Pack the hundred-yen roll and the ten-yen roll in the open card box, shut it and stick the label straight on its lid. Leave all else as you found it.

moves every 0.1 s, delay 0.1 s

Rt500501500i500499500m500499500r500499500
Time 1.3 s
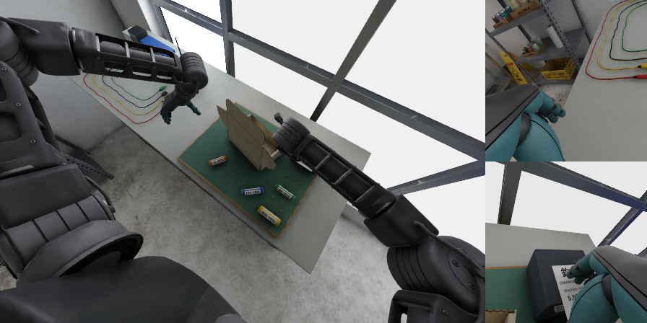C566 R553638322493599509598505521096t515488623i521606624m504606625r487607622e581580236 L442628360505600506599494511096t515512623i521394624m504394625r487393622e395541319

R502497492t500512501i500488501m500488500r500488500
R506493481t500511501i500487501
R510489468t500514501i500487501m500488500r500489500
R513485459t500513500i500488500m500488500r500489500
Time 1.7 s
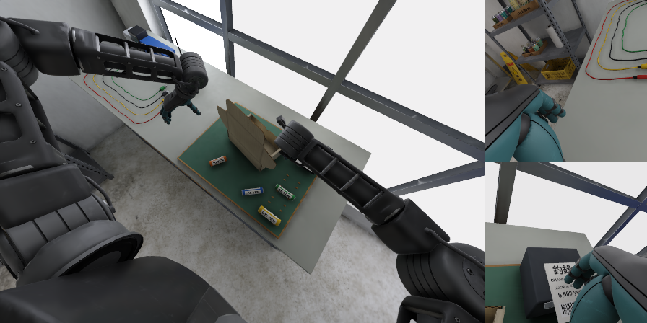C566 R554636317493599509598505521081t515498624i521594625m504596625r488596622e584580233 L442628360505600506599494511096t515512623i521394624m504394625r487393622e395541319

R514483455t500512500i500489500m500488500r500488500
R514484456t500504500i500499500m500499500r500493500
R513486459t501517499i500493500m500496500r500495500e523482470
R511487463t500506500i500496500e519482472
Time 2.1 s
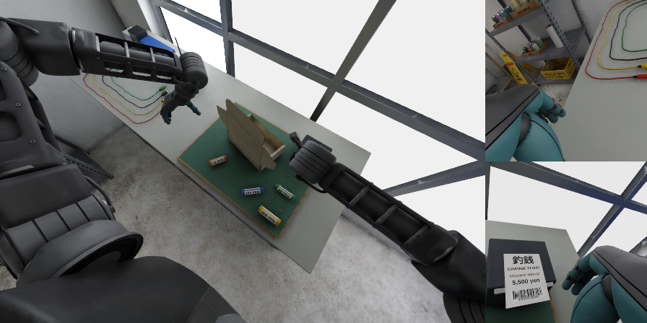C566 R560629298493599510598505521061t515510624i521585626m504586625r488584622e596576220 L442628360505600506599494511096t515512623i521394624m504394625r487393622e395541319

R510488468t501517498i500488499m500492499e515487475
R508491473t500499500i500498500m500498500e512492478
R505494481t500493500i500503500m500499500e508498484
R502496492t499489501
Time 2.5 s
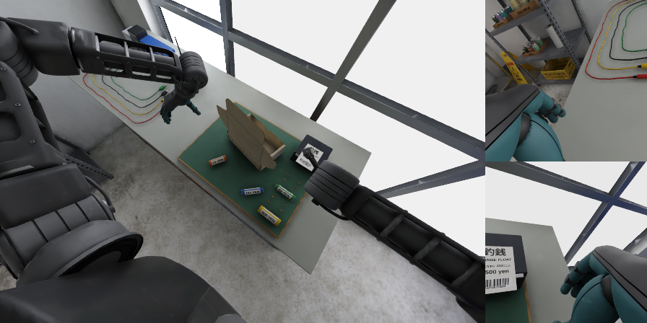C566 R564624285493599510598504521042t516522624i521576625m504581625r488582622e603570209 L442628360505600506599494511096t515512623i521394624m504394625r487393622e395541319

hold
hold
hold
R499500500
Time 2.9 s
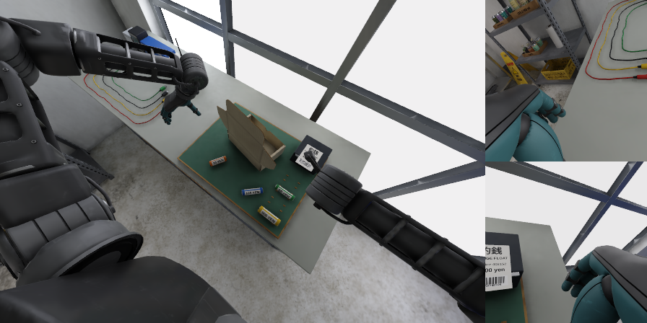C566 R564625284493599509598505521054t515513625i521581626m504581625r488582622e604571207 L442629360505600506599494511096t515512623i521394624m504394625r487393622e395541319

R496502501500500502500
R490506501500500506500
R482509500499500510500e500502501
R474512500499500513500e499502503
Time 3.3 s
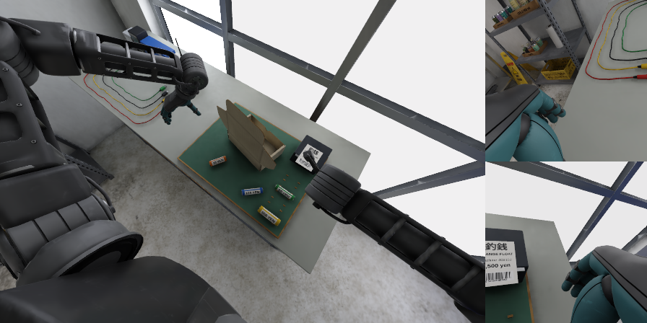C566 R561626284487599509597510521054t515512625i521581626m504581625r488582622e604572207 L442629360505600506599494511096t515512623i521394624m504394625r487393622e395541319

R467514500499500517500e497505505
R459515500498501521500e497509505
R452514498497502525500e496510506
R445510497497504529500e496508506
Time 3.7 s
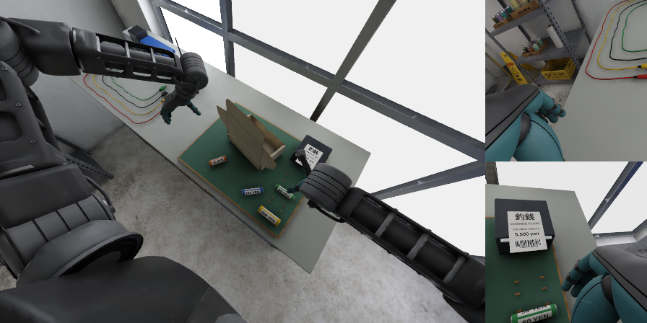C566 R544632284462592507591537520054t515512625i521581626m504581625r488582622e603574209 L442629360505600506599494511096t515512623i521394624m504394625r487393622e395541319

R439507495495506532500e496510506
R434500495493509535500e494514507
R430492495491511537500e494515507
R430483497489514540500e493516507
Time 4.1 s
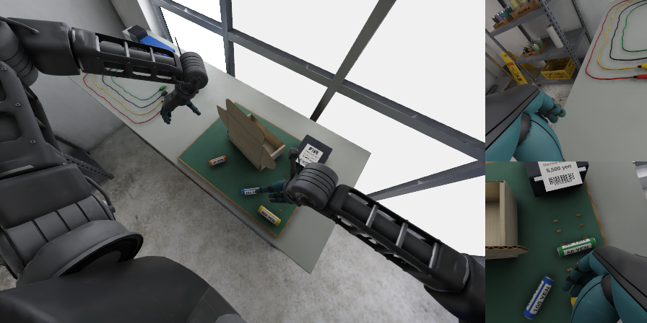C566 R516632283424564507565576507054t515512625i521581626m504581625r488582622e600578212 L442628360505600506599494511096t515512623i521394624m504394625r487393622e395541319

R432474499486517541500e493517506
R437466503482519542500e491519507
R444460509479522543500e492517506
R453455515475524543500e490520506
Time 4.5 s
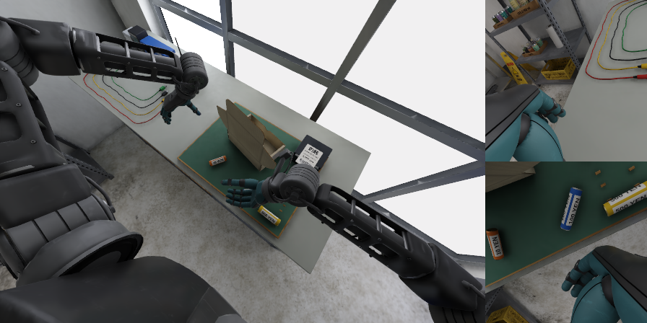C566 R487618284403513522508597477054t515512625i521581626m504581625r488582622e597585216 L442628360505600506599494511096t515512623i521394624m504394625r487393622e395541319

R463454521472525542500e489521506
R474457529468526542500e488522505
R486463535465526540500e488520505
R496472539463526538500e487521504
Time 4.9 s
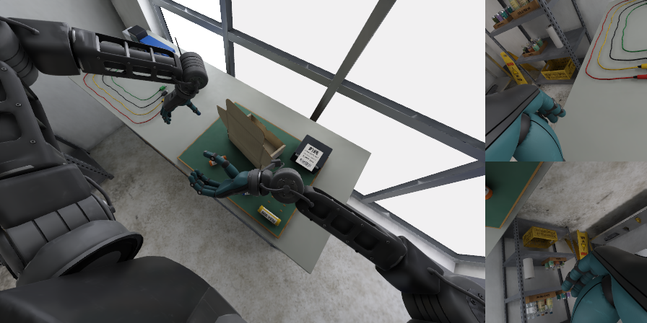C566 R473598296424475560440564451054t515512625i521581626m504581625r488582622e592593219 L442628360505600506599494511096t515512623i521394624m504394625r487393622e395541319

R503483540461525536500e486522504
R508496540459525535500e486521503
R511509537457523532500
R512521532457522529500
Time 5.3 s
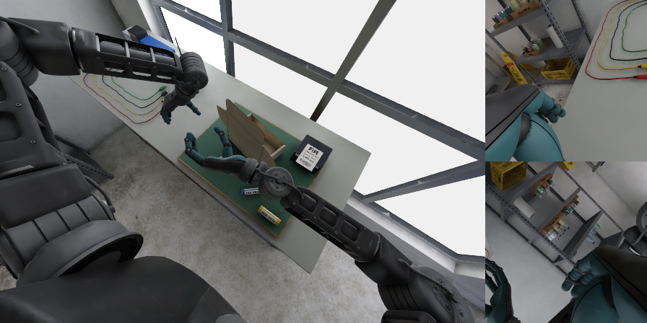C566 R476593314464491593407494463054t515512625i521581626m504581625r488582622e587601221 L442628360505600506599494511096t515512623i521394624m504394625r487393622e395541319

R511529525458521527500
R508536517459519524500
R506540510460517521500e486516501
R503542502462515519500e486516500
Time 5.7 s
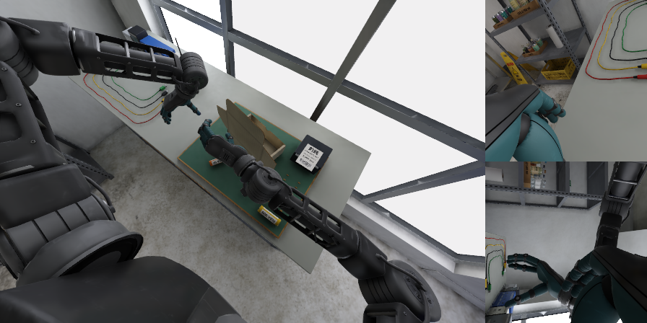C566 R482608324486541590415449510054t515512625i521581626m504581625r488582622e581608222 L442628360505600506599494511096t515512623i521394624m504394625r487393622e395541319

R500541495464513516500e488514500
R497538490467511513500e489511501
R495534487470509511500e489510501
R494529486473508509500
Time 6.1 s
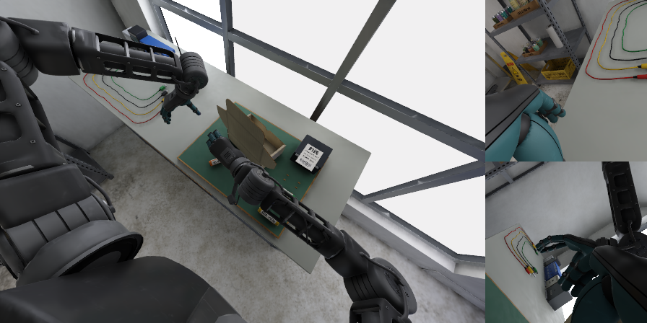C566 R481627320486578561433447552054t515512625i521581626m504581625r488582622e576614222 L442628360505600506599494511096t515512623i521394624m504394625r487393622e395541319

R494524485477506507500
R495519486481505506500
R496515488485504504500
R496510491489503503500
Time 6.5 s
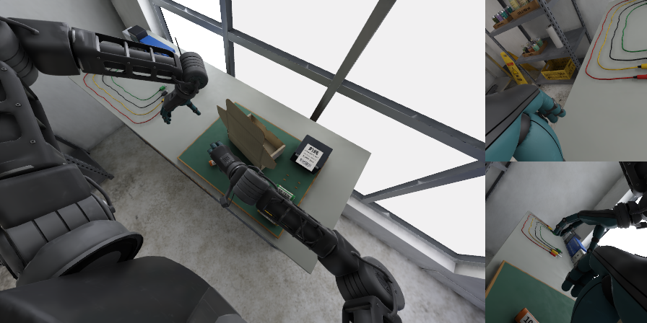C566 R479637314482591537443459572054t515512625i521581626m504581625r488582622e572617223 L442628360505600506599494511096t515512623i521394624m504394625r487393622e395541319

R498505494494501502500
hold
hold
R500500500
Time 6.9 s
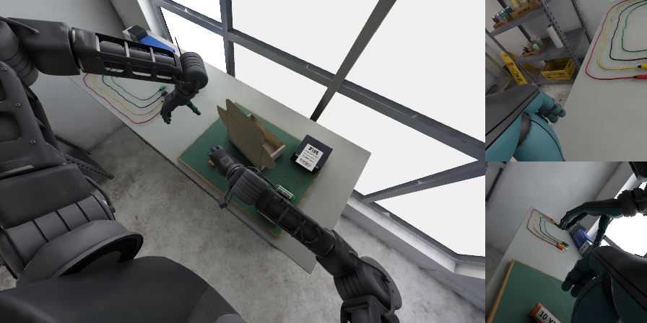C566 R478640310480594528446465577054t515512625i521581626m504581625r488582622e572617222 L442628360505600506599494511096t515512623i521394624m504394625r487393622e395541319

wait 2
B500507500
B500520500
B499536500
R495499504500500500500 B499548501
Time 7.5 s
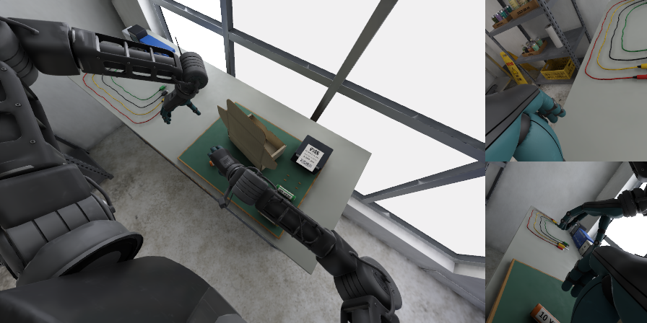C566 R478640310480594528446466577054t515512625i521581626m504581625r488582622e571617223 L443629359505600506599494511096t515512623i521394624m504394625r487393622e394541319

B500555501
B500554500
B499547500
B499535500
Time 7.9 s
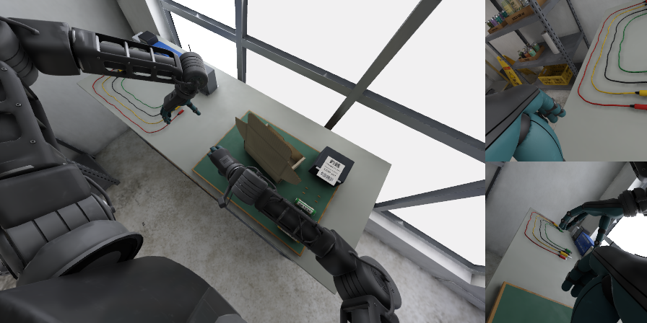C566 R478640311480594528446465577054t515512625i521581626m504581625r488582622e572617222 L442628360505600507599494511096t515512623i521394624m504394625r487393622e395541319

B500520500
hold
R504500498
hold
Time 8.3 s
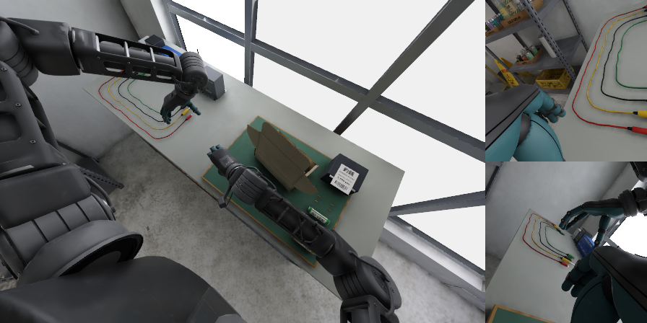C566 R477640311480594528446466577054t515512625i521581626m504581625r488582622e572617222 L442628360505600506599494511096t515512623i521394624m504394625r487393622e395541318

hold
hold
hold
hold
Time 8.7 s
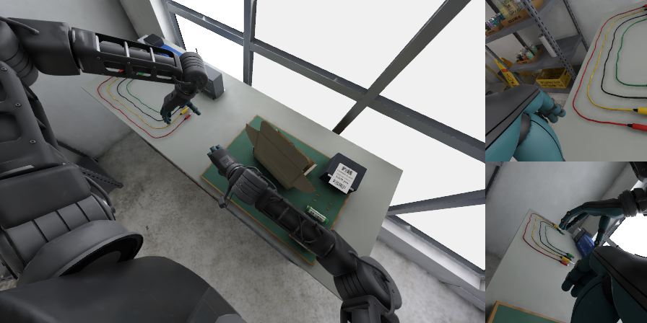C566 R478640311480594528446466577054t515512625i521581626m504581625r488582622e572617223 L442628360505600506599494511096t515512623i521394624m504394625r487393622e395541319

R510503496497502500500
R521506493494505501500
R531508491492507501500
R534510489491508501500
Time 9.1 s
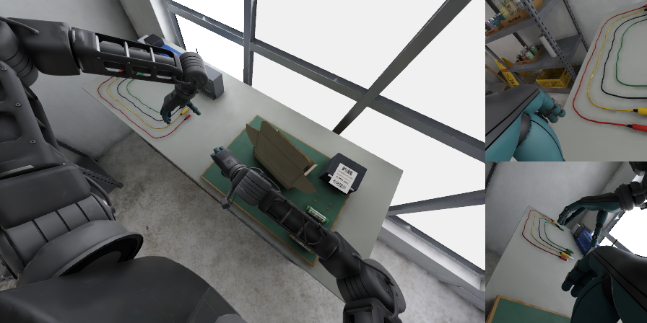C566 R482641309480595525449468580054t515512625i521581626m504581625r488582622e574617220 L442628360505600506599494511096t515512623i521394624m504394625r487393622e395541319

R533510490491507501500
R529509491491507501500
R525507493492506501500
R522506494494505501500
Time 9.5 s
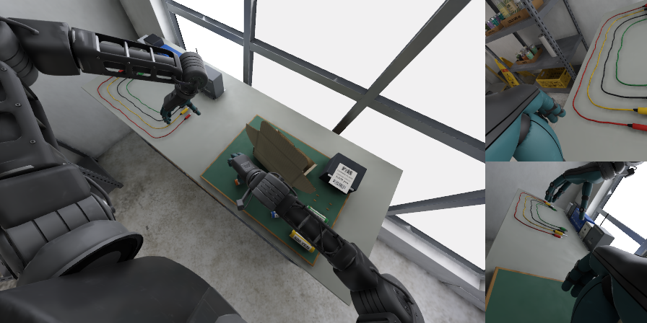C566 R494645305481597516457477588054t515512625i521581626m504581625r488582622e580617213 L442628360505600506599494511096t515512623i521394624m504394625r487393622e395541319

R518505495495504501500
R513504495496503500500
R507502497
hold
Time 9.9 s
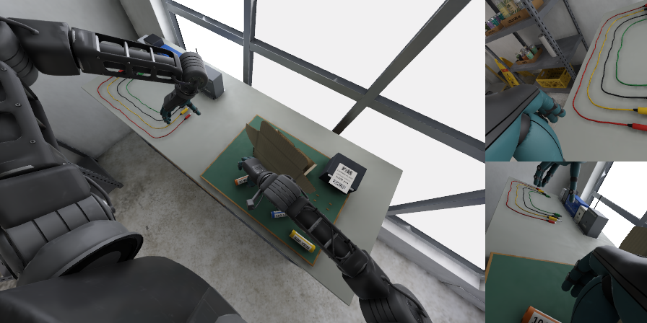C566 R504647301480598508465485592054t515512625i521581626m504581625r488582622e584617209 L442628360505600506599494511096t515512623i521394624m504394625r487393622e395541319

hold
R498509501t500506500i500495500m500495500r500495500
R496519501
R494523501t500506500i500495500m500495500r500495500e495506499
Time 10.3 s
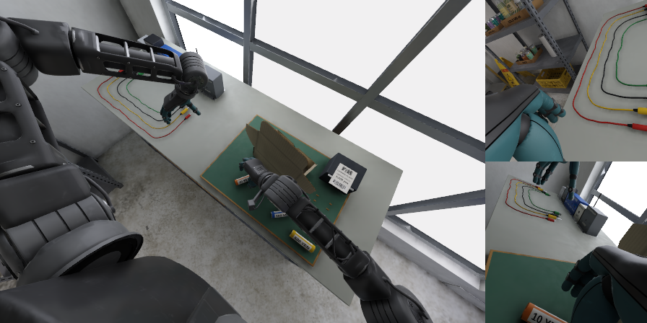C566 R504649301480598508465486593052t515513625i521580626m504580625r488581622e584617209 L442628360505600506599494511096t515512623i521394624m504394625r487393622e395541319

R494521501t500505500i500495500m500495500r500495500
R496516501t500504500i500494500m500495500r500495500
R498513501t500504500i500494500m500495500r500495500
R499508501t500504500i500494500m500495500r500495500
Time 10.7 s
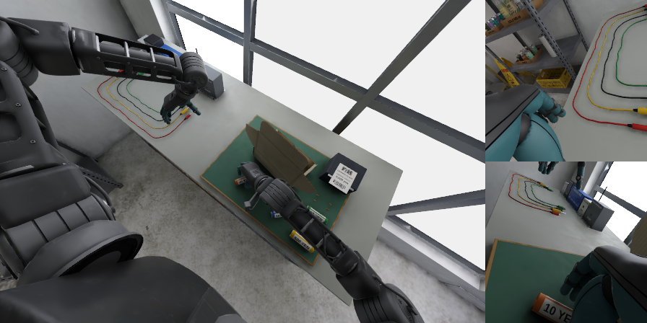C566 R502657302480598508465486593038t515520625i521573626m504573625r488574622e581620208 L442628360505600506599494511096t515512623i521394624m504394625r487393622e395541319

Rt500505500i500494500m500495500r500494500
R500501500t500505500i500494500m500495500r500495500
Rt500505500i500494500m500495500r500494500
Rt500505500i500494500m500495500r500494500
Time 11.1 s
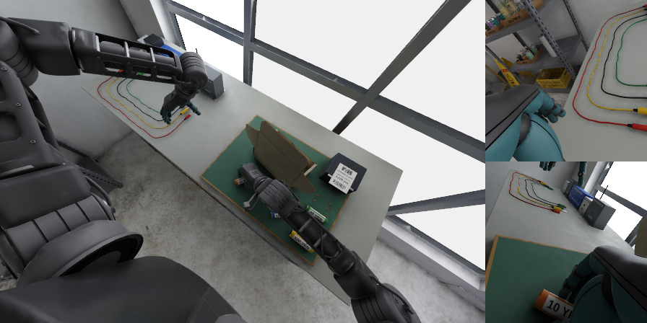C566 R502660302480598508465486592026t515525625i521565626m504567625r488568622e581621208 L442628360505600506599494511096t515512623i521394624m504394625r487393622e395541319

Rt500503500i500494500m500495500r500494500
Rt500501499i500499499m500495500r500494500
Rt500503499i500498499m500499500r500499500
Rt501515496i500492497m500498498r500498499
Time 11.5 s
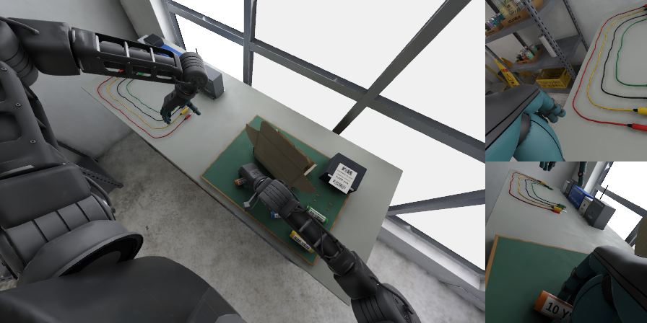C566 R502660302480598508465486593021t515526625i521562626m504563626r488562622e581621208 L442628360505600506599494511096t515512623i521394624m504394625r487393622e395541319

Rt502526493i499486496m500496498r500497499
Rt503532489i499482494m500493497r500496498
Rt502530489i499481493
R500498500m501492497r501495498
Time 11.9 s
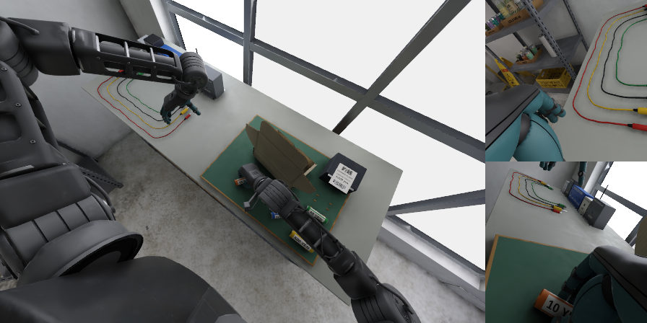C566 R502660302480598508465486593019t516528625i521562626m504562625r487561622e581621208 L442628360505600506599494511096t515512623i521394624m504394625r487393622e395541319

R501489499r501496499
R503477498
R510465493500499500500
R518458486
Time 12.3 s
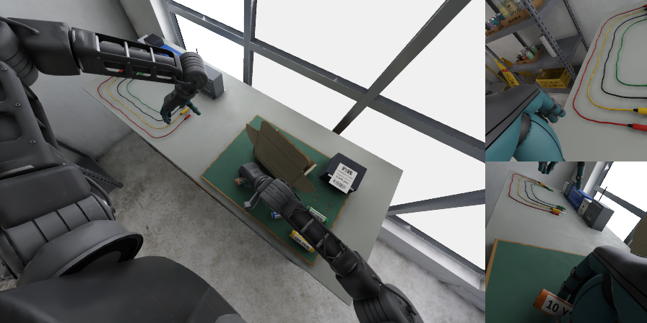C566 R502655301480598508465486593018t516529625i522562626m505562625r488561622e582619208 L442628360505600506599494511096t515512623i521394624m504394625r487393622e395541319

R527459476500498500500
R534464468500496500500
R538467464499495500500
R539467464499496500500e531471459
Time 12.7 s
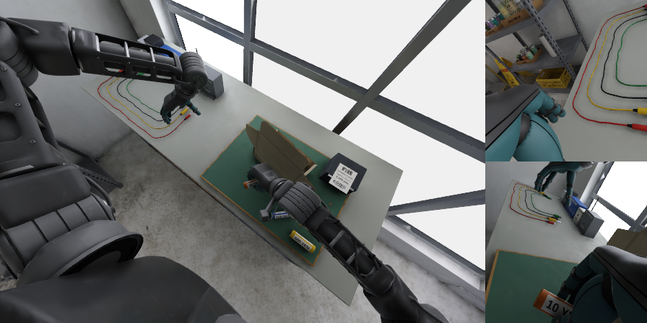C566 R513639292480598507462485591018t516529625i522562626m505562625r488561622e593611200 L442628360505600506599494511096t515512623i521394624m504394625r487393622e395541319

R540467466500496500500e527469457
R541465470500495500500e523468457
R543464475499494500500
R546463482499493500500
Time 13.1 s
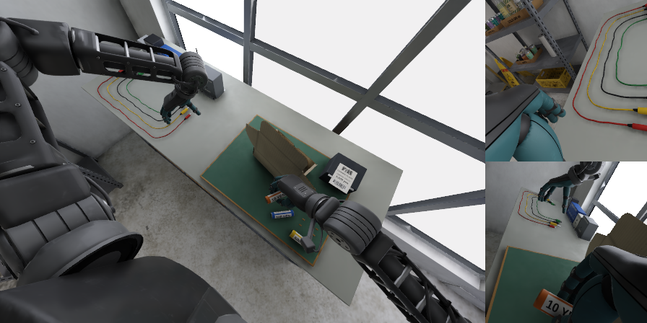C566 R530624277480598506456486589018t516529625i522562626m505562625r488561622e604599182 L442628360505600506599494511096t515512623i521394624m504394625r487393622e395541319

R548463492498492500500
R548464504498491500500
R544470523498490499500
R538480540498489498500
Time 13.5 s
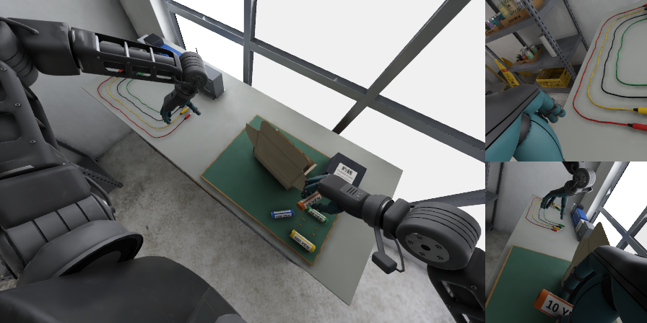C566 R549609273480598502446487583018t516529625i522562626m505562625r488561622e608589173 L442628360505600506599494511096t515512623i521394624m504394625r487393622e395541319

R525495553497488498500
R513510557497489498500
R500525555498490497500
R492535549498490496500e479503552
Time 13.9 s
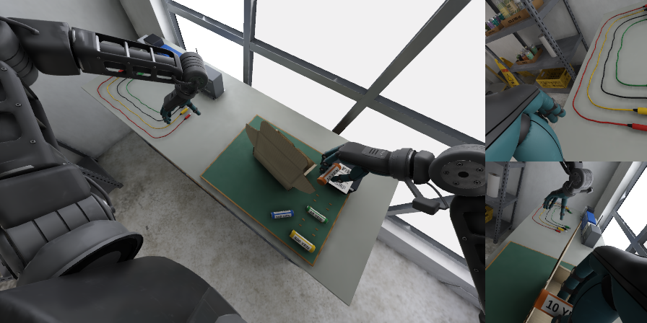C566 R561606292482598494433492574018t516529625i522562626m505562625r488561622e605589195 L442628360505600507599494511096t515512623i521394624m504394625r487393622e395541319

R486541539498491497500
R484542529499492497500
R483542518499494497500
R484537512499495498500
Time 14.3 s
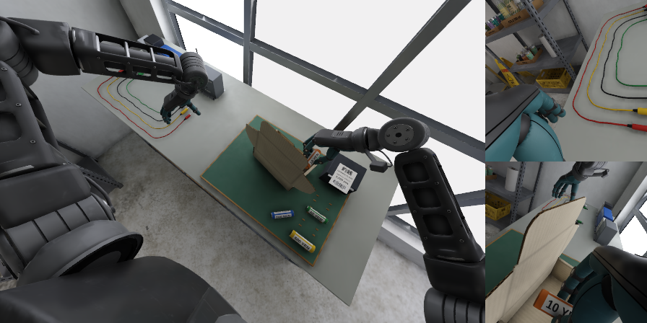C566 R556622309487599489423497564018t516529625i522562626m505562625r488561622e596592214 L442628360505600507599494511096t515512623i521394624m504394625r487393622e395541319

R487530509500496498500
R490523507500497498500t500529489m500492496r500495498
R495513504500498499500
hold
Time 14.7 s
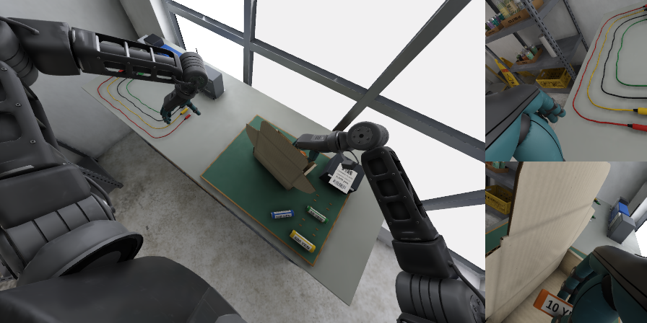C566 R551635313491599487419500558018t516529625i522562626m505562625r488561622e590596219 L442628360505600506599494511096t515512623i521394624m504394625r487393622e395541319

R500499500
hold
R500502500
R499513499
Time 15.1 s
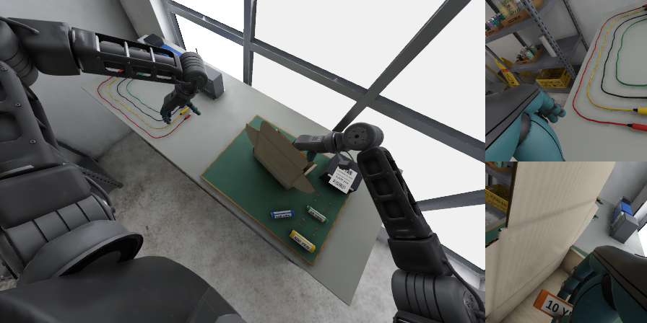C566 R550637313491599487418500558018t516529625i522562626m504562625r487561622e590597220 L442628360505600506599494511096t515512623i521394624m504394625r487393622e395541319

R499526499e497509498
R498533499e496511497
R499533499e495512498
R500528500e495511498
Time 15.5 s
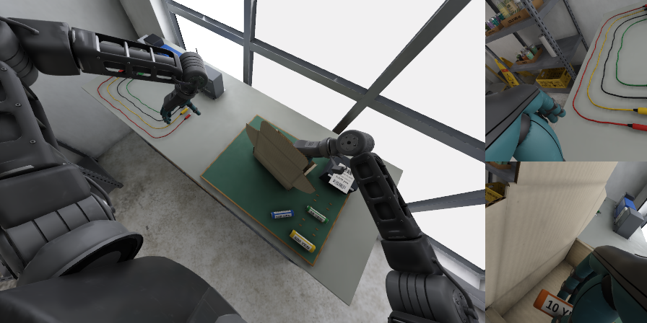C566 R550646313491599487418500558018t516529625i522562626m504562625r487561622e589600219 L442628360505600506599494511096t515512623i521394624m504394625r487393622e395541319

R501523500e495509499
R500516501e496506500
R500511501e497503500
R500505500
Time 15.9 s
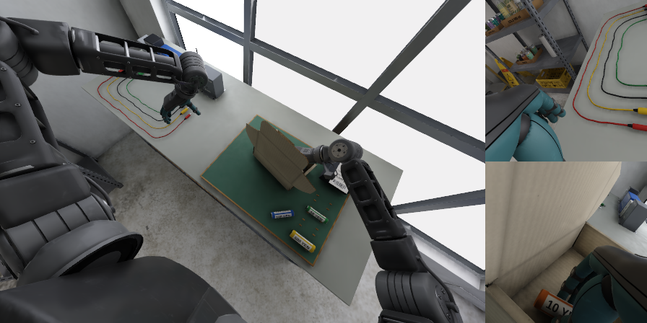C566 R550656313491599487418500558018t516529625i522562626m504562625r487561622e587604219 L442628360505600506599494511096t515512623i521394624m504394625r487393622e395541319

hold
hold
hold
hold
hold
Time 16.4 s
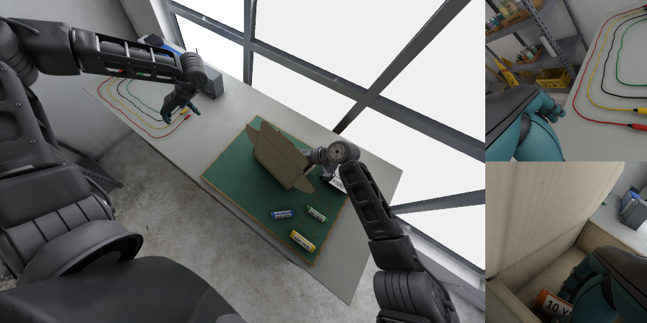C566 R550658313491599487418500558018t516529625i522562626m504562625r487561622e586605219 L442628360505600506599494511096t515512623i521394624m504394625r487393622e395541319

R501498501
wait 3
R500500500t499515496i499490497m500496499r501497499
Rt499500500i500499500m500499500r500499500
Rt500498500i500502500m500502500r500502500
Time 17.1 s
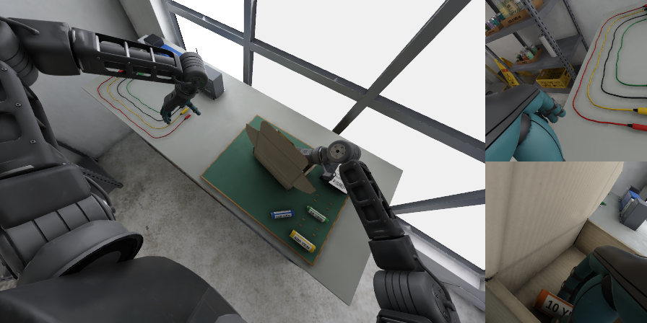C566 R550658313491599487418500558018t516528625i522562626m504562625r487561622e586604219 L442628360505600506599494511096t515512623i521394624m504394625r487393622e395541319

Rt500497500i500504500m500504500r500505500
Rt500492499i500512499m500510499r500511500
Rt500483499i500519499m500516500r500519500
R500500500t500488499i499515499m500515500
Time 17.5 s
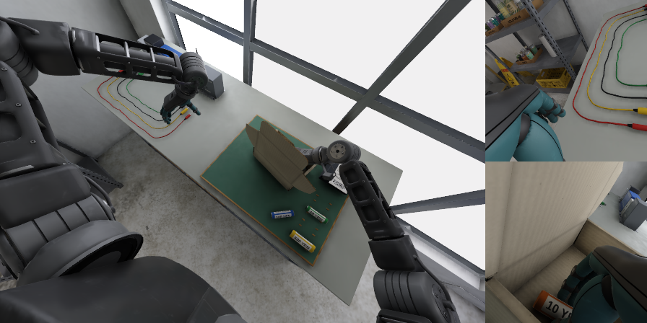C566 R550658313491599487418500558028t516524625i522567626m504566625r487566622e586604219 L442628360505600506599494511096t515512623i521394624m504394625r487393622e395541319

hold
Rt499500500i499501500
hold
hold
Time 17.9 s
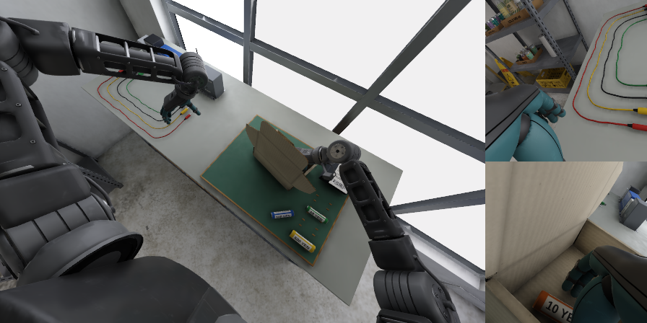C566 R550658313491599487418500558054t515512624i521581625m504581625r487582622e586604219 L442628360505600506599494511096t515512623i521394624m504394625r487393622e395541319

R500499500
R500491500
R500477500
R501462500
R501450500
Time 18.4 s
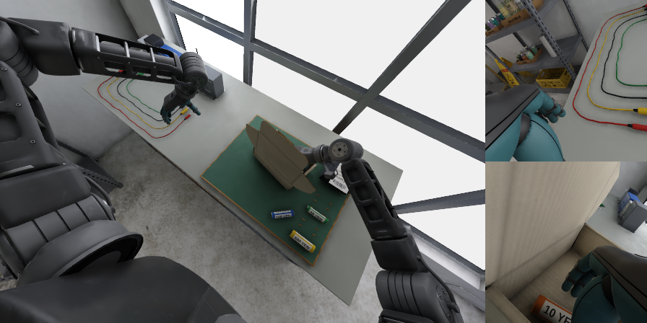C566 R550653313491599487418500558053t515513624i521581625m504581625r487582622e587603219 L442628360505600506599494511096t515512623i521394624m504394625r487393622e395541319

R507450492501502499500e517480491
R520459478501506498500e526483474
R532474464501509498500e530490457
R538486456502511497500
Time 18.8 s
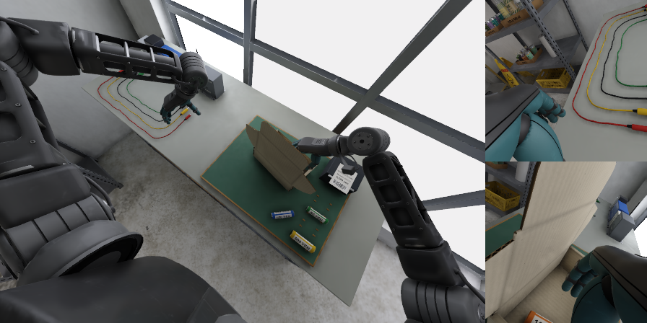C566 R554634309492599489421501561053t515513624i521581625m504581625r487582622e595595214 L442628360505600507599494511096t515512623i521394624m504394625r487393622e395541319

R536496452503513497500
R531501448503514497500
R523507444503515498500
R514512441503516499500
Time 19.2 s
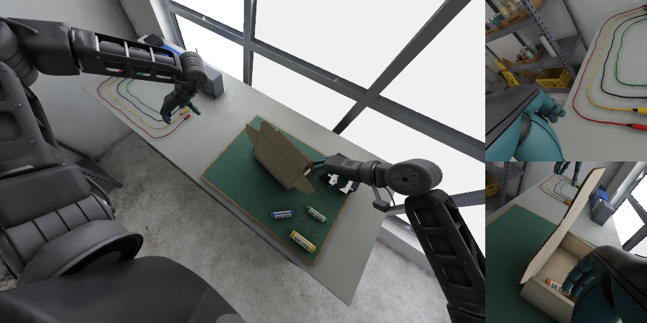C566 R569630289495600495434501575053t515513624i521581625m504581625r487582622e605594188 L442628360505600506599494511096t515512623i521394624m504394625r487393622e395541319

R500518443503517499500
R485523447503518500500
R469525458503519501500
R457524473503518501500
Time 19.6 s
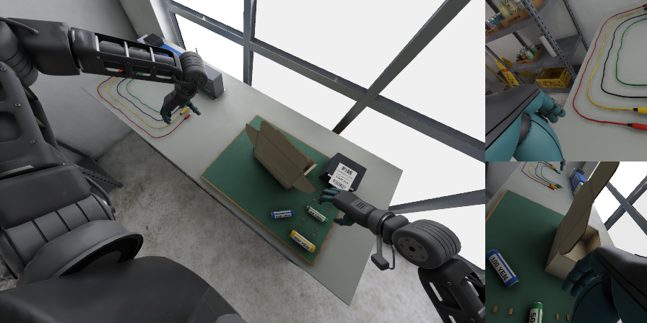C566 R571636268497600500452498588053t515513624i521581625m504581625r487582622e606590157 L442628360505600506599494511096t515512623i521394624m504394625r487393622e395541319

R452519490502516500500
R453513504502514500500e495527520
R460507514502512499500
R468503517501509499500
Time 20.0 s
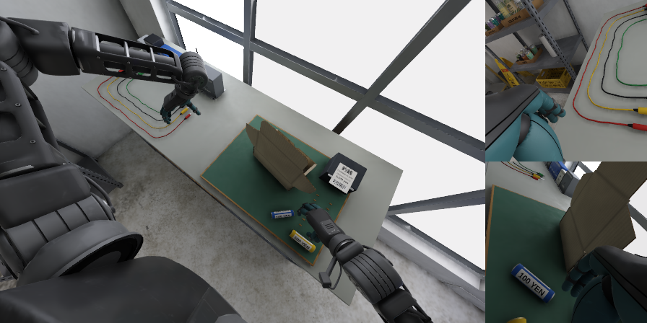C566 R551646259497600505478494597053t515513624i521581625m504581625r487582622e603596154 L442628360505600506599494511096t515512623i521394624m504394625r487393622e395541319

R475501516500507499500
R481501513501505499500
R488501509501503499500
R495500504500502500500
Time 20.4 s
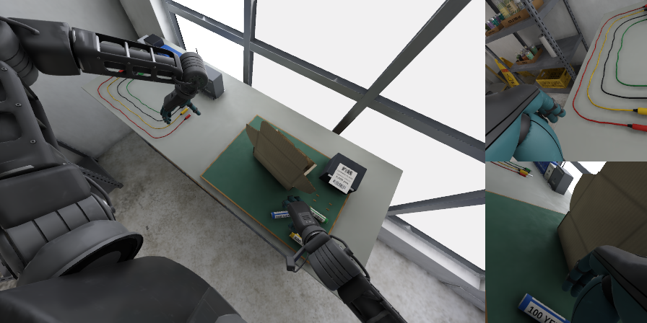C566 R539647266499600507489493599053t515513624i521581625m504581625r487582622e600608166 L442628360505600507599494511096t515512623i521394624m504394625r487393622e395541319

hold
hold
hold
hold
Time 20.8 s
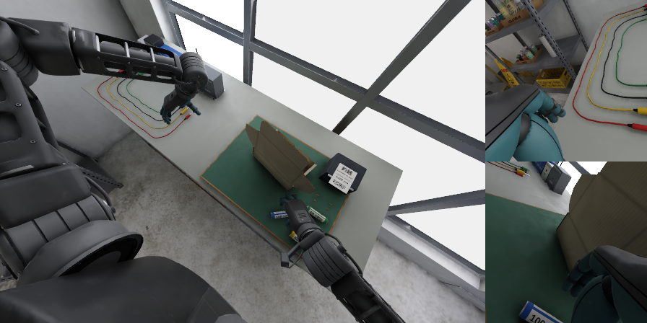C566 R538647267499600507491493599053t515513624i521581625m504581625r487582622e599610168 L442628360505600506599494511096t515512623i521394624m504394625r487393622e395541319

hold
R500501499
hold
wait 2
R498510499500502500500t500506500i500495500m500495500r500495500
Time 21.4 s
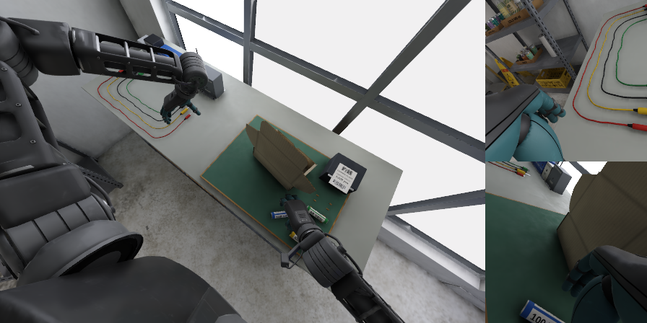C566 R538647267499600507490493599053t515513624i521581625m504581625r487582622e599610168 L442628360505600506599494511096t515512623i521394624m504394625r487393622e395541319

R496519499500504500500
R496523499i500495500m500495500r500495500
R498521500500502500500t500504500i500495500m500495500r500495500
R499517500t500504500i500495500m500495500r500495500
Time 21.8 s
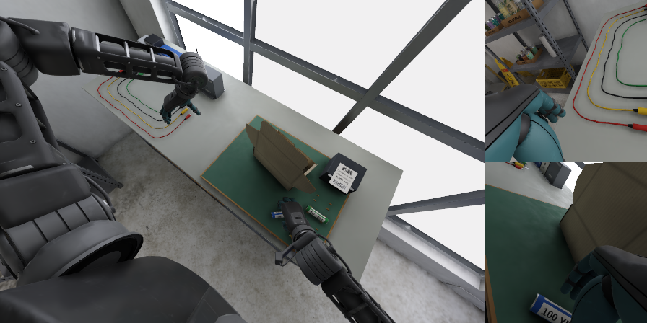C566 R537655266499600507494493600043t515518624i521575625m504576625r487577622e597613167 L442628360505600506599494511096t515512623i521394624m504394625r487393622e395541319

R499513501i500495500m500495500r500495500
R500507501t500504500i500495500m500495500r500495500
R500503500t500504500i500495500m500495500r500495500
R500501500t500504500i500495500m500495500r500494500
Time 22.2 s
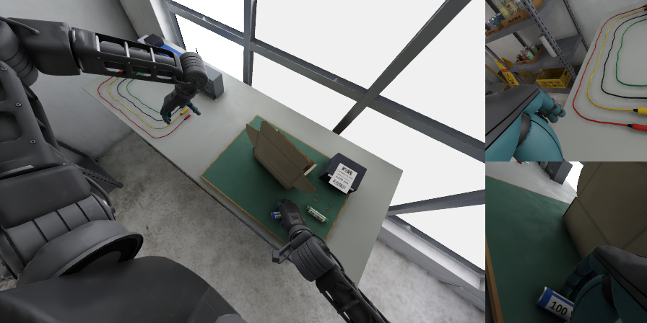C566 R537660267499600507495493600032t515523624i521569625m504570625r487570622e595615166 L442628360505600506599494511096t515512623i521394624m504394625r487393622e395541319

Rt500504500i500495500m500495500r500494500
R500500500t500505500i500495500m500501500r500494500
Rt500505500i500495500r500500499
Rt500505500i500499500r500501500
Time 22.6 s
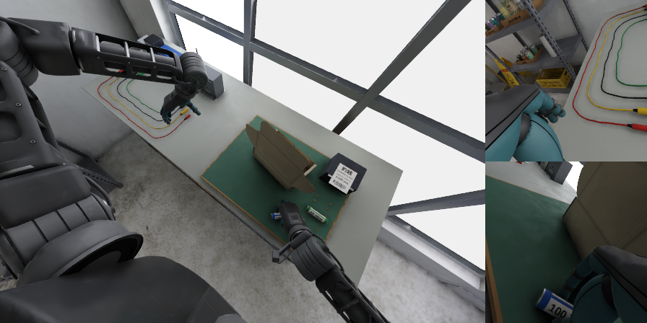C566 R537660267499600507495493600023t515527624i521564626m504566625r487565622e595615166 L442628360505600506599494511096t515512623i521394624m504394625r487393622e395541319

Rt500504499i500497499m500498500r500498499
Rt501514496i500490497m500494499r500498500
Rt502524491i499484494m500491497r500496499
Rt503526489i499483493m500492497r501496499
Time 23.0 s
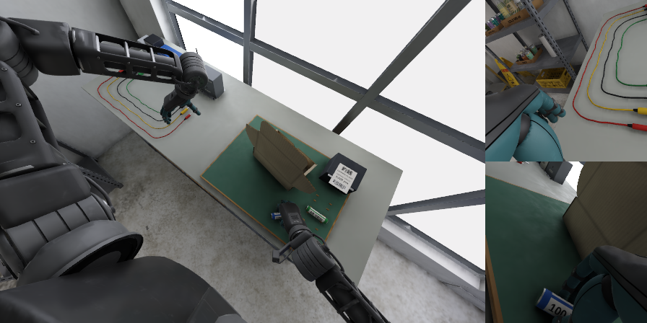C566 R537660267499600507495493600019t515530624i521563626m504565625r487565622e595615166 L442628360505600506599494511096t515512623i521394624m504394625r487393622e395541319

Rt503527489i499482493m500492497r501495499
R500498500t503526490m500493498 L501500500500501500500t500495501i500505501m500506500r500506500
R500489499i500481493 L505498499501506498500t500489501i500512501m500512500r500512500
R502478499t502526490e507490503 L509497498502512495500t500489501i500514501m500512500r500512500
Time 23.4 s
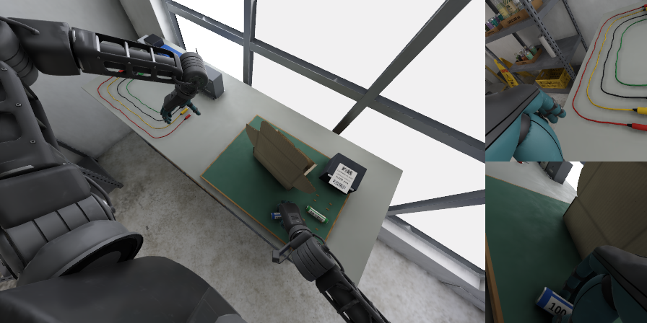C566 R537660266500600507495493600017t516531624i521563625m504564625r488563622e595615166 L443628360505600506599494509096t515509624i521398625m504397625r488397622e395541319

R512470496500496500500 L514495497503518493500t500487500i500512500m500512500r500512500
R525467493500490499500 L517494496503522492500t500488500i500511500m500512500r500512500
R542475490500483499500 L519494495504524492500t500488500i500511500m500512500r500512500
R553483491500478500500 L520495496504525491500t500487500i500511500m500512500r500512500
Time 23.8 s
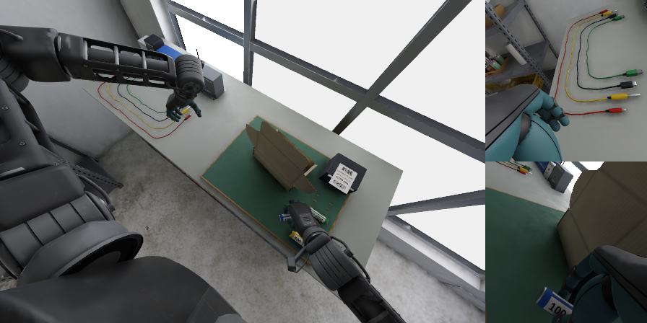C566 R544647264499600507485493599017t516531624i522562625m504563625r488563622e600607164 L449626358517598508597484481065t515493624i521414626m504413625r488413622e389543316

R555483501500477500500 L519495496504524491500t500489500i500511500m500512500r500512500e476522489
R551478514499476499500 L518494497504523491500t500490500i500512500m500512500r500512500e477529489
R541474528497475498500 L517493498504523492500t500491500i500511500m500511500r500511500e478535489
R532472540496473498500 L518493498504524492500t500491500i500506500m500505500r500505500e478551488
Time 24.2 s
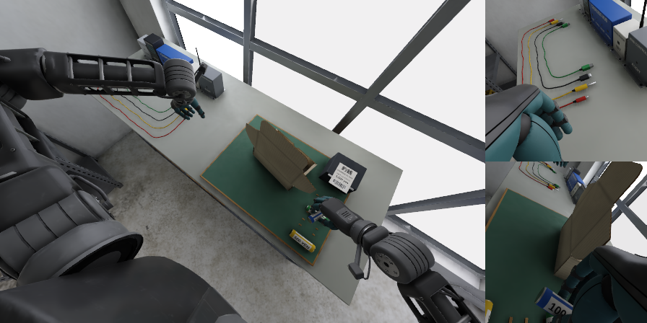C566 R566639266499600505452495588017t516531624i522562625m504563625r488563622e606590156 L457623357532595504581475448037t515480624i521429626m504428625r488428622e380551312

R518473549496473499500 L521493498504525491500t500497500i500503500m500504500r500504500e482573487
R505476555496474499500 L521494498504526490500t500497500e491577485
R492483557497475499500 L519494497504525491500t500498499i500503499e495560484
R482490557498476499500 L517494498504524491500t500498500i500501500e497541485
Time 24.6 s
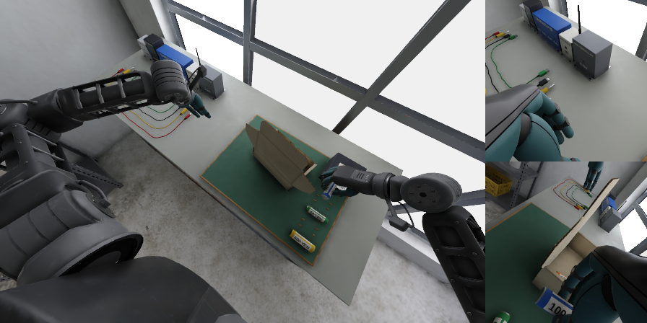C566 R572628287499600498422500563017t516531624i522562625m504563625r488563622e607591183 L466620355544590495553470421026t515474625i521433626m504433625r488433622e373577306

R472498553499478500500 L518493498504525491500e499529488
R465504549500479500500 L519494498504525491500i500499500
R462509542501482500500 L520494498504525491500
R462513535502484500500 L520494498504525491500
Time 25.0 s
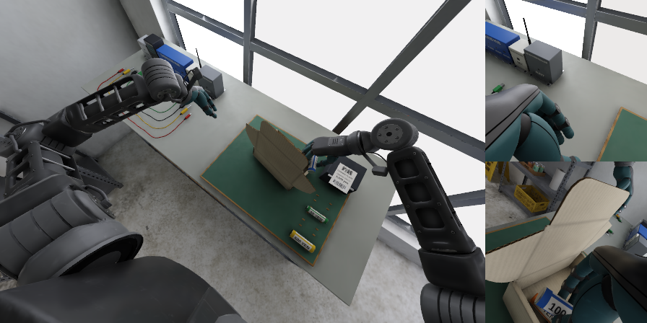C566 R559628309500600496406501534017t516531624i522562625m504563625r488563622e596590215 L474617353551584483516471406024t515473624i521434625m504434625r488433622e372590301

R466514528503486500500 L520494498504525491500
R470512524502488500500 L520494497504525490500
R475510520502491500500 L520494497504525490500
R479508516502493500500 L521494498504525491500
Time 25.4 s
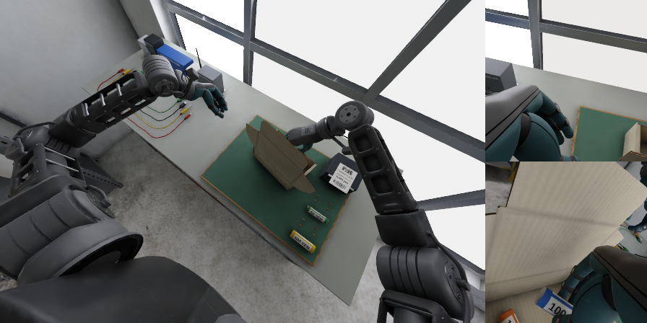C566 R545634321500600499401500515017t516531624i522562625m504563625r488563622e582591232 L483614352553579468477477405024t515473625i521434625m504434625r488433622e373593301

R488505509501496500500e488495511 L521494498504525491500
R496501503e496496504 L521494498504525491500e515505514
R501499500 L520494498504523492500e520514513
L519494498503522492500
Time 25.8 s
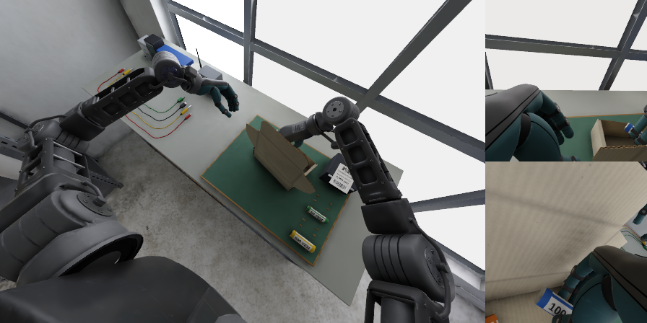C566 R541636324500600500400500509017t516531624i522562625m504563625r488563622e576590237 L490612351549575455446486417024t515473625i521434625m504434625r488433622e378593305

Rt500526490r500496499 L516495498503519493500
L515496498503517494500
L512497498502514495500
L510497498502511496500
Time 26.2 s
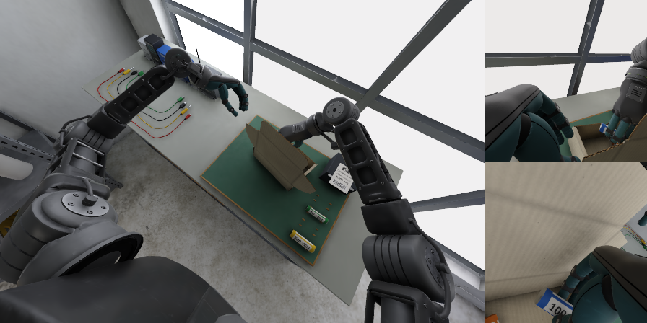C566 R541636324500600500400500510017t516531624i522562625m504563625r488563622e576590237 L498609349541572444422497438024t515473625i521434625m504434625r488433622e388601310

L506498499502507498500
hold
hold
hold
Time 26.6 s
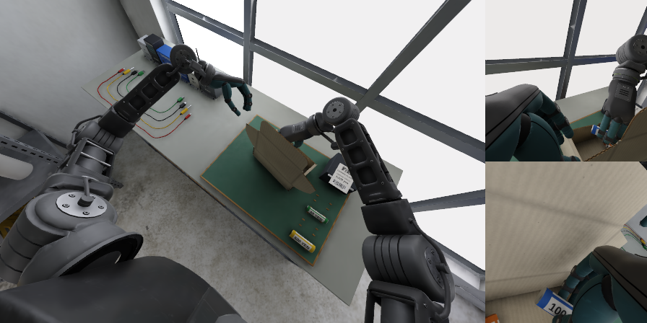C566 R541636324500600500400500510017t516531624i522562625m504563625r488563622e576590237 L500608349538572442417500445024t515473625i521434625m504434625r488433622e393604312

R500514500
R499528500500499500500
R499536500
R499534500
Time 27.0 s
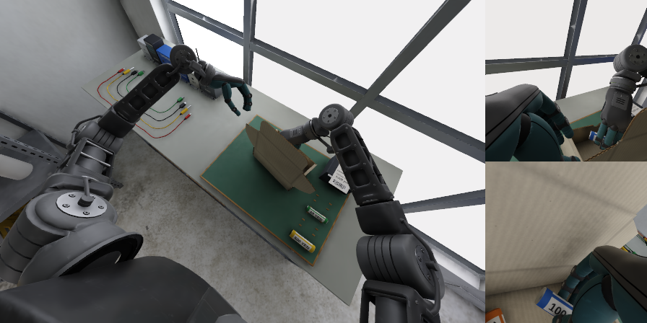C566 R541644324500600500400500509017t516531624i522562625m504563625r488563622e574593237 L500609349539572442417500445024t515473625i521434625m504434625r488433622e393604312

R500530500
R500524500
R500516501
R500511501
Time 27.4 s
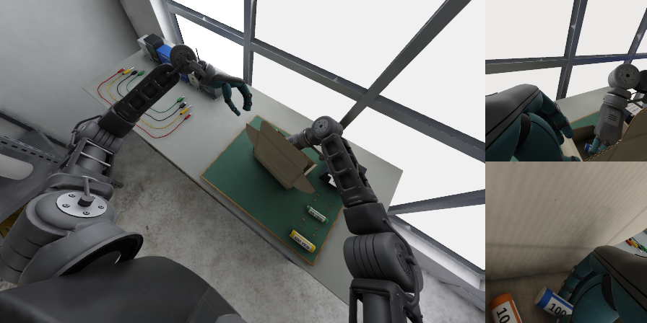C566 R541656324500600500400500509017t516531624i522562625m504563625r488563622e570598238 L500609349539572442417500445024t515473625i521434625m504434625r488433622e393604312

hold
hold
hold
hold
R500500500
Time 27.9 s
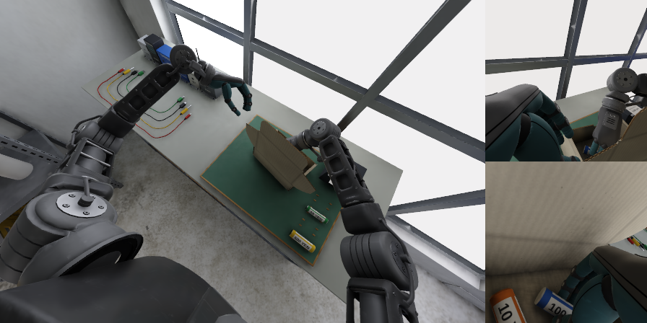C566 R540658324500600500400500509017t516531624i522562625m504563625r488563622e569599238 L500609349539572442417500445024t515473625i521434625m504434625r488433622e393604312

L501499500499500500500
L502498499497499499500
L503495498495498498500
L504493496493496497500e497497500
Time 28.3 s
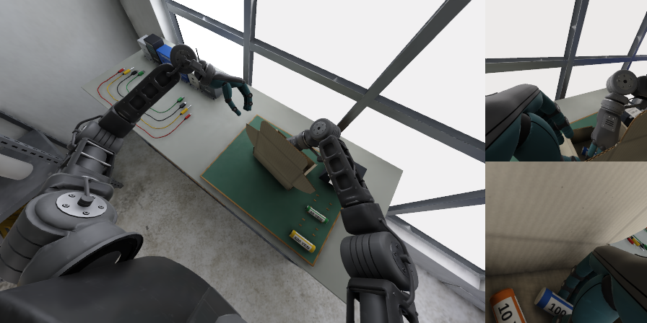C566 R540658324500600500400500509017t516531624i522562625m504563625r488563622e569599238 L500608349539571441417500444024t515473625i521434625m504434625r488433622e393604312

L506490496490495497500e496495500
L507487495487494496500e497496500
L509484494485493495500e497497500
L509482493482492495500e496496500
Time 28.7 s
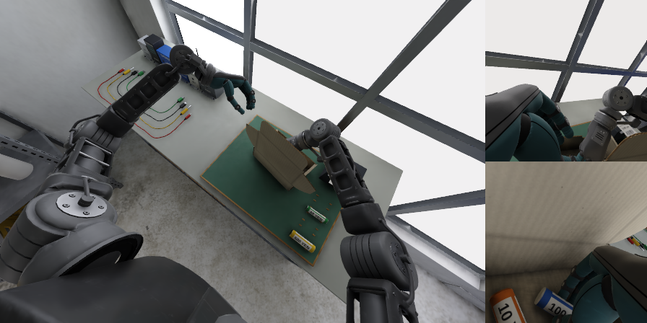C566 R541659324500600500400500509017t516531624i522562625m504563625r488563622e569599238 L503604346547560435421495439024t515473625i521434625m504434625r488433622e392603312

L509479494478491494500e496495500
L510477495475490494500e495495499
L510476496472490494500e494494499
L509474497470490493500e494493499
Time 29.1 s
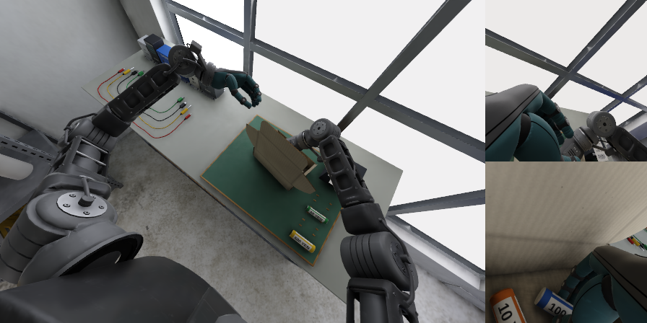C566 R541659324500600500400500509017t516531624i522562625m504563625r488563622e569599238 L508592343561529427430478432024t515473625i521434625m504434625r488433622e390601312

L508472499467490493500e494494499
L507472502463490494500e493493499
L506473505460490494500e493492499
L505474507457490494500e494492499
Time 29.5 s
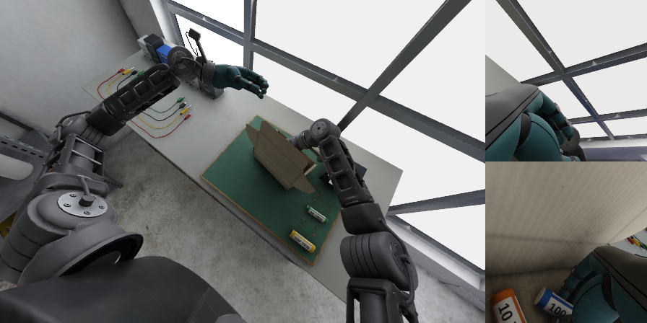C566 R540659324500600500400500509017t516531624i522562625m504563625r488563622e569599238 L512579344573485433436451441024t515473625i521434625m504434625r488433622e388598312

L504476511455491495500e494492499
L502479514453492495500e493491499
Rt501526490m501493497r500495498 L501483517451492494500e493490499
L499490520449492495500e494491499
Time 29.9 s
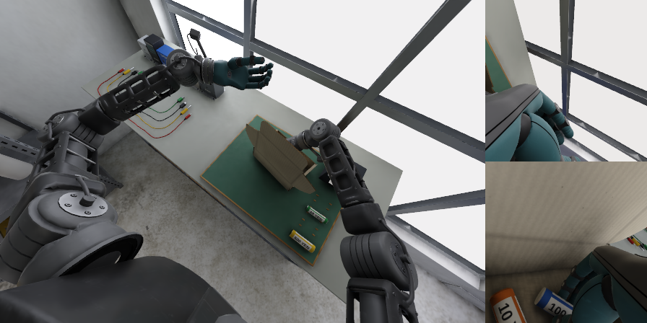C566 R541659324500600500400500509017t516531624i522562625m504563625r488563622e569599238 L513568349577448462437429469024t515473625i521434625m504434625r488433622e385594312

L498494521447493495500e494490499
L497500522446493494500
L496507522446493494500
L495513520445493494500
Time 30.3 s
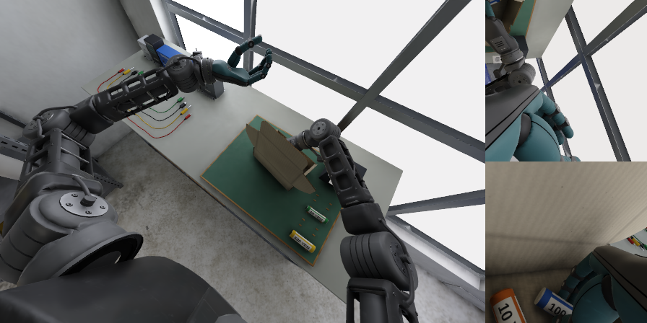C566 R540659324500600500400500509017t516530624i522562625m505563625r487562621e569599238 L512565362571435527430433526024t515473625i521434625m504434625r488433622e382590311

L494517518445493493500
L494523515445492492500
L493527513446491492500
L492530509448491492500
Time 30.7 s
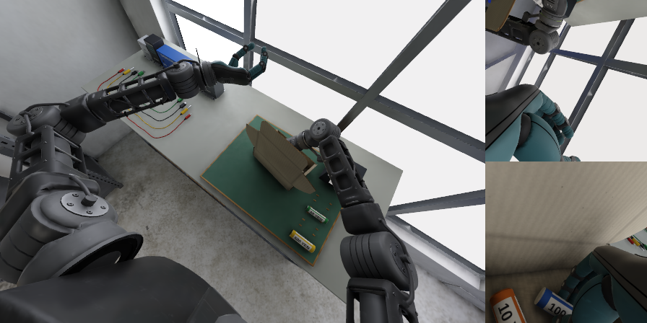C566 R540659324500600500400500509017t516530624i522562625m505563625r487562621e569599238 L509575371560472575420478555024t515473625i521434625m504434625r488433622e380585311

L491532505449490492500
L490533500450489492500e494487498
L490532497453488493500
L490532495455487493500
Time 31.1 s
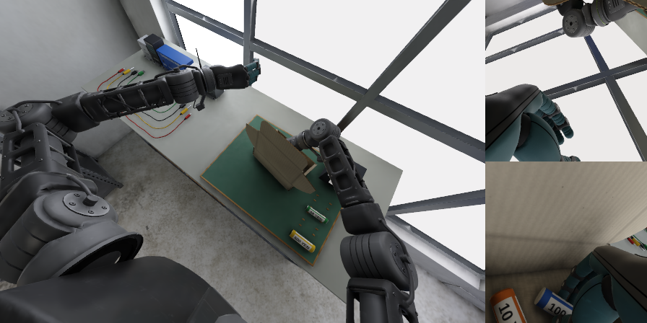C566 R540659324500600500400500509017t516530624i522562625m505563625r487562621e569599238 L504591373546528584412526540024t515473625i521434625m504434625r488433622e378582310

L490531492457486493500
L489530490460486494500e495489498
L489528488463485495500e496487499
L489524487466485495500e496490498
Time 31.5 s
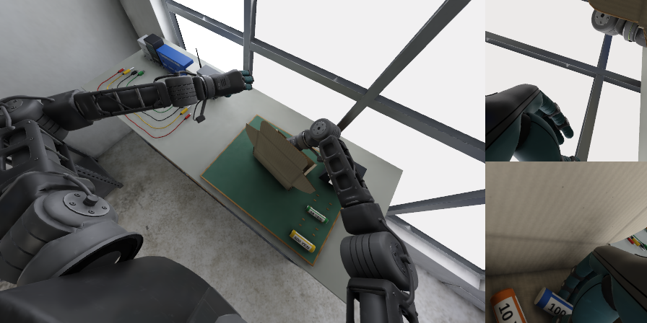C566 R540659324500600500400500509017t516530624i522562625m505563625r487562621e569599238 L500606368536570561412547497024t515473625i521434625m504434625r488433622e376577309

L490522487469485496500e496493498
L491521487472486497500
L491517488476487497500
L492515489479488498500
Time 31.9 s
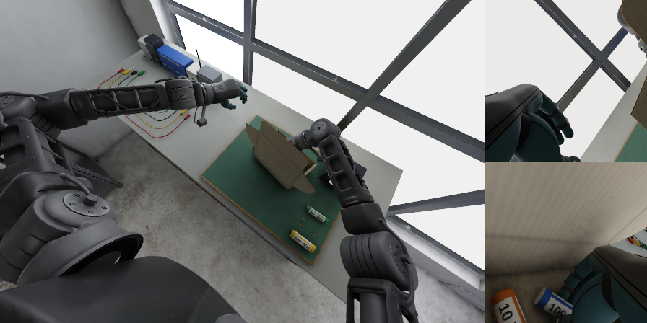C566 R541659324500600500400500509017t516530624i522562625m505563625r487562621e569599238 L495617362531590532420543458024t515473625i521434625m504434625r488433622e375574309

L493513490482489499500
L494510491485491499500
L495507492488493499500
L496506495491495500500
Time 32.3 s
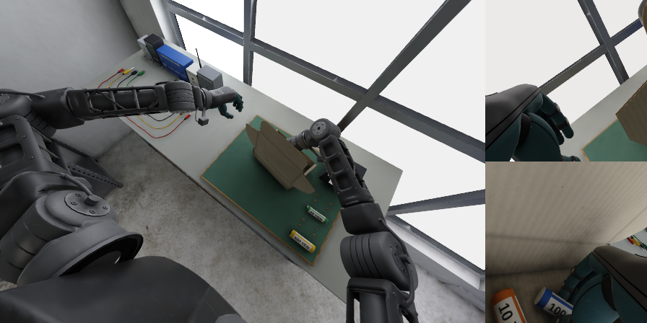C566 R540659324500600500400500509017t516530624i522562625m505563625r487562621e569599238 L492622357529595514429531437024t515473625i521434625m504434625r488433622e374572308

L498504497495497500500
L499502498498498500500
hold
L500500500
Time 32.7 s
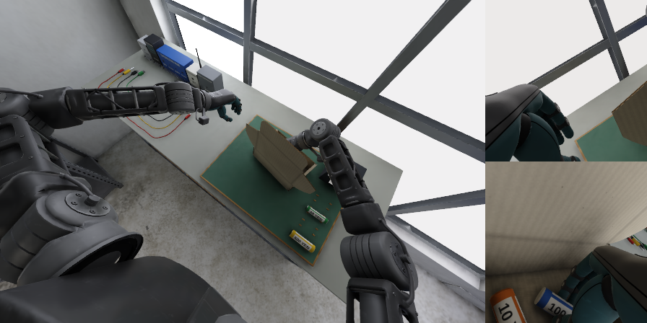C566 R540659324500600500400500509017t516530624i522562625m505563625r487562621e569599238 L491623355529595508432527432024t515473625i521434625m504434625r488433622e374571308

hold
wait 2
Rt500520493i498486495m500496498r501497499 L502500500494502498500
Rt500507498i499495498m500498499r500499500 L504500499489505497500
Rt500499500i500501500m500501500r500501500 L506500498484507495500
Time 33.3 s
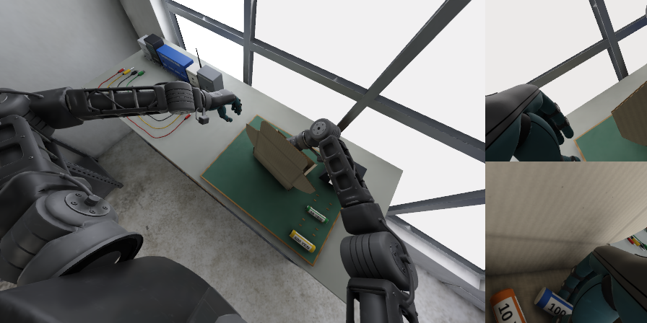C566 R540659324500600500400500509017t516530624i522562625m505563625r487562621e569599238 L491623355529595507432526432024t515473625i521434625m504434625r488433622e374572308

R500496500t500497500i501503500m500503500r500503500 L508500497481508494500
R501484500t500496500i501505500m500505500r500505500e508492499 L509501497480508494500
R501469500t500489500i500512500m500512500r500511500e512487498 L509501497480508494500
R501455500t500491500i500510500m499509500r500510500e513483498 L508501496482508494500
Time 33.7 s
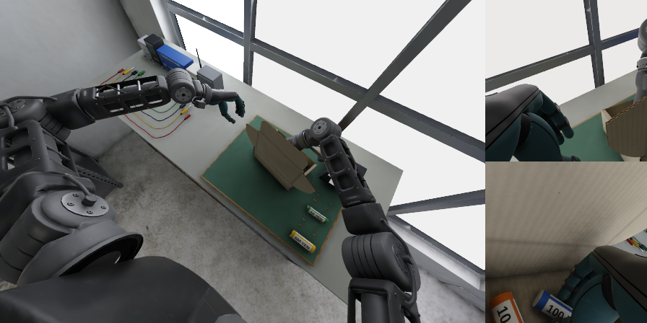C566 R540656324500600500400500509024t516527624i522565625m505566625r488565621e571597238 L495623353536590477425513435024t515473625i521434625m504434625r488433622e377580310

R501448498500501501500t499494500i499506500e515482497 L507501496484507495500
R507455492498508504500e522489488 L506501497486506496500
R514468485496515507500m500500501e528499477 L505501498488505497500
R520483479494521509500e531508468 L504501497491504498500
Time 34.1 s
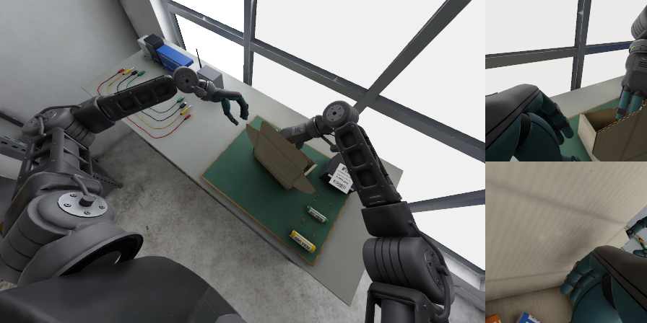C566 R542636323498600500401498513042t515518624i521575625m504575625r488575621e578591235 L498623350539579452419504441024t515473625i521434625m504434625r488433622e383591312

R521494476494524511500e531515462 L503501497493503498500
R522499476494525512500e529516457
R521498476494524511500
R520497476494524511500
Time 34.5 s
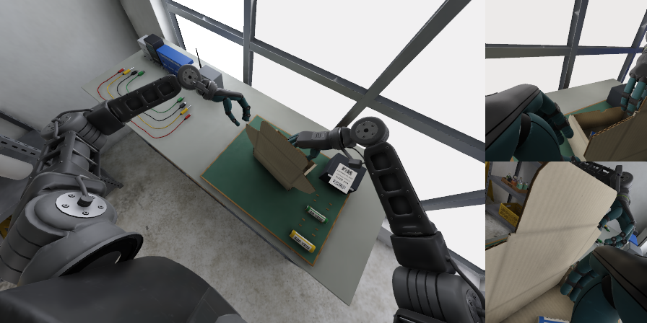C566 R549631314484599495410487542042t515518624i521574625m504575626r488575621e591596219 L499623349539572442417500444024t515473625i521434625m504434625r488433622e386595312

R519497476495525510500
R518497476495525510500
R517496476495525510500
R515496477495525510500e514498453
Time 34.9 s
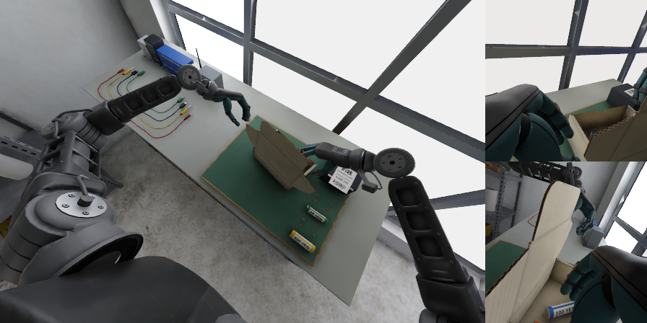C566 R557630304468595497434480572042t515518624i521574625m504575626r488575621e600600199 L499624349539572442417500444024t515473625i521434625m504434625r488433622e386595312

R514495477495526510500
R512496478495526510500
R510496478495525510500
R508496479496525510500
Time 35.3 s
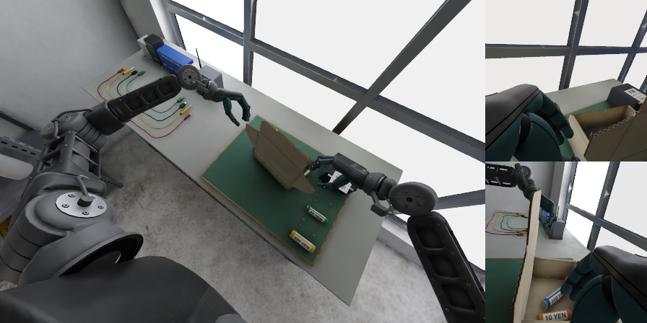C566 R563627293453588507474478594042t515518624i521574625m504575626r488575621e605598179 L499623349539572443417500444024t515473625i521434625m504434625r488433622e386595313

R506496479496526509500
R503496480496526509500
R500496481496526510500
R498496482496525510500
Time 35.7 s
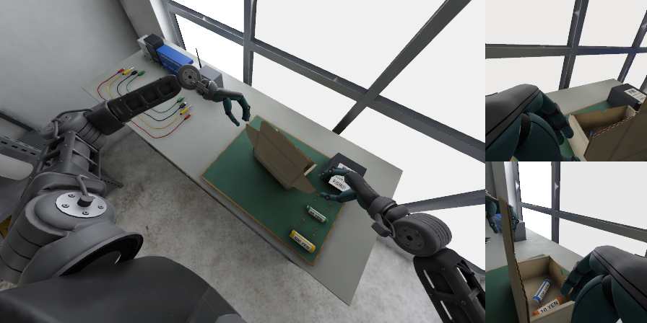C566 R566626285447582522514483598042t515518624i521574625m504575626r488575621e606593161 L499623349539572443417500444024t515473625i521434625m504434625r488433622e386595313

R496497483496524510500
R494498486497522509500
R493499488498520508500
R494499490498517506500
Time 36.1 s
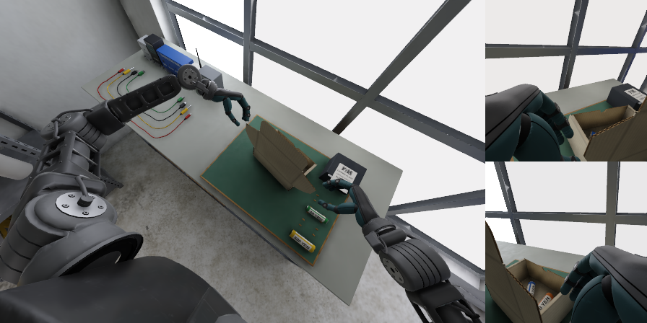C566 R564624278446576537549492587042t515518624i521574625m504575626r488575621e604591151 L499623349539572443417500444024t515473625i521434625m504434625r488433622e386595313

R495499492498514505500
R496499494499511505500
R496499496499509504500
R498500498
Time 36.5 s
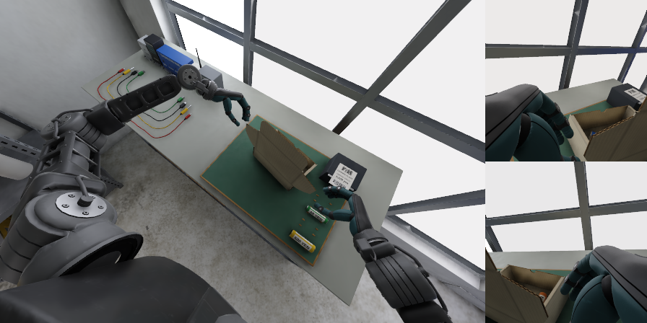C566 R562623275449572547567498575042t515518624i521574625m504575626r488575621e602593148 L499623349539572443417500444024t515473625i521434625m504434625r488433622e386595313

hold
hold
hold
R494501507t500505500i500495500m500494500r500496500 L506501494t500495500i500504500m500505500r500505500
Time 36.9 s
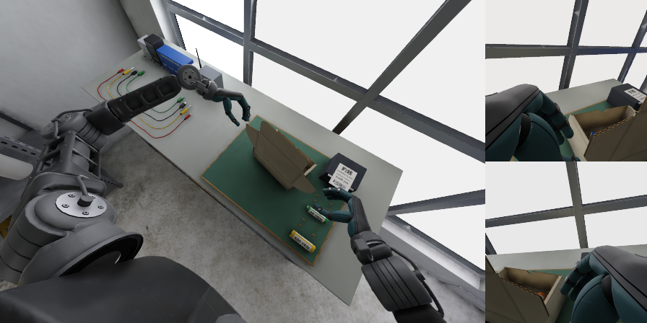C566 R562623274450572549570500572042t515518624i521574625m504575626r488575621e602593148 L499623349539572443417500444024t515473625i521434625m504434625r488433622e386595313

R489502514500501500500 L512502488
R488501516t500505500m500494500r500496500e500516522 L513501487t500495500i500504500m500505500r500505500
R490501513t500504500i500495500m500494500r500496500e500511518 L510501488t500495500i500504500m500505500r500505500
R493501507t500504500m500494500r500496500 L507501491t500495500i500504500m500505500r500505500
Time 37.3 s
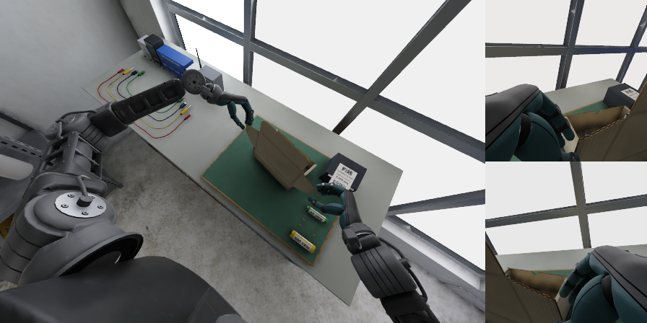C566 R558624280450572549570500571031t515523624i521570625m504568626r488571621e602599154 L503624345539572443417500444015t515468625i521438625m504439625r488439622e387596313

R497501503t500504500i500495500m500494500r500496500 Lt500495500i500505500m500506500r500505500
Rt500504500i500495500m500494500r500496500 Lt500495500i500505500m500506500r500505500
Rt500504500i500495500m500494500r500496500 Lt500499500i500505500m500506500r500505500
Rt500505500i500495500m500494499r500496500 Li500505500r500505500
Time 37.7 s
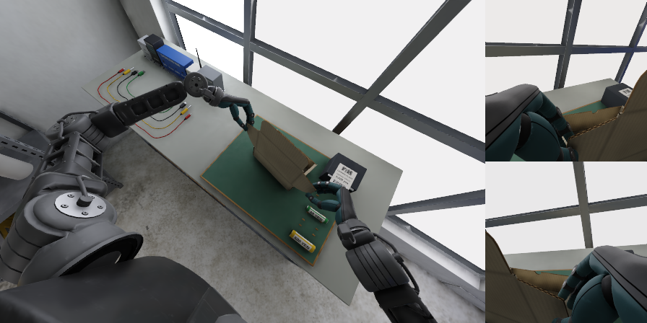C566 R556624281450572549570500571020t515528624i521563625m504561626r488566621e602601157 L504625343539572443417500444003t515463625i521444625m504446626r487445622e388597313

Rt500505500i500495500m500494499r500496500 Li500505500
Rt500505500i500495500m500494500r500496500 Lt500494498i500501499m500501499r500505500
Rt500505500i500495500r500496500 Lt501489497i500502498m500501499
R501500501500499500500t500505500i500495500m500496500r500496500 L502500501t501485495i500503497m500503498
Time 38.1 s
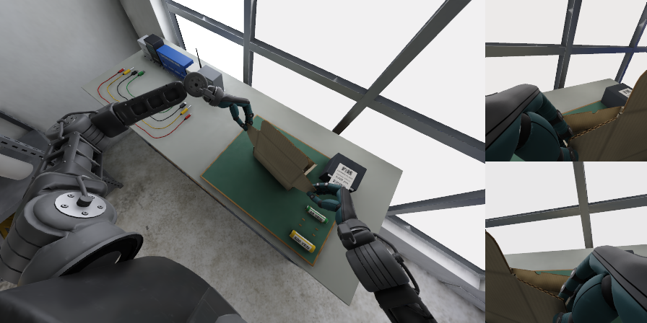C566 R556624281450572549570500571007t515533624i521557625m504554626r488561621e602601157 L504625343539572443417500444000t515463625i521447625m504448626r487450622e388597313

R503500502500498500500t500505500i500495500r500496500 L503500502500502500500t501488496i499505498
R504501505500496500500t500505500i500495500r500496500 L506500503500503500500m500505497
R505501508500495500500t500502499i500499499r500490500 L509500504500504500500t501490497
R506501512500493500500t500506497i499497498m500498499r500490500 L513500504500507500500
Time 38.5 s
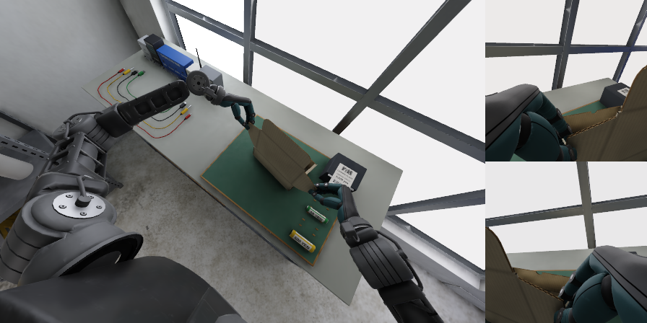C566 R557625282448572547567500574000t515537625i521553626m504551626r488556621e602600157 L506625344537572441415500447000t515461624i520447625m503448625r487452622e390598314

R506501514500492500500t501511495i499495497m500497498 L516501503499509500500i500505498
R506500516500491500500t502512496 L519501502499509500500
R505499518500491500500 L520501500500509500500
R502499520501491500500m500496498 L521500498500509500500
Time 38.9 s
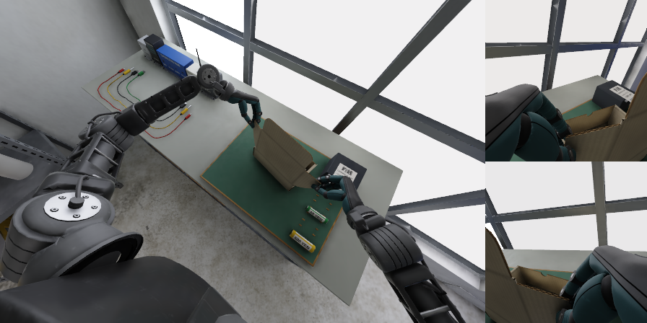C566 R560625288443572540558500582000t513538624i520551624m504552625r488547621e604599161 L512625346530572437410500457000t513461624i520448624m503447625r487452622e400603317

R500500519501493500500t504511497i500498499 L519501496500508500500
R499500512500496500500m501492497 L512501496t505489496i500502499m501508496
L504501497500502500500
Rt507511497i500499500m501490495
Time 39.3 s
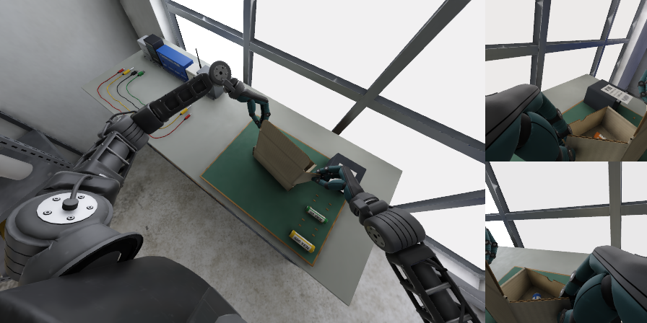C566 R561625294440572535551500586000t512538624i521550624m504555627r488547621e604599168 L518625345524572435406500465000t513461624i521448624m503446626r487452622e410606319

hold
Rt506508498i500499500m500492496 Lt503493498m501506498
R499501502500499501500t502503500m500497499 L501501498t501498499i500501499m500502499
R499500504500498501500t500499500i500501500m500501500r500501500 L503500497500501500500t500501500i500499500m500499500r500499500
R500500508t500497500i500504500m500504500r500504500 L508500497t500503500i500496500m500497500r500496500
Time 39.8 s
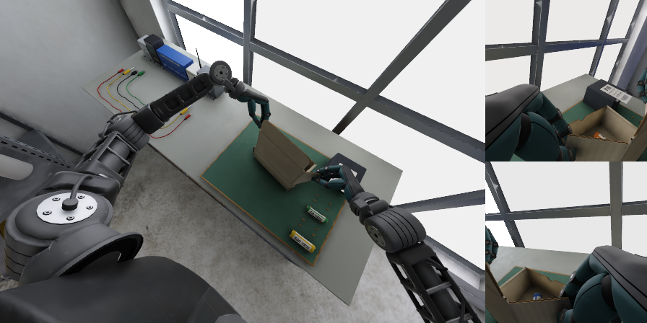C566 R561625294440572535550500587001t512537624i521550624m504555627r488547621e604599168 L518625345524572435406500466000t513461624i521447624m503446626r487452622e410606320

R500501512t500496500i500506500m501505500r500506500 L512501498t501505500i500494501m500495500r500494500
R501501515500501500500t503484500i500516501m501514499r499524501 L515501498499499500500t502517500i500483501m500484499r499477500
R501500514500503500500t505471499i500521501m500523499r500528501 L514500499500498500500t503530499i500479501m501475499r499471500
R505500503500506499500t506471498i500522501m499519498 L504500505500495500500t504530499i500480501m501480500r500477500
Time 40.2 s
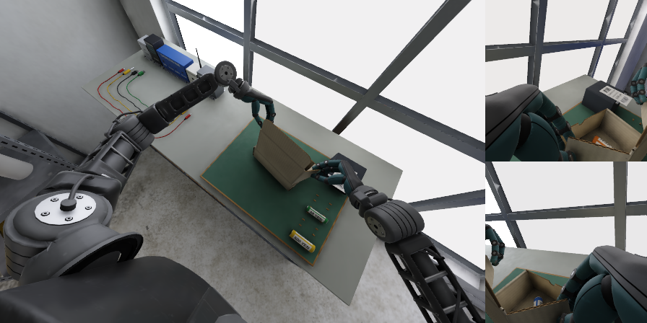C566 R561625299439572534549500587014t510530624i521557624m505561627r487555622e604600173 L522625345523572434406500467014t512468624i521440625m503439626r487444622e415607320

R510501489501507500500t506477497i500515500m499512499 L491501512500492500500t504523498i500488500r501487499
R515503473502505503500r500506499e503489466 L476503518497491499500t504512498
R518504462503501505500t503497499 L465504521495493497500t503505499
R510504454503499506500t499510502 L456504514494494497500t499491502r500499500e462493489
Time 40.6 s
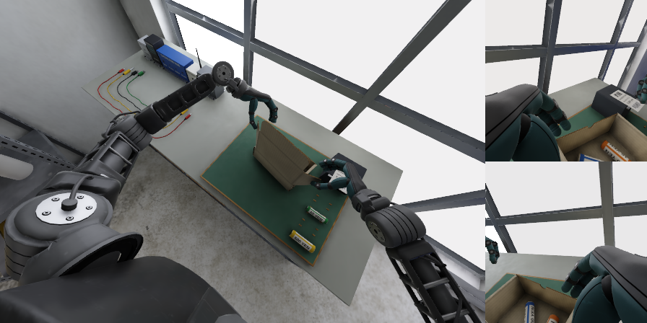C566 R565625295441570540556500583066t517500622i521580625m504581625r488578622e604599167 L520625349530571436409500458065t516499622i521420626m504419625r487420621e411607319

R495504451504498506500t497513503 L450505501493494497500t498487502e452488484
R477505457504498506500t497512502 L452505484493493497500
R469505469503498506500 L464505472494494496500
R476504492503498506500 L488504475494494496500
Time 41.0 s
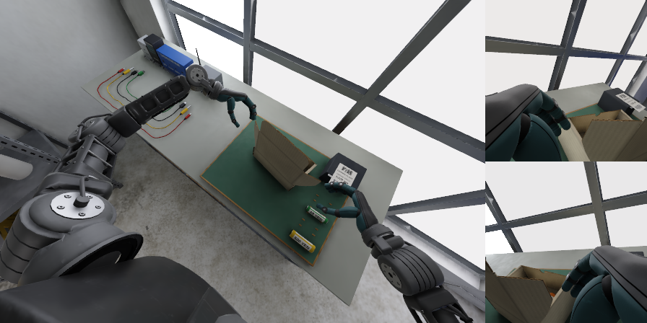C566 R564626276435563543554499584056t515510624i521580625m504581626r487581621e603590146 L500626350540563433414500449055t516489624i521420625m504419625r488419621e392602313

R489503513504498506500 L511503484494494496500
R501501525504498506500 L525501494494494496500
R506499527503499506500 L528499498494494496500
R504498526503499506500 L526498497494494496500
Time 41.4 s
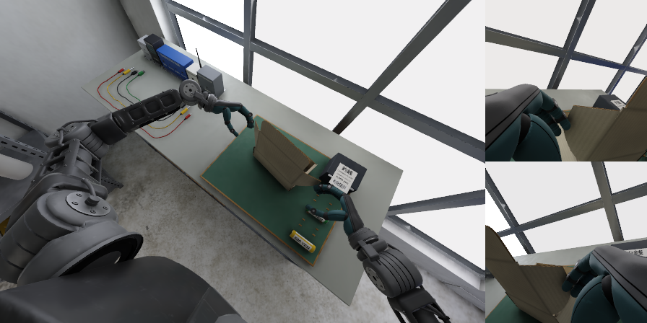C566 R557627278428554544552499586053t515513624i521580625m504581626r487581621e602594148 L502628342549555432419500442053t516487624i521420625m504419625r488419621e385601308

R500498525503498506500 L524498493495494496500i500499500
R494498521502499504500i501502500 L519498489
R491497516501500501500 L514498487499499499500
R493498509i501503501 L507498491i501498500
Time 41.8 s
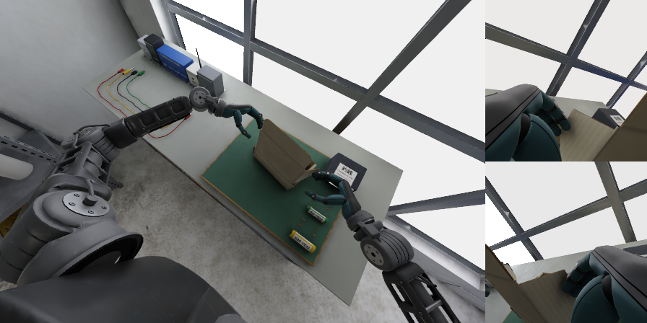C566 R557626288423547544550500587052t515513624i520579625m504581626r487581621e603599157 L512627340557547433424500435053t515487624i520421625m504419625r488419621e390606309

Ri501503501 Li501498500
Ri501503501 L500500499
hold
R499500500i500503500
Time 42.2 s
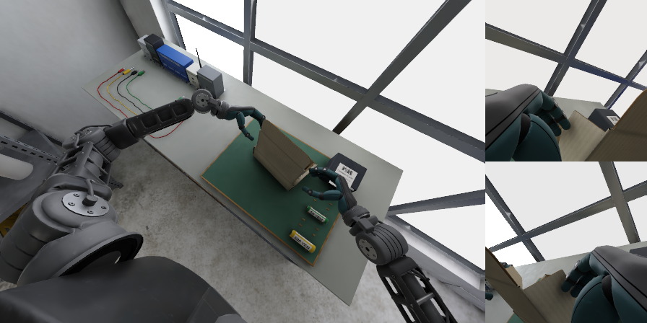C566 R555626290424547544550500586053t515513624i521580626m504581626r487581621e602601160 L514626337557547432424500435053t515487624i521419625m504419625r488419621e390606309

R498500500t500505500i500495500m500495500r500495500 L501500499t500495501i500504501m500505500r500505500
R494499502 L503499494i500505500
R491498504m500495500r500495500 L505498490i500505500m500505500r500505500
R490497505t500504500i500495500m500495500r500495500 L505498489t499495500i500506500m500505500r500505500
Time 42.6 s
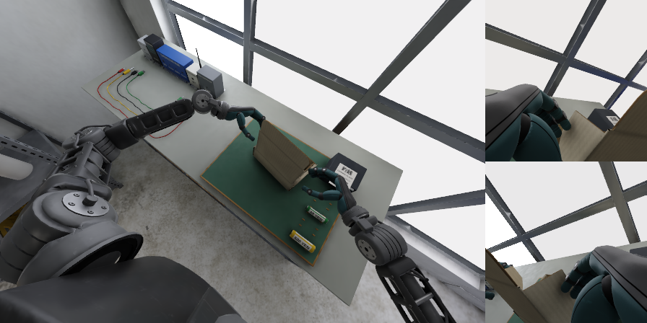C566 R555626291424547545550500586046t515516624i521577626m504577626r487577621e602601160 L515626336557547432424500435047t516484625i521421626m504423625r488422621e390606309

R491497507501499499500t500504500 L507498491501500499500i500505500
R495500511503499497500t500502500i500496500m500499500r500498500 L511501496503500497500t500496499i500502500m500501500r500505500
R500503514504500495500t500508499i500495499m500498499 L515503501504500495500t501491498i500503499m500501499
R502506515503500496500t500501500i500500499m500499500e498506513 L515506503503500495500t502485497i500505499m500502499e512511500
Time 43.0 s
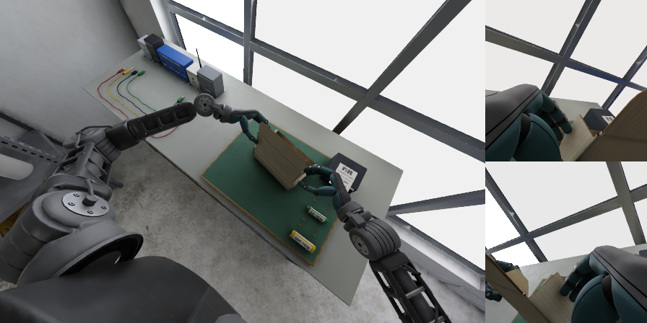C566 R551625294424548545550497587037t515520624i521572626m504573626r488573621e601605163 L518626333558547433424502435041t514482625i521426626m504427625r488427621e391607309

R501509514502500498500e498505513 L513509503502500497500e511509500
R501512513502500499500i501503500 L512510502502500498500t501486498i500507499m500504500r500502500
R500513511502500499500 L511512502502500498500t499490499i500507499r500503500
R501515509501500498500 L511513502502499497500t497494499i500505499
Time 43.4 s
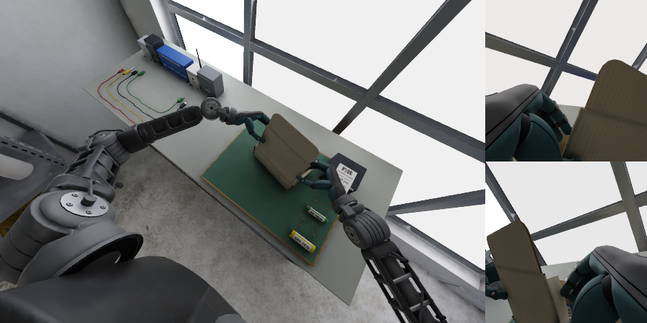C566 R552628299426549547550493586036t515521624i521572625m504572625r488573621e600608168 L522628334560547435424508436032t517475623i521428625m504429625r488430621e395612309

R501515508501500498500 L510514501503499497500t496499500i500501500m500499500
R500514505502500498500 L508514499503500497500t494501500i501499500
R498512502502500497500 L506512499503500498500t494503500i501499500
R498509500t498501500i500498501 L504509499502500498500i501499500m500499500
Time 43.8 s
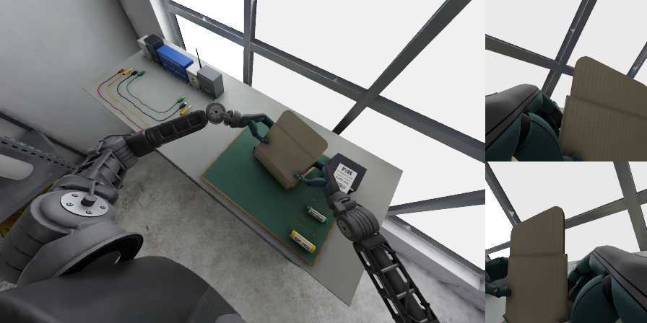C566 R552634303427550548549490586038t516520624i521574625m504572625r488573621e598611171 L526633335562546437424513436028t519473623i520430625m504431625r488432621e399616307

R499506499501500499500 L502507499t495502500i500499500m500499500
Rt496502500 L501505499501500499500
Rt495502500i500497500 Lt495501500i500499500
Ri500496499
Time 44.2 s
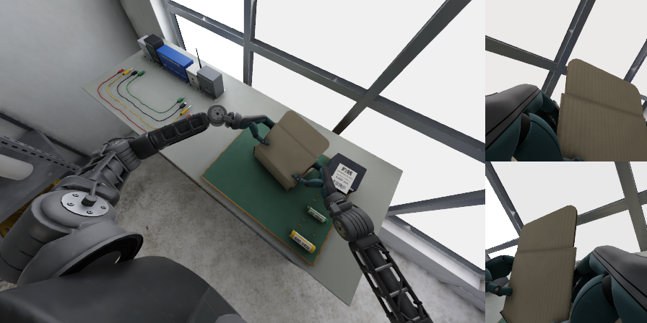C566 R552637303429550549549487586038t518520625i521574626m504572625r488573621e597612171 L527635335563546437425516436033t519477624i521428625m504430625r488432621e400618306

Rt494502500 Li501500500
Rt493502500 Lt494498500i501502500
Rt493502499 Lt493497500i500503500
Rt492502499i500497499 L500503499499500502500t496498500i500501500
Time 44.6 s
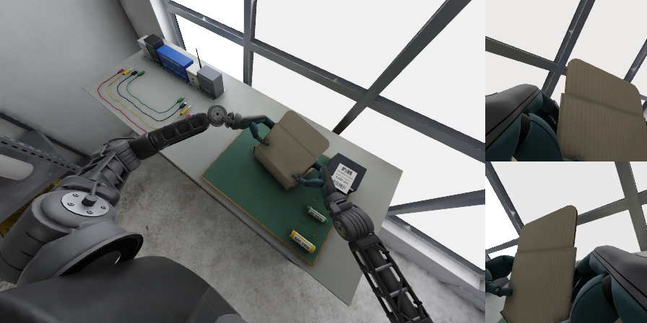C566 R552637303428550549549487586037t518521625i521573626m504572625r488573621e597612171 L527635335563546438425516436034t519477624i521427625m504429625r488432621e400618306

L499502499495500507500t499500500i500499500
Rt492502499 L496500503492500510500t500503500i500498500m500498500r500498500
Rt492502499 L492500510492500510500i500498500m500497500r500497500
Rt491503499 L488498517493500509500
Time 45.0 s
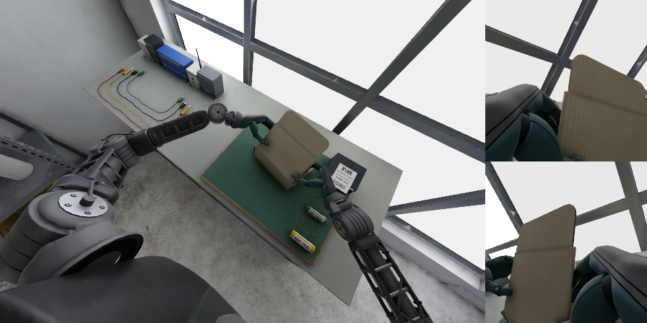C566 R552637303428550549549487586037t517520625i521572625m504572625r488573621e597612171 L526635336559547434424506435035t519477624i521426625m504429625r488432621e400615309

L483495522495500507500m500499500
L479487521499500506500
Rt490504499 L479474511506501508500t499501500m500498500r500494500
Ri500499500 L484463500513502511500t498502500
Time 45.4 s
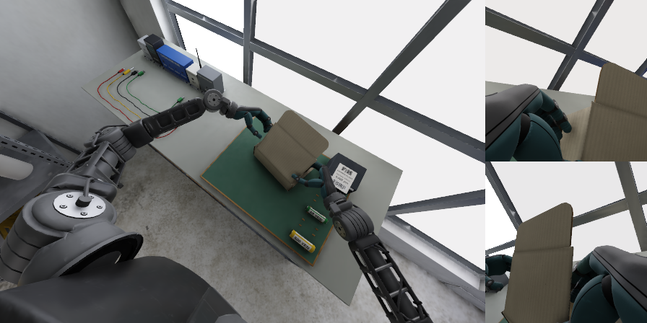C566 R551637303428550549549487586037t517520625i521571625m504572625r488573621e597612171 L520633343555548431424493435039t519479624i521425625m504427625r488430621e399609312

L493457490517503514500t497502500
Rt489505498 L506457480519503515500
L520462472520502515500t498501500
Ri500500501 L530468467520502514500
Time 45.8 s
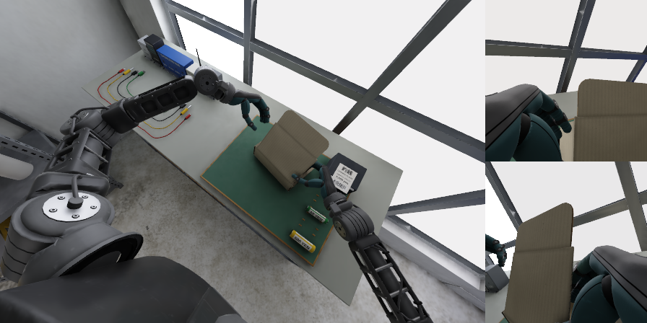C566 R551637303428550549549487586037t516520625i521571625m504572625r488573621e597612171 L516616340540572443423492436042t516481624i521425625m504425625r488424621e395596318

L536475466518501512500i500499500
L537482468517501511500
Ri500499500 L535489470515501510500
L531493473513501509500
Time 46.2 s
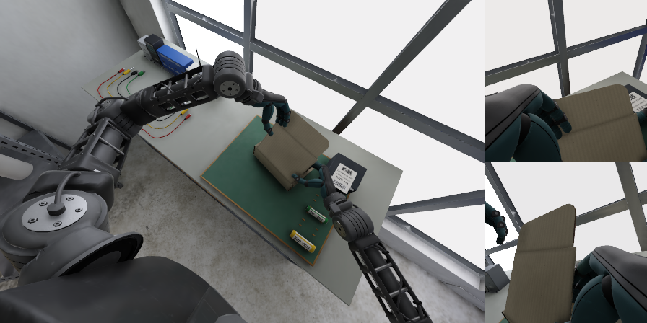C566 R551637303428550549549487586036t516521624i521572626m504572625r488573621e597612171 L527607329526589462424495436042t516482624i521424625m504425625r488424621e414595326

Rt489504498 L527497476511501509500e546491508
Ri500500499 L522499480510501508500e539491505
L517500485508501506500
Rt489505499 L512500489506501504500
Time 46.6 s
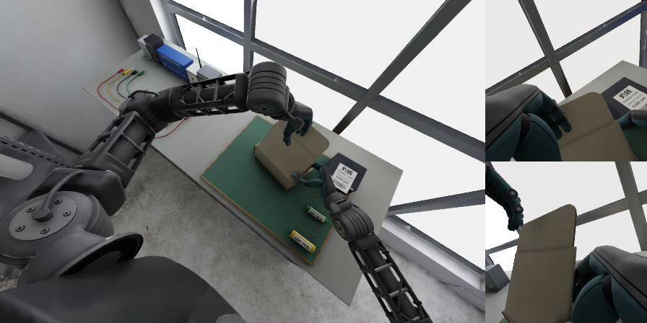C566 R551636303428550549549487586036t516521624i521572626m504572625r488573621e597613171 L539604318512597480423496436043t516482624i521424625m504425625r488424621e434592329

L506500494
Ri501499500
hold
hold
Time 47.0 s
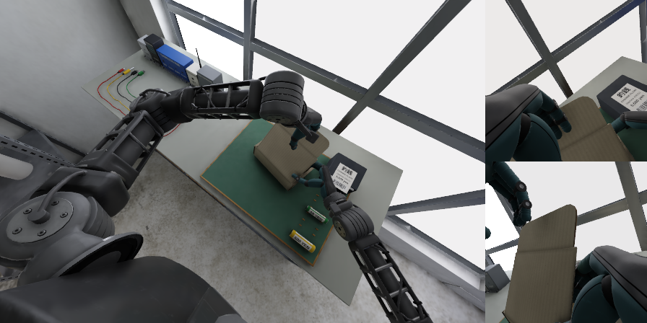C566 R551636303428550549549487586036t515522625i521573625m504572625r488573621e597612171 L543604315507599487423497436043t516482624i521424625m504425625r488424621e440591329

Rt489504498
hold
L509503507500500501500
L522508517500501501500
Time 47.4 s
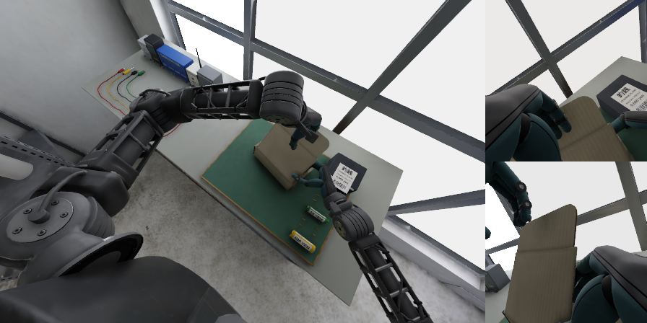C566 R551636303428550549549487586036t515522624i521572625m504572625r488573621e597612171 L543604315507599487423497436043t516482624i521424625m504425625r488424621e440591329

L528512521
L524514520
Rt490503499 L518516516
L514520511m501499501
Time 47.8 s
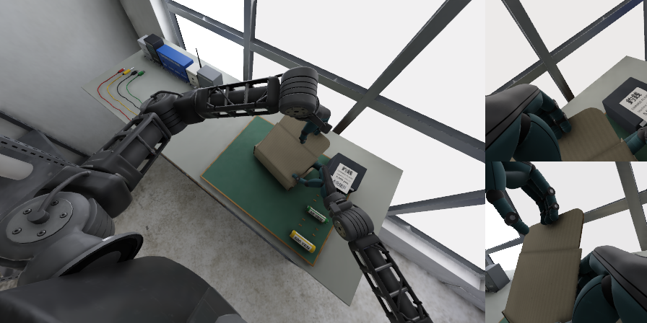C566 R551637303428550549549487586035t514523624i521573625m504572625r488573621e597612171 L553610323506599486422496437042t516482624i521424625m504425625r488424621e446592328

L510523507500500500500
Rt491501499 L506524504m500497501
L500523499499500501500m500496501
Ri501497500 L494521494
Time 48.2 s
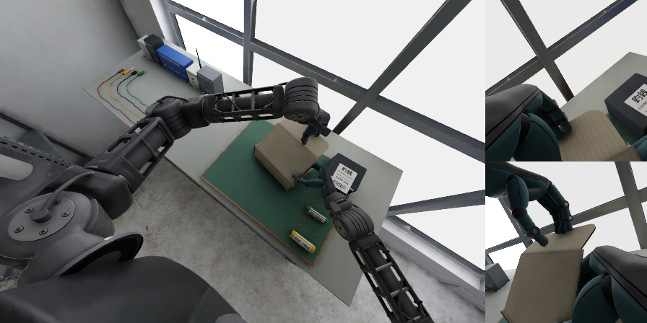C566 R552637303428550548549488586035t514523624i520573625m504572625r488573621e597612171 L557618326506599487422496437042t516482624i521424625m504426624r488424621e448595326

Rt491501499 L491520492
Rt491500499 L491518492m500499501
L491516492t500499500r500504500e490504500
L492514492t500494500i500503500m500504499
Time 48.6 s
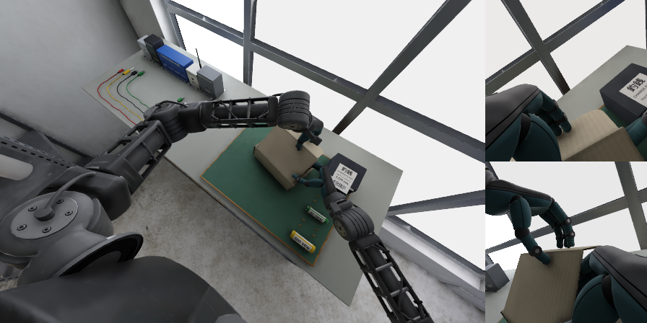C566 R552637303428550548549488586035t514522624i521573625m504572625r488573621e597612171 L554624324505599486422496437047t516483624i521424625m504418626r488424621e445598326

Rt492500499 L492513493t500492500m500506499
R500501498 L493513493i500503500r500502500
Ri502498500 L494513494
hold
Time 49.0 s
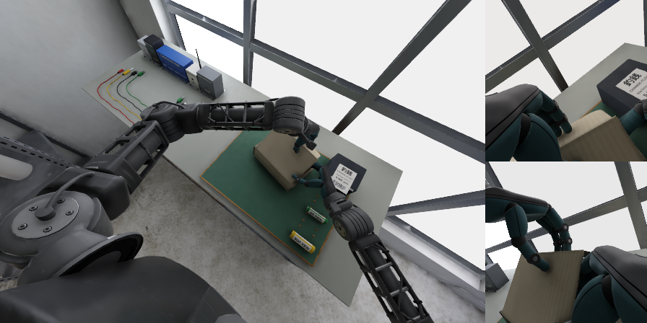C566 R552638303428550548549488586036t515521624i520572625m504572625r488573621e597612171 L552627323505599486422496437041t516478624i521426625m504420626r487423622e442599326

hold
L497509496t499498500m500503499
Rt490500499i502499500m500501500r500501500 Lt499500500i500501500r500501500
R500498498499500501500t490494499i502504500m500506500r500506500 L496510495t499501500i500499500m500502499
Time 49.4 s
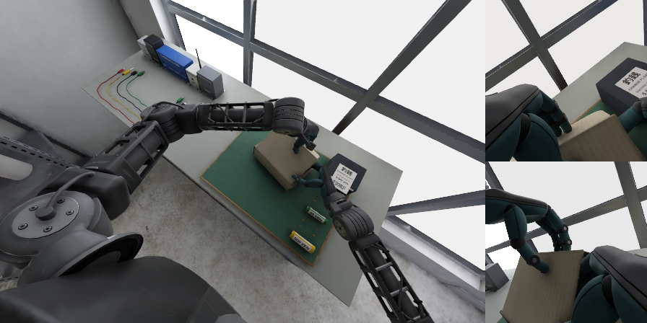C566 R552638303428550548549489586036t516521624i521572625m504572625r488573621e597612171 L552627322505599486422495437041t516478624i521426625m504420626r487423622e442599326

R502496497495500506500i502505500r500505500 L495511495
R507493494493500508500t491493499i501506500r500504500 L494511495t499501500m500501500
R512491490493500508500t496496499 L495510496t500498500i500503500
R516492481494500507500t505499501i500502500 L496511496498500501500t500495500i500505500m500502500r500502499
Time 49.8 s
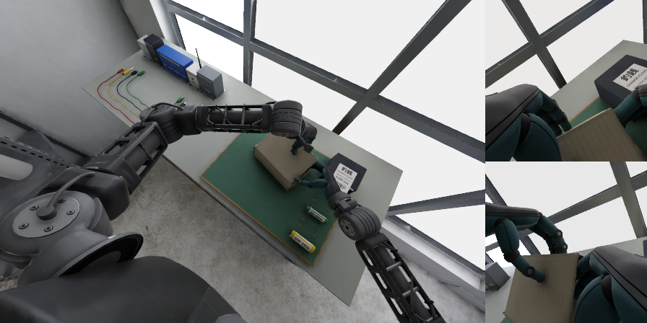C566 R554635302423546544550501587049t506515623i522579626m504578626r487578621e600608171 L551629322505599486422495437044t516480624i521423625m504420625r487422622e441600326

R520494472495500506500t508501501 L496512496497500503500
R520491470t508502501i500498500e508474473 L496514496497500504500i500506499m500503500r500502499
R517486475i500496500 L497516496497500505500t499497500i500507499
R512485481i499498500 L498516497496500505500t500499500i500506499
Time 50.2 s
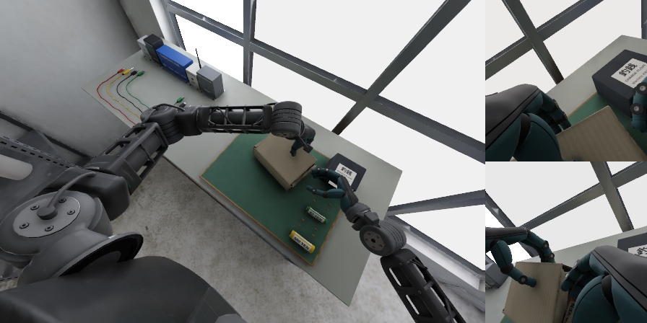C566 R561632293420543542550509586050t513515624i522580626m504578626r487578621e604598163 L551631322503599483422492437041t516477624i521422626m504420626r487421622e441600325

R509487485 L499515498496500505500m500504499r500502500
R506492489 L500516499496500505500r500501500
R503496493 L501518499496500505500i500504500
R500498496 L500518499497500505500t500494499i500503500r500501500
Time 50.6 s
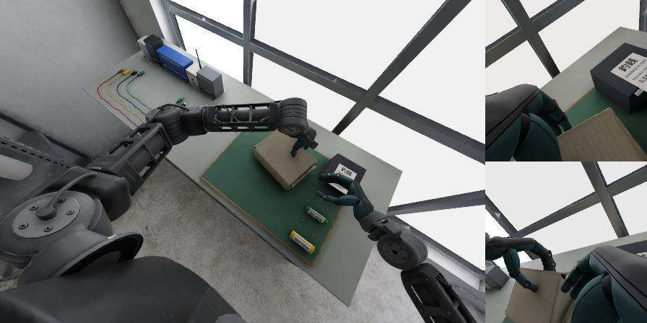C566 R566627286420543542550509586048t515515624i521578626m504578626r487578621e605593155 L552634322496597478423483438044t516482624i521424625m504422625r487422621e445600325

L499518499
L498518498499500502500
hold
Lr500501500
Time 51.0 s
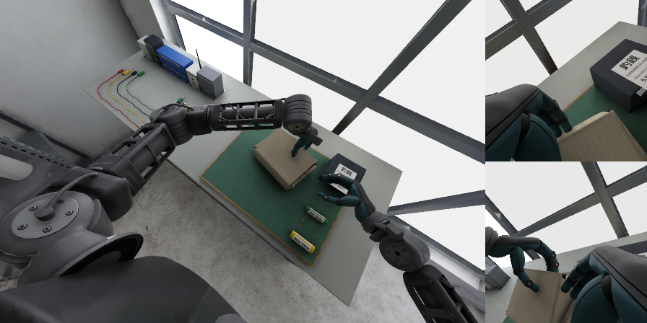C566 R566626286420543542550509586048t515515624i521578626m504578626r487578621e605592155 L554635323493597475424478439049t516488624i521426625m504422625r487423621e448600324

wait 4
R498501497
hold
hold
hold
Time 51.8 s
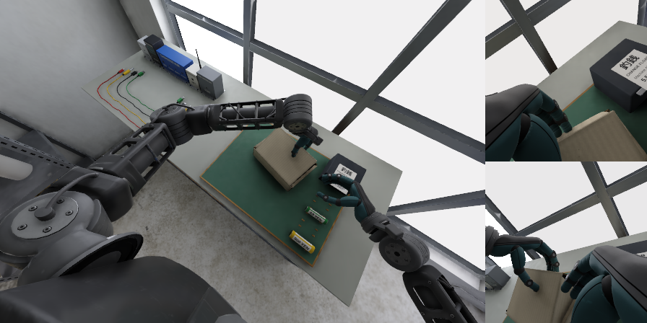C566 R566626285420543542550509586048t515515624i521578626m504578626r487578621e605592154 L554635323492597475424478439049t516488624i521426625m504422625r487423621e449600324

L497508497
L498501498
R499500498 L498497498
L498495498i499504500m500503500r500501500
L497494497
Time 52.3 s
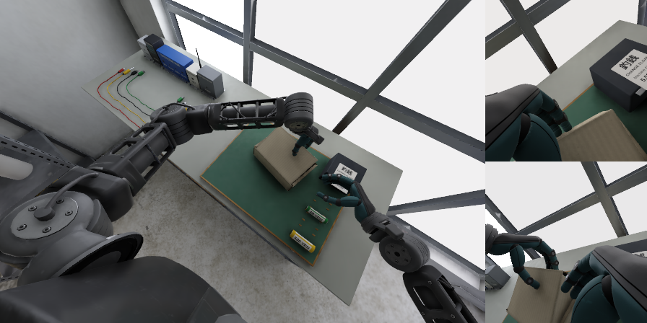C566 R566626285420543542550509586048t515515624i521578626m504578626r487578621e605592155 L553634323492596475424478439046t516484624i522424625m504421625r487423621e449599325

L496496496
L496499496t500495500
L496501497
hold
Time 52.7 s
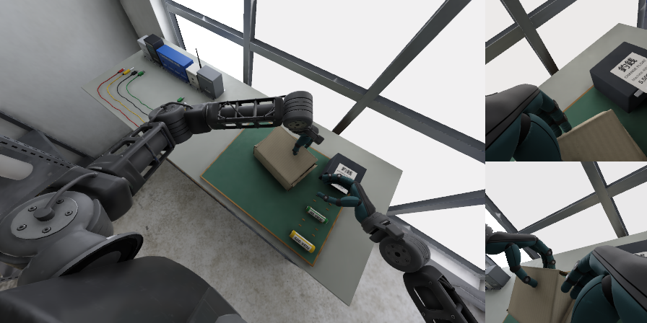C566 R566626285420543542550509586048t515515624i521578626m504578626r487578621e605592155 L553632323493597476424479439042t516479624i521424626m504422625r487423622e448599325

Li500505499
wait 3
L498503498
L497505498
L497507497
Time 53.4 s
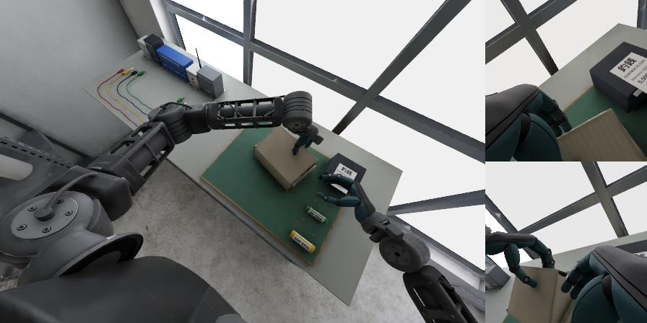C566 R566626285420543542550509586048t515515624i521578626m504578626r487578621e605592155 L552631322493597476424479439041t516479624i521424625m504422625r487423622e448599325

L497509497
L497510497
L497511498
L498511498
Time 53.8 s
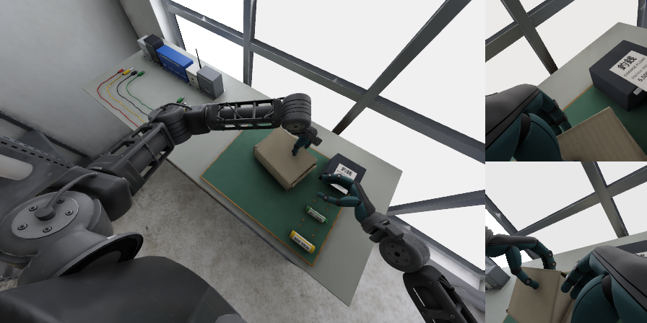C566 R566626285420543542550509586048t515515624i521578626m504578626r487578621e605592154 L552633322493597475424479439040t516478624i521424625m504422626r487423622e447600325

L499513498
L498500498500500500500t499496500i500503500m500501500
L497500498
hold
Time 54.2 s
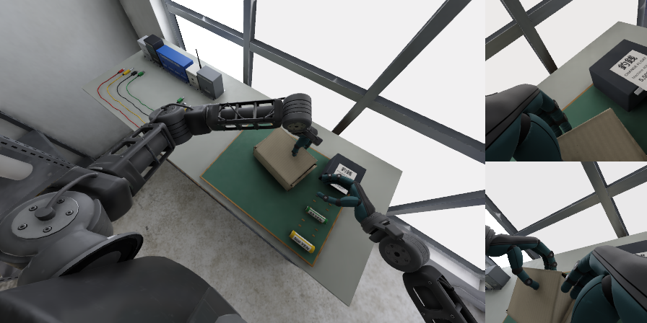C566 R566626285420543542550509586048t515515624i521578626m504578626r487578621e605592155 L552633322492597475424478439041t516479624i521425625m504423625r487424622e448599324

Li500504499m500503499
hold
hold
R510500508 L499504499499500501500t500498500i500503500m500501500
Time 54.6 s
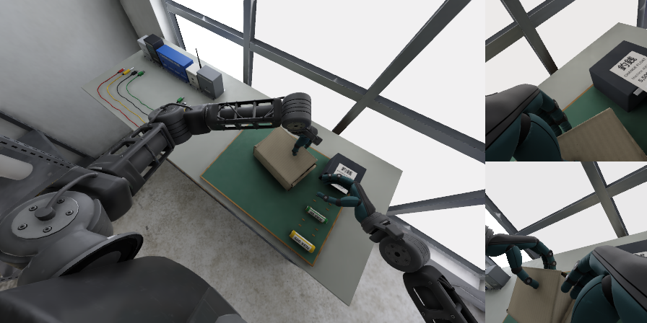C566 R566626285420543542550509586048t515515624i521578626m504578626r487578621e605592155 L552633323493597475424479439040t516478624i521424625m504422625r487423622e448599325

R521500517 L499506499498500503500t500499500i500501500m500501500r500501500
R530500524 L500506500497500505500t500502500i500498500m500498500r500498500
R534500527 L500508500495500506500t500502500i500497500m500497500r500497500
R534500527 L500509500494500508500
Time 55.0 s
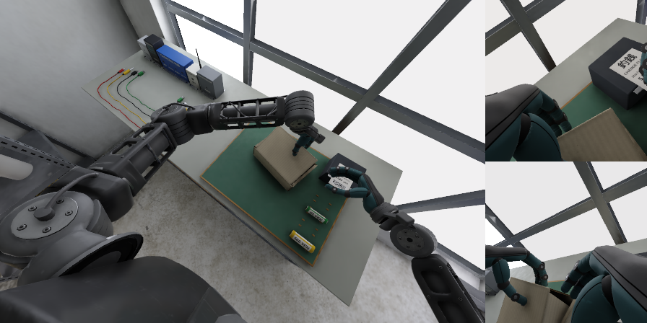C566 R576626293420543541549509586048t515515624i521578626m504578626r487578621e605595160 L553633323489595472425474440043t516480624i521423625m504421625r487422622e450599324

R531500525 L501509500493500508500
R526500521 L501510500494500508500t499500500
R522501517 L500510500495500507500
R517501513e500501516 L500510499496500506500t499498500
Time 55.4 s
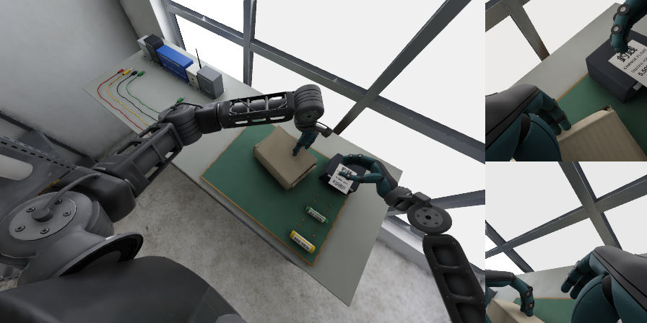C566 R588626303420543541549509587048t515515624i521578626m504578626r487578621e604600170 L553635323479591464428460443050t516485624i521421625m504418625r487420621e455598323

R513501509 L499509499496500505500t499492499i500503500m500502500
R507500505 L498508498t500489499
hold
R498501499
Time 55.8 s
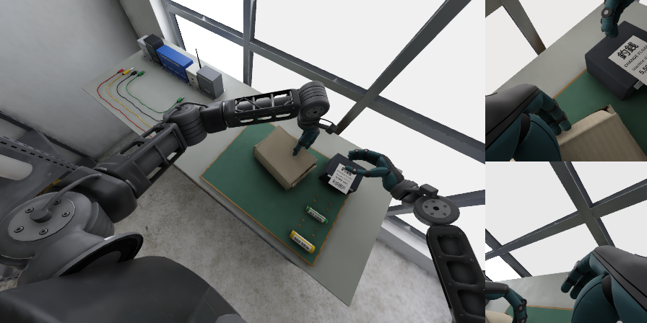C566 R594625307420543541549509586048t515515624i521578626m504578626r487578621e604601176 L554635324475588460430455445052t516487624i521422625m504418625r487420621e459597322

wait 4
R499501499
hold
hold
L496505497
L496502497
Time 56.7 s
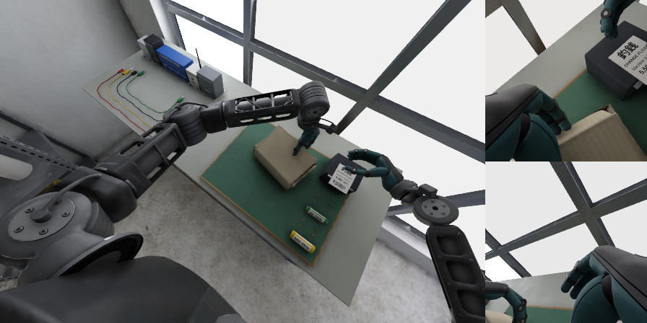C566 R593626307420543542550509586048t515515624i521578626m504578626r487578621e604601176 L554635324475588460430455445052t516486624i521422625m504418625r487420622e459597322

L496500496
L495498496
R500500500 L495499496t500494499i499505499m500504499r500502500
L496500497
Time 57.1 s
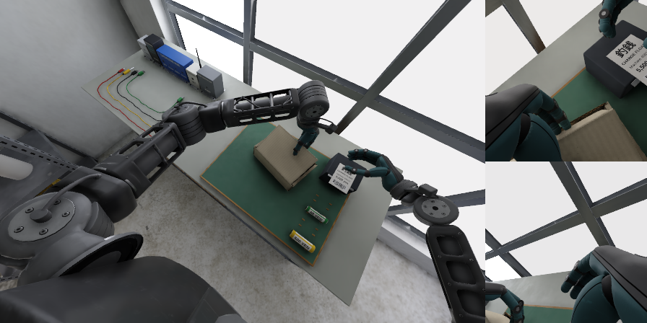C566 R593626307420543542550509586048t515515624i521578626m504578626r487578621e604601176 L553634323474588460430454445047t516480624i521421625m504418625r487419622e459597323

L497502497t500496500
L497503497r500502500
hold
hold
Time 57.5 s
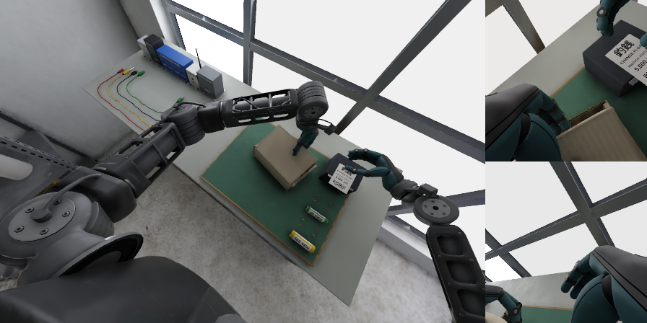C566 R593625307420543542550509586048t515515624i521578626m504578626r487578621e604601176 L552634322474588460430455445044t516479624i521422625m504419625r487420622e458597323

L498506499
L499509499501500500500
L499511499502500499500
L500511499502500497500
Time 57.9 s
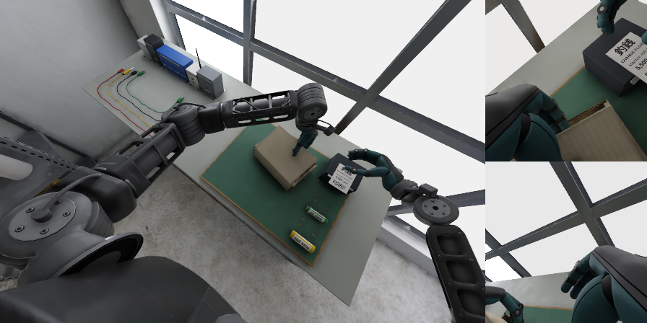C566 R593626307420543542550509586048t515515624i521578626m504578626r487578621e604601176 L552636322474588461430455444043t516479624i520422625m504420625r487421622e458598323

L500510500504500495500
L500508500505500494500
L500506500507500492500
L501504500508500490500
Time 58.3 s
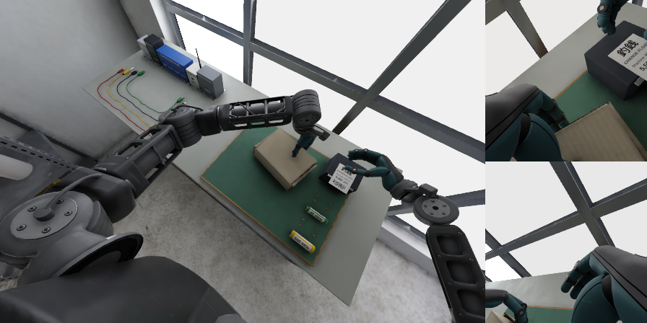C566 R593626307420543542550509586048t515515624i521578626m504578626r487578621e604601176 L553639323481592466427464442043t516479624i520422625m504420625r487421622e455600323

L500503500i501505500m500501500r500502499
L500502500502500497500i500503500r500501500
L500502500t499496499i500505500m500502500
Lt499495499e499498501
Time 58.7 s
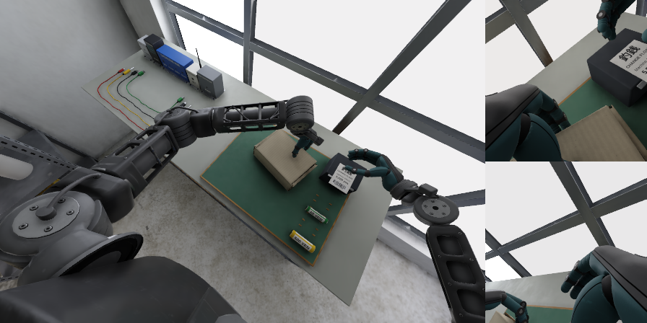C566 R593626307420543542550509586048t515515624i521578626m504578626r487578621e604601176 L554639324489595472425473440042t516479624i521423625m504421625r487422621e451601323

Lr500501500
hold
L500501500
L503500503502499498500t499498500i500503500
L506500506503498497500t499502500i500501500r500499500
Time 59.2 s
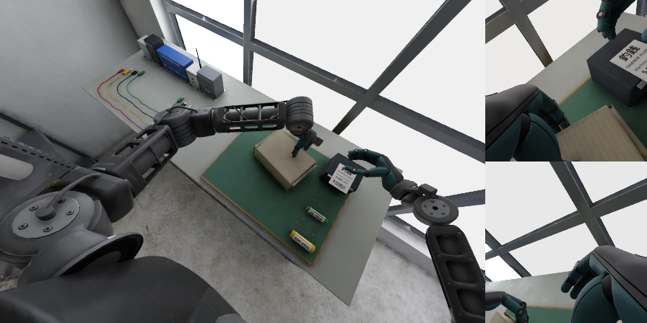C566 R593626307420543542550509586048t515515624i521578626m504578626r487578621e604601176 L554640324489595472425473440041t516479624i521423625m504422625r487423622e451601323

L508502508503498497500t499505500i500497500m500500501
L510504509t500505500
L509508508t500503500
L507511506
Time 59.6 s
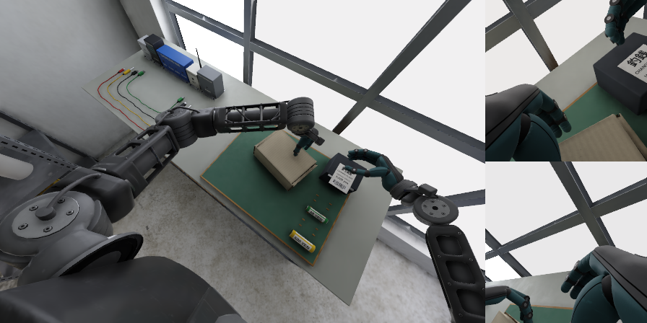C566 R593626307420543542550509586048t515515624i521578626m504578626r487578621e604601176 L557640327492597475425478437048t515485624i521423625m504422625r487422622e452601323

L505511503
L503510502t500497500
L502507502
L501504501t500496500
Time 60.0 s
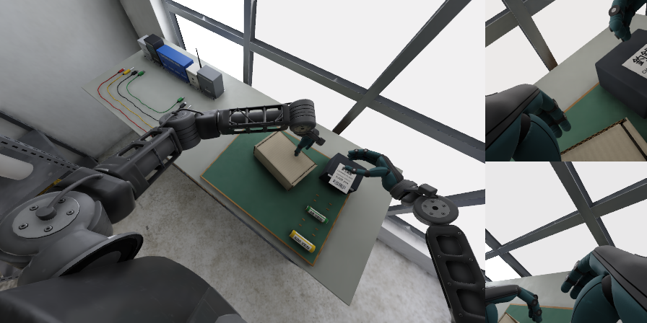C566 R593626307420543542550509586048t515515624i521578626m504578626r487578621e604601176 L559644329492597475425478437051t515487624i521422625m504422626r487422622e454602322

Lt500494500
hold
Lt499492500
Lt499491500
R500500500500500499500 L500500499t500490500i500505500m500506500r500505500
R499497500500499494500 L500489500t500487500
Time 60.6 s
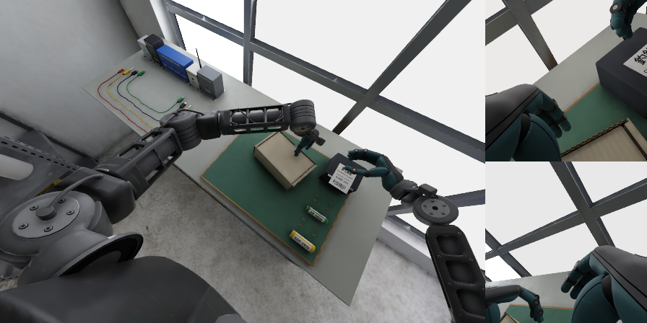C566 R593626307420543542550509586048t515515624i521578626m504578626r487578621e604601176 L560645329492596475425478437052t515489624i521422625m504422626r487422622e455602322

R499493500500498488500 L500475498501500499500i500505500m500506500r500505500
R499489500500498482500 L503467489505499496500t500495500i500505500m500504500r500505500
R499487500500498478500 L507470478511497492500t500498499i500502500m500502499e498493504
R498487499500497475500 L510486466516496489500t500494498i500505499m500503499
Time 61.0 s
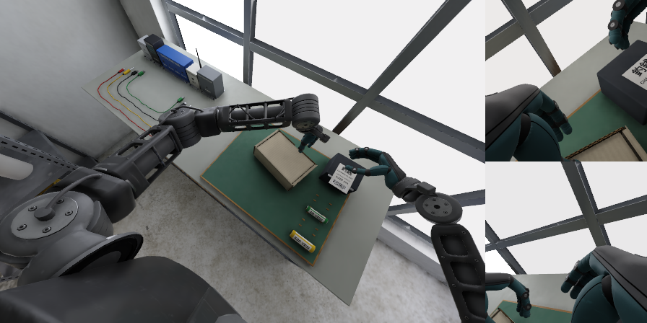C566 R593624307425552540549503587048t515515624i521578626m504578626r487578621e605597176 L560638328493597476425479437034t515477625i521427625m504429626r487427622e455600323

R497487500499497475500 L512502458519495486500t500498500i500501500m500501500
R497487500499497475500 L513510454520494485500t500495500i500503500m500502500
R497487500500497474500 L513510454520494484500t501492498i500504499m500503499
R497488500500497474500 L513510455520495484500t500503500i501500500m500499500
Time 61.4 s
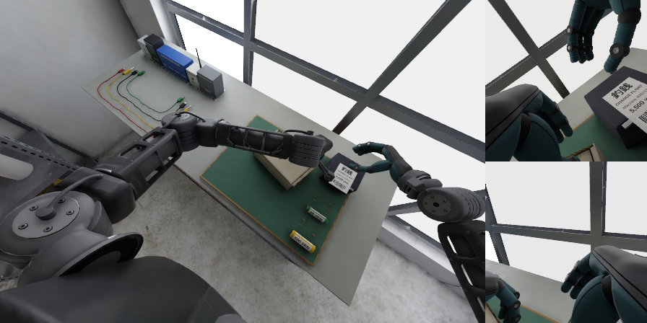C566 R593619307450579537542485589048t515515624i521578626m504578626r487578621e608588176 L566634312514599505430513430027t515473624i521431625m504431625r487430622e456604320

R497488500500497475500 L513511455521495485500i500498501e524518478
R497489500499497477500 L513511457520494485500i500497501e528516475
R497490500499497479500 L513510459519494485500e529515472
R497492501500498482500 L512509463518495487500
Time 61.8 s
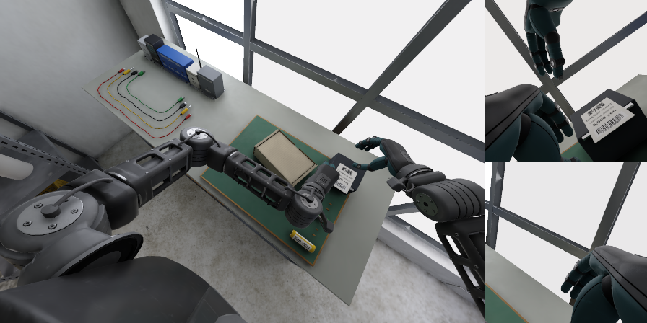C566 R593614307481592535531472591048t515515624i521578626m504578626r487578621e609584178 L572639294533587535443548434029t515475624i521431626m504431625r487430622e466612311

R497494500500498484500 L511508468516496489500
R498494500500498487500 L511510478512497491500
R499495500500499490500 L513511488510498493500
R499498501500500494500 L513510500506498496500
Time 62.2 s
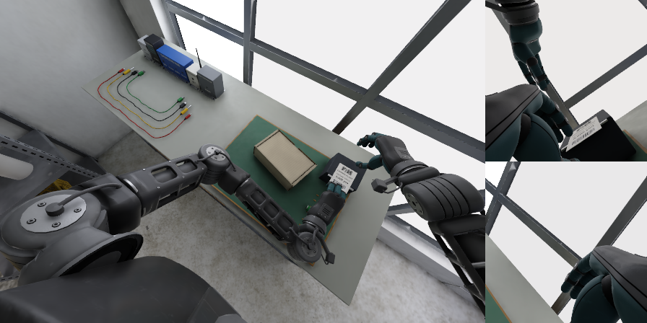C566 R593611307502594534520466592048t515515624i521578626m504578626r487578621e609582180 L578642281544570556457571445030t515475624i521431625m504431625r487430622e476617299

L510508507502499498500
L506504507
L502502504
hold
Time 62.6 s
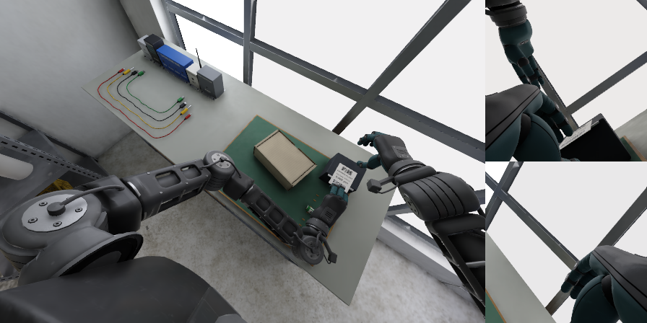C566 R593611307507594534518465592048t515515624i521578626m504578626r487578621e609582180 L582646283545565561461576448030t515475624i521431625m504431625r487430622e479618295

hold
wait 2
R501500500
R501499501
R501499501e501495500
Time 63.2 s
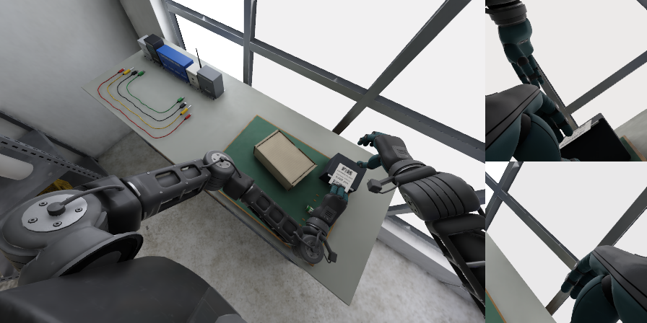C566 R593611307507594534519465592048t515515624i521578626m504578626r487578621e609582180 L582646283545565561461576448030t515475624i521431625m504431625r487430622e479618295

Re501495500
hold
hold
L506500508t500496500i500505500m500505500r500505500e503495503
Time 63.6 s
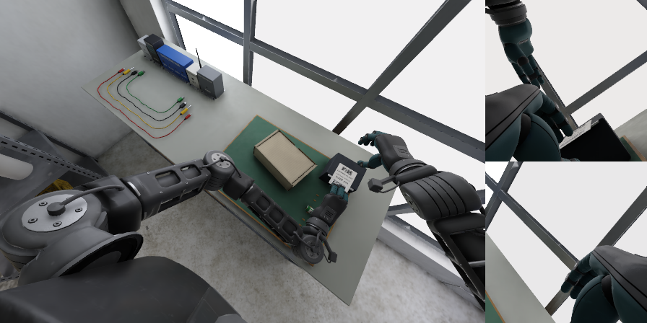C566 R593610307507594534519465592048t515515624i521578626m504578626r487578621e609581180 L582646283545565561461576448030t515475624i521431625m504431625r487430622e479618295

L512500516e504493504
L514499518i500505500m500505500r500505500e503494503
L512499516t500497500i500505500m500505500r500505500e503495501
L509500511t500497500i500505500m500505500r500505500
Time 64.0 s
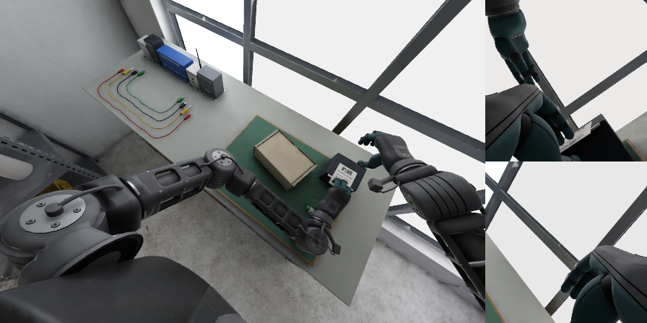C566 R593610307507594534519465592048t515515624i521578626m504578626r487578621e609581180 L586645288545565561461576448022t515472624i521435625m504435625r487435622e480616296

L506501507i500505500m500505500r500505500
L503500503t500497500i500506500m500505500r500505500
Lt500497500i500506500m500505500r500505500
Lt500497500i500506500m500499500r500506500
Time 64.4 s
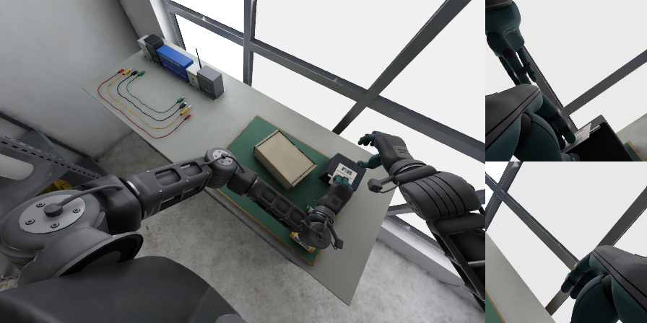C566 R593611307507594534519465592048t515515624i521578626m504578626r487578621e609581180 L589645292545565561461576448012t515469624i521442626m504442625r487442622e481615296

L500501500t500496500i500501499r500506500
Li500500499
Lt500496500r500501500
Lt500497499i500505499m500501499r501502499
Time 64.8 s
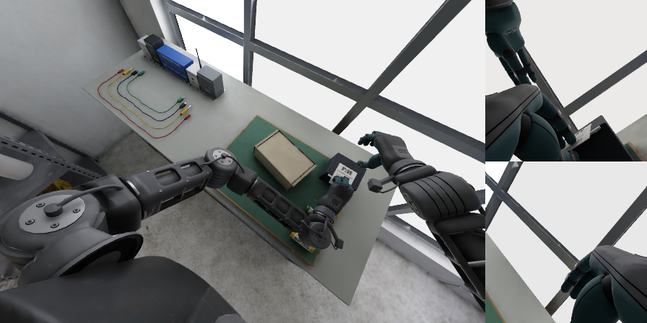C566 R593611307507594534519465592048t515515624i521578626m504578626r487578621e609581180 L589645292546565561461576448009t515466624i521443625m504440625r487446622e481615296

Lt500494498i500507498m500503499r501503499
hold
L498500498
L495498494t500494498i499506498m500501500
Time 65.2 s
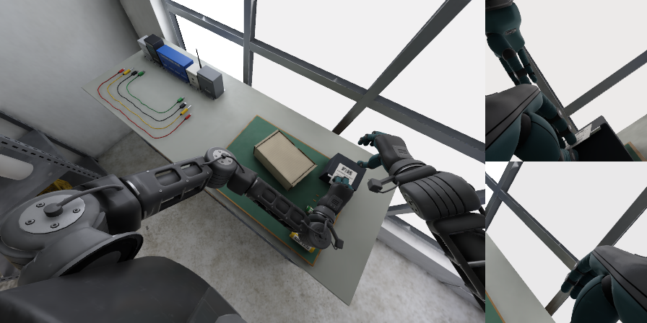C566 R593611307507594534519465592048t515515624i521578626m504578626r487578621e609581180 L589645292546565561461576448005t516463624i521445625m504443624r487447622e481615296

L492494489t500494498i499507498m500501500r500503498
L488489484i499508498m500502500r500504498
L484481479500501500500t500495498i499508497
L486474482502500499500t501493498m500502499r500501500e500495505
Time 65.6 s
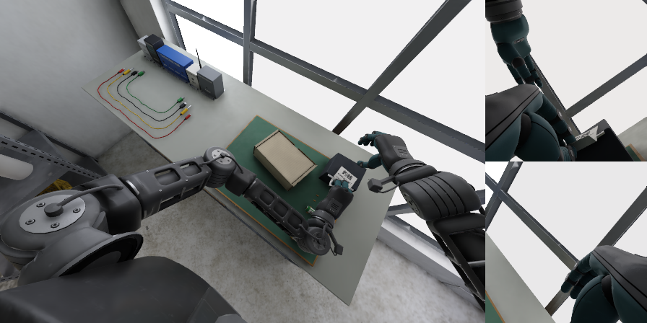C566 R593611307507594534519465592048t515515624i521578626m504578626r487578621e610581180 L585642287546565560460576448000t515460622i521449625m504444625r487450621e480615297

L488468485t501492498i500507498m500502499e504492505
L488466487502500499500t501491497i500507498e503492506
L484468497501501499500t501490497i500509497m500503499r500501500e494491514
L480473511500503500500t501489496i499509496m500504499e484490523
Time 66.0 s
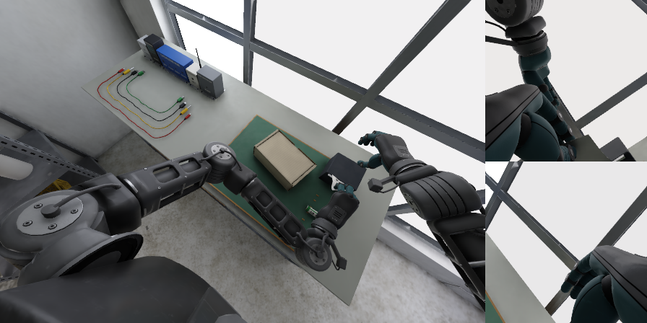C566 R593610307507594534519465592048t515515624i521578626m504578626r487578621e609581180 L580628281547563562461578450000t515459623i521449625m504445624r487450621e480613300

L475483529499505501500i499509496e467489534
L470493541499507501500i499510496e453488539
L467497546499508501500t502488496e444486539
L467498545499508501500r500501500e440483535
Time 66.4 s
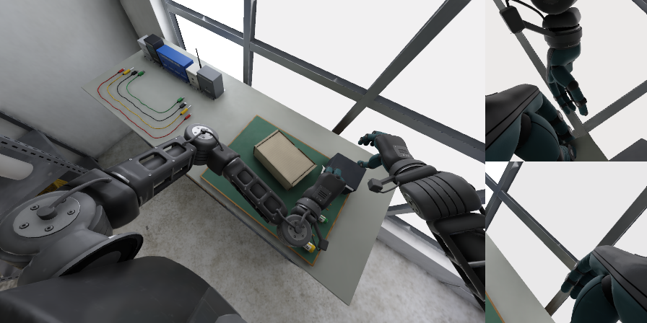C566 R593610307507594534519465592048t515515624i521578626m504578626r487578621e609581180 L570621291551564558457577452000t515459623i521449625m504446625r487451621e467608313

L469497543498507501500m500504498e441481528
L471498541498506501500e444480521
L474498537499506501500e449480515
L477498532499506501500
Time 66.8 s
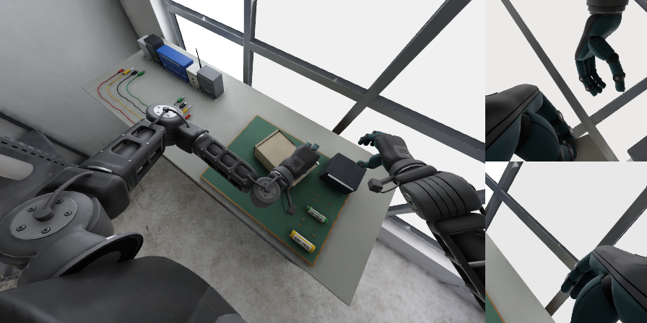C566 R593610307507594534519465592048t515515624i521578626m504578626r487578621e609581180 L555620312556566550451575456000t515459623i522449625m504446624r487452621e442600325

L481499527499505501500
L484499523499503501500
L488499518500503500500
L491499514500502500500
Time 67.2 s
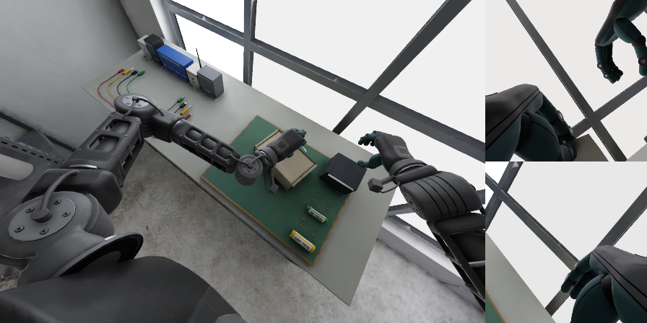C566 R593610307507594534519465592048t515515624i521578626m504578626r487578621e610581180 L547619323558567545447574458000t516459623i522449625m504446624r487452621e425594328

L494500508
hold
hold
hold
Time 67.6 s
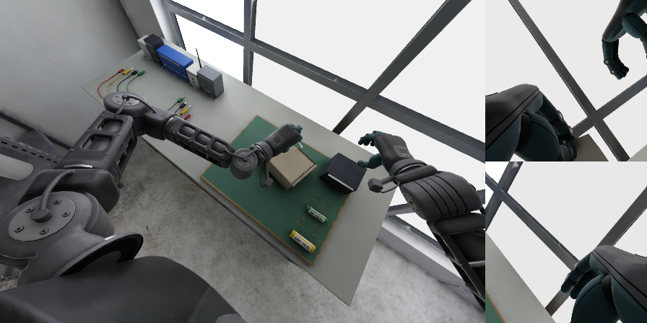C566 R593610307507594534519465592048t515515624i521578626m504578626r487578621e610581180 L545619325559567545446574459000t515459623i522449625m504446624r487452621e420592328

L497509498500502500500e497498500
L493517495
L491519494500502500500i498511496m501505498r501501500
L492518494
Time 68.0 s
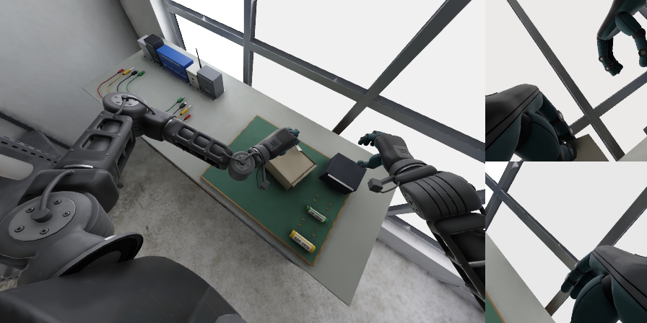C566 R593610307507594534519465592048t515515624i521578626m504578626r487578621e610581180 L544624324560567543446574460000t515459623i522449625m504446624r487452621e419592328

L494514496
L495511497
L497506498
L499502499
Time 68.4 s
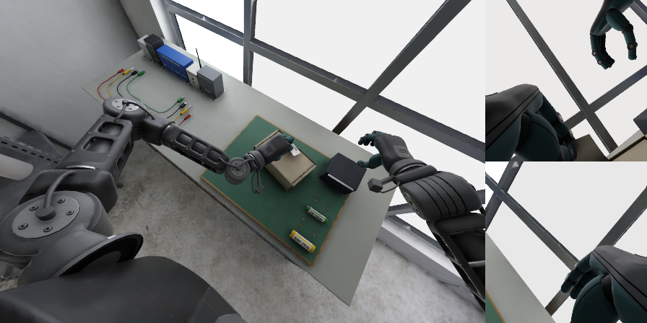C566 R593610307507594534519465592048t515515624i521578626m504578626r487578621e609581180 L541630322560567543445574461000t515460623i521450626m505447624r488453621e416595326

hold
hold
L500502500496500506500t501494498i500506498m500502499
L501504501492499512500t501500500i500501500m500501500
L502506502488499517500t500502500i500498500m500498500r500498500
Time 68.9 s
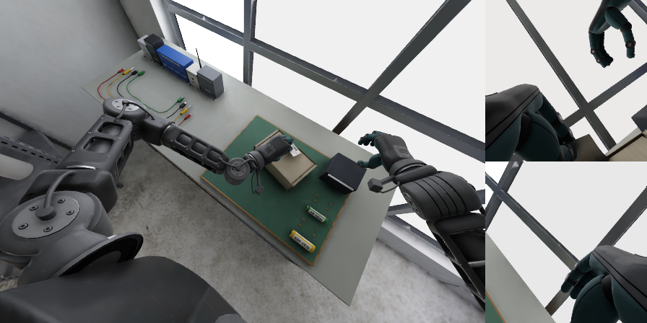C566 R593610307507594534519465592048t515515624i521578626m504578626r487578621e610581180 L541630322560568542445573460000t515460623i521450626m505447624r488453621e417595327

L504508503485500521500t500504500i500495500m500495500r500495500e515478509
L504510503483501524500t500511500i500482501m500489500r500483501e520474510
L505511504483500525500t500526500i501470498m500478501r500472501e524476509
L505511503483500525500t500536499i500469498m500474501r500469501e527480507
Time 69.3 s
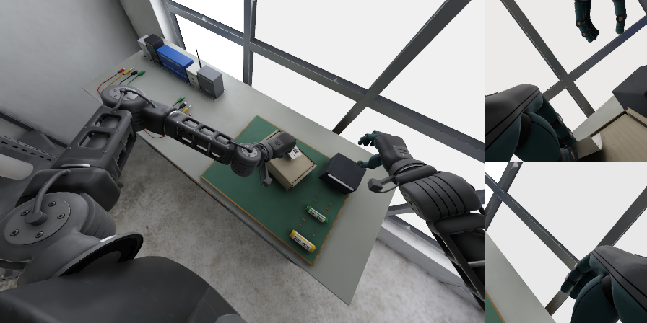C566 R593610307507594534519465592048t515515624i521578626m504578626r487578621e610581180 L541634322534591525426542447006t515465624i521446627m504442624r488447621e422586330

L505510502483500523500t500534497e530483504
L505511502485500520500t501525496i500491500r499489499e528489502
L504510502488500516500t500513497e523491501
L502508501492500511500t497504499e516496500
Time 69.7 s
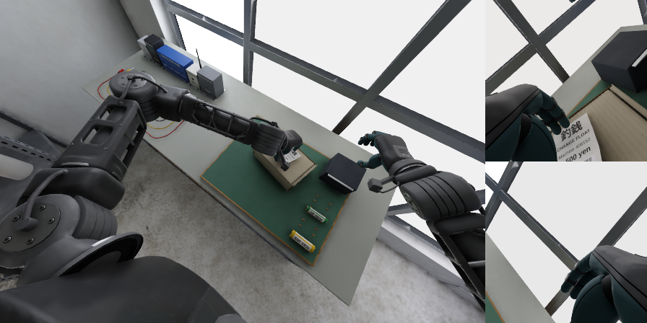C566 R593610307507594534519465592048t515515624i521578626m504578626r487578621e609581180 L543639323502600502419503442073t515504622i521416625m504416625r488416622e434580332

L500505500495500506500t501498500
Lt498496501
Lt502491503i500504500m500502500r500506500
Lt501483504i500507501m500504500r500500501
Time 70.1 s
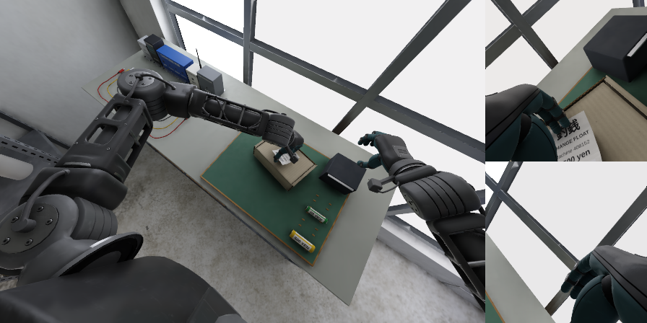C566 R593610307507594534519465592048t515515624i521578626m504578626r487578621e609581180 L543641323492599493419489442076t515506621i521415625m504415625r487415621e438579332

L500501500500500501500t502477503i500510500m500506500r500499500
L500501500t501481501
Lt500487499m500502499
Li500499500m500499500
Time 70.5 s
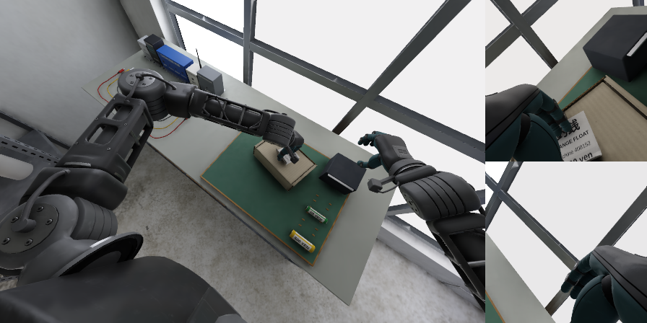C566 R593611307507594534519465592048t515515624i521578626m504578626r487578621e609581180 L543641323491599493419489442047t516484625i521424625m504421625r487416621e439579332

Lt500500499i500496500m500497500
L499499500502499497500t500496499i500510499m500511500r500519500
L498496499507499491500t500491498i500514498m500513499
L496493497510500486500
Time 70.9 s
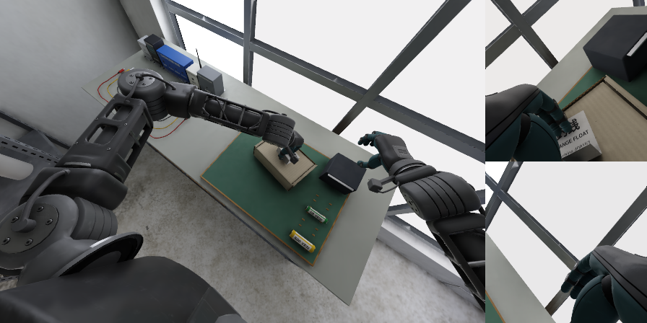C566 R593611307507594534519465592048t515515624i521578626m504578626r487578621e609581180 L543641323491599493419489442043t516480624i521424625m504420625r487416621e438579332

L495493496511501484500t500490498i499509499m500509499r500509500
L496496497509500487500t499502502i500499502m500503501r500505500
Lt499503502i500498502m500502501r500505500
Lt499502502i500500502m500503501r500505500
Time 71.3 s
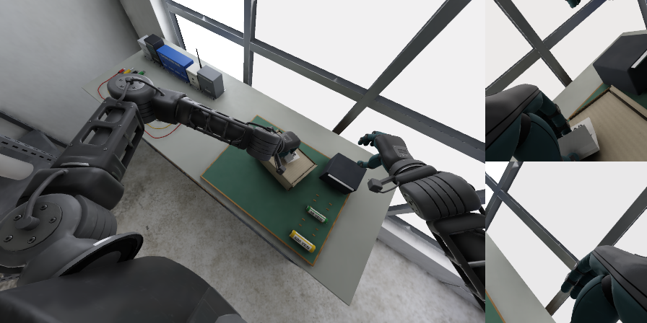C566 R593611307507594534519465592048t515515624i521578626m504578626r487578621e610581180 L542639322511599508419513442017t516469622i521440623m504435624r487436622e430582332

Lt500497500i500503500r500505500
Lt500495500i500505500m500504500r500505500
Lt500495500i500506500m499505500r500505500
L500500500501500499500t500495500r500505500
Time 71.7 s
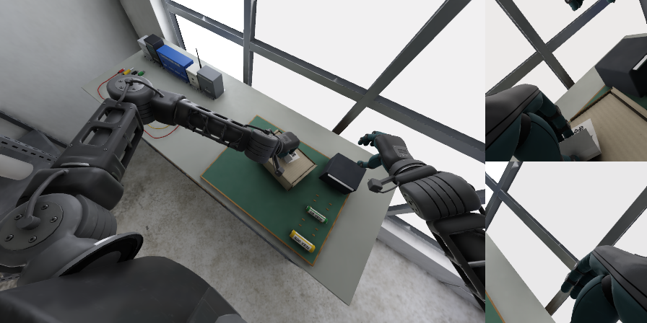C566 R593610307507594534519465592048t515515624i521578626m504578626r487578621e609581180 L542639322514599510420517442018t515471624i521439625m505438625r487442622e429582331

L496499498507500490500t500495500i500505500m500505500r500505500
L492497495513500481500t500494500i500505500m500505500
L491499494513501481500t500498499i500501499m500505500
L494500496509501487500m500505500
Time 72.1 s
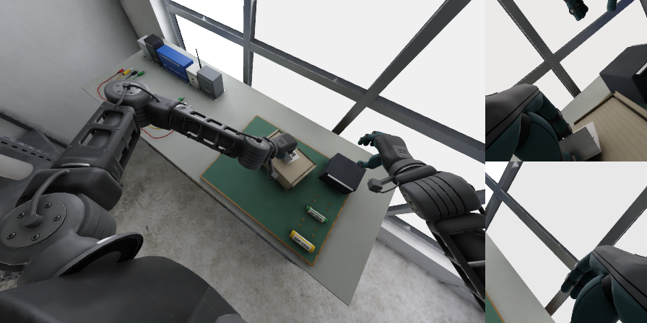C566 R593610307507594534519465592048t515515624i521578626m504578626r487578621e609581180 L541638322527594519424533445008t515468625i521445626m504444625r487448622e424586330

L497501498505500492500t500493498i500504498m500500499r500503500
L498501498503500495500t500491498i500506499m500500499
L497502498
L498502499t501492498
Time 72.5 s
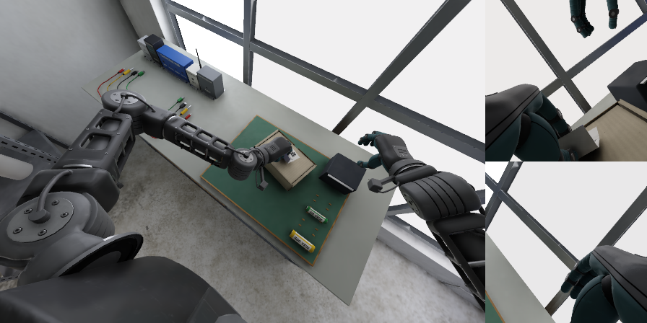C566 R593610307507594534519465592048t515515624i521578626m504578626r487578621e609581180 L539638321539588528429548449003t515465624i521447625m504447625r487450622e419591328

L500501500t501492498i500504498m500501499
Lt502491498i499505498m500502499
Lt502490497i499506498
Lt502490497i499507498m501503499r500501500
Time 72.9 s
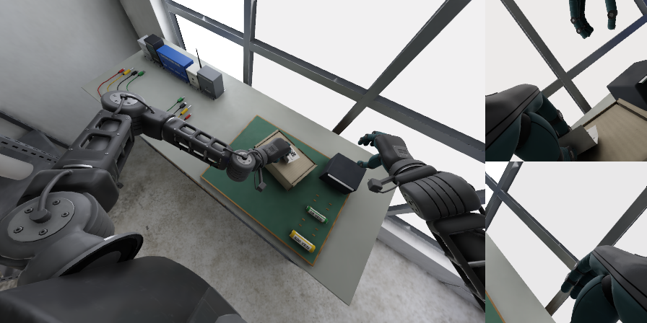C566 R593611307507594534519465592048t515515624i521578626m504578626r487578621e610581180 L538639320540587528429549449000t515461624i521450625m504447624r487452622e419591328

Lt502489496i500508497m501504499
L503496502t502487496i500509497
L506491504t502486495e505493503
L509488505501500499500t502484494i498509496m500504498
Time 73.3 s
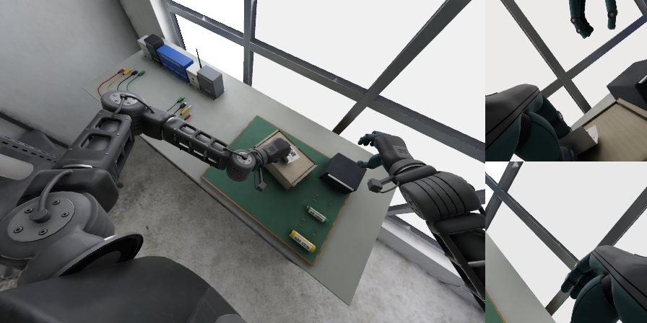C566 R593611307507594534519465592048t515515624i521578626m504578626r487578621e610581180 L539638320540587528429549449000t515461624i522451625m504448625r487452622e419591328

L511488506502500498500i498509496
L511488507502500497500
L510487507502500496500
L510486507503500495500
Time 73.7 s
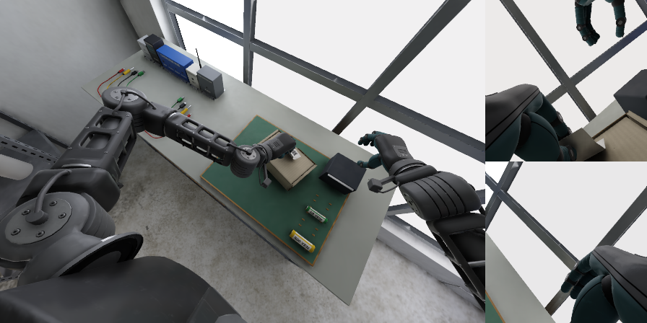C566 R593610307507594534519465592048t515515624i521578626m504578626r487578621e609581180 L543633323542586530430551450000t515461624i521451625m504448624r487453622e421589329

L510487506504500495500
L509487506505500494500
L508487506505500492500
L505487505505500492500
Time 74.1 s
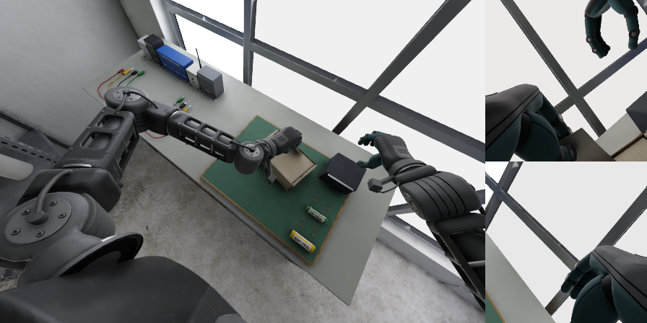C566 R593610307507594534519465592048t515515624i521578626m504578626r487578621e609581180 L547627326548580534435559453000t515461624i521451625m504448624r487453622e423589329

L501487504505500492500e497501499
L498488502506500492500e494501499
L496490500506500493500e494503498
L496494499503500495500t503486495i499510496m500503499e495503498
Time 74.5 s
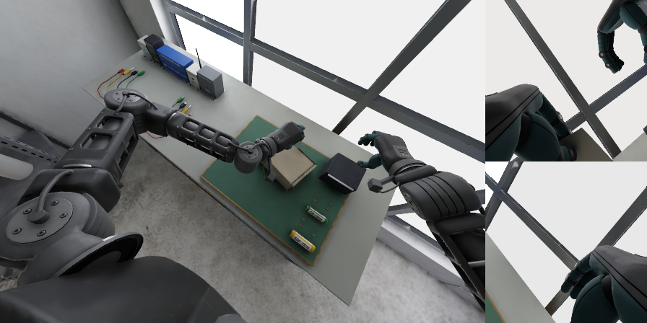C566 R593610307507594534519465592048t515515624i521578626m504578626r487578621e609581180 L548621328558571540442570459000t515461624i521451625m504448624r487453622e421590329

hold
hold
hold
L498506496500496500500
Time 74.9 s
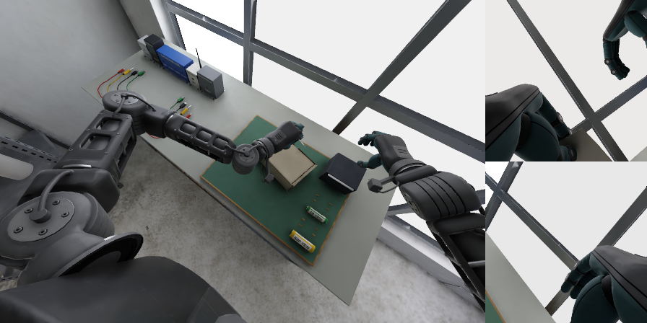C566 R593611307507594534519465592048t515515624i521578626m504578626r487578621e609581180 L547619328561567542445574461000t515461624i521451625m504448625r487453622e420591328

L496511494499492500500
L495513492499491499500
L495512493499491499500
L496511494499493500500
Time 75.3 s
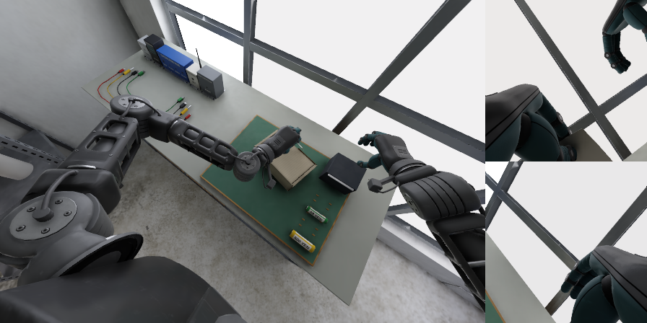C566 R593611307507594534519465592048t515515624i521578626m504578626r487578621e609581180 L546623326557567547450574455000t515461624i521451625m504448625r487453622e423595327

L497507496499495500500
L498504498500497500500
hold
hold
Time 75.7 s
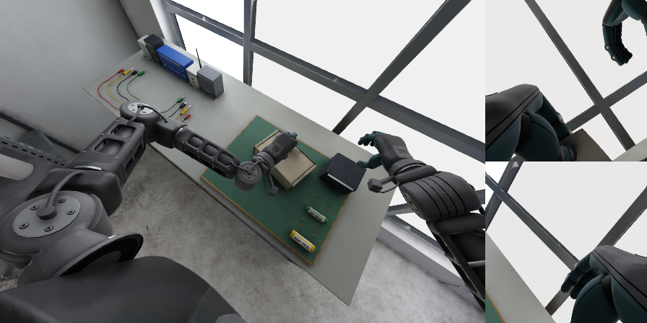C566 R593610307507594534519465592048t515515624i521578626m504578626r487578621e609581180 L544626324553568551454574451000t515461624i521451625m504448625r487453622e425599326

hold
L500503500
L500507499
L499509498e501501500
L498508498
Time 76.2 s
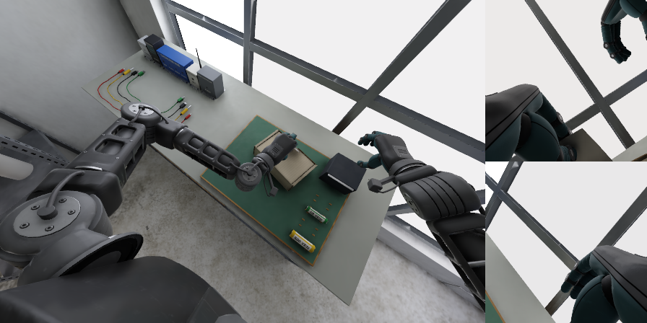C566 R593610307507594534519465592048t515515624i521578626m504578626r487578621e609581180 L544628324553568551454574451000t515461624i521451625m504448625r487453622e425600326

L497506499
L497507498
L498504498
hold
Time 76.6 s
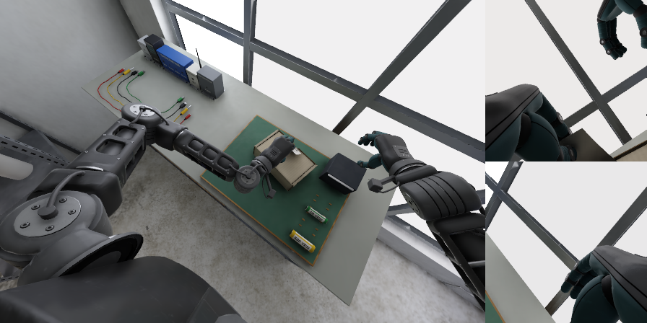C566 R593610307507594534519465592048t515515624i521578626m504578626r487578621e610581180 L543631323553568551454574451000t515461624i521451625m504448625r487453622e425600326

hold
L497502498500499500500
L494504495
L493506494499499500500
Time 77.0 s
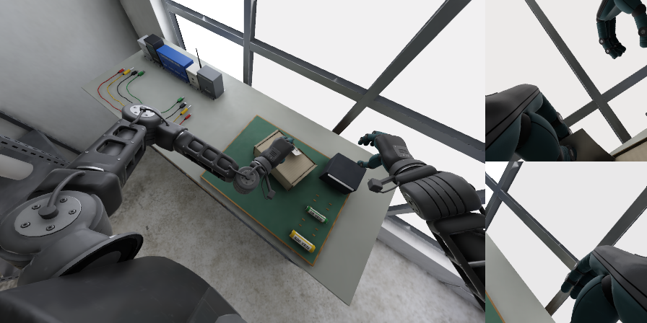C566 R593610307507594534519465592048t515515624i521578626m504578626r487578621e609581180 L543631323553568551454574451000t515461624i521451625m504448625r487453622e425601325

L494506495
L497504497500499500500
L499501499
hold
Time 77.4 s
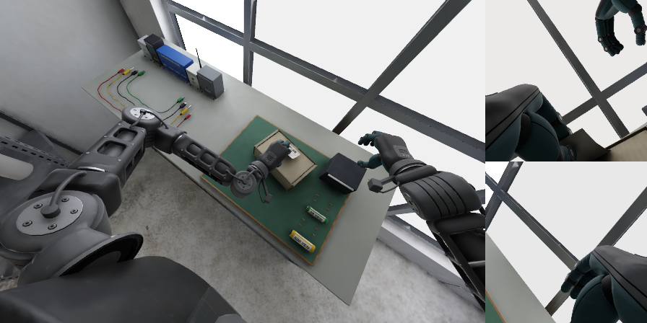C566 R593610307507594534519465592048t515515624i521578626m504578626r487578621e610581180 L540633320552568551454573449000t515461624i521451625m504448625r487453622e424602325

hold
L499501500499500501500t503489497i499508497m500502499
L499502499498500503500t501496499i500503499m500501500
L500502500495500506500t500501500i500499500m500499500r500499500
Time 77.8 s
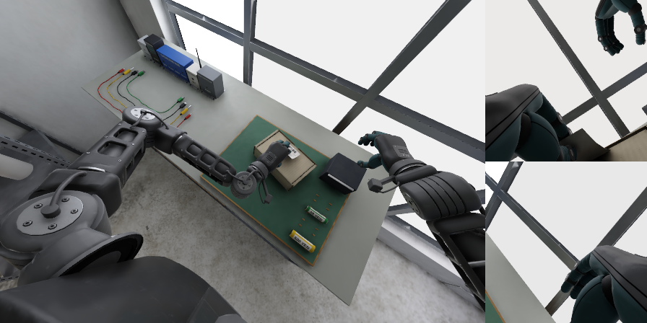C566 R593610307507594534519465592048t515515624i521578626m504578626r487578621e609581180 L540634320552569551454573449000t515461624i520451625m504448625r487453622e424602325

L501502502492500510500t500503500i500494501m500497500r500496500e503490505
L502501503490500512500t500505500i500492501m500494500r500494500
L503501503489500514500t500518500i500480500m500484500r499477500
L504503502488500515500t501528499i500478499m500480500r499471501
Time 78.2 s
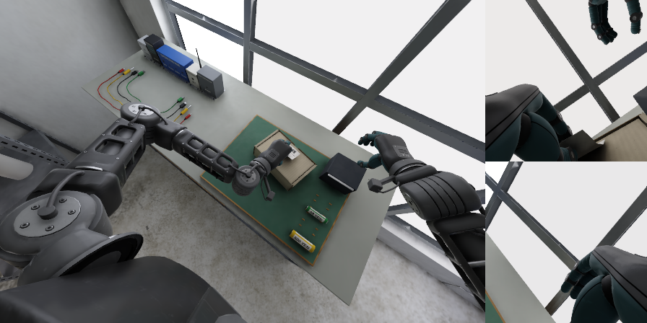C566 R593610307507594534519465592048t515515624i521578626m504578626r487578621e609581180 L540635321542579544446561442003t515464624i520446626m504445625r487449622e425599326

L504503503488500515500t501528498i500482499m500483500r501478500
L504504504488500515500t501521498m500490501e512486506
L504504503487500515500t501513498m500496500
L504504503487500515500t501506499
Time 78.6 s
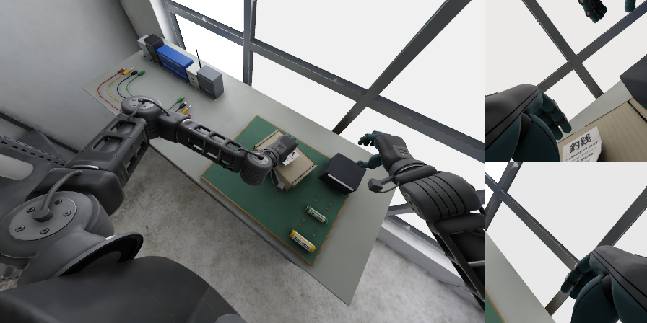C566 R593610307507594534519465592048t515515624i521578626m504578626r487578621e609581180 L541637321523593528435536433052t515492623i520424625m504425625r487423622e430594328

L504505503487500515500t500502500
L504507503486501515500t500498500
L504507504486500513500t500495501
L504508504487500510500t500494501
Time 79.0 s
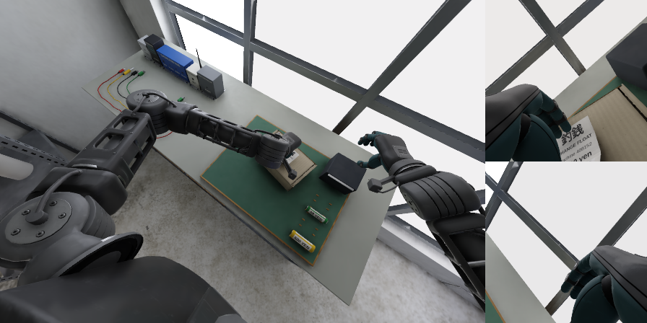C566 R593611307507594534519465592048t515515624i521578626m504578626r487578621e609581180 L542640322502600509430507429058t515496622i520423625m504424625r488422622e437591329

L503507503489500507500t500493501
L501505502t500499501i501501500r500504500
L500502501498500501500t500492501i500505500m500502500r500501500
Lt500485499i500508499m500504499
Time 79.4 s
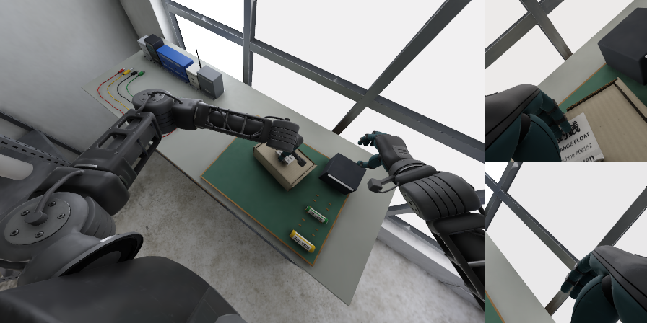C566 R593610307507594534519465592048t515515624i521578626m504578626r487578621e609581180 L543642323491599494430489430051t516490624i521424625m504424625r488423622e440590329

L499502499t501482498i500509498m500505499r500498500
L498502498500501500500t501487498i500506499m500503499e498497501
L495503495499505500500t500498500i500498500m500498500r500497500
L491503491499509499500t499512502i500488502m500490501r500494500
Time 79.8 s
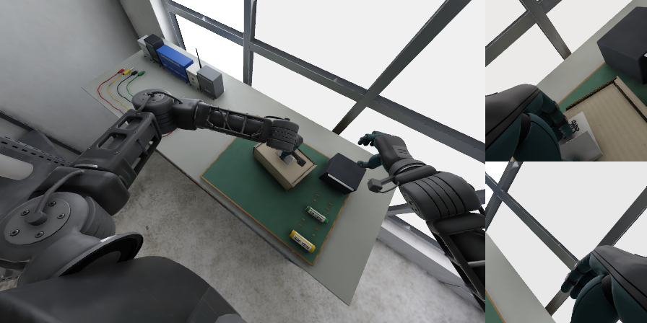C566 R593611307507594534519465592048t515515624i521578626m504578626r487578621e609581180 L543642322491599493429489430029t516474622i521432624m504428624r488423622e440590329

L488504483499507499500t499519502i500483501m500487501r500491500
L486504475t499517501i501485501m500489501
L484505471i501489500m500493500
L481505473
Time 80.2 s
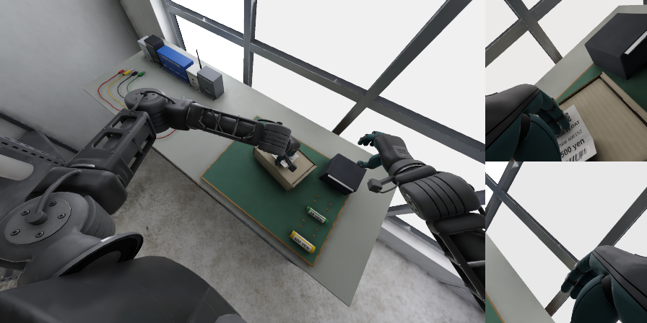C566 R593611308507594534519465592048t515515624i521578626m504578626r487578621e609581180 L539642317493600493424490436059t515489624i520415625m504416625r488414622e435590329

L478506479t500501500i501499500m501499501
L478506484i501502501e488499500
L484506490i501503501m501504502
Li500504500m500507501
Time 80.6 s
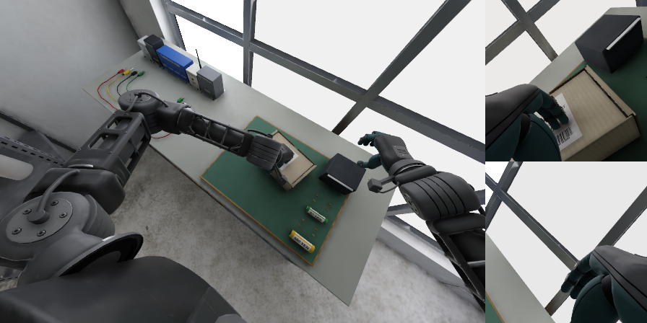C566 R593611307507594534519465592048t515515624i521578626m504578626r487578621e609581180 L532641309494600494423492436070t515493624i521409625m504407625r488413622e430591329

L495507497498500503500m499512501
L496507497i499503500m499514501
Li499502500m499515501
L494506494i500501500m500515500
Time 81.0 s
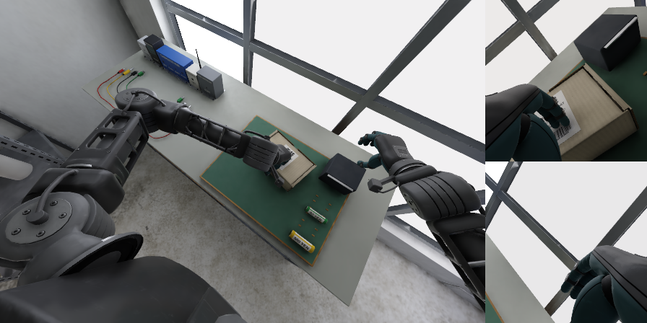C566 R593610307507594534519465592048t515515624i521578626m504578626r487578621e609581180 L531641308494600495423492437068t515493624i521413625m504406625r488413622e429590329

L493505492m500514500
L491504499
L489504509m500504500
L487504516m500499500
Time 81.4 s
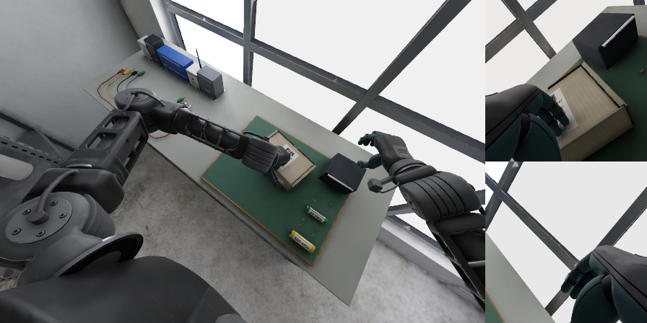C566 R593610307507594534519465592048t515515624i521578626m504578626r487578621e609581180 L529641307493600494423491437062t515493624i522412625m504421625r488413622e428590330

L488504518m500497500
L498504518i498502501m500495501
L510505519m500495501
L520506520m500494500
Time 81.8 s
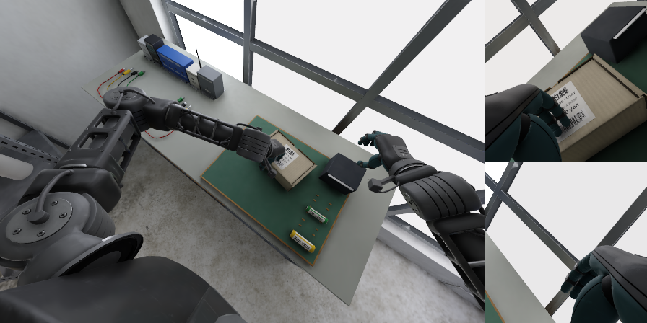C566 R593610307507594534519465592048t515515624i521578626m504578626r487578621e610581180 L526641314493599493423490437060t515493624i522416625m504420625r488413622e423589329

L524506521i499494500m500494500
L526507520i499491500m500493500e523500501
L525507516i500489500e524498501
L522506505i500488500m500495501e523502499
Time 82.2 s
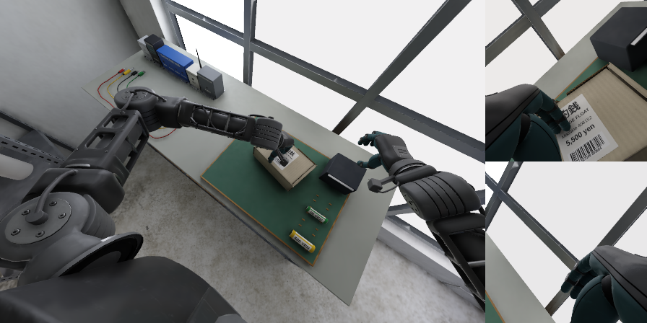C566 R593611307507594534519465592048t515515624i521578626m504578626r487578621e610581180 L536642322493599493423490437059t515493624i520421625m504416625r488413622e431589330

L519506493i501486500e521505498
L513506484i501489500
L508504482i501493500
L503492486500502499500i501502500
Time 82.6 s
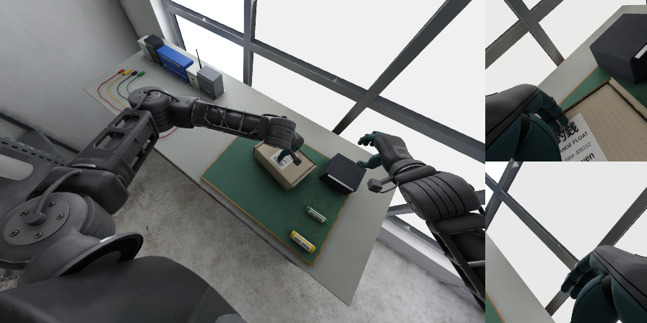C566 R593610307507594534519465592048t515515624i521578626m504578626r487578621e609581180 L544642322492600493424490436067t515493624i520409625m503413625r488413622e439589329

L500479493501504497500i500506500
L499465500501504497500i500506500m500501500
L500460501501503497500m500502500
L501461500501502498500m500503500e499483504
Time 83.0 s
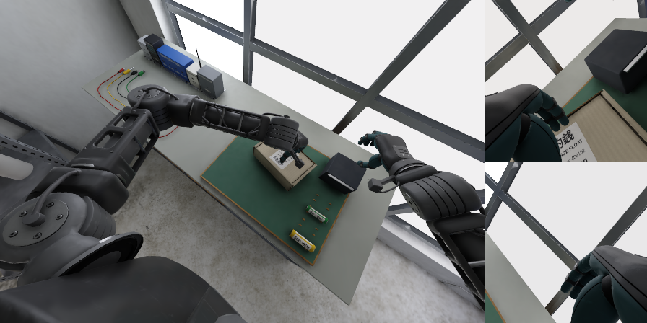C566 R593610307507594534519465592048t515515624i521578626m504578626r487578621e610581181 L544636318495600495421493439067t515493624i521411625m504411626r488413622e439587330

L500466499i500501500e502484503
L500472501e503487502
L500478501e503491501
L500487500e501494501
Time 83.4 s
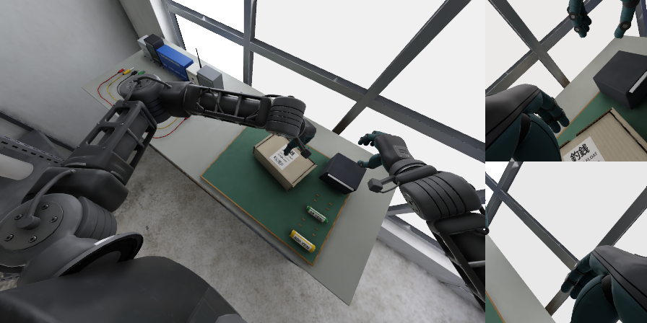C566 R593610307507594534519465592048t515515624i521578626m504578626r487578621e610581180 L545619318497600496419495441064t515493624i521414625m504414626r488413622e439581331

hold
hold
hold
hold
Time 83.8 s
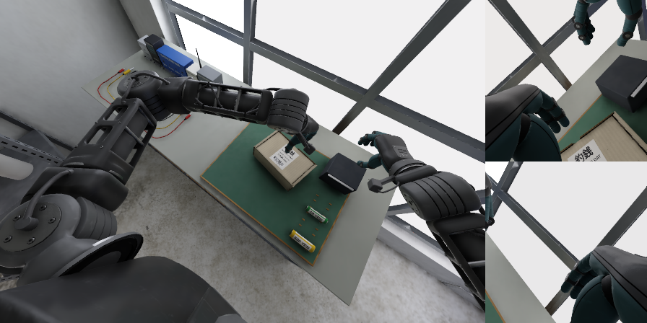C566 R593610307507594534519465592048t515515624i521578626m504578626r487578621e610581180 L544615318497600496419495441064t515493624i521414625m504414626r488413622e439579332

hold
hold
hold
hold
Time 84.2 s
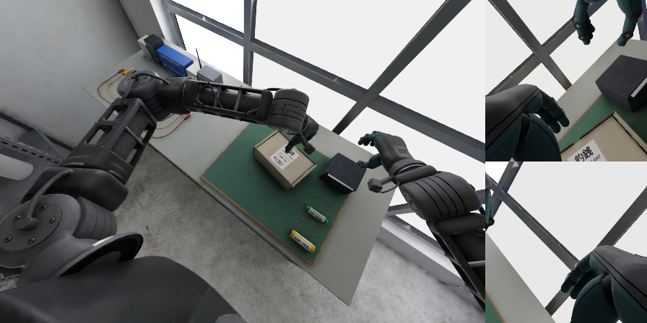C566 R593610307507594534519465592048t515515624i521578626m504578626r487578621e609581180 L544615318497600496419495441064t515493624i521414625m504414626r488413622e439579332

hold
hold
hold
hold
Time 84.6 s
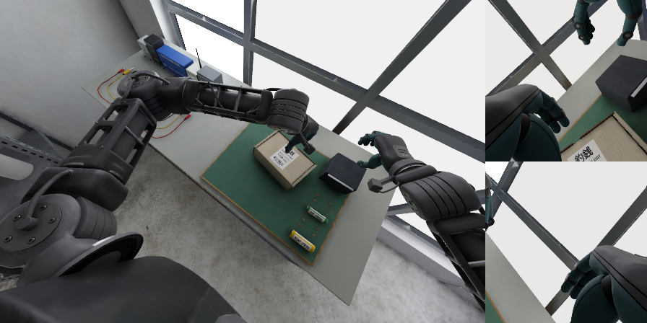C566 R593610307507594534519465592048t515515624i521578626m504578626r487578621e609581180 L544615318497600496419495441064t515493624i521414625m504414626r488413622e439579332

done
